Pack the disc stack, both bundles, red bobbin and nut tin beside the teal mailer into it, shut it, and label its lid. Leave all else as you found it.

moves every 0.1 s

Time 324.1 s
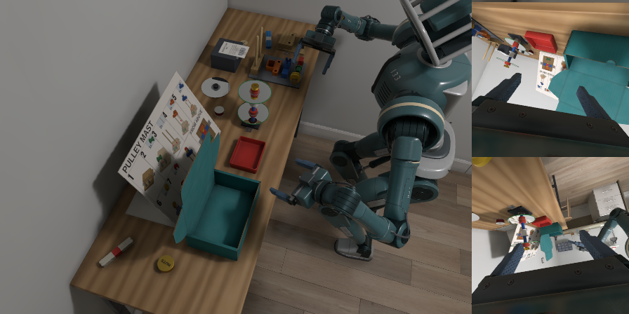C555 R565746526460552424589501454110e639759603 L535744406439545565434516427110e618775376

hold
R500498500 L500498500
R500493500e500493500 L500493500e500493500
R500485500e500485500 L500485500e500485500
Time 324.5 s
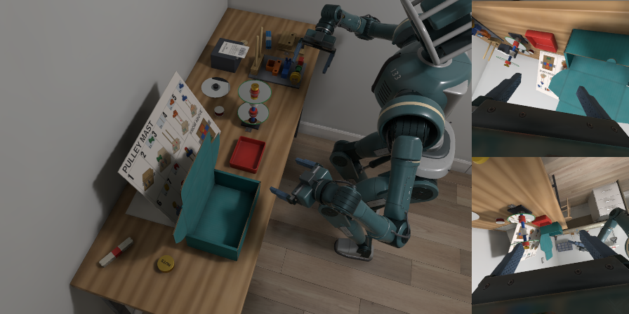C555 R565745526461552424589501454110e639758603 L535742406439545565434516427110e618774376

R500478500e500479500 L500478500e500479500
R500474500e498476500 L500474500e498476498
R500474500e498476500 L500474500e498475498
R500477500e499478500 L500477500e499477499
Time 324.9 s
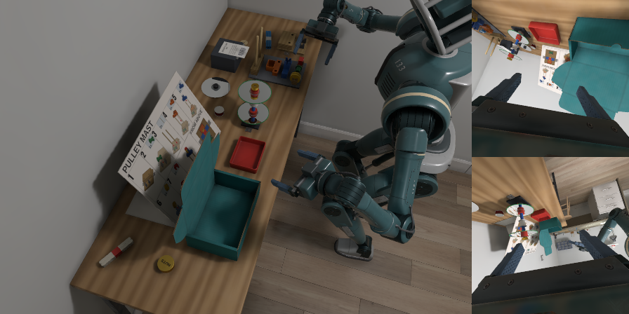C555 R565734526460552424589501454110e639749603 L535731406439545565434516427110e617764375

R500479500e500479500 L500479500e500479500
R500479500e500479500 L500479500e500479500
R500480500e500479500 L500480500e500480501
R500478500e500479500 L500479500e500479500
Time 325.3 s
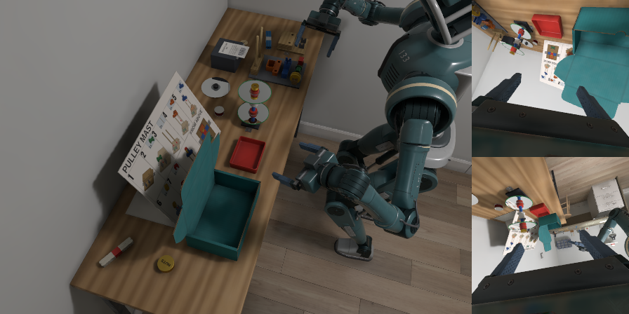C555 R565725526461552424589501454110e639740603 L535722406439545565434516427110e617756375

R500480500e501479500 L500480500e501479501
R500478500e500478500 L500478500e501478500
R500479500e500478500 L500478500e500478500
R500481500e501480500 L500482500e501480501
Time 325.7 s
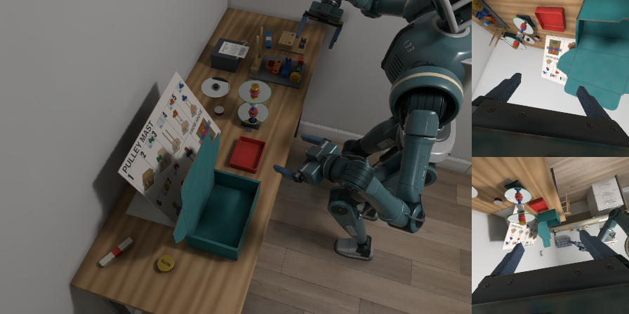C555 R565716526461552424589501454110e639731603 L535713406439545565434516427110e617747375

R500488500e503484500 L500488500e503485503
hold
hold
hold
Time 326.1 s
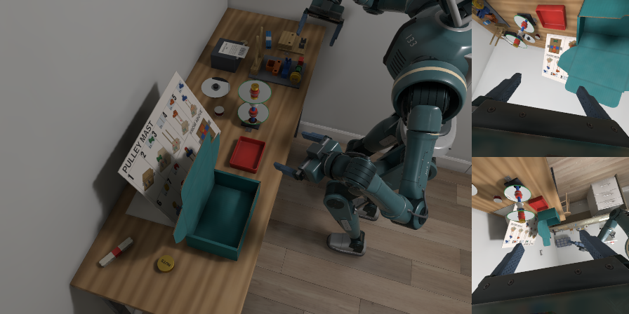C555 R565714526461552424589501454110e640727603 L535712406439545565434516427110e618743376

hold
hold
B502500499
B511498494
B526496486
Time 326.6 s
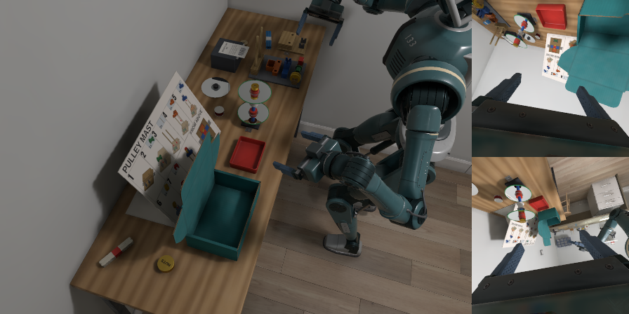C555 R565714526460552424589501454110e639727604 L534711407439545565433516427110e616743377

B541493477
B552491471
B557489468
B556490469
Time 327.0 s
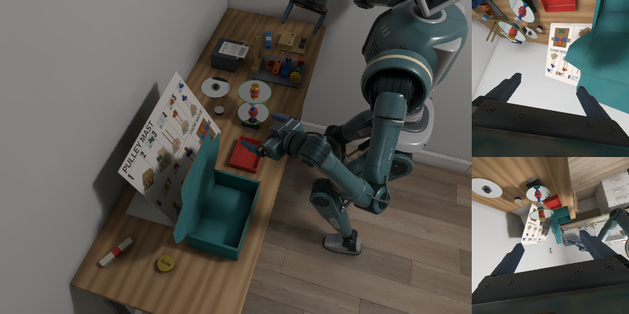C555 R550714544454552428585501447110e631727615 L510711427445545570428516433110e591743390

B549491472
B537494479
B522496487
hold
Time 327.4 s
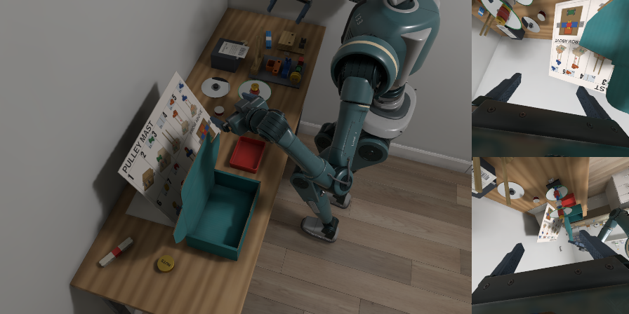C555 R540714560450552431581501442110e625727625 L492712446450546573424516437110e571743403

hold
hold
hold
hold
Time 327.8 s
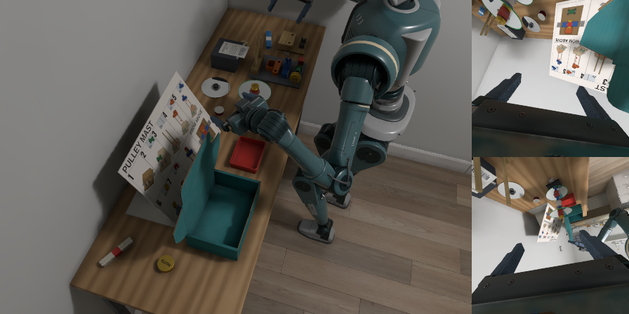C555 R541714559450552431581501442110e625727624 L493711445449545573424516437110e571743403

hold
hold
R492501506491501503460 L497494511496502493460
R483502514481503506460 L495488524493504484460
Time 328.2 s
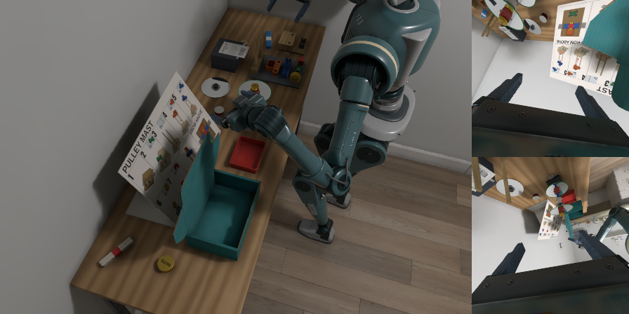C555 R539714560449548429581500441107e626728624 L493711447452548573424518438106e569741401

R477504523473507510460 L493487538491506475460
R475504529470511512460 L494491546492506469460
R477503531469515513460 L493497551501503466460
R480502532469518513500 L491501554511499465465
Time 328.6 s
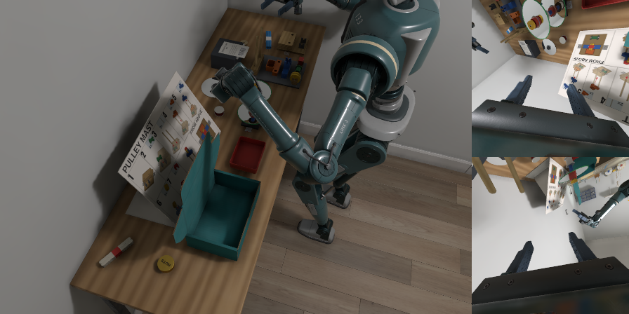C555 R529716573431503428571484432066e635743614 L490707468486568572435548442065e552713392

R484503533468521510500 L486503553521492468500e483447496
R486504535468524506500 L481502551528485473500e490463499
R489506535467524502500 L479503546531479478500e496491501
R490508535467523499500 L480504541530475481500e500514502
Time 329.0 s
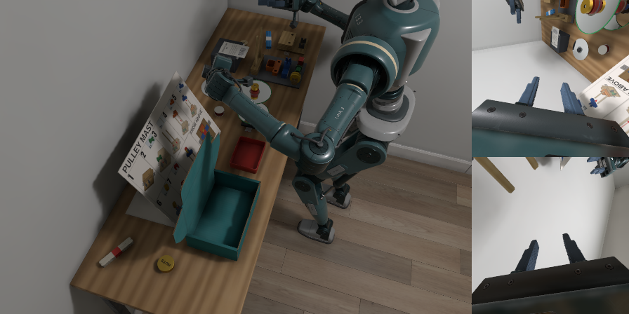C555 R524719587413471461549455425049e642757596 L482709487489541590471586457044e547696391

R490512534466521496500 L485506536529473481500e503523502
R490516532466520494500 L489507532527472479500e504520501
R490524532466520492500 L491510526526474476500e501517503
R490531533467519490500 L492510523526477474500
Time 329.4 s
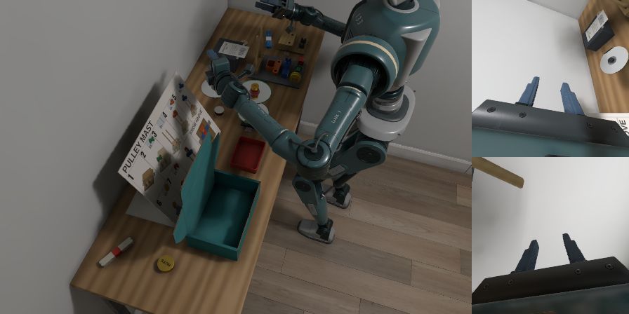C555 R519727601404471503523419446049e645761588 L478712499463515592512599489044e547704392

R490534532471518488500 L492512522524482474500
R490532529477516486500e496474545 L492513523521486475500
R491531526481514484500e489477536 L491514523518489475500
R492526519486511484500e487481527 L493514522513492477500
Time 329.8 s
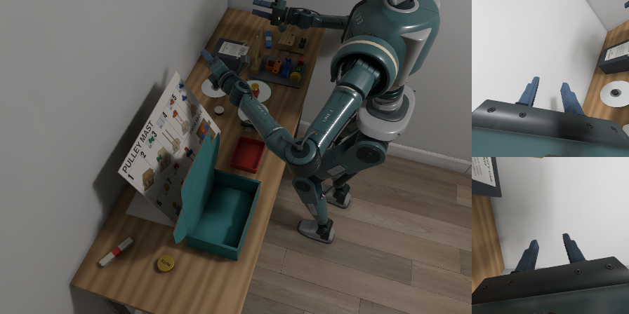C555 R516739611404492527500405470049e644752604 L474717507450505586542588519044e542708396

R494519513489508485500 L493513521508493480500e480499516
R495515509490506486500 L494512521506494482500e482500515
R495515508490505486500 L495514521505494481500e481500518
R496518508489504483500 L493515521503491478500
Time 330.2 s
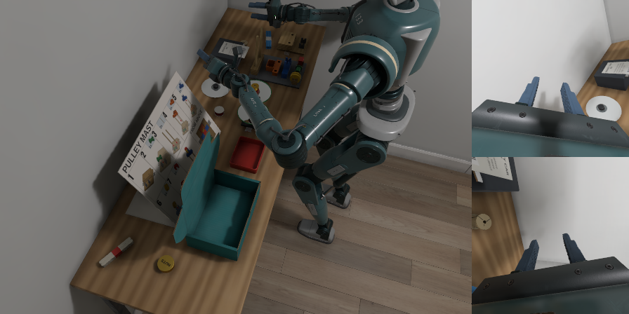C555 R514746616408516536477404486049e638746612 L472722516444511582562571533044e534708403

R497521508488504478500 L493518523499489475500
R498523507488503475500 L494521523495488472500
R501524506487501472500 L497526522491488470500
R504522506486499471500 L500530521489488469500
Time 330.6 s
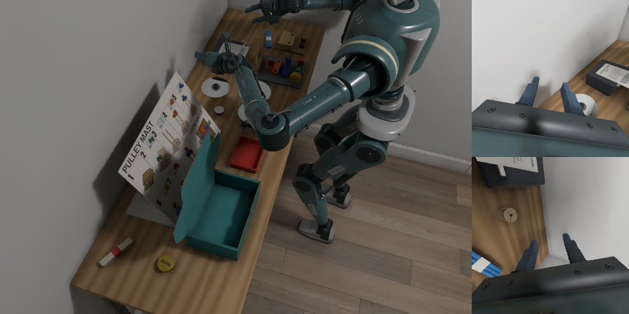C555 R514757620425557533441419505049e630737619 L469732526441542569580542543044e523704415

R507519506486497471500 L504531520488488469500
R510517506485495471500 L507532520488487469500
R512515505484493473500e478485504 L509532519487487470500
R515514506483492474500 L510533520487486471500
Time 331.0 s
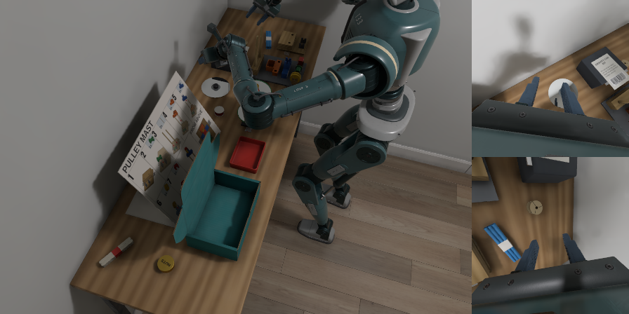C555 R519763622452587513414450513049e620729622 L472745534456576548583515553044e514702433

R520514507482491475500 L510534520487484473500
R525514508482490476500 L512537519487482475500
R531517509482490477500 L514540518487480478500e496506556
R532516508484491479500 L515539516487481482500
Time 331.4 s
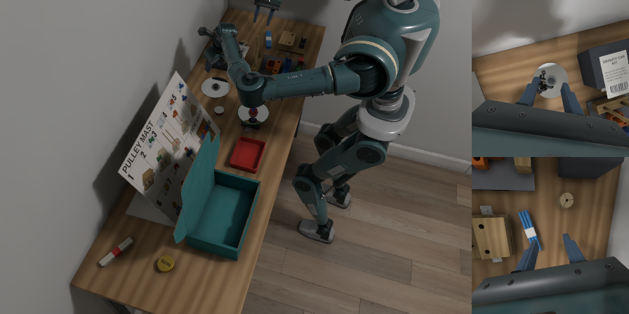C555 R530769626484597484402485509049e614724623 L477761542476594523569500572044e511705455

R528512506487493484500 L513531512489485487500
R520507504492495489500 L510522507492490492500
R511504502496497494500 L505512503496495496500
R505502501498499497500 L502505501499498498500
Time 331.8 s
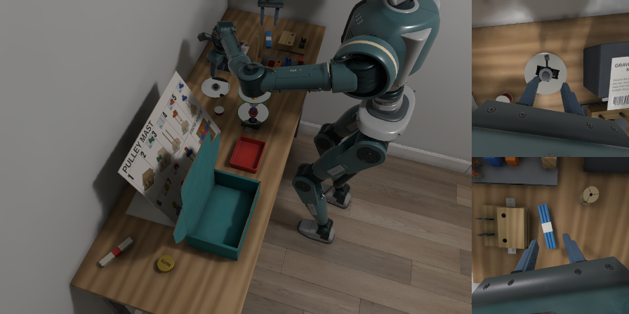C555 R537771627498596473400499504049e611723622 L480769545484598511559500581044e512707468

hold
R500500500
hold
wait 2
R501512492500500500497 L498514498500500500497
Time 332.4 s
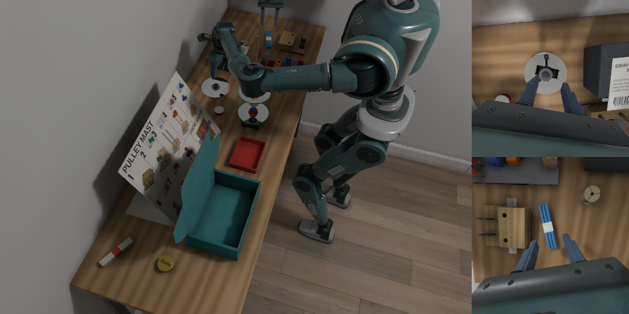C555 R537772627499596472400500504049e610723622 L480769545485598512559500581044e512708468

R502523484 L496528496500500500496
R502528483500500500496 L496534496
R501525488 L497529497500500500497
R501522494500500500497 L499525499
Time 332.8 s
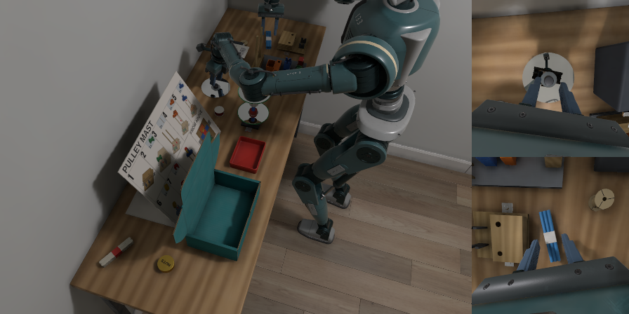C555 R538781621499596472400500504044e612728620 L479781544485598511559500581037e514713469

R501519498 L499520500500500501497
R500512500500500500497 L500512500
L500503499500500500500
R500500500
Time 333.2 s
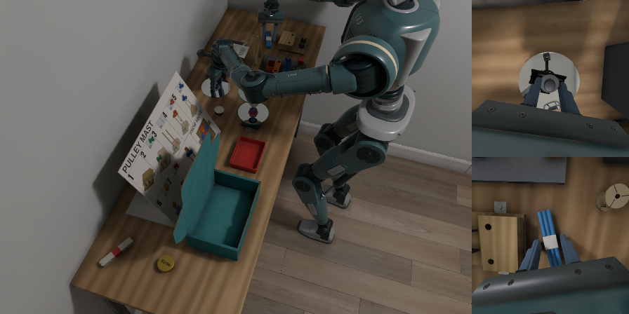C555 R538787621499596472400500504038e612729619 L478786544484598511559500581034e515716470

R500499500500500500497 L500500500500500500497
L500500500500500500496
R500500500500500500497
L500500500500500500497
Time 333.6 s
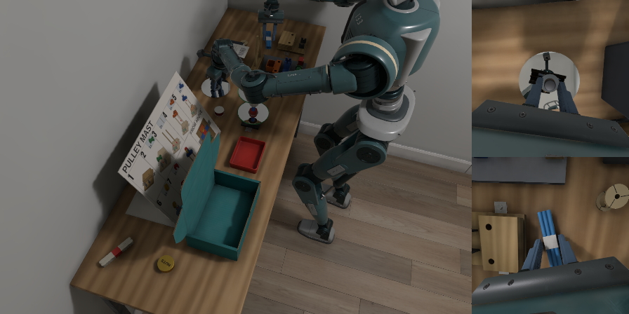C555 R538787621499596472400500504032e612729619 L478786544485598511559500581030e515716470

R500500500500500500497
L500500500500500500497
R500500500500500500497
L500500500500500500497
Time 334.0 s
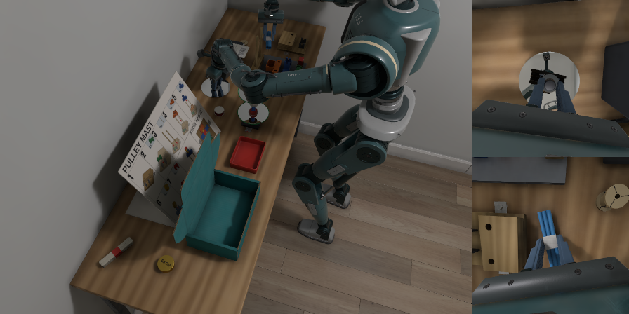C555 R538787621499596472400500504026e612729619 L478786544485598511559500581024e515716470

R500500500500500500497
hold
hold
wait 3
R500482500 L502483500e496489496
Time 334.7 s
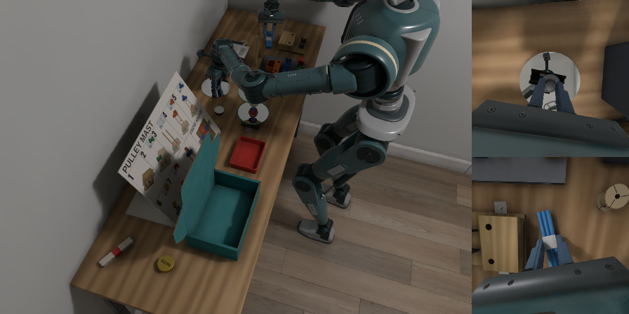C555 R538787621499596472400500504024e612729619 L478786544484598511559500581021e515716470

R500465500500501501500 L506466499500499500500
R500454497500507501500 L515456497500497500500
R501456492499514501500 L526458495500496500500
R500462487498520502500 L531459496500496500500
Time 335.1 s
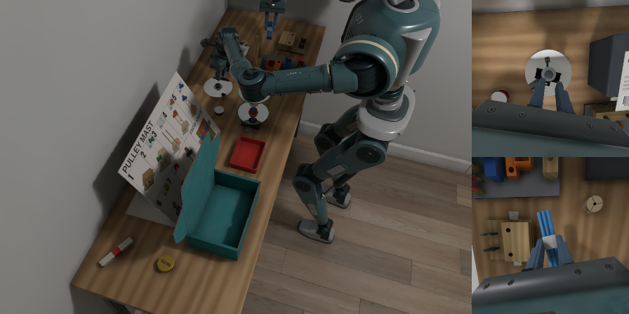C555 R538771619495596472401499513024e615725622 L485771543484598511556500583021e512709464

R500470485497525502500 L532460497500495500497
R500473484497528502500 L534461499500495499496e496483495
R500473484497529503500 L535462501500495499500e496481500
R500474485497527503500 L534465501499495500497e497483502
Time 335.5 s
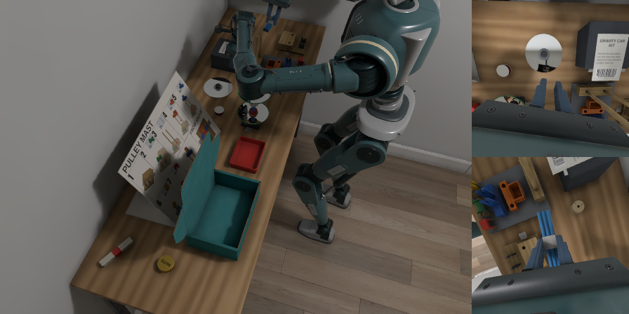C555 R538760614484595474411497545024e621726624 L497756542483598510551500586017e510702462

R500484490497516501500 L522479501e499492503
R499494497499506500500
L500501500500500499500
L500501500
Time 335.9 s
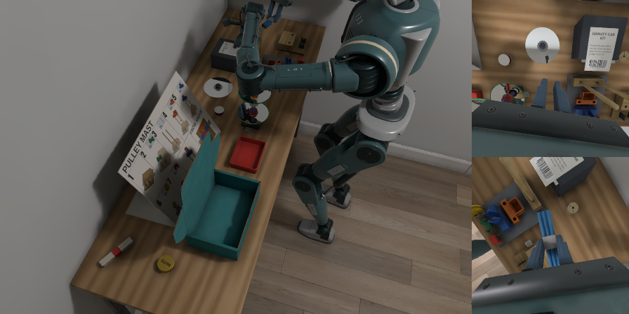C555 R538754610477594476421496562024e623726624 L504749542483598509548500588014e510700462

hold
L499501500500500500530
L491509500500501500500
L482520501500503500500
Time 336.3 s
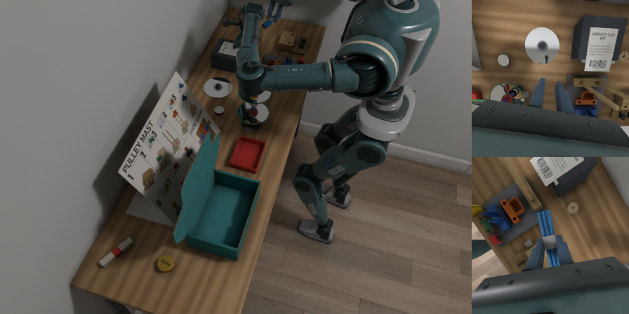C555 R538755610477594476421496561024e623726624 L503750542483598510549500587025e510701462

L474529501500505500500
L469534501500505500500
L468535501500505500500
L469535501500505500500
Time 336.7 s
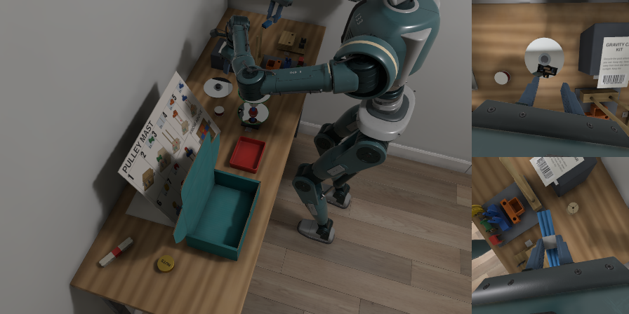C555 R538755610477594476421496561024e623726624 L491764543484598510554500584044e511706463

L474535501500504501500
L481536502500503501497
L489533502
L492529502501501500497e504510507
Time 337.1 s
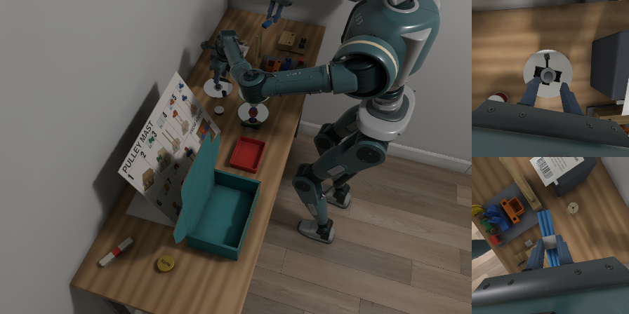C555 R538755610477594476421496561024e623726624 L483776543485598511558500581041e513713467

L496525501
L499522500
L500514500
hold
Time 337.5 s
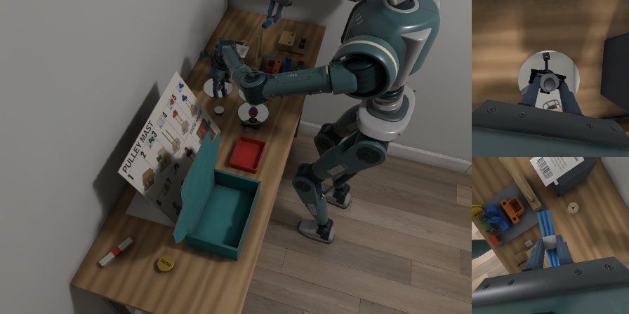C555 R538755610477594476421496561024e623726624 L481786543485598512559500581038e515716469

hold
L501501500500500500497
hold
L500501500500500500497
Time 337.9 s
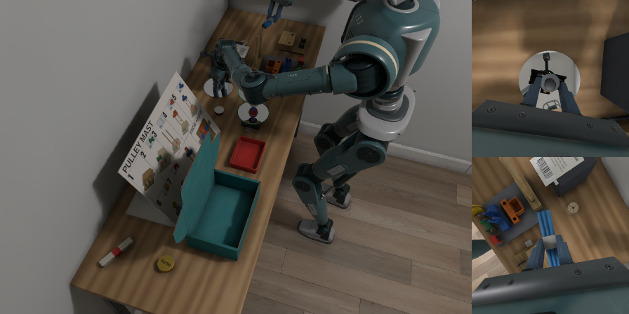C555 R538755610477594476421496561024e623726624 L481786544484598512559500581035e515716469

hold
L500501500500500500497
hold
L500501500500500499497
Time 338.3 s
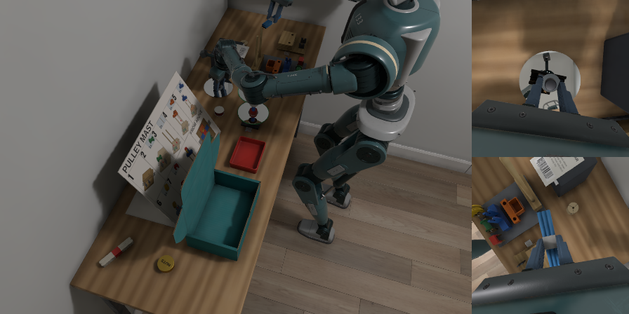C555 R538755610477594476421496561024e623726624 L481786544484598512559500581030e515716469

hold
L500501500500500500497
hold
L501501500500500500497
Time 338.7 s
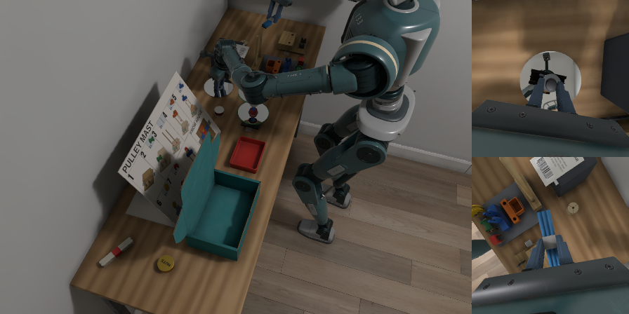C555 R538755610477594476421496561024e623726624 L481786544484598511559500581024e515716469

hold
L500501500500500500497
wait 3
R500494496499506501500 L501484499
R500488493499513501500 L504466499500499500500
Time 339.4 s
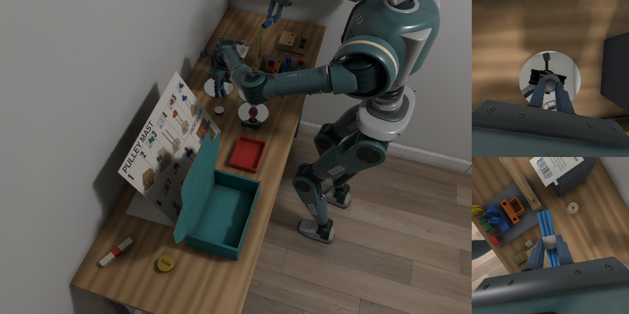C555 R538754610477594476422496562024e623726624 L481786544484598511559500581021e514715468

R500483490499517502500 L511454498500498500500
R500482488498518502500 L521455495500496500500e492478486
R500482488498519502500 L527457495500495500500
R500482489498519501500 L530459496500495500500
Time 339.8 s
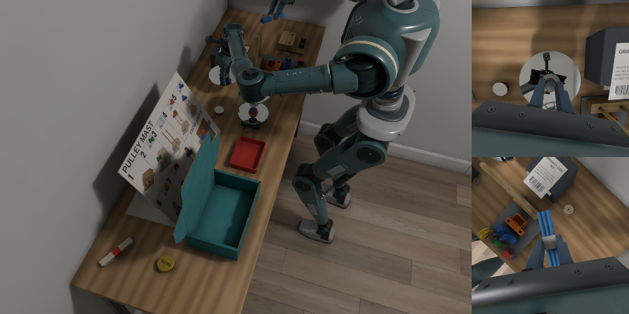C555 R538747606468593482442496581024e624727625 L489767542484598511555500584021e511707462

R500481488498519501500 L532460499500495499500
R500482488497519502500 L533461501500495499500
R500482487498519502500 L535462502500495500500
R500483487498519502500 L536465501500495500500
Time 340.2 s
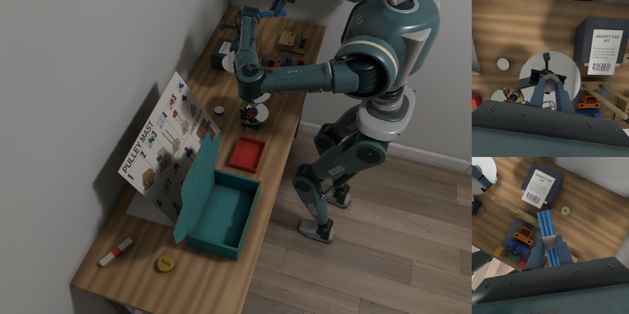C555 R538739601462592489466497594024e622727624 L503750542483598510549500587021e510701462

R499483486498519502500 L538468497499495500500
R499484485498519502500e488494499 L540470493499495499500e499486504
R499486483498519501500e488489502 L541476486500495499500e499488499
R499489482498518501500e487487502 L542481481500494500500e498491496
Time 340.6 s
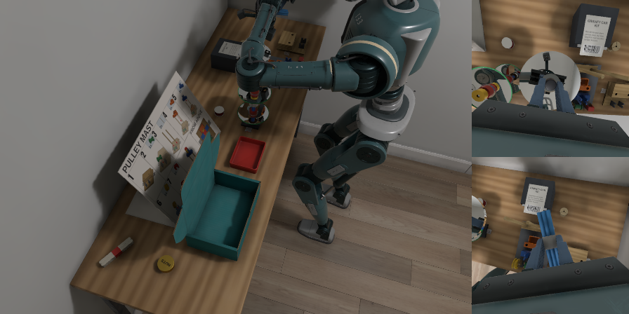C555 R537733594458591499493498600024e617725624 L519738539483598508542500591021e510696463

R498492484498515501500e488487502 L542486475500494500500e498492494
R499496488498511501500e493488503 L540489474500495500500e499484492
R499498494e497492503 L534493476500496499500e499484493
L526495481500497499500
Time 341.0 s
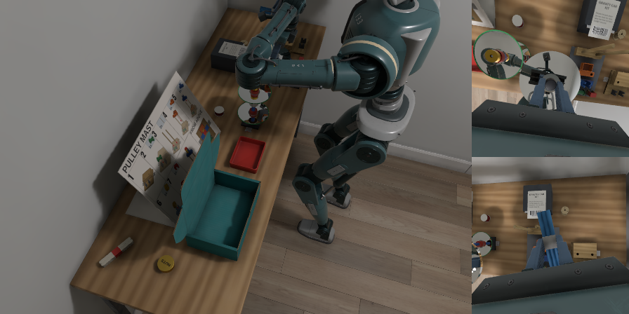C555 R537730589456590504510500600024e613720625 L535733529481598507536500593021e509691460

R500500500500500500500 L515497489
hold
hold
L500501501499500500500
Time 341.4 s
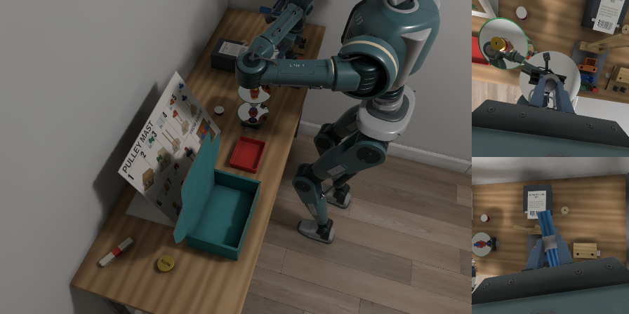C555 R537730589456590505510500599024e613720625 L539733526482598507534499594021e509690459

hold
L500500500
hold
B500501500
B500504500
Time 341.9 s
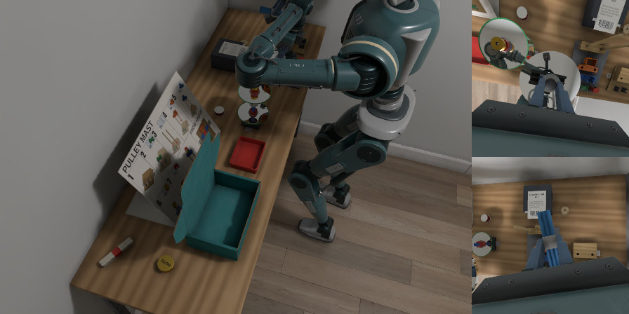C555 R537730589456590504510500600024e613720625 L539733526482598506534500594021e509690460

B499507500
B498510500
B498513501
B498515501
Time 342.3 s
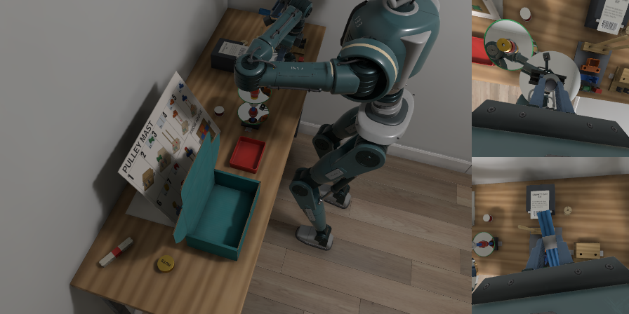C555 R535730586456590504510500600024e612720621 L538733522482598506534500594021e508690456

B498518501
B497520500
B497523501
B496525501
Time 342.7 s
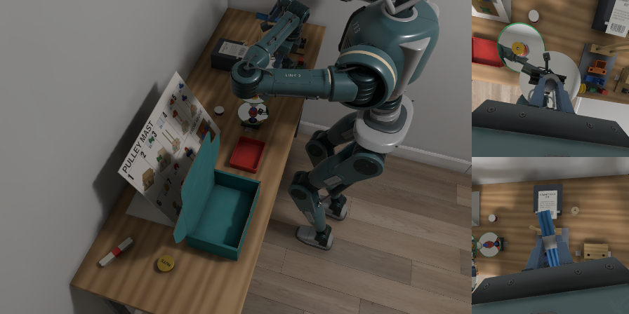C555 R532730578456590504510500600024e609720613 L535733514482598506534500594021e505690448

B496527501
B496530501
B496532501
B496533501
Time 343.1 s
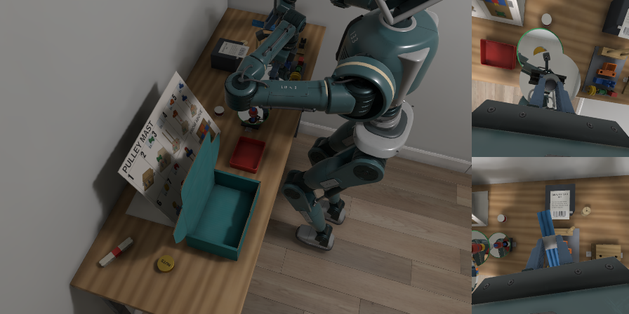C555 R528730566456590504509500600024e604720602 L531733502482598506534500594021e501690436

B495535501
B495537501
B495538501
B495539502
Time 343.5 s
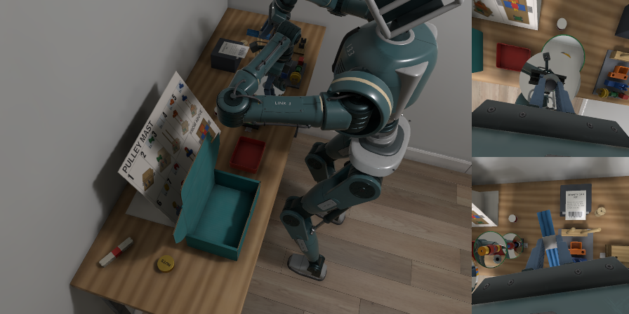C555 R522730551456590504509500600024e599720587 L525733488482598506533500594021e496690422

B494540502
B494541501
B494541501
B494541501
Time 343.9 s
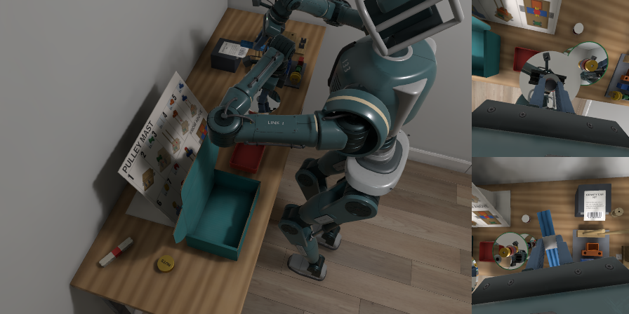C555 R516730535456590504509500600024e593720571 L520733471482598506533500594021e491690405

B494541502
B494542502
B495542502
B495542501
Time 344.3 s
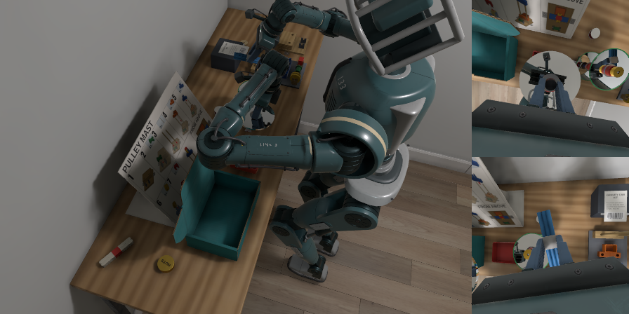C555 R510730518456590504508500600024e586720555 L514733455482598506532500595021e485690388

B495541501
B494539501
B494538501
B495538501
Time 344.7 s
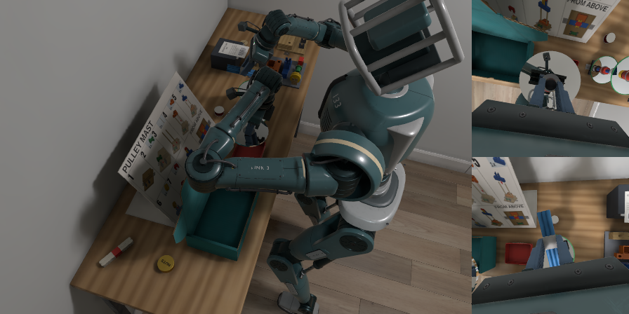C555 R505730502456590504508500600024e581720539 L508733439482598506532500595021e480690372

B495537502
B495535502
B495533501
B496531501
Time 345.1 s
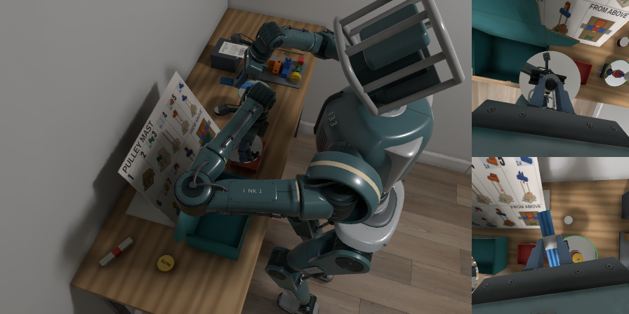C555 R499730487456590503507500600024e575720524 L503733424482598506532500595021e475690357

B496529501
B496527501
B497525501
B497523501
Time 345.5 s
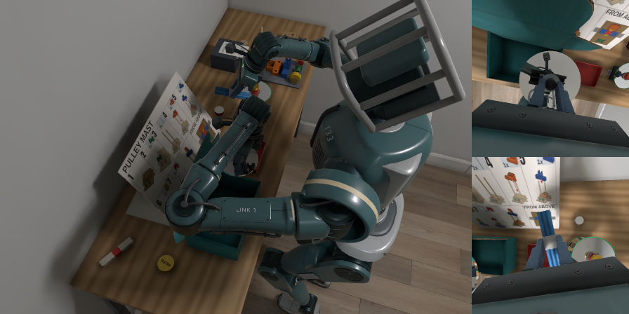C555 R496730476456590503507500600024e571720514 L500733413482598506532500595021e472690346

B497520501
B498517500
B498514500
B498512500
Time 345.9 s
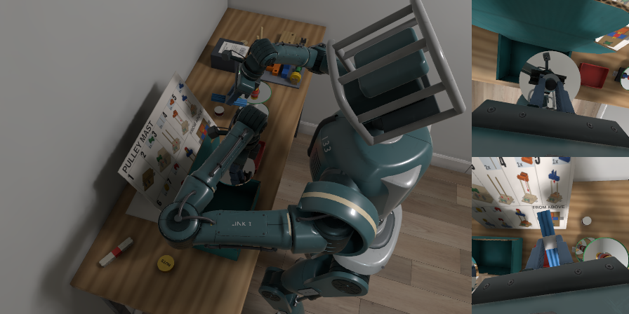C555 R493730469456590503507500600024e569720506 L497733406482598506531500595021e469690339

B499509501
B499506500
B500503500
hold
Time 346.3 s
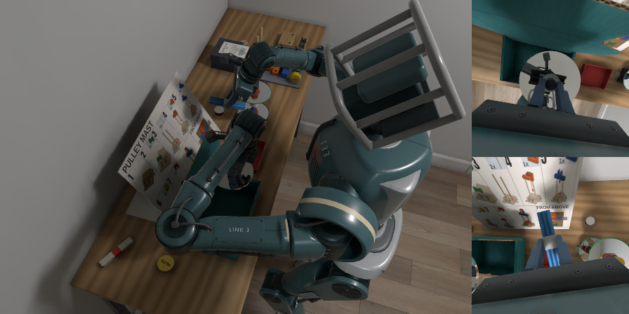C555 R492730466456590503507500600024e568720504 L496733403482598506531500595021e469690336

hold
hold
L499516500
L498533501
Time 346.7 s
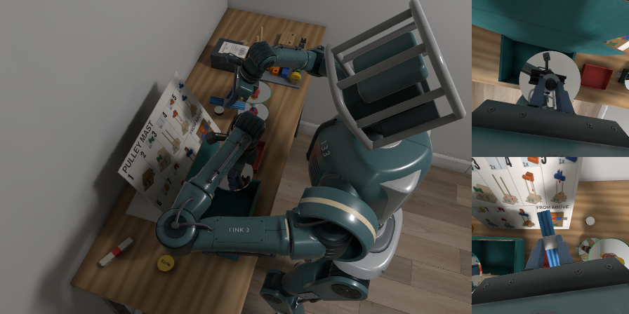C555 R492730466456590503507500600024e568720504 L496737403482598506531500595021e468691336

L497546501
L497549502500499500500
L497551501
L497552501
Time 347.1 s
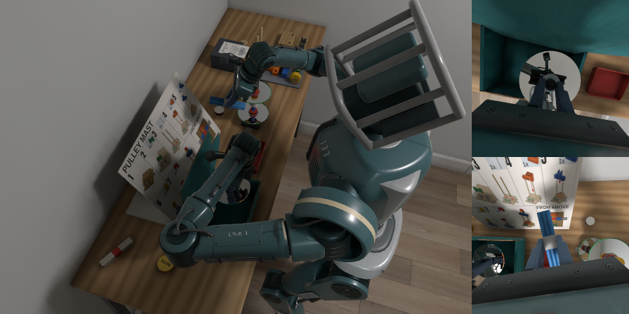C555 R492730466456590503507500600024e568720504 L495758404482598505530501595021e469702335

L497551501e505524497
L498551501e505522499
L499546501e506521500
L500541500e506520500
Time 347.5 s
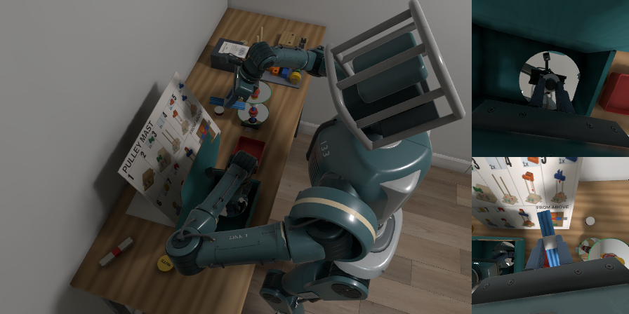C555 R492730466456590503507500600024e568720504 L494776404482598505530501595021e472712334

L501530500e505514500
L501522500501500500510
L500510500
hold
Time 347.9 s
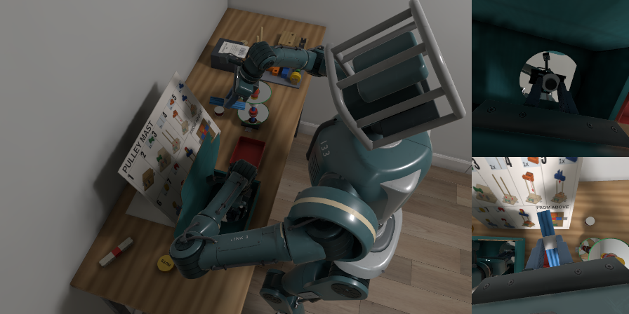C555 R492730466456590503507500600024e568720504 L494786404482598506530500595031e473717334

L500500500
hold
hold
L500481500
L499461500499500500513
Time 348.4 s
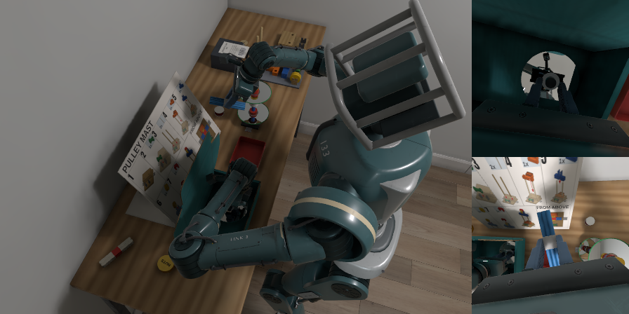C555 R492730466456590503507500600024e568720504 L494781404482598506530500595031e473716334

L498446499500499500500e492474499
L498444495e492470496
L494445487500497500500e493469486
L489448478499495500500
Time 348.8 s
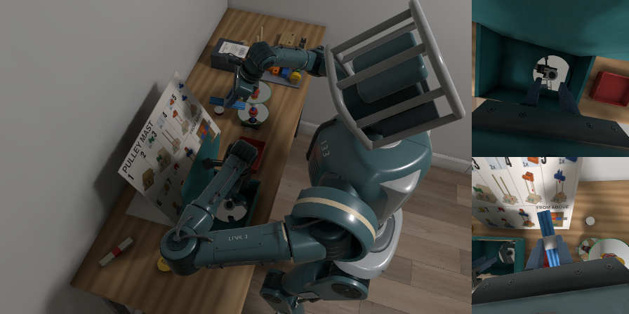C555 R492730466456590503507500600024e568720504 L493761402481598506529500596034e470704331

L485451473499494500500
L484451471500493500500
L484452470500493499500
L484454468499492499500
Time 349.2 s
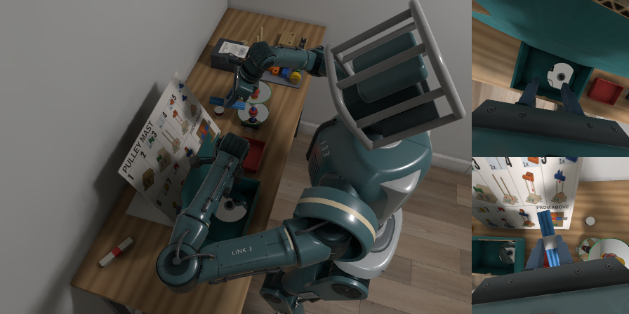C555 R492730466456590503507500600024e568720504 L486738388482598504518499598044e471694318

L483457465499492500500
L483460461500492500500
L482465456500490500500
R501499497 L481471452499489500500e524488454
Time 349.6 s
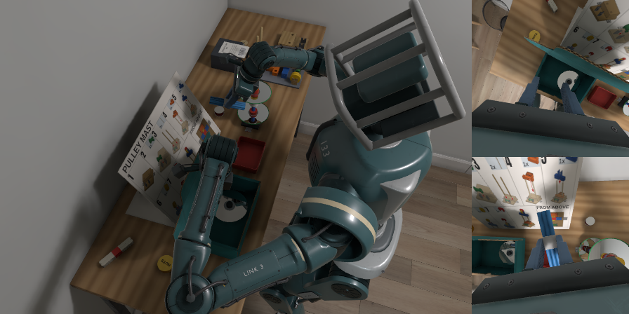C555 R492730466456590503507500600024e568720504 L479722372481598502505499600044e476687301

R508495485500501499500e495490502 L477481451499488500500
R516490471500502498500e489480504 L472491451500487499500
R521487460499503498500e482472502 L465503456500487499500
R522489454499503497500e476468499 L457512464499487500500
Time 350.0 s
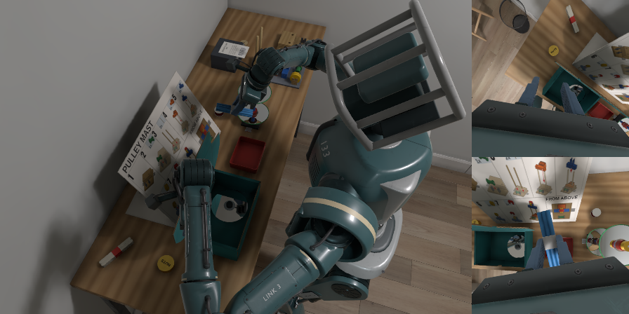C555 R499726453458591504510500599024e563713505 L466719352483598499487499599044e488686284

R521494452499504496500e470465493 L452520476499487500500
R519499450499504496500e467465489 L449525485500487500500
R515509449498503496500e466469482 L450529492500488500500
R510517450498503496500e466471478 L451532498500488500500
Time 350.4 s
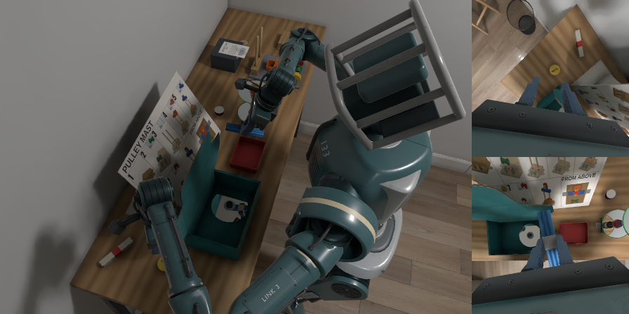C555 R505727433463593506516500599024e550699500 L446730346484599495469500595044e489689283

R503525452498504496500e465482472 L452537503499488500500
R498529455498504497500e466498465 L455540507500487501500
R494532457498504497500 L459543511500487501500
R492534459499503497500 L462543515500487501500
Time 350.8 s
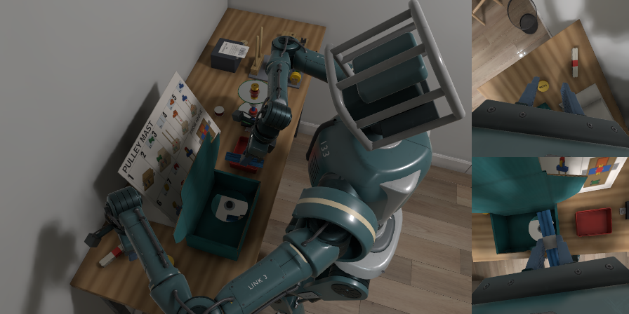C555 R504740415467594507522500598024e536697487 L428746349486599492452500588044e482693292

R489536460499504497500 L464546518500488500500
R486536462499504497500 L466546521500488500500
R483535464499504497500 L468546523500488501500
R482534467499503497500 L470544524500488501500
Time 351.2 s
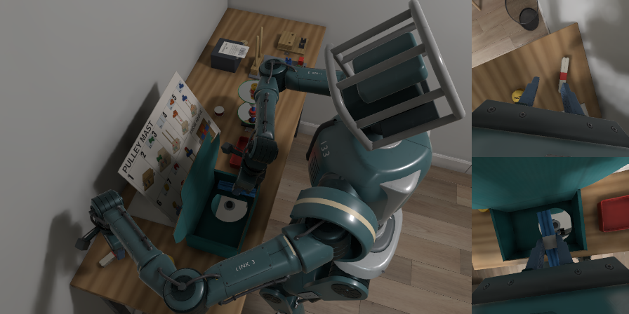C555 R499753401471595509527499596024e528705471 L415761355488599490439500579044e475701307

R484527475499502498500 L476536520500490501500
R488519484499502499500 L483526515500493501500
R492510492 L491515510
R496505496 L496508507500499500500
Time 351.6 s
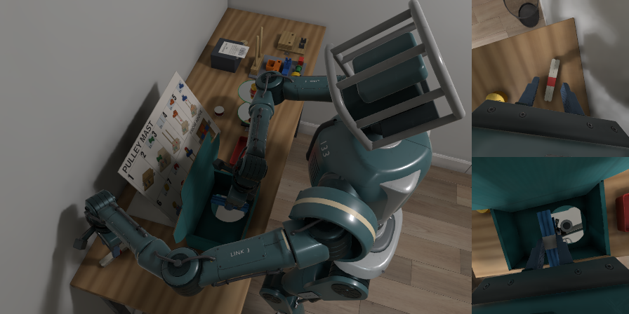C555 R494762394473596509530499595024e525710462 L408773361489599489431500572044e472706320

R498502498499500500500 L498503503
R499501499 L499501502
hold
hold
hold
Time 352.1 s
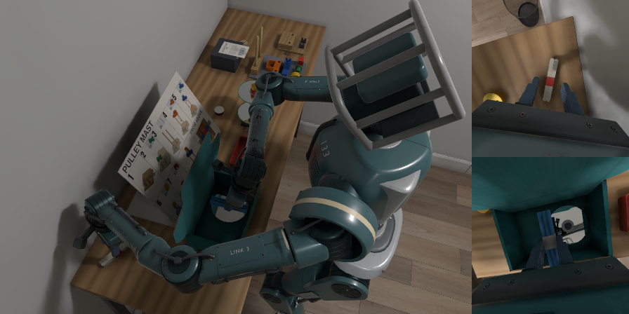C555 R493762393473596508530500595024e525711462 L407773362489599489431500572044e471707322

R494507505 L502511503500498500497e500502504
R489517508500499500500 L503521505500497500496e500506508
R491530507 L503525506500497500500
R497538503e505515499 L501521504500498500497
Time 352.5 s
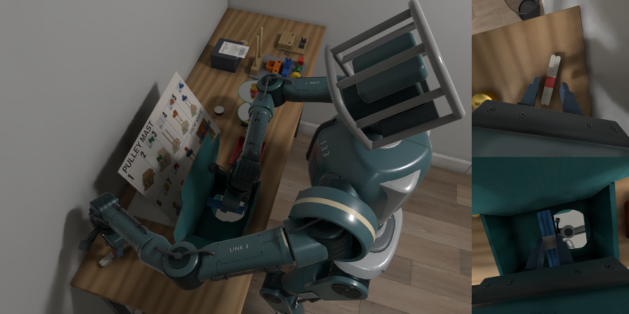C555 R490771396474596508529500596024e527713463 L408781363489599488428500570037e472709325

R500538500e505516497 L501518501
R501532499500500500500e504514496 L500515500500500500497
R501524499e503511497 L500509500
R500517500
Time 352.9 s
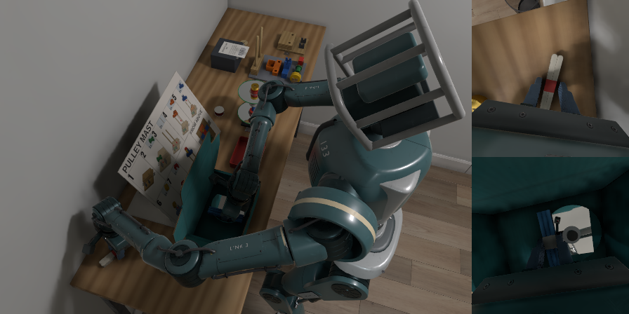C555 R490783396474596508529500596024e528719462 L408786363489599488428501569034e472712327

R500509500
L500500500
hold
R500500500500500500510 L500500500500500500497
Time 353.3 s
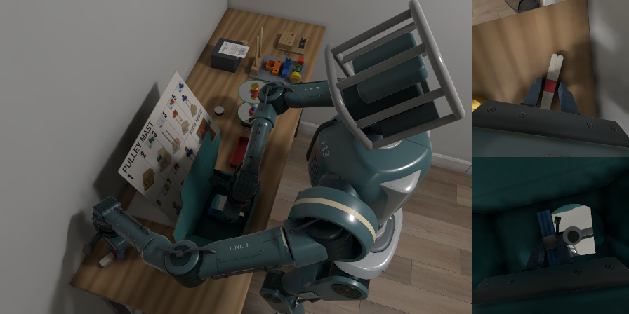C555 R490785396473596508529500596024e529720462 L408786363489599488428500569034e472712327

L500500500500500500496
hold
L500500500500500500497
hold
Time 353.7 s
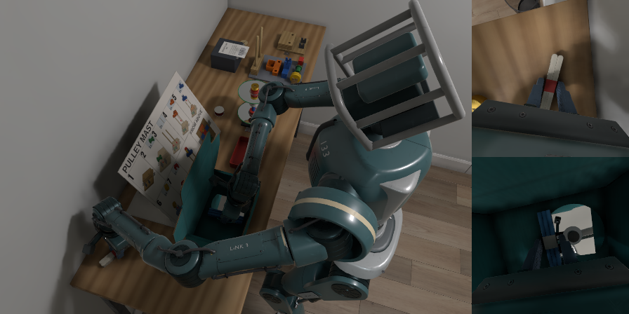C555 R490785396473596508529500596034e529720462 L408786363489599488428500569027e472712327

L500500500500500500497
L500500500
L500500500500500500497
hold
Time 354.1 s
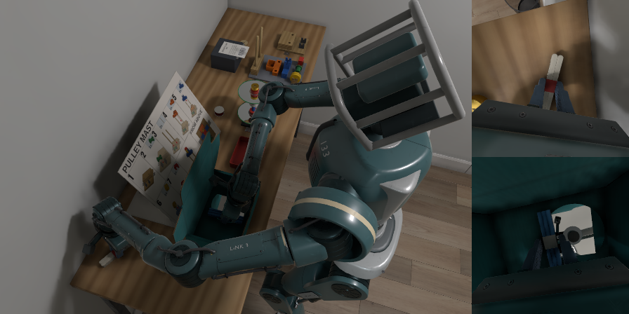C555 R490785396473596508529500596034e529720461 L408786363489599488428500569020e472712327

L500500500500500500497
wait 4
R500482501 L500482496500500500497
R500463501500500500532 L501464492
R500449503 L506452485500501501500
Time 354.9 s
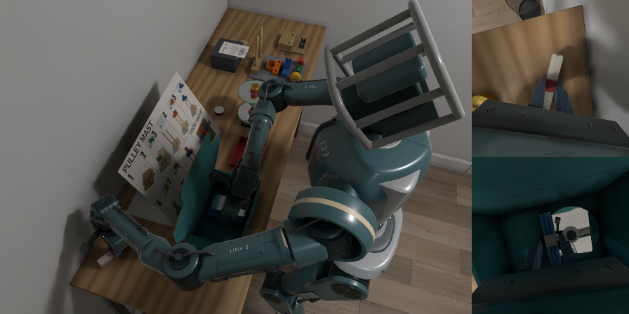C555 R490780396473596508529500596034e528717463 L408782363489599488428500569019e472709323

R501449507500498500500e495473511 L514451482500502500500
R504459523501495500500 L518450482500502500500
R508471539501491500500 L521450485500503500500
R510480550500489500500 L523450488500503500500e508478471
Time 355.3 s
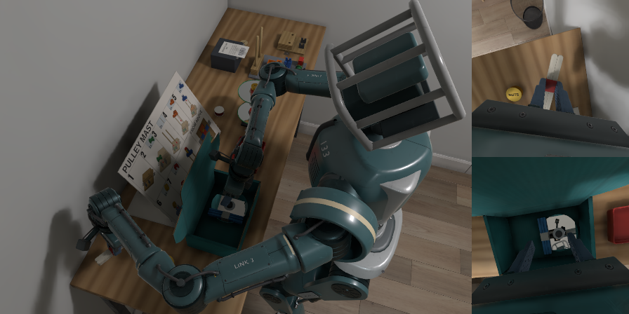C555 R492760404473596507522500597066e529708473 L415759355488599489430500572019e474700308

R510484552500489500500 L524449492500503499500e508478476
R510488553501488500500 L527450495500503499500e508482480
R509490554501488500500 L530452498500504499500e507484484
R506492555501487500500 L535455502500504499500e508485484
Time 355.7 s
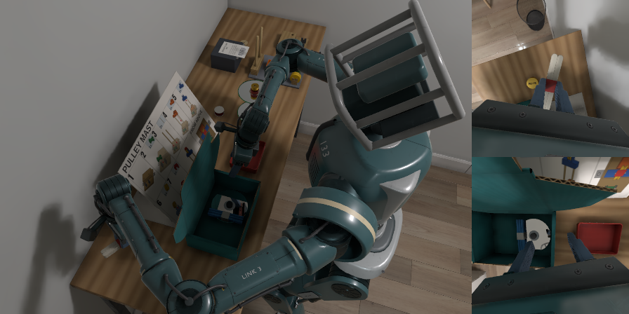C555 R496755424473596502507500600066e543702494 L425741352488599490433500575019e478692299

R502495554501487500500 L539460504500505499500
R498497555501487500500 L544466505500505499500
R495498554501486500500 L548473506500506499500
R491498555501485500500 L552481508500507500500
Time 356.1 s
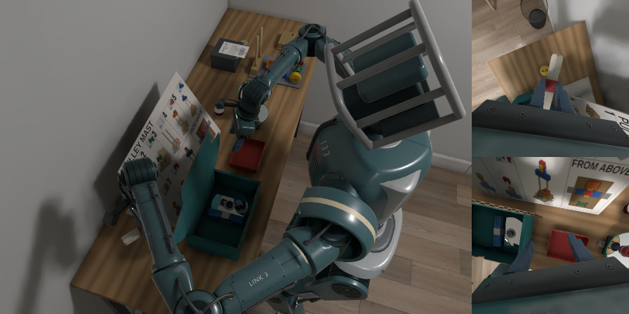C555 R496753449473596497486500599066e561699507 L444724354487599491440500580019e481688293

R488499555501484500500 L554487510500508500500
R485500553501483500500 L554496514500509499500
R484502552502483499500 L553502518500510499500
R482504551502482499500 L551509524500510499500e492496513
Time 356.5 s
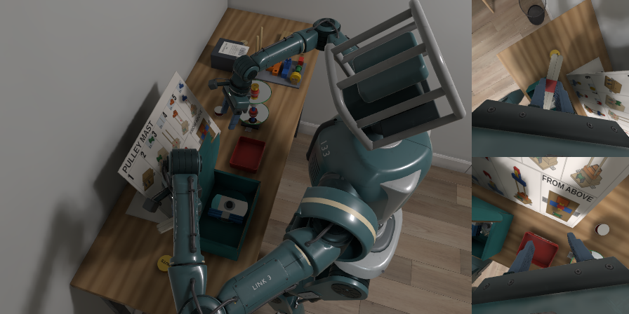C555 R491753471476597491464500593066e571698511 L466721359485599492451499587019e482687292

R480505551501480500500e499498500 L547513529500511499500e486498522
R478507550501479500500 L542519534500513498500
R477510549501478500500 L537524537500514498500e481501537
R479517547501475500500 L531531537500516499500e483500540
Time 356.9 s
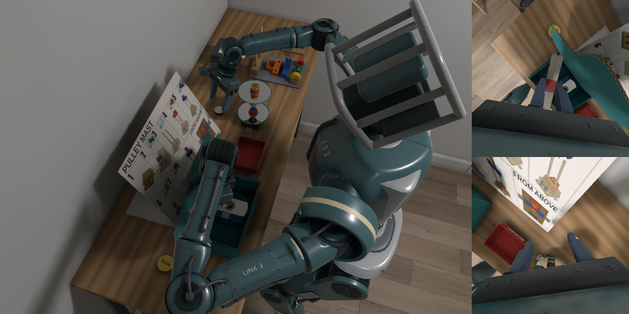C555 R484754489479597485442500581066e568698510 L482727370485599494464500593019e475687304

R484522545501473500500 L526535536500518500500
R495527538502472500500 L519542530501520499500
R505529530502472500500 L512547521501523499500
R510526521502477500500 L503550507501526499500
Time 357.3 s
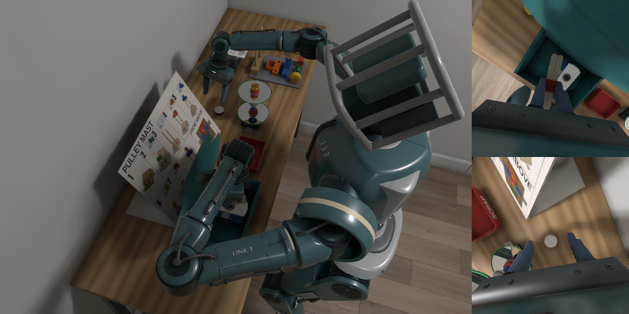C555 R480765508488597478413500549066e560703506 L492746385484599499494501600019e471694317

R510518513501484500500 L495547495500527500500
R507510506501491500500 L490535489500522500500
R504506503501495500500 L491522489501516500500
R502503502 L493511493501509500500
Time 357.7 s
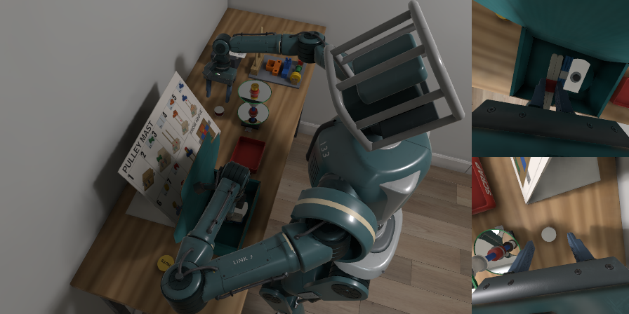C555 R483770511491597477406500534066e560706505 L489761382485599504526500597019e474700309

L497505496500505500500
R501500500 L498502498
hold
hold
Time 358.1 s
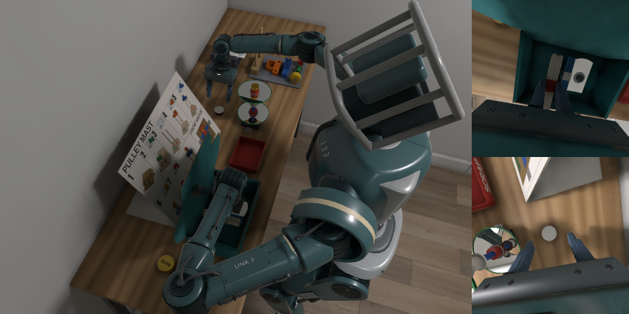C555 R483771512491597478406500534066e560706505 L488762381485599504530500595019e475701307

hold
R501513497500500500497 L497518500
R502525495e497507497 L495536500500501500500
R502530495e497509496 L496547500
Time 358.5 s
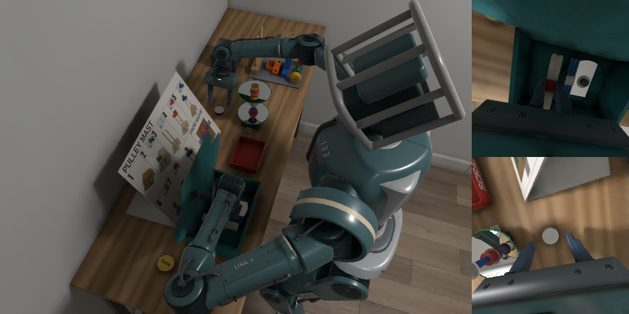C555 R484777510492597478406500534063e560708504 L487772381485599504531500595019e475704307

R501525497500500500497e496510495 L498545500
R501522498 L500537500
R500517500500500500497 L500525500
R500510500 L500512500
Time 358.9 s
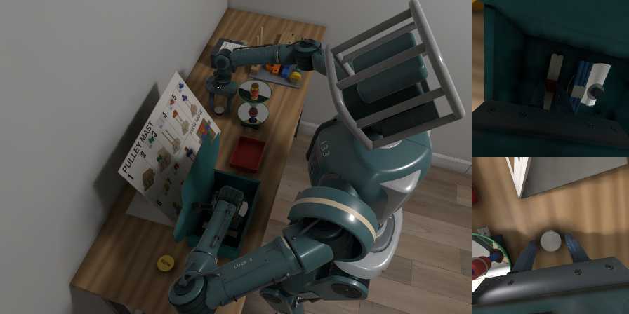C555 R484786510492597478406500534057e558711502 L486786381485599504531500595019e476711308

R500504500500500500497
hold
R500499500500500500497 L500500500500500500510
hold
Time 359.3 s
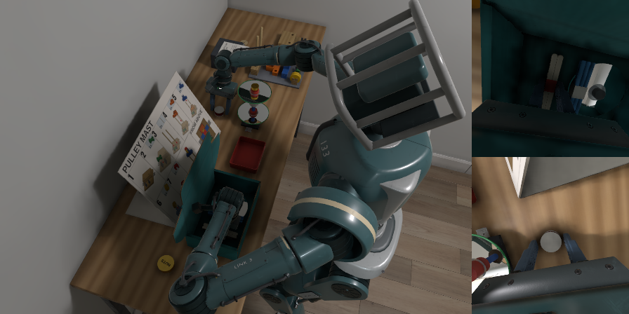C555 R484786510492597478406500534051e558712502 L486786381485599504531500595027e477711308

R500500500500500500497
hold
R500500500500500500497
hold
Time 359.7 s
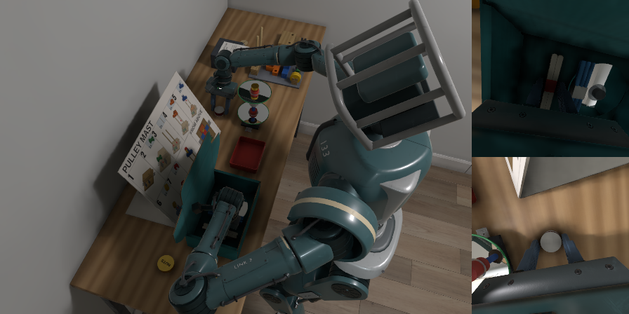C555 R484786510492597478406500534045e558712502 L486786381485599504531500595029e477711308

R500500500500500500497
hold
R500500500500500500497
hold
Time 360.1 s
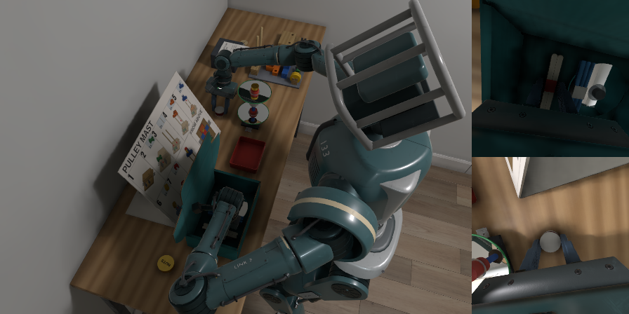C555 R484786510492597478406500534039e558712502 L486786381485599504531500595029e477711308

R500500500500500500497
hold
R500500500500500500497
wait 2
R497481501500501500492 L500481500
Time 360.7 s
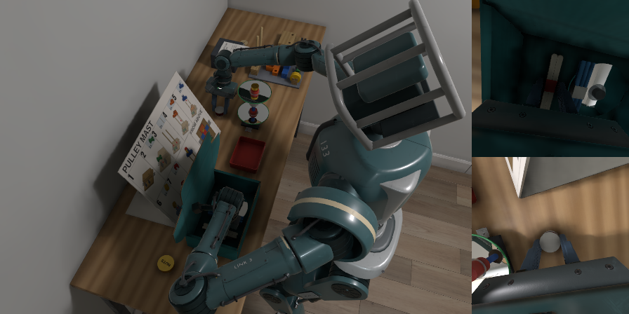C555 R484786510492597478406500534037e558712502 L486786381485599504531500595029e477711308

R493462500500503500500 L500462501
R488448496500508500500 L500449501
R487448489500514500500 L500447501500500500540
R496452478500518500500e513477512 L498446505500502500540
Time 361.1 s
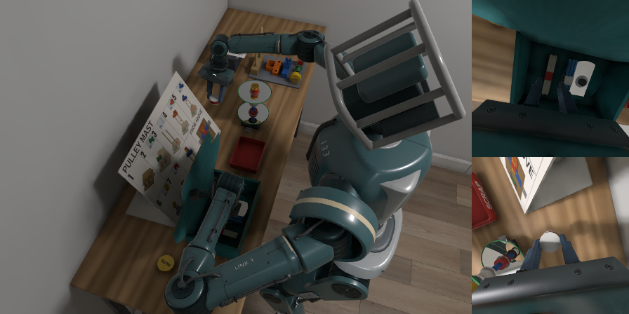C555 R480768508489597479410500544036e559705505 L486768381485599505531500595031e475704307

R508458466499519500500e524478516 L497445509500504500540
R518469457499518500500 L495445507500506500538e495470502
R522478451499517500500 L492445501500507500500e499471496
R522485448499516500500 L488449489501508501500e506476483
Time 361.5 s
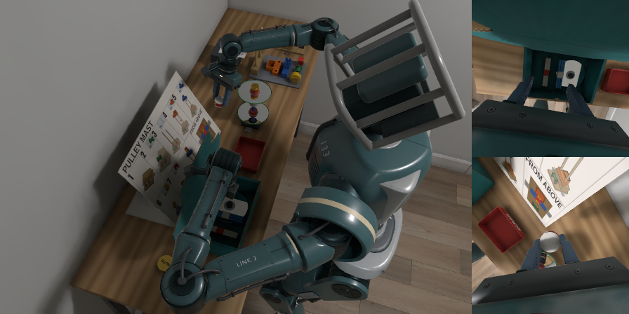C555 R485754492484597483425499566036e569697511 L484744383485599506538500592067e474692307

R521488446499515500500e508497503 L485454478501510501500e514481470
R520492445499516499500e503500501 L481463467501512501500
R519494444498516499500e497500499 L478472459501514500500
R518496444498517500500e491498497 L477484454501517500500
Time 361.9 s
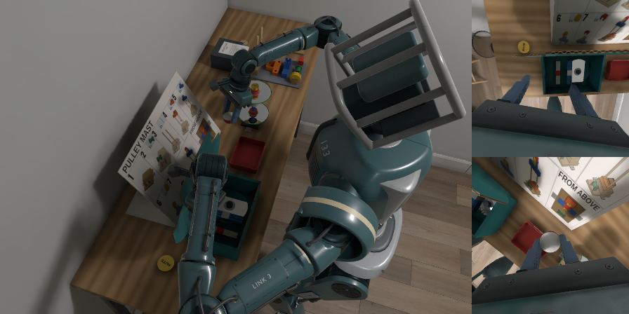C555 R494750467480597487444499583036e571696511 L476727369486598512556498583078e483686291

R517498444499517500500 L476495453502520501500
R516499444499518499500 L475508455502523502500
R514499444499518499500 L474520460502526502500
R512500444499519499500 L473531467502529501500
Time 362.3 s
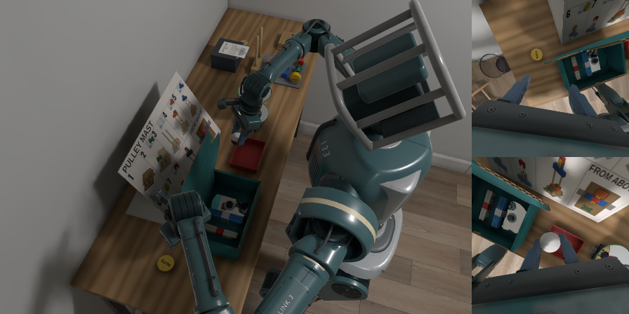C555 R500750443477597493466499594036e562696507 L466732351490598519580497560078e499689273

R509502444499520499500 L474536475502530501500
R506505443499521499500 L474539483503530502500
R504509443499523499500e453508460 L475541489503530502500
R503516447498526499500 L477543495503529502500
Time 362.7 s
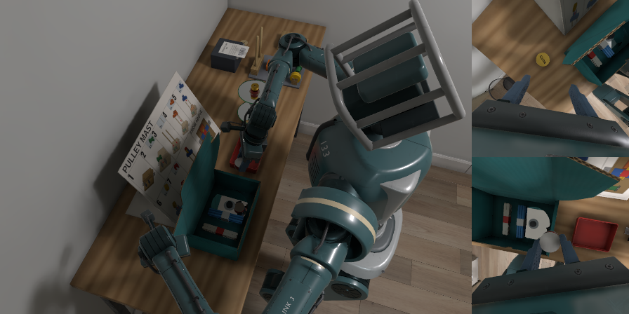C555 R502752420476597500497499600036e543699493 L455748344498596526598496521078e503691271

R503522453499527500500 L479543501503529502500
R503523465499523500500 L481543506502530502500
R503518478499517500500 L483540509502528502500
R502512489499510500500 L488532509502523502500e481508517
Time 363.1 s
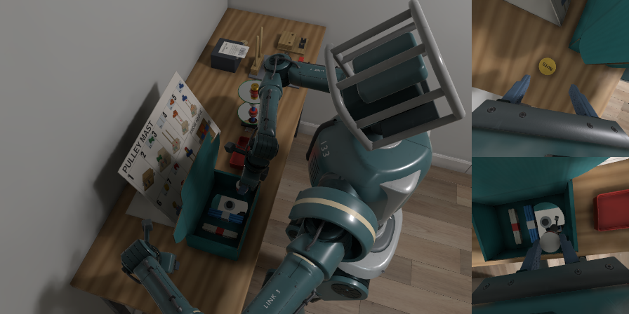C555 R503761407477597506526500597036e532707478 L447765347507595529598498481078e495695277

R501506495500505500500 L493522507502516502500
R501502498500502500500 L496511504501509501500
L498506502500504500500
L499502501500502500500
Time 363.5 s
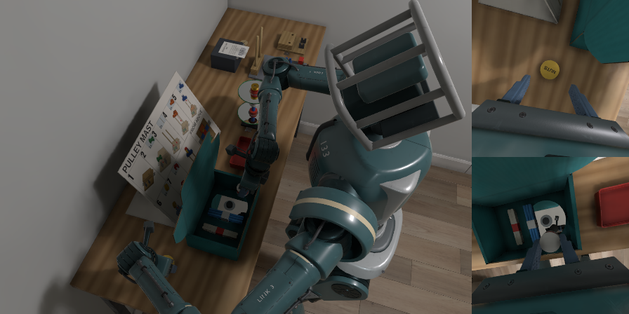C555 R504762406477597507529500596036e531708476 L445770348510595529595500470078e491697281

L500501501
hold
hold
hold
R496517499500501500500 L501513505500500500490
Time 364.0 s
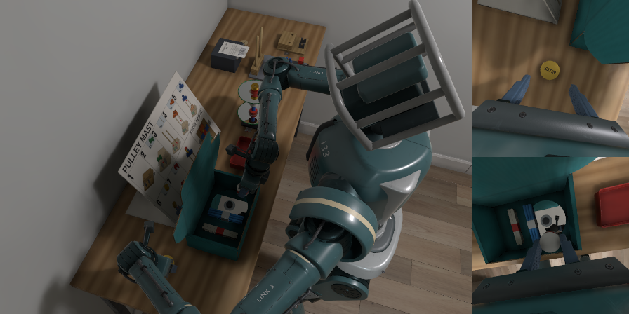C555 R504762406476597507529500596036e531708476 L445771348510595529595500469078e491697281

R493535498 L503526510500500500486
R494545498500501499500e504520495 L503531512
R498542499e504517496 L502526510
R500534500 L502522508
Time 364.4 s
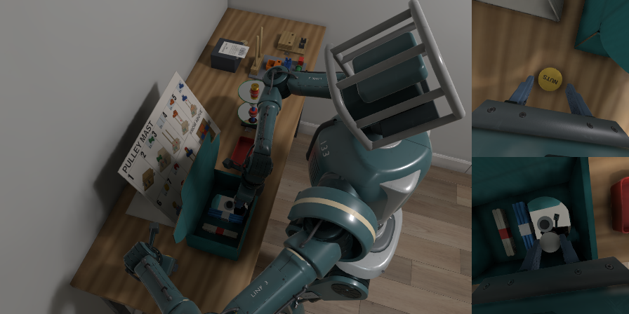C555 R502780406477597508530499595036e532715474 L447782353510595529595499469064e488701285

R501524500 L502519506
R500512500 L501511504
hold
hold
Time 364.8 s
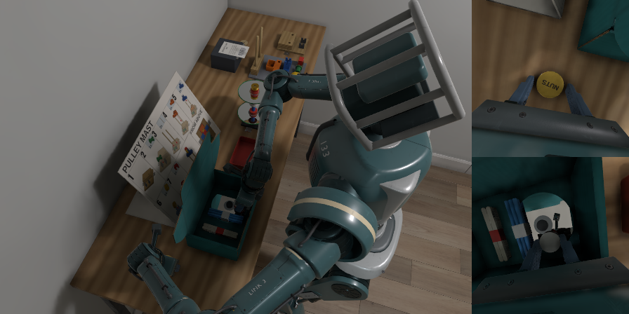C555 R502784406477597507530500595036e533719473 L447786354510595529595500469064e487703287

R500499500500500500510 L500499500500500500479
hold
hold
R500500500
hold
L500500500500500500493
L500500500500500500504
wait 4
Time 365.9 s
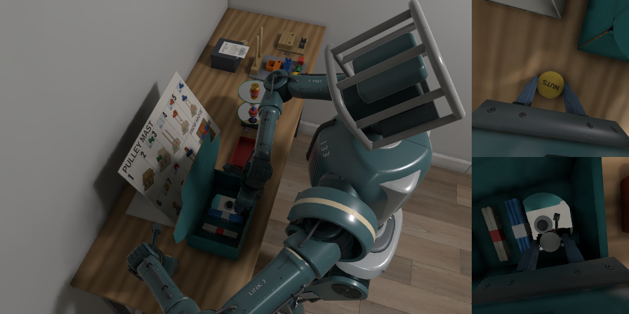C555 R502784406477597508530500595046e533719473 L447786354510595529595500469049e487703287

R500481500 L498483493500498500500
R500461501500500500490 L497467487500495500500
R500447502500500501500e493472506 L497462483500486501500
R500447507 L499468483500477500500
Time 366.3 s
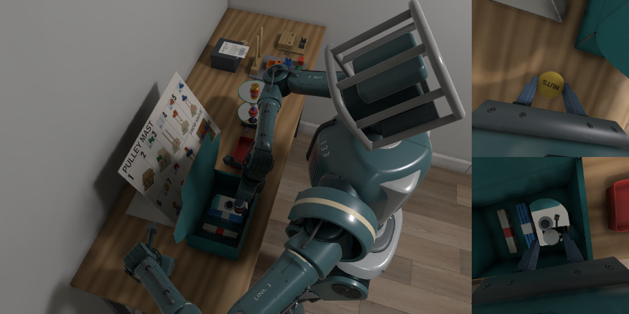C555 R502771406477597507530500595046e532712475 L446776350507595530597500478049e491699282

R499456524501497502500 L500471483500472500500
R499471542501495503500 L502472486500472500500
R500484555501495504500 L503476490500476500500
R500491558501495505500 L502481493500482500500
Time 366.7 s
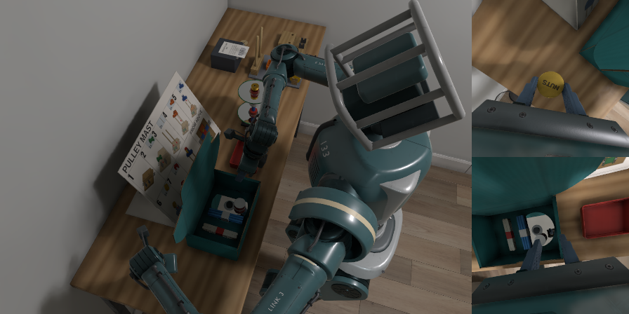C555 R502757421473596507525501597036e539704489 L447765344495595530599500516049e499694274

R501495558502495504500e544487543 L501490496500490500500
R501496556502495504500e547487539
R501497547501496503500e542490530 L500500500
R501499534501497502500
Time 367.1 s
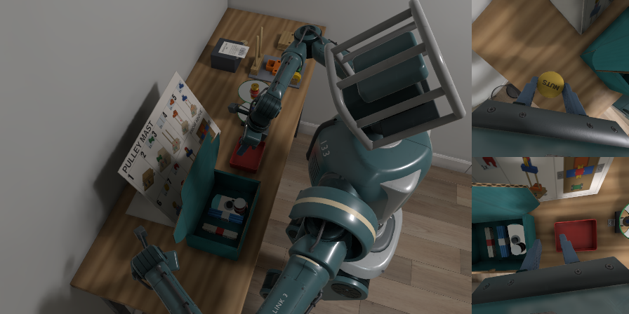C555 R502755443467594506518500598036e558699505 L447762343492595530597500525049e500693273

R500499518
hold
R500500500
hold
B499500501
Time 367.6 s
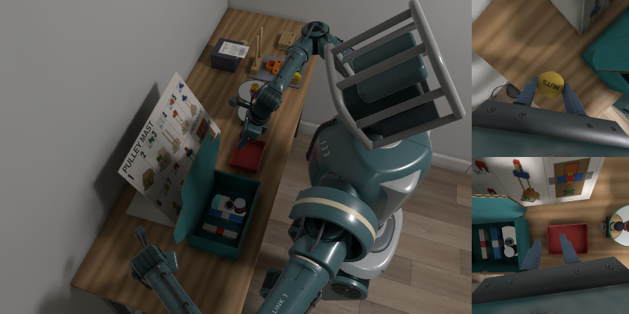C555 R503755448467594506517500599036e562698507 L447762343492595530597500524049e500693273

B492497506
B478491515
B462485525
R503498500500500501500 B452481532
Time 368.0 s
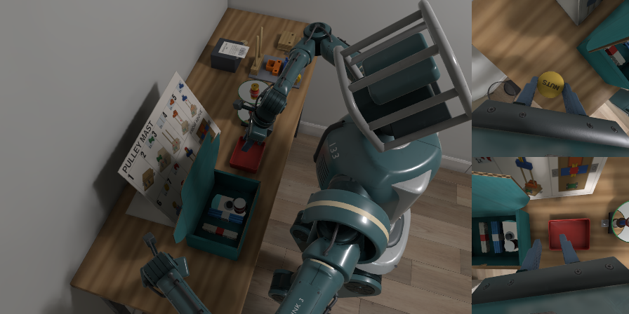C555 R508755444467594505513500599036e566698506 L457763337492595529596500528049e513693269

B448479535
B452480532
B460484527
B475490517
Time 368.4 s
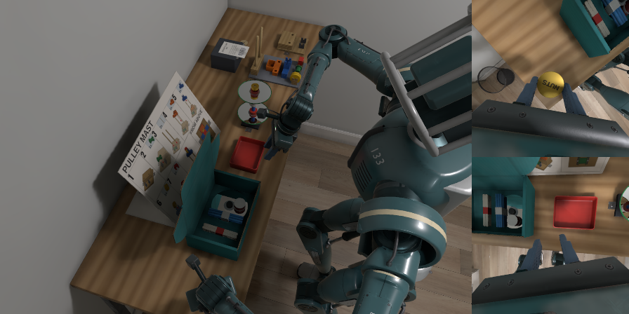C555 R525755436466594502504500600036e576698503 L483762325488595528593501537049e545693262

B490496507
hold
hold
hold
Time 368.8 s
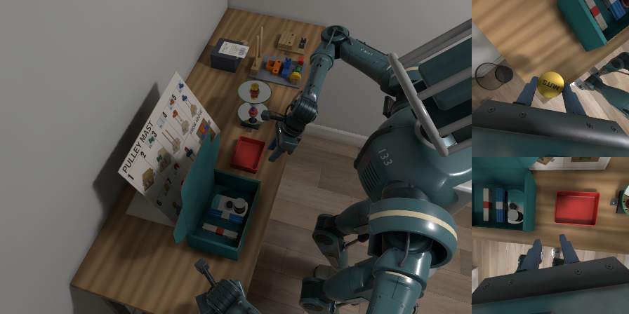C555 R526755435466594501503500600036e577699502 L486762323488595528593500538049e549693261

hold
hold
L500500500
hold
hold
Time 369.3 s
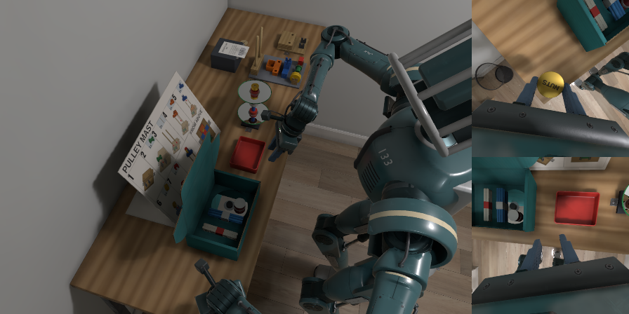C555 R526755435466594501503500600036e577698502 L486762323488595528593500538049e549693261

hold
L500496518500495500500
L500492537500489500500
L500489552500486500500
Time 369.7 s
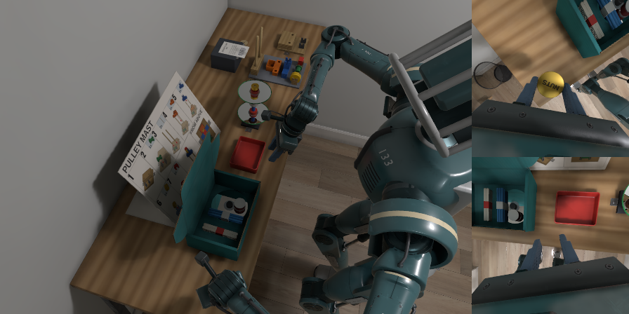C555 R527755435466594501503500600036e577698502 L486761330486595527590500544049e546694263

L500489556500484500500
L500491557500484501500
L500493557501483501500
L500495558501483500500e462505539
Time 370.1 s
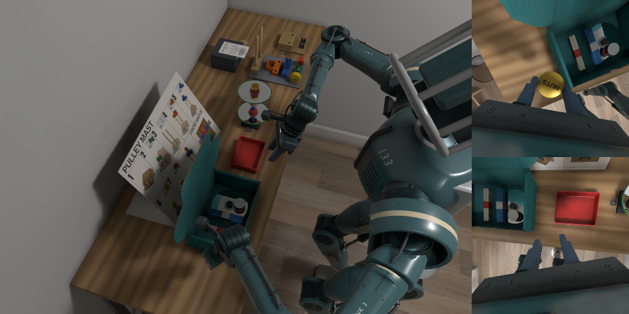C555 R527755435466594501503500600036e577698502 L487758350481595524579501561049e532698274

L500498557501483500500
L500501557500483500500
L500504557500483500500
L500506557500483500500
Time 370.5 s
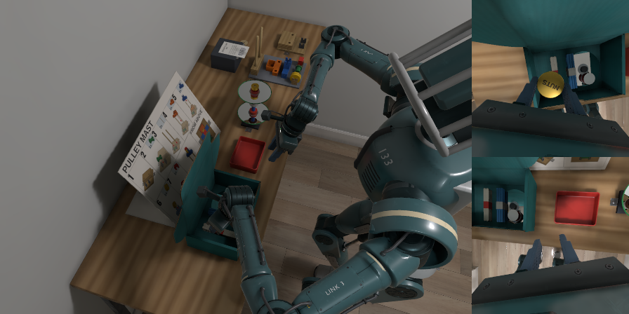C555 R526755435466594501503500600036e577698502 L486757377475595518560501580049e517701294

L500507557501483500500e478509559
L500508556501484500500e483507560
L499507554501485501500e489507558
L499506543500488500500e494506549
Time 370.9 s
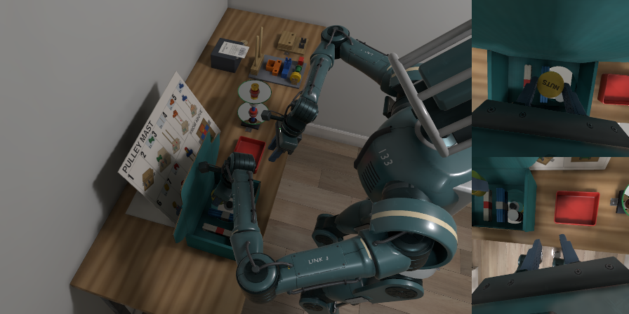C555 R526755435466594501503500600036e577698502 L486761400472595512540500592049e510704319

L499504529500491500500e498504534
L499503516e499501520
L500501509501498500500e500501510
L500500503501499500500
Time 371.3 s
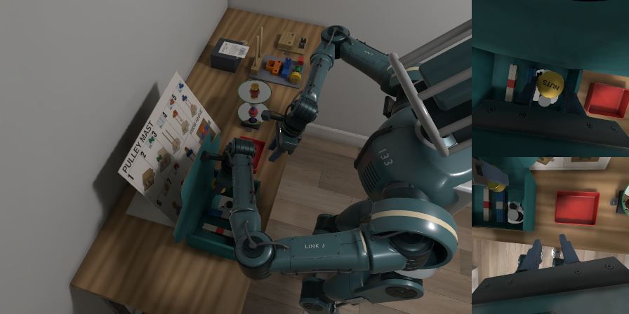C555 R527755435466594501503500600036e577699502 L486762409471595509532500595049e509705329

L500500501
L500500500
hold
hold
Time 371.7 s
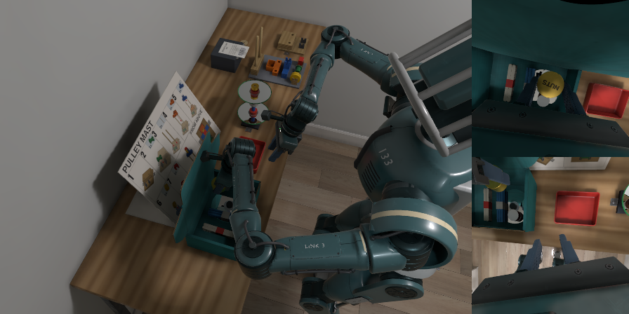C555 R526755435466594501503500600036e577698502 L486762409471595510531500595049e510706329

L499517501499499500500
L498534502
L499544501
L500541500
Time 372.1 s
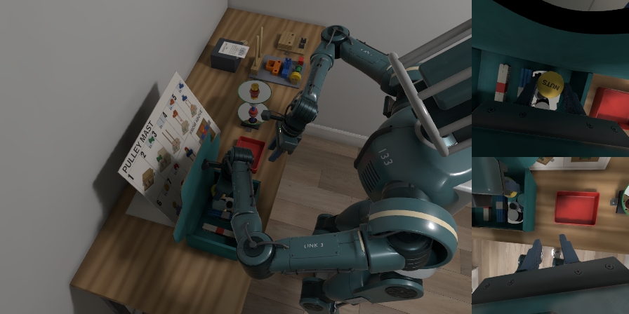C555 R526755435466594501503500600036e577698502 L485776410471595508530501595049e511711332

L501533500
L500523500501500500510e503509501
L500512500e501503500
hold
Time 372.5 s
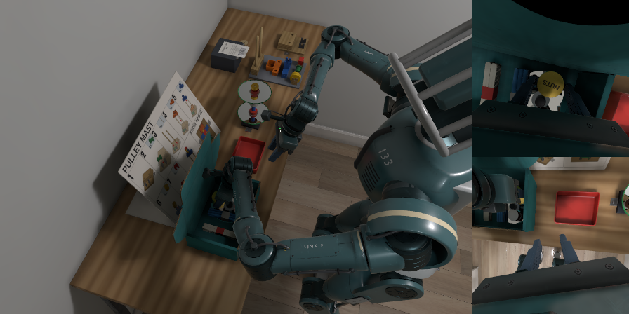C555 R527755435466594501503500600036e577698502 L485784410471595509530500595059e512716332

hold
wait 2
L499482500
L499463500500500500472
L499449498
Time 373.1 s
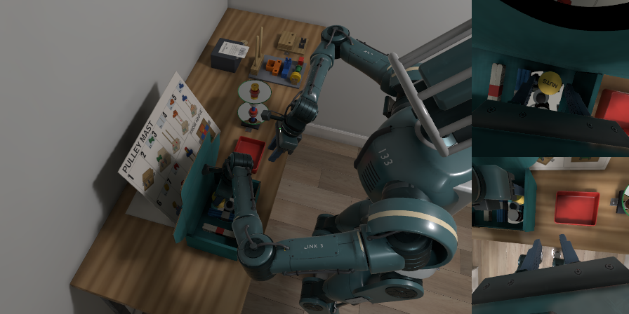C555 R526755435466594501503500600036e577698502 L485779410471595509530500595059e511713331

L501450492500502501500e493474487
L500461475501506501500
L499475458502510501500
L497485448503512501500
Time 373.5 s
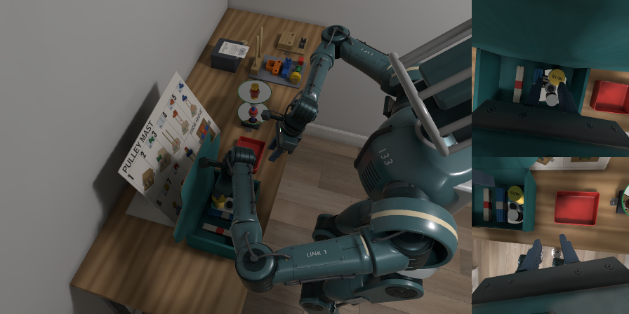C555 R527755435466594501503500600036e577698502 L485760400470595513538499593031e510705319

L496487447504514502500
L493487448504515502500
R498499501500499500494 L491487449504516502500e525488442
R487492506500491501500 L488486449505517502500e530487444
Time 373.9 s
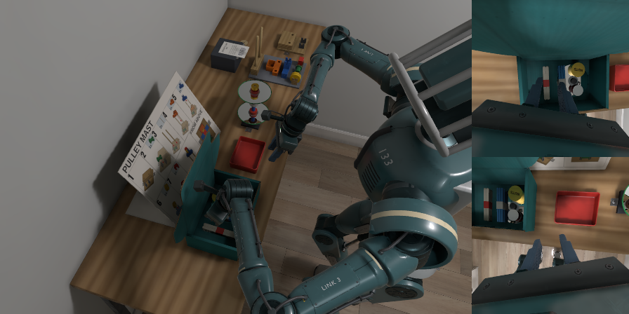C555 R526755435466594501502500600032e577698502 L483755379471592525556495582031e518701293

R475484512500482502500 L486486450506519503500e533489450
R466478516499476502500 L485485451506522503500e534490456
R462476518499473502500 L483485453506524503500
R461476518499472502500 L479484459507526504500
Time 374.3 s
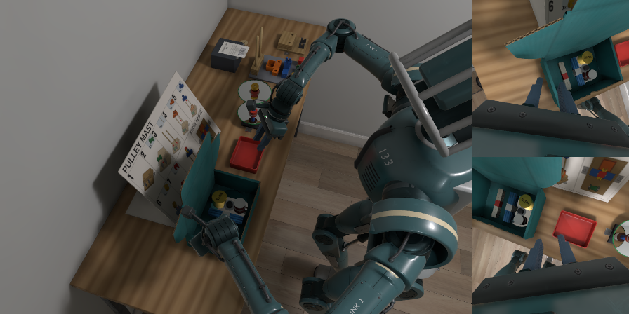C555 R516748440466593491477501597030e581694505 L478749361477589539576492565031e532697274

R463476517500471502500 L477486467508528504500
R465478515500471503500 L475486478508529504500
R466479513500471503500 L474487485508529504500
R468482510499472502500 L476488494508528504500
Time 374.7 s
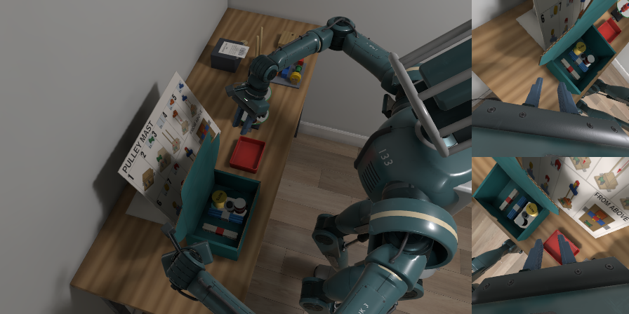C555 R499737447471592474436502577030e578692503 L466742348493582557596491525031e532697274

R469483506499471502500 L478488499508528505500
R473487499500471502500 L481489505508528505500
R477490494500472503500 L485490507507527504500
R484494492500479502500 L490492507506522503500
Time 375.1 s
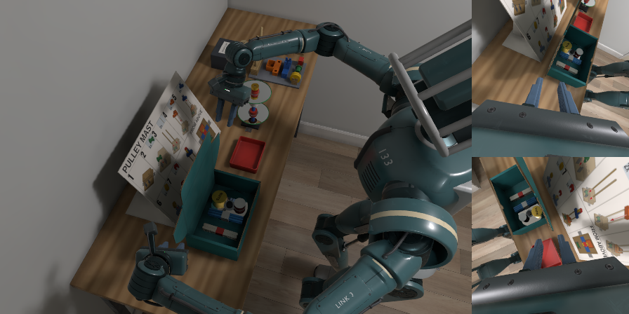C555 R488731447482591463411501545030e567691495 L459738349513575565599496485031e522700287

R490498493500486501500 L494494505504515503500
R495499495500492501500 L497497503502508502500
R498500498500495501500 L499498501501504501500
R499500499 L499500500
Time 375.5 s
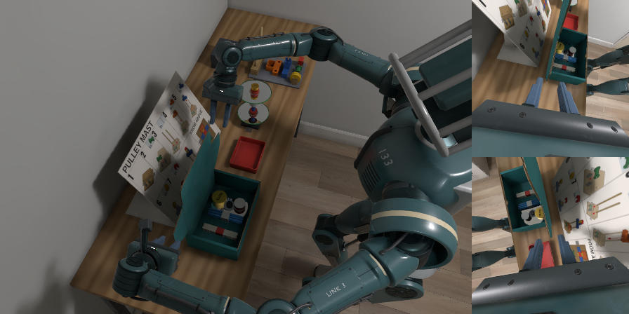C555 R485730445487591460405500531030e563692491 L457736350521572566595500470031e518700294

hold
hold
L500500500
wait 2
R501514495500500500497 L502509507500500500497e500501500
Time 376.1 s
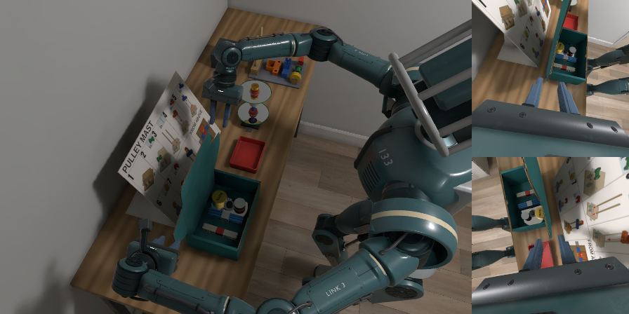C555 R485730445487591460405500531030e563692491 L457736350521572566595500470031e518700294

R501526490500500499488e499509498 L503518513500499500500e501505500
R500531488e498511496 L504521517500499500490e501508501
R498526489e497511495 L504519516
R498523490e497510495 L505518516
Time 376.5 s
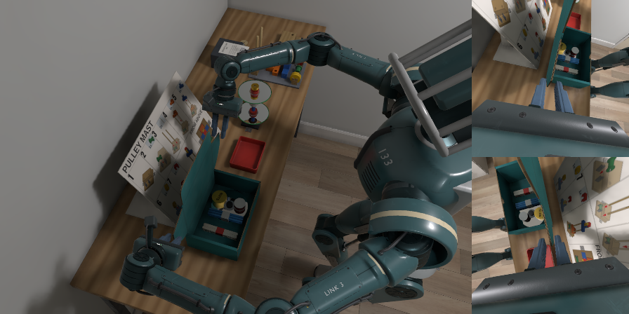C555 R485741440488591460405501531018e562696489 L458743356520572566596500471018e518702294

R498520491 L504516514
R498511495 L502509508
L501503503
R500500500
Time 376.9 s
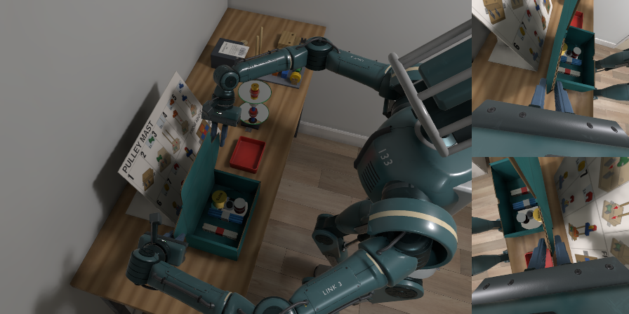C555 R484747438488591460405501531018e561698488 L459748360520572566596500471018e518704295

R500500500499500500482 L500500500500500500482
hold
hold
hold
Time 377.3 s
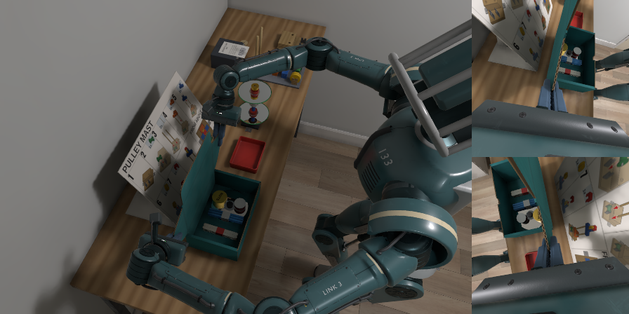C555 R484747438488591459405501531003e561698488 L459748360520572566596500471003e518704295

hold
hold
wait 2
R504499498500509501500 L504500499500490500500
R508499495500519501500 L509500499500480501500
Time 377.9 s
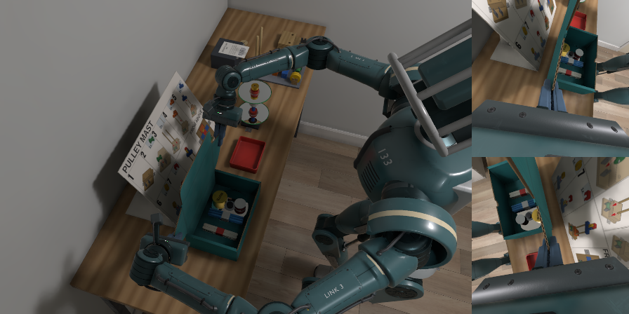C555 R485747438484591461408500539002e562698489 L460748360514572568598500480002e519705293

R511499493500526501500 L513500499501474501500
R511499492500528501500 L514500500501472501500
R510499491500529501500 L514500501501471501500
R510499490499530501500e505491506 L514500502500471501500e524488473
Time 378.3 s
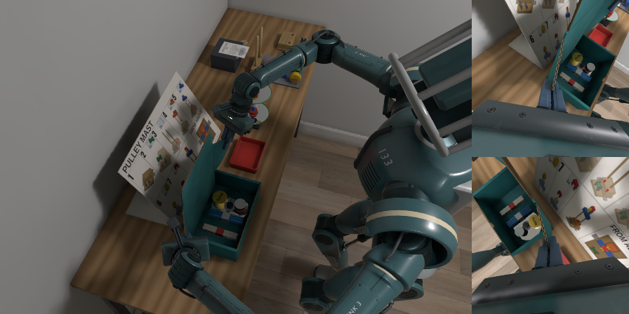C555 R489747435468590471430498572002e568697495 L466748360484572568598502520002e531703276

R508499490499529500500 L513500504501472500500e517485481
R506499490499528500500 L512501505501473500500e512488487
R505500490499527500500 L511501506501474500500e508498493
R505500489499527501500 L511501507501475501500e505506497
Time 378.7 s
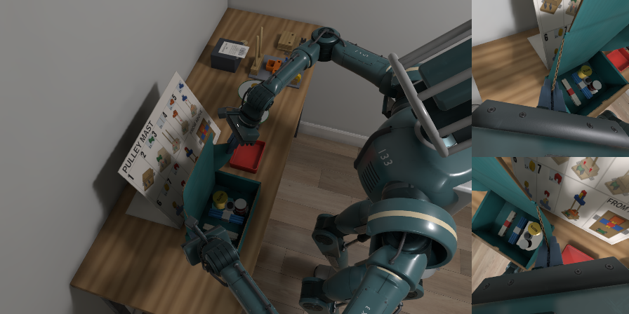C555 R492747432458590484460497591002e567695495 L470748361461571559585503552002e537699270

R504500489499527501500 L511501508501475501500e501514502
R503500488498528501500 L510502509502473501500e496518507
R502501487498529502500 L509502510503471502500e490521514
R502502487498529503500 L508503510504471503500e487524519
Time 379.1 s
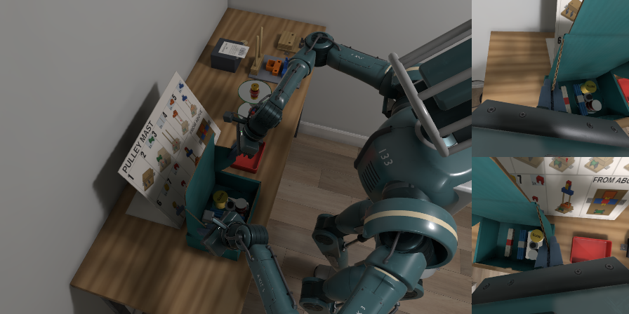C555 R493748427452587505504497600002e561694489 L475748365438568539554502584002e536705272

R503503487497528506500 L509504510505472506500e486528523
R505505486498528509500 L510506509506473508500
R508509487499523514500 L511509506508478514500
R513513489502514520500 L512514501510486520500
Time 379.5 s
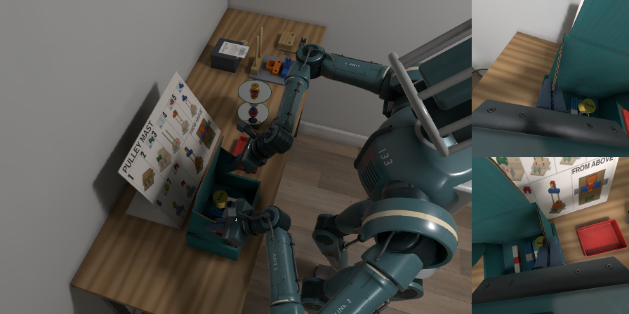C555 R495749422444580523537500593002e555698479 L479750368420557521525499597002e531718282

R517518493505505524500 L514518496509495525500
R518520495507499526500e499520492 L513521493508500527500
R515520496507496522500e499517492 L510520493505503525500
R512516497505496517500e500516492 L507516494503503520500
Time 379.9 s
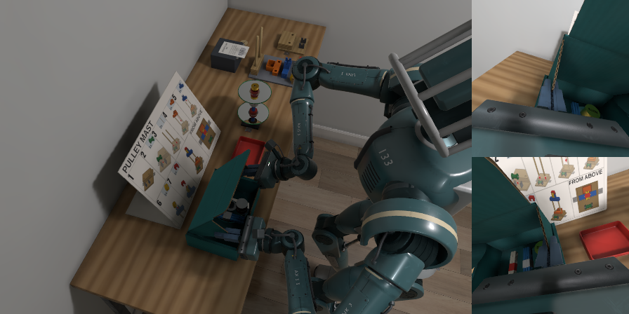C555 R502757420418548532537502593002e553706474 L485758366405518526526496597002e540728280

R508511498502497510515e501511495 L504511496502502513500
R504506499500498504500 L501506498
hold
R500501500
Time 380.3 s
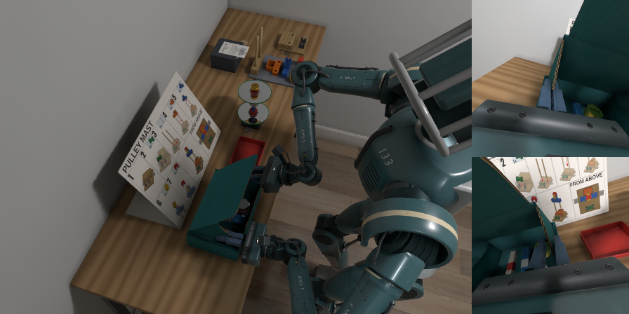C555 R503759419415542531535503594017e553709472 L486760366404510527527497596002e542730280

hold
hold
R499500501500500500500
R501499500
R512494496
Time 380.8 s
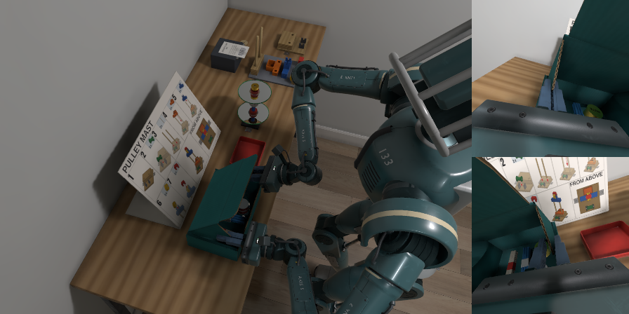C555 R504759419415542530535503594017e554709473 L486760366404510527527497596002e542730280

R523489492
R528486490e497500494
R527486493e496497495
R520490504502496497500e502492508
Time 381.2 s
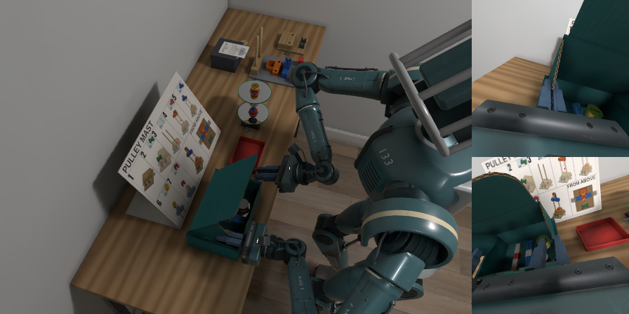C555 R515753416415543530534503594017e553709471 L486760366404510528527497596002e542730280

R512494518505492494500e509484525
R503493530508485490500e519467544
R496490535511480485500e528451552
R486484532513476482500e534441550 Le499500501
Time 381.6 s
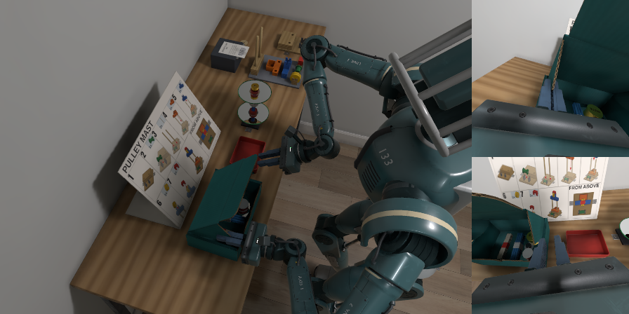C555 R516750428418555517511486598017e560696486 L485760366404510528527497596002e542730280

R478479525514475481540e534440536
R476474516514474482540e529442521
R477471510514474481540
R480470504514474481533
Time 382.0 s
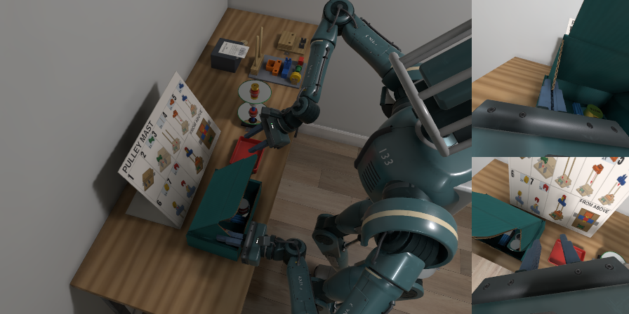C555 R507741435430572504476471593039e572672497 L485760366404510528527497596002e542730280

R482468499514474481500
R484468495514474481500
R484470490514475481500
R485478477514475481500
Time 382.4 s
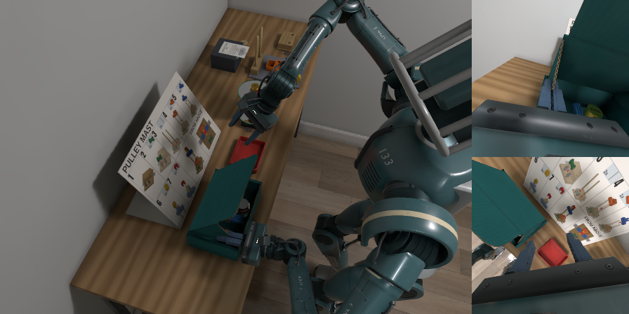C555 R499725432455589498434468568063e572656489 L485760366404510527527497596002e542730280

R486486463514475481500
R487494452513476482500
R488499447511479484500
R488505445508484488500
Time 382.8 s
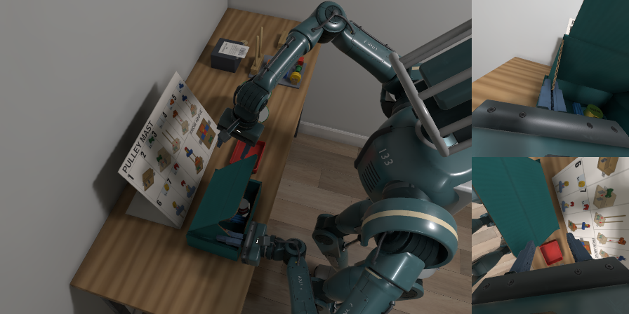C555 R494723412479598503410480538063e557657468 L485760366404510527527497596002e542730280

R489508448505489493500e475512443
R491510459503495497500
R493508471
R495506484
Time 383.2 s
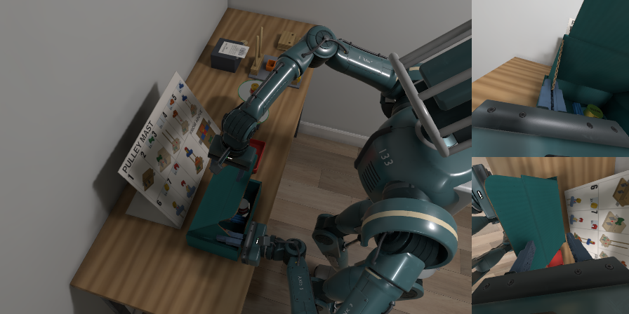C555 R491726397484599506406483531063e549662450 L485760366404510528527497596002e542730280

R497503492
hold
R499500499
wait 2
R509509497
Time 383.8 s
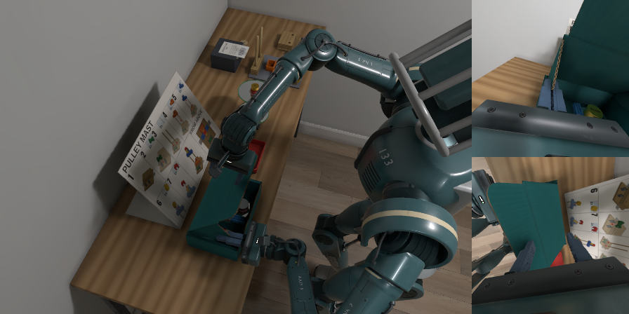C555 R490727395483598506407482531063e548663448 L485760366404510528527497596002e542730280

R517517494500501500500
R517524494
R513529496e497507499
R507533498500500499500e496511498
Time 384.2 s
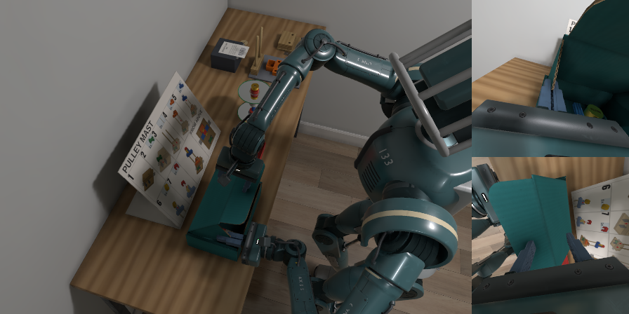C555 R496735393483598506407482532062e548664449 L486761366404509528527497596002e542730280

R500532500e495514497
R496529501e495516497
R493526502500500500481e496514497
R494518502
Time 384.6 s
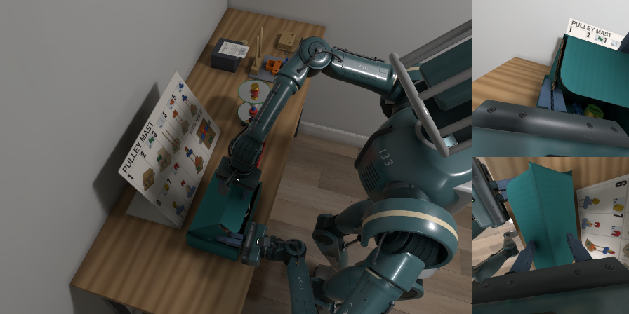C555 R495745393484598506407483532061e546669448 L485761366404510528527497596002e542730280

hold
hold
hold
R500502501500500500497
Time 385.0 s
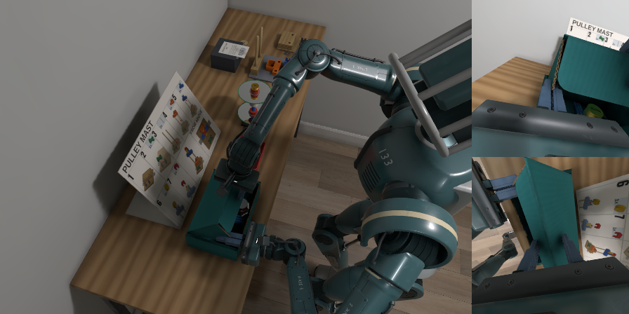C555 R494747393483598506407482532044e546670447 L485760365404510527527497596002e542730280

hold
hold
L500500500500500500515
hold
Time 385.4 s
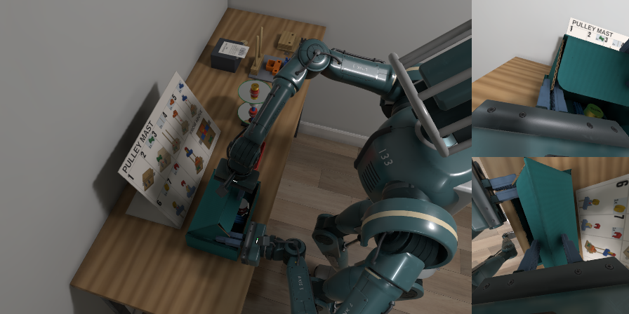C555 R493747394483598506407482532043e546670448 L485760365404510527527497596009e542730280

hold
hold
L508499497
L523496492
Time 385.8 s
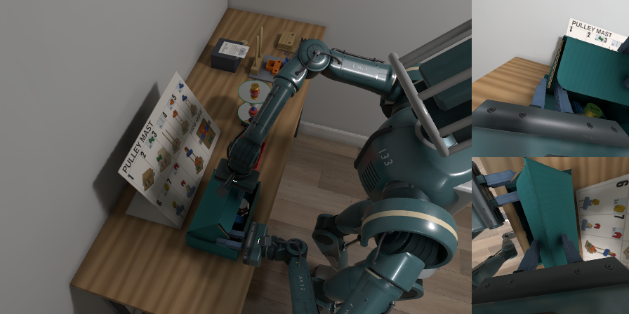C555 R494747393483598506407482532043e546670448 L487760365404510527527497596017e542730280

L535494486499501499500
L539492481498502497500e513483479
R503505499501500503500 L526492476494506493500
R508511497503499508500 L505494473489511488500
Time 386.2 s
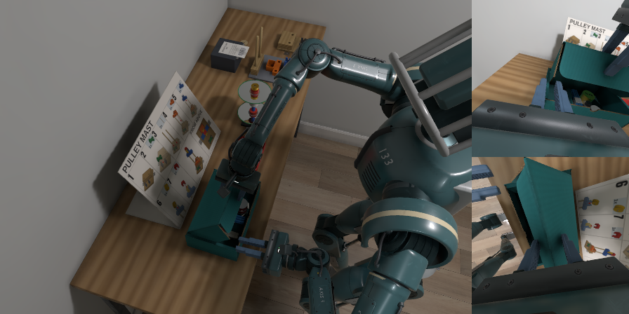C555 R494747393479598507408478532043e546670448 L500757356407519532533501595017e547723271

R512517496505499513500 L490496473486515484500
R513521496506499516500 L485496474485516482500
R511520496505500516500e500499490 L487497479486514483483
R508518497504500515500e497510493 L488497486487513485500
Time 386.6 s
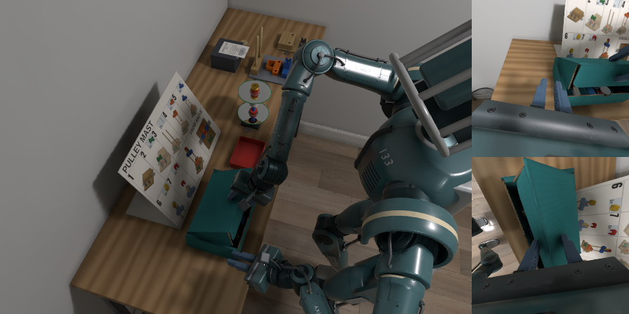C555 R499755392458589514415455528043e547667443 L495756346423547543552509585011e555698259

R506516497504500513500e495517494 L489498492489512487500
R505513498504500511500e496515496 L489497496490511488500
R504510498502500508500e496516497 L490498498490510488500
R503508499502500506527e497514500 L490498499490510488500
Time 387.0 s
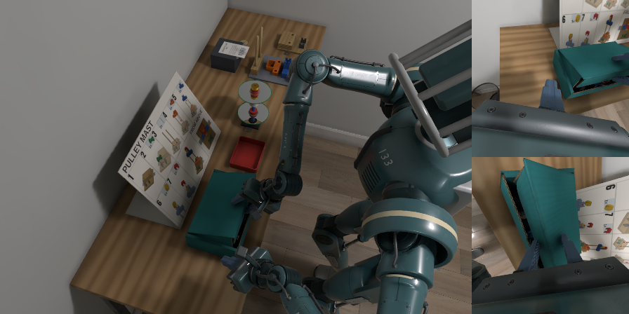C555 R500760391444581518423441526043e545673442 L490754345439566545567511574000e557693258

R503506499e497515503 L489499499490511488500
R502504499499500497500e498514510 L489499499489512487500
R501501500497500493500e499512514 L488498500487513485500
R502500500497500492500 L488497500486514483500
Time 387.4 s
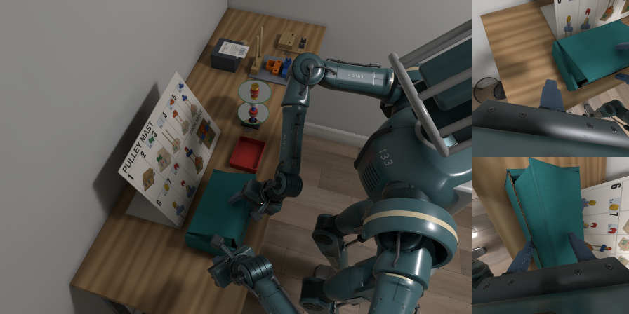C555 R502761391448584517420446527070e544678445 L485753344461582541580508560000e551695261

R504501499497500491500 L489496499487515483500
R504501498497500491500 L491497498489513486500
R505502498497500491500 L493498499492509491500
R505505499497500491500 L497499499496504496500
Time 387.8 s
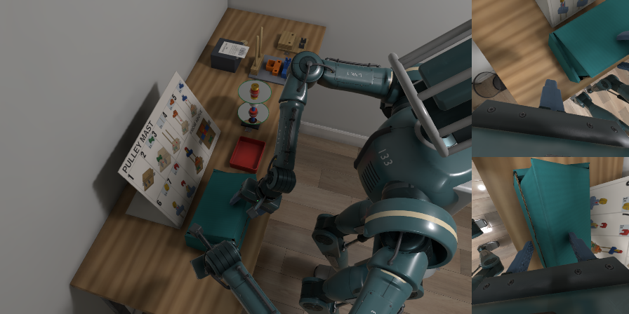C555 R503762390459590513414457529070e544680448 L481751344482593534589500546000e540700268

R506510498497500491500
R506516498498500493500
R506521498499500495500
R504522499
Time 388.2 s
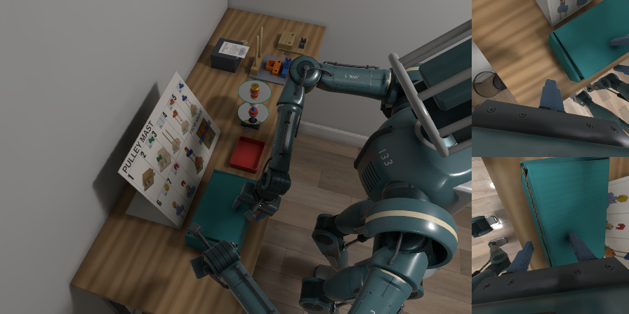C555 R505768390467594511411465530070e544684448 L481751344482593533589500546000e539700268

R503518499
R502510500
hold
R500501500
hold
R500497500500500500486
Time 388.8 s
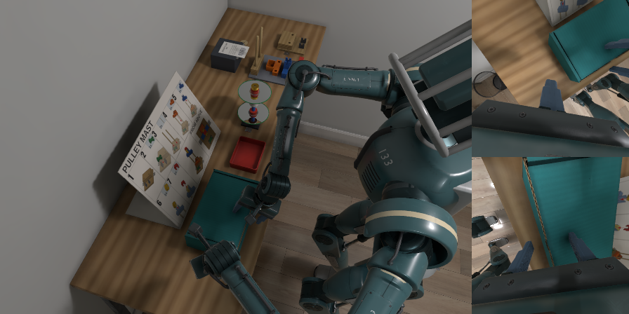C555 R506772389467594511411465529070e544687448 L481751344482593533589501546000e539700268

R500487501
R500475503
R502469509
R504470514e505477517
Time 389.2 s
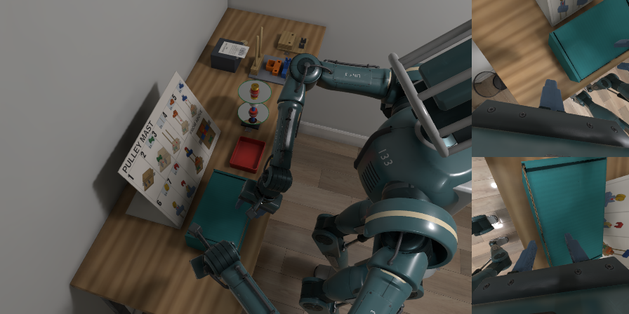C555 R506763391467594511411465529056e544683451 L481751344482593533589501546000e539700268

R503477515
R503485511
R502493505
hold
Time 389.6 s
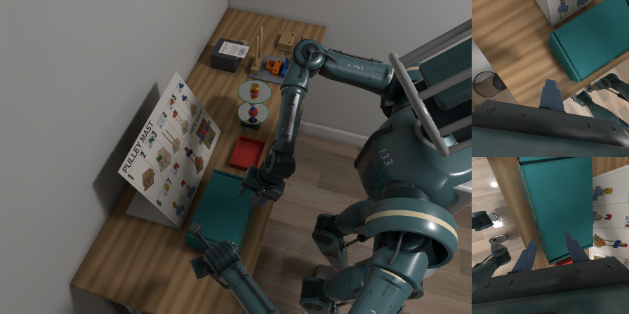C555 R508757395467594511411466530056e546677456 L481751344482593533589501546000e539700268

hold
hold
B501499500
B502496501
B503491503
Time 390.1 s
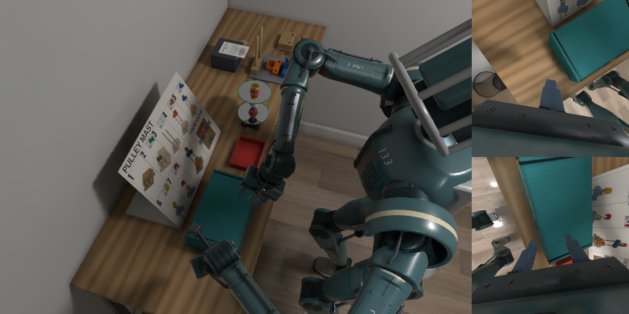C555 R507756396467594511411466530056e546677456 L481752344482593533589500546000e539700269

L500500501 B504486504
R500500501 B505482505
B507478506
B508475507
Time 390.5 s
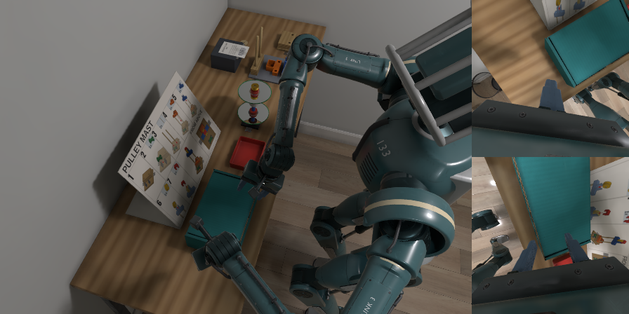C555 R507756400467594511411466528056e545677463 L482751349482593533588501547000e541700275

B510471508
B510469508
B511466509
B512464510
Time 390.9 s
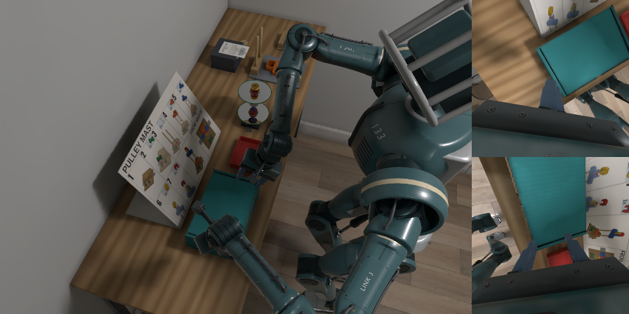C555 R507756411467594510410466526056e543677474 L482752359481593533587501549000e543700287

B513462511
B513461511
B513460511
B513461511
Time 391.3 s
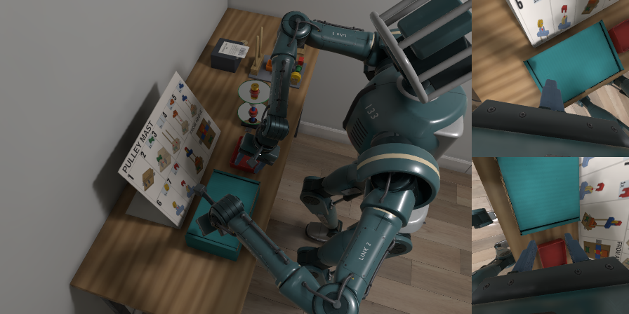C555 R506756424467594509409466524056e540677489 L483752371480593532586501552000e546700301

B513460511
B513461510
B512462510
B512465510
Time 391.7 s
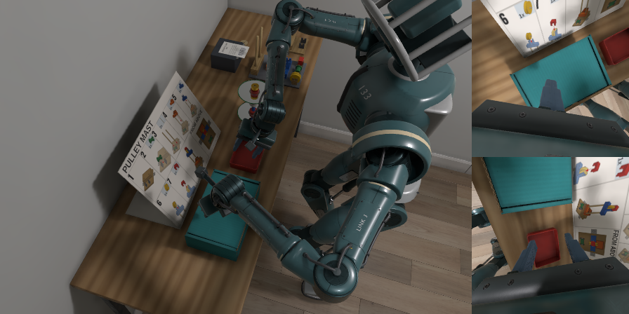C555 R504756440467594508408466521056e536677504 L483751386479593531584501554000e548700317

B511467510
B510469509
B509471508
B508475506
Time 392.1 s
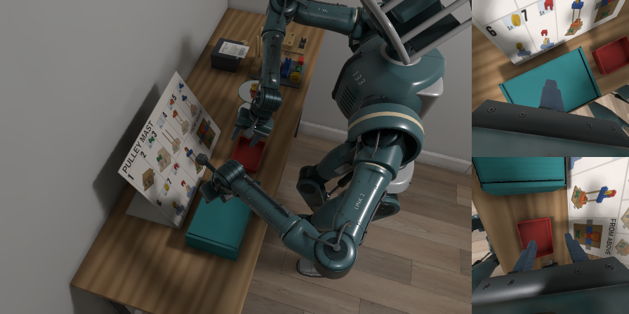C555 R502756451466594507408466518056e533677516 L483751396478593531582501557000e550700329

B507479505
L500500499500500499500 B506483505
B504487504
L500500500 B503491502
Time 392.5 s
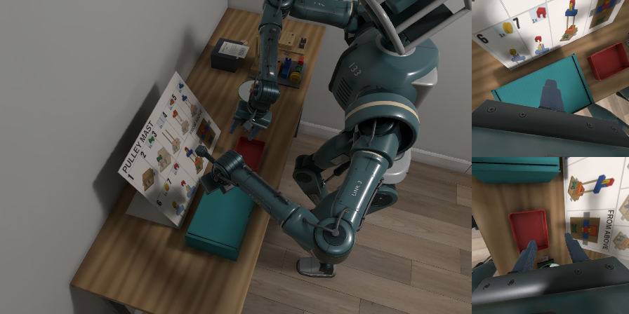C555 R501756457466594506408466517056e531677522 L483751402479593530582500558000e550700336

hold
hold
hold
hold
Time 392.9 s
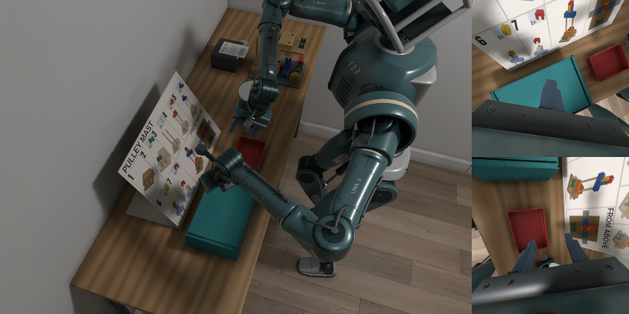C555 R501756458466594506408466517056e531677523 L482752403479593530582500558000e550700337

hold
R491494511497500503500
R482488522494499507500
R473480534491499511500
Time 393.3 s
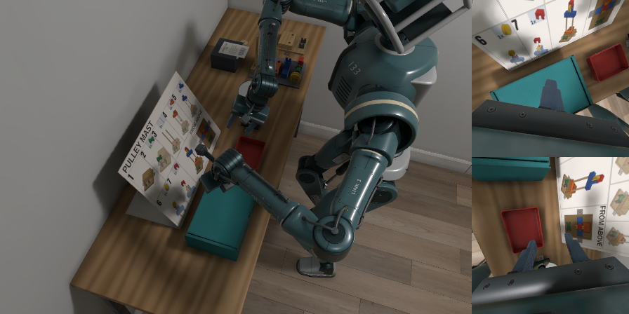C555 R498754462462592503409462518056e532676529 L482752403479593530582500558000e550700337

R469476540489500514500
R466471544487501516500
R468471544485501518500e527498559
R469472546485501520500
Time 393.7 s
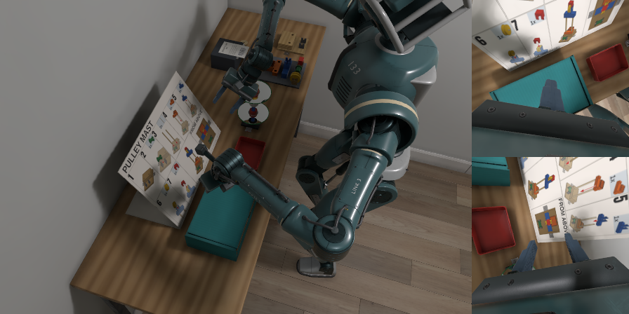C555 R486744477445583489418449524056e540673553 L482752403479593530582500558000e550700337

R471474548485500522500
R474477551486499523500
R478480554488497524500
R485485556492496524500
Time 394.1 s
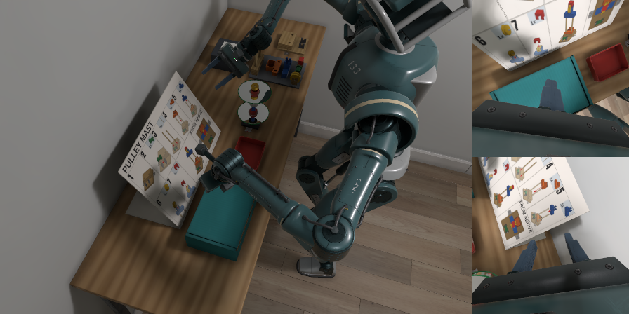C555 R474733501421554472439430537056e558682576 L482752403479593530582500558000e550699337

R492490558496494523500
R498493560500492520500
R502494560503490516500
R505495559505488512500
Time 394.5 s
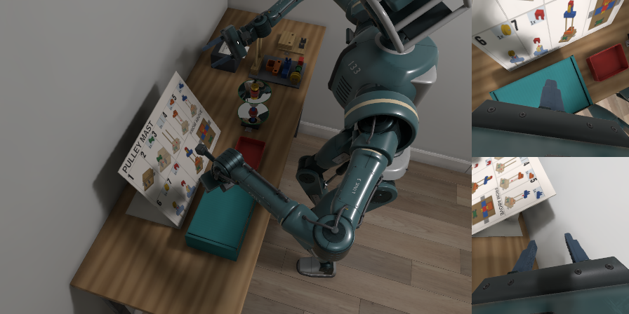C555 R473730525413530461457416532056e579694589 L482751403479593530582500558000e550699337

R507497558506487509500
R508499558507486507500
R509501557507485506500
R511504556507484505500
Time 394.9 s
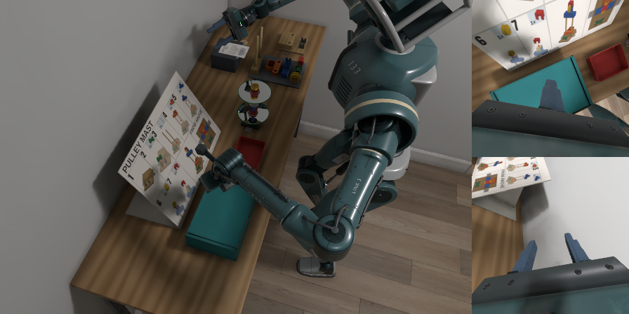C555 R476729547418526449461410518056e592695593 L482751403479593530582500558000e550699337

R515508555506484504500
R521511554505486502500
R527514551503488499500
R533517547500491496500
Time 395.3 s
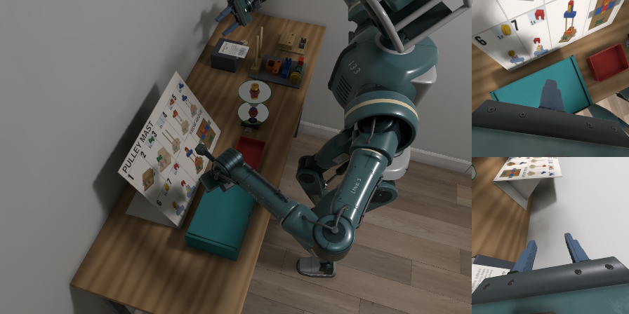C555 R485734572430528434462407501056e594696593 L482752403479593530582500558000e550699337

R537521543498493494500
R540526535495496492500
R542531528493499491500
R541538519491501491500
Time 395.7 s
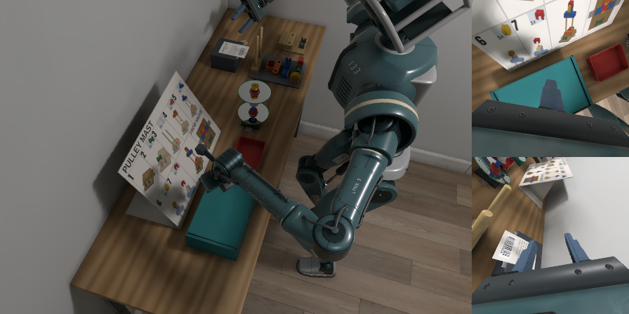C555 R501744587437530428453412504056e597698593 L482752403479593530582500558000e550699337

R537542512490503492500
R529538506491504494500
R520528503494503496500
R511516500497502498500
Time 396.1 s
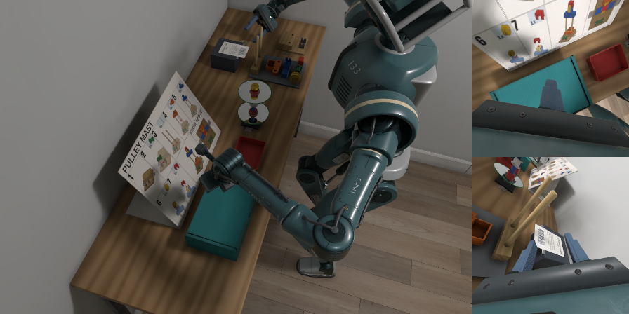C555 R514759591436527428446417517056e599703593 L482751403479593530582500558000e550699337

R505508499
R502503500
hold
hold
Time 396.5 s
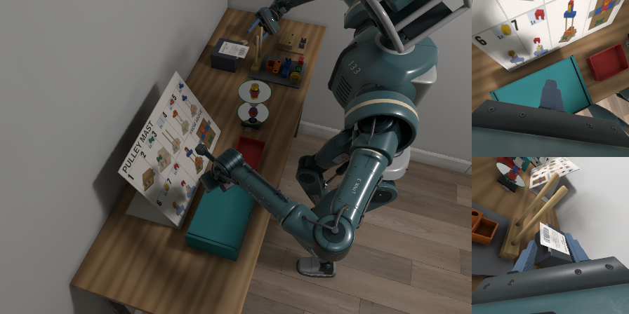C555 R515761591436527428446418518056e600703593 L482752403479593530582500558000e550699337

hold
R494505496500500500505
R489510493
R487511489
R488508488
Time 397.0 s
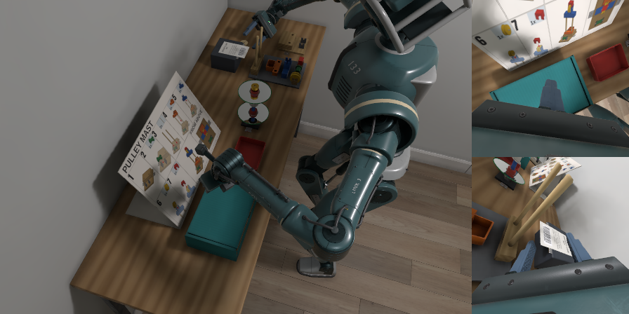C555 R512764588436527428446418518061e597706592 L482752403479593530582500558000e550699337

R488505487
R489504488
R493502493
hold
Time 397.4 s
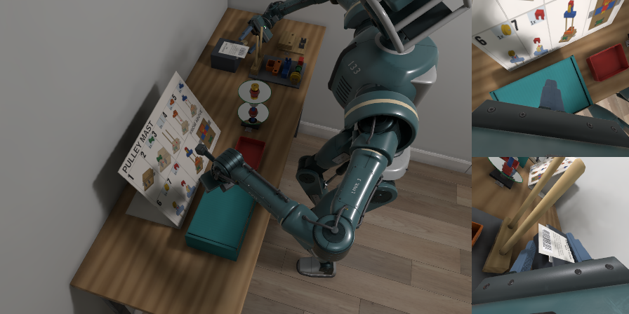C555 R508766584436527428446418518061e595707591 L482752403479593530582500558000e550699337

R500500500
R500500500500500500460
R500500500500500500460
R500500500500500500460
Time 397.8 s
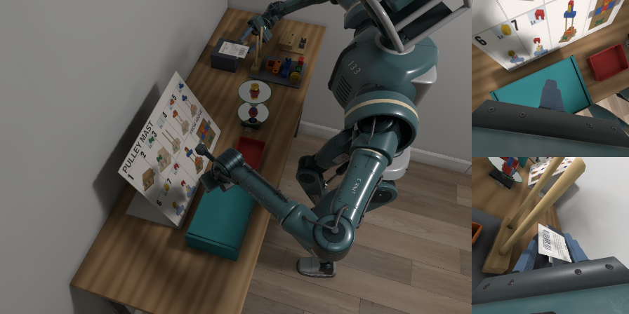C555 R508766584436527428446418518050e595707591 L482752403479593530582500558000e550699337

R500500500500500500460
R499499500500501500460
hold
R496500502
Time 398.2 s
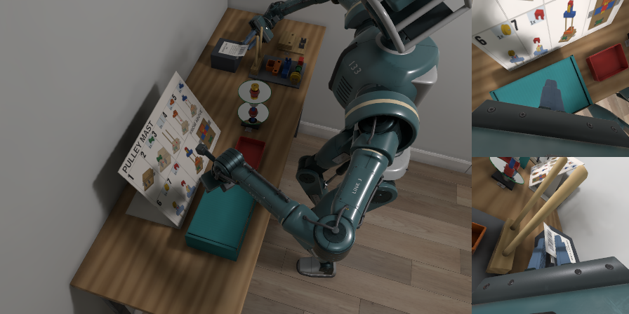C555 R509766583436527428445418518014e595707592 L483751403478593530582500558000e550699337

hold
hold
hold
hold
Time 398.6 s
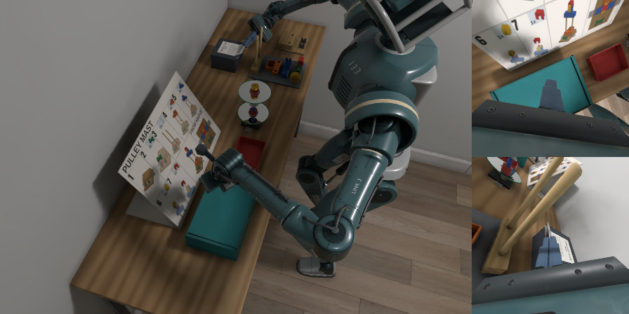C555 R508765584436526428446418518000e595707592 L483751403478593530582500558000e550699337

hold
R499496500
R499489500
R500481499
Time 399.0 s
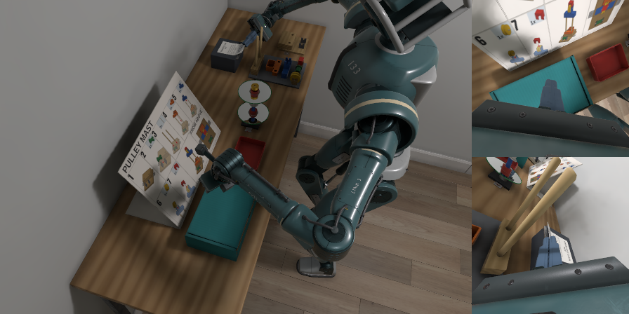C555 R507764584436527428446418518000e596705592 L482752403479593530582500558000e550700337

R502478499
R506473499
R508469498501499500500
R504466500502498502500
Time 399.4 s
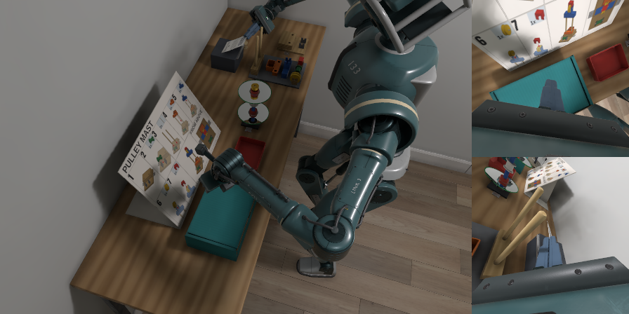C555 R509755583435527429446418518000e603699594 L482752403479593530582500558000e550699337

R498464503504498503500
R495455503505498504500
R495446499505499504500
R497446486502500503500
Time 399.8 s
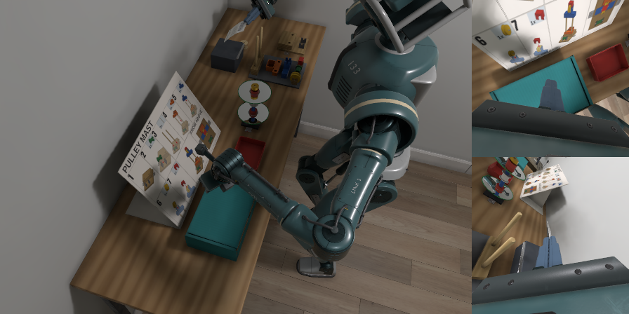C555 R508734584436528429449414511000e608694594 L482752403479593530582500558000e550699337

R497453471499501502500
R497464455495501502500
R498474446493500502500
R498483441491500504500
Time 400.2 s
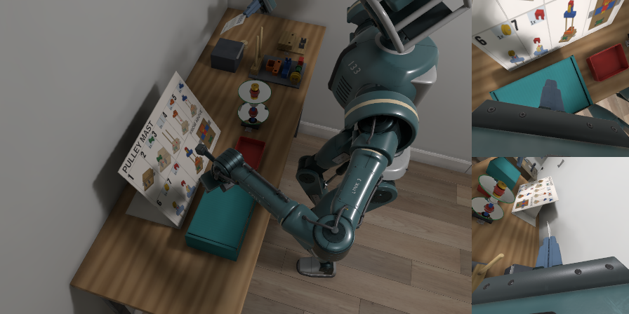C555 R507719567434523428452414516000e615690594 L482752403479593530582500558000e550699337

R497488441491500506500
R497494440492501507500
R496496440494501507500
R496498440496501507500
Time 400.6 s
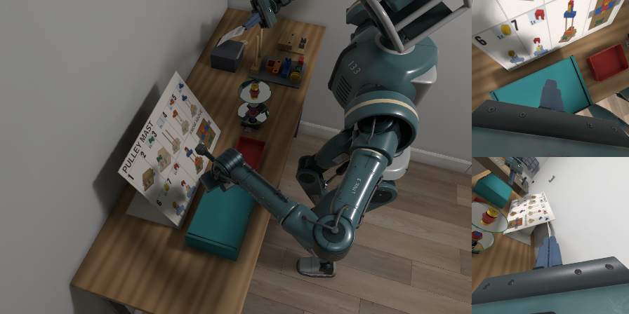C555 R505715542432509427460412526000e614691594 L482752403479593530582500558000e550699337

R496499441497501506500 L499501498500501500500
R497500440497500504500e474510501 L494503487499505500500
R498500440498498502500 L489506474499509499500
R499498441499496501500 L486508464499512499500
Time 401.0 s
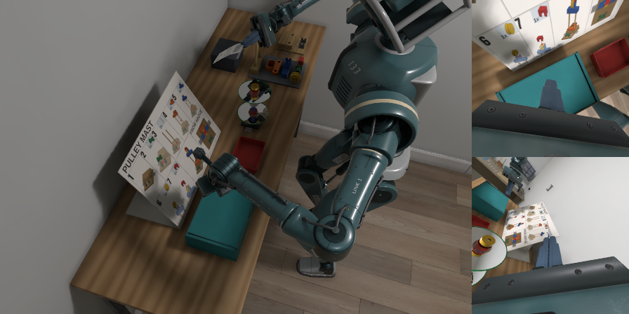C555 R503715517432503427465411529000e604695594 L480753398481593531585500552000e551700336

R500498440499495500500 L485509461499513499500
R501496440499495500500 L488508469498511499500
R501496440500495500500 L491505479499508500500
R500498442502496501500 L495503488499504500500
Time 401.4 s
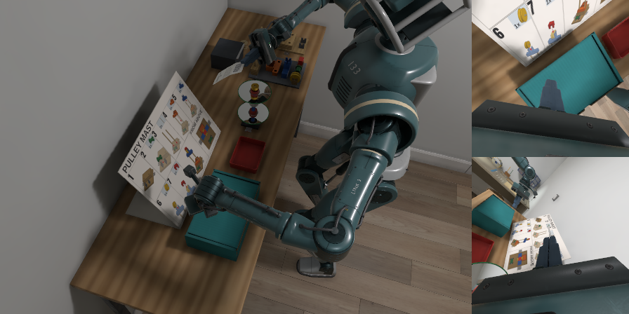C555 R503715492438503422463411527000e589708590 L475756385487594532592500539000e550700337

R499500442503497502500 L497501493499502500500
R497504442504499503500 L498501497
R496508443504502503500
R496511443504505502500
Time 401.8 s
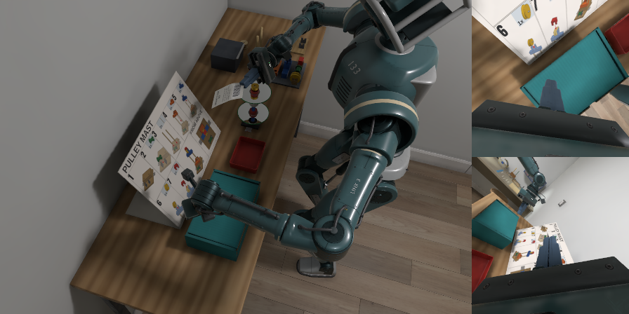C555 R503716470440505420464409521000e573728575 L474756383488594531593500537000e550700337

R497513444503507500500
R498515444502509498500
R499517444502510496500
R501518445501509494500
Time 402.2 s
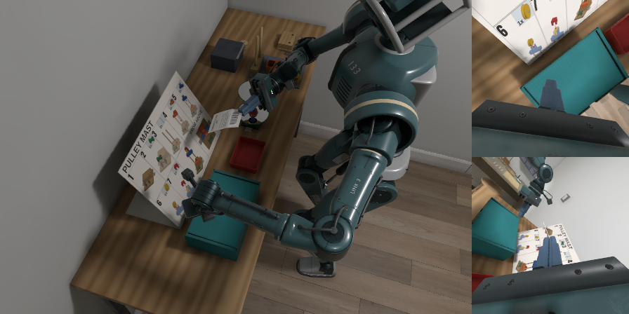C555 R502723443431509428466408521000e566749546 L474756383488594531593500537000e550700337

R502522446500507492500
R500527447499504491500
R498532448500501490500
R495538452501498491500
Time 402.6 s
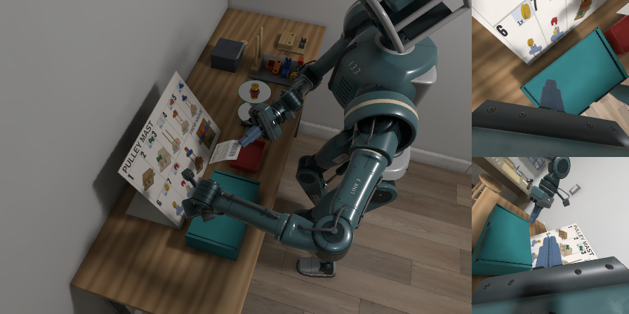C555 R502733421429518432456413523000e568756521 L474756383488594531593500537000e550700337

R494541457501496491500
R494537466501496493500
R495528477501497495500
R497517488501498497500
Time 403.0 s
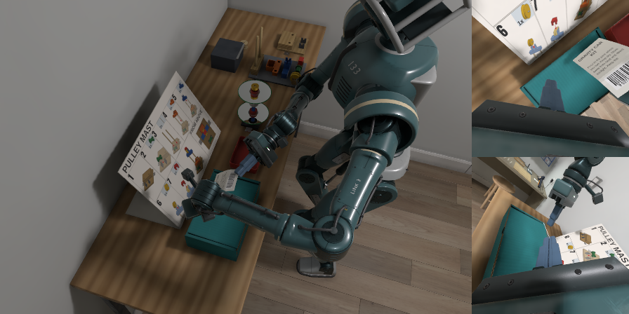C555 R499748406434526430447417520000e567755511 L474756383488594531593500537000e550700337

R498508495
hold
R500501500
R500500500
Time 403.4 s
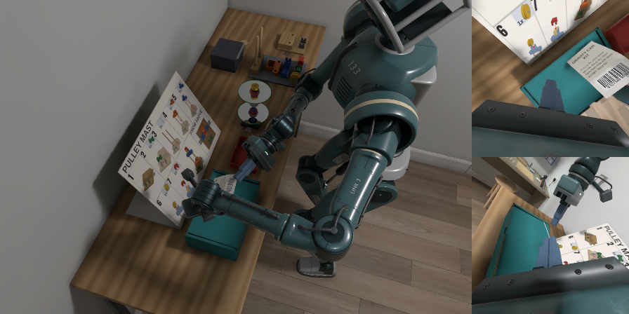C555 R499750405434527429446418519000e567755510 L474756383488594531593500537000e550700337

hold
hold
R504511499
R509521498
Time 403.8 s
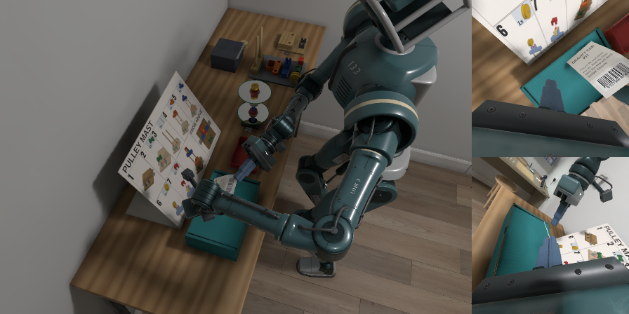C555 R499751405434527429446418519000e567756510 L474756383488594531593500537000e550700337

R510525497
R507522498 L501500502
R505520498 L504503512
R505517499e505503501 L509506524
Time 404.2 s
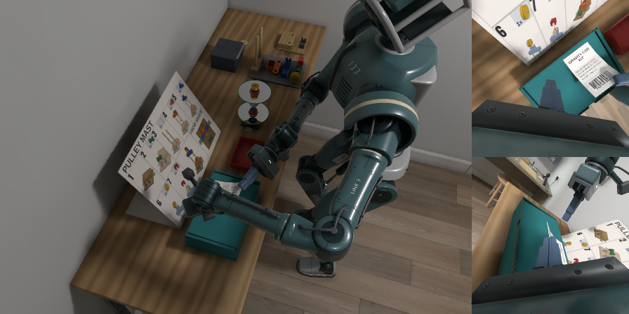C555 R503760404435527429446418519000e573759509 L474756384487594531593500537000e550701337

R503509499 L511508532
L511508533
R500501500 L512508534
L511508532
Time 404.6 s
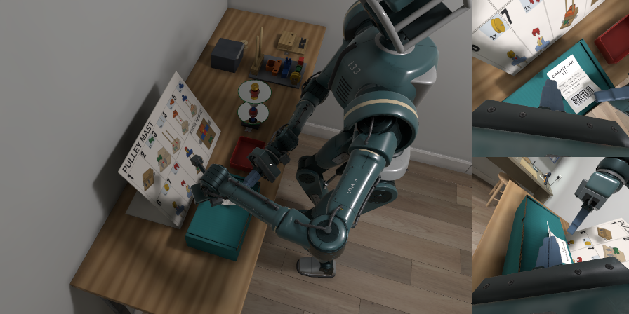C555 R503763404434527429446418519000e574759509 L479759397488594531593500537000e548703339

R500500500 L508511524
L505514515
L503516507
L502515502
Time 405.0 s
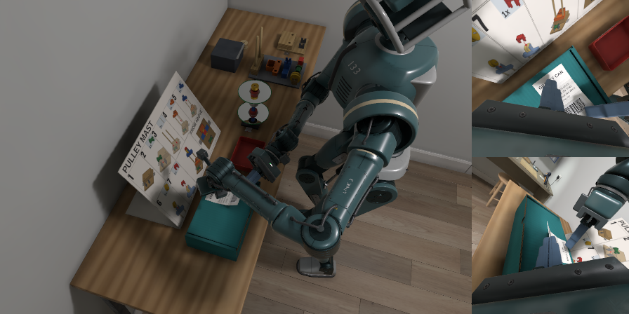C555 R503763404434527429446418519000e574759509 L482764406488594531593500537000e546706341

L500509500
hold
L500501500
hold
R500500500500500500510
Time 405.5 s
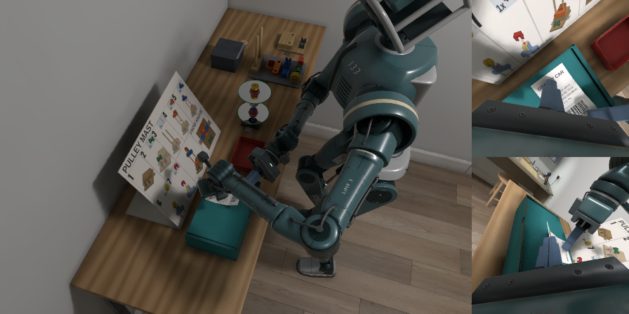C555 R503763404434527429446418519000e574759509 L482767406488594531593500537000e546706341

R500498500 L500502500
R500497500 L500503500
R500497500
R501499501
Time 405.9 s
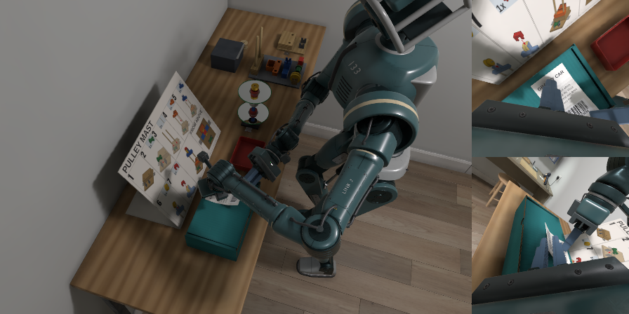C555 R504762404434527429446418519010e573759509 L482767406487594531593500537000e546706341

R507497508
R514493516 L500502500
R518488522 L503497501
R518483524 L507491503
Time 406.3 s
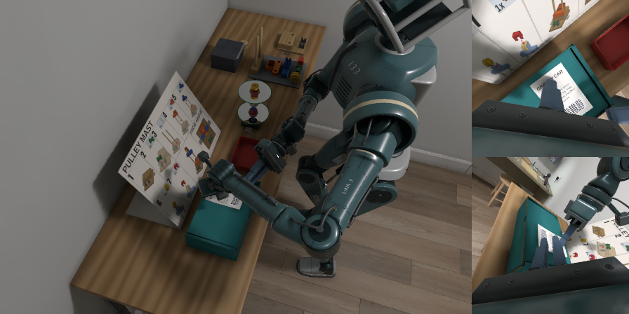C555 R509759411434527429446418519010e576760515 L483767406488594531593500537000e546706341

R515475527 L515491502
R512469530501500500540 L521496500
R510469533503500499540 L518506498
R509471536507500498540 L509512498e504496497
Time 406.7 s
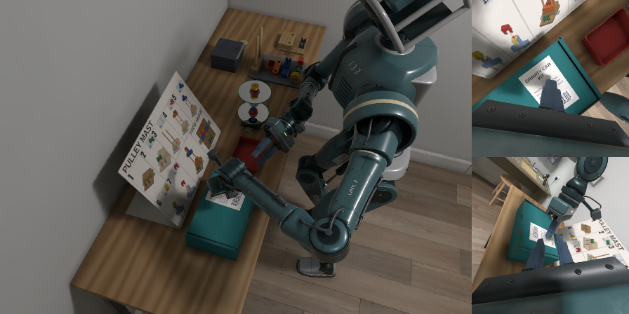C555 R515747423435530430445418516029e575759526 L490766406488594531593500537000e550704338

R508475538511500497536 L502510499e501498499
R507479537514500496500 L500502500
R506485531513500496500 L502496499
R504489522509500497500 L506490498
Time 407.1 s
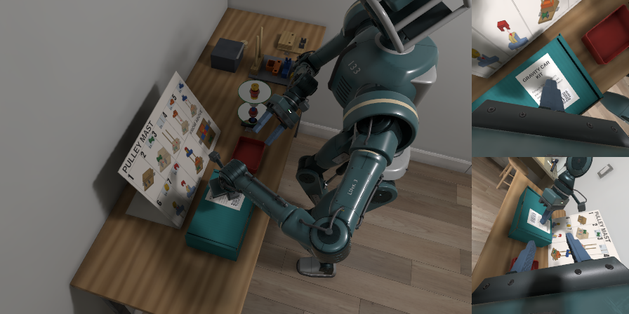C555 R518739438437545437441419502060e567753536 L491767406488594531593500537000e550703337

R502494512505500498500 L517490494
L526496491
L522506492
L510512497
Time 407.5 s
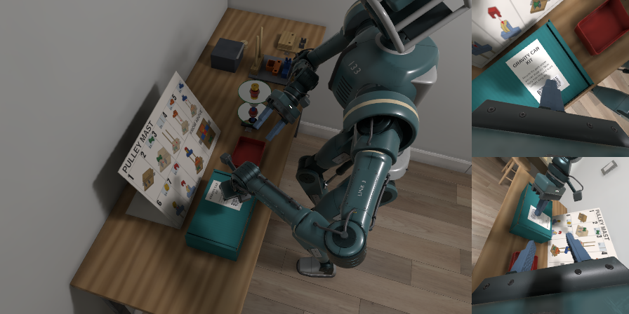C555 R518738439437547438440420500060e565751537 L499766403487594531593500537000e557700333

L503511500
L500502500
L501486498
L500472495500500500540
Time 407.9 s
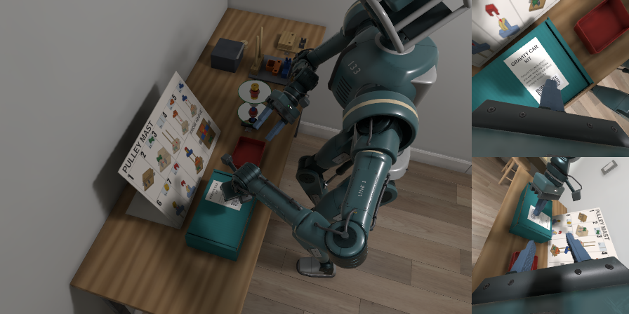C555 R518738439437547438440420500060e565751537 L499764402488594531593500537000e558699333

L497468481500500500540
L494473466500500500540
L492479456500500500540
L492483455500501500540
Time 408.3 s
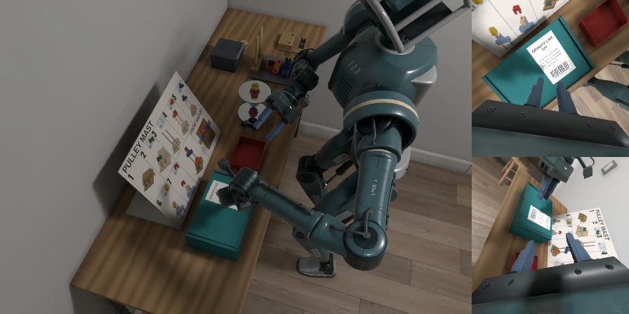C555 R518738439437547438440420500060e565751537 L497755391487594531593500537027e564693330

L491484454500500500533
L491484453
L491485454
L492486455
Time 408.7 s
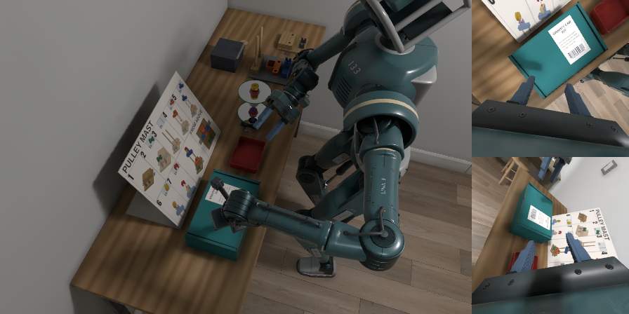C555 R518738439437547438440420500060e565751537 L493747369487594532593500537060e571689328

L493488464
L495491474
L497495486
hold
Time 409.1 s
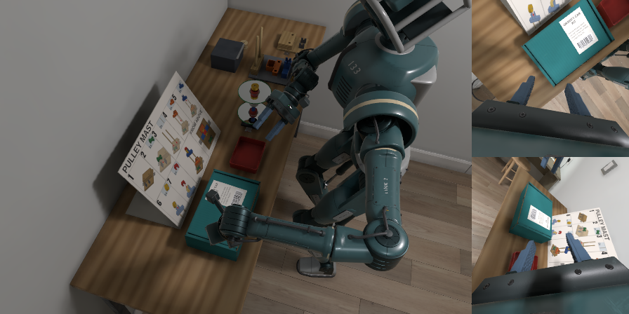C555 R518738439437547438440420500060e565751537 L492744360487594532593500537060e572688328

L500500500
hold
hold
hold
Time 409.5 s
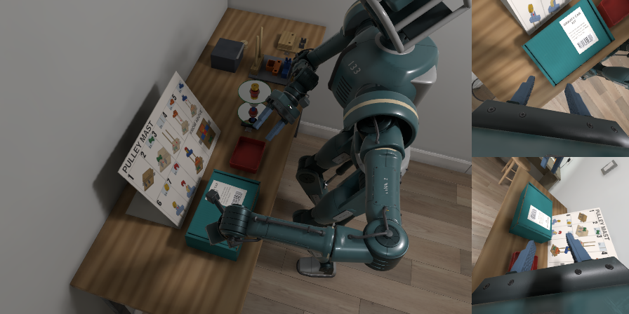C555 R518738439437547438440420500060e565751537 L492744360487594531593500537060e572688328

hold
hold
hold
hold
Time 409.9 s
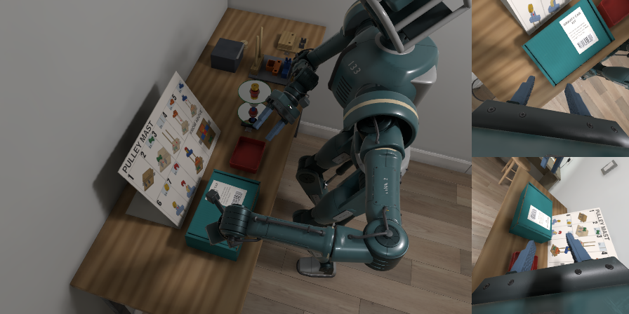C555 R518738439437547438440420500060e565751537 L492744360487594531593500537060e572688328

done
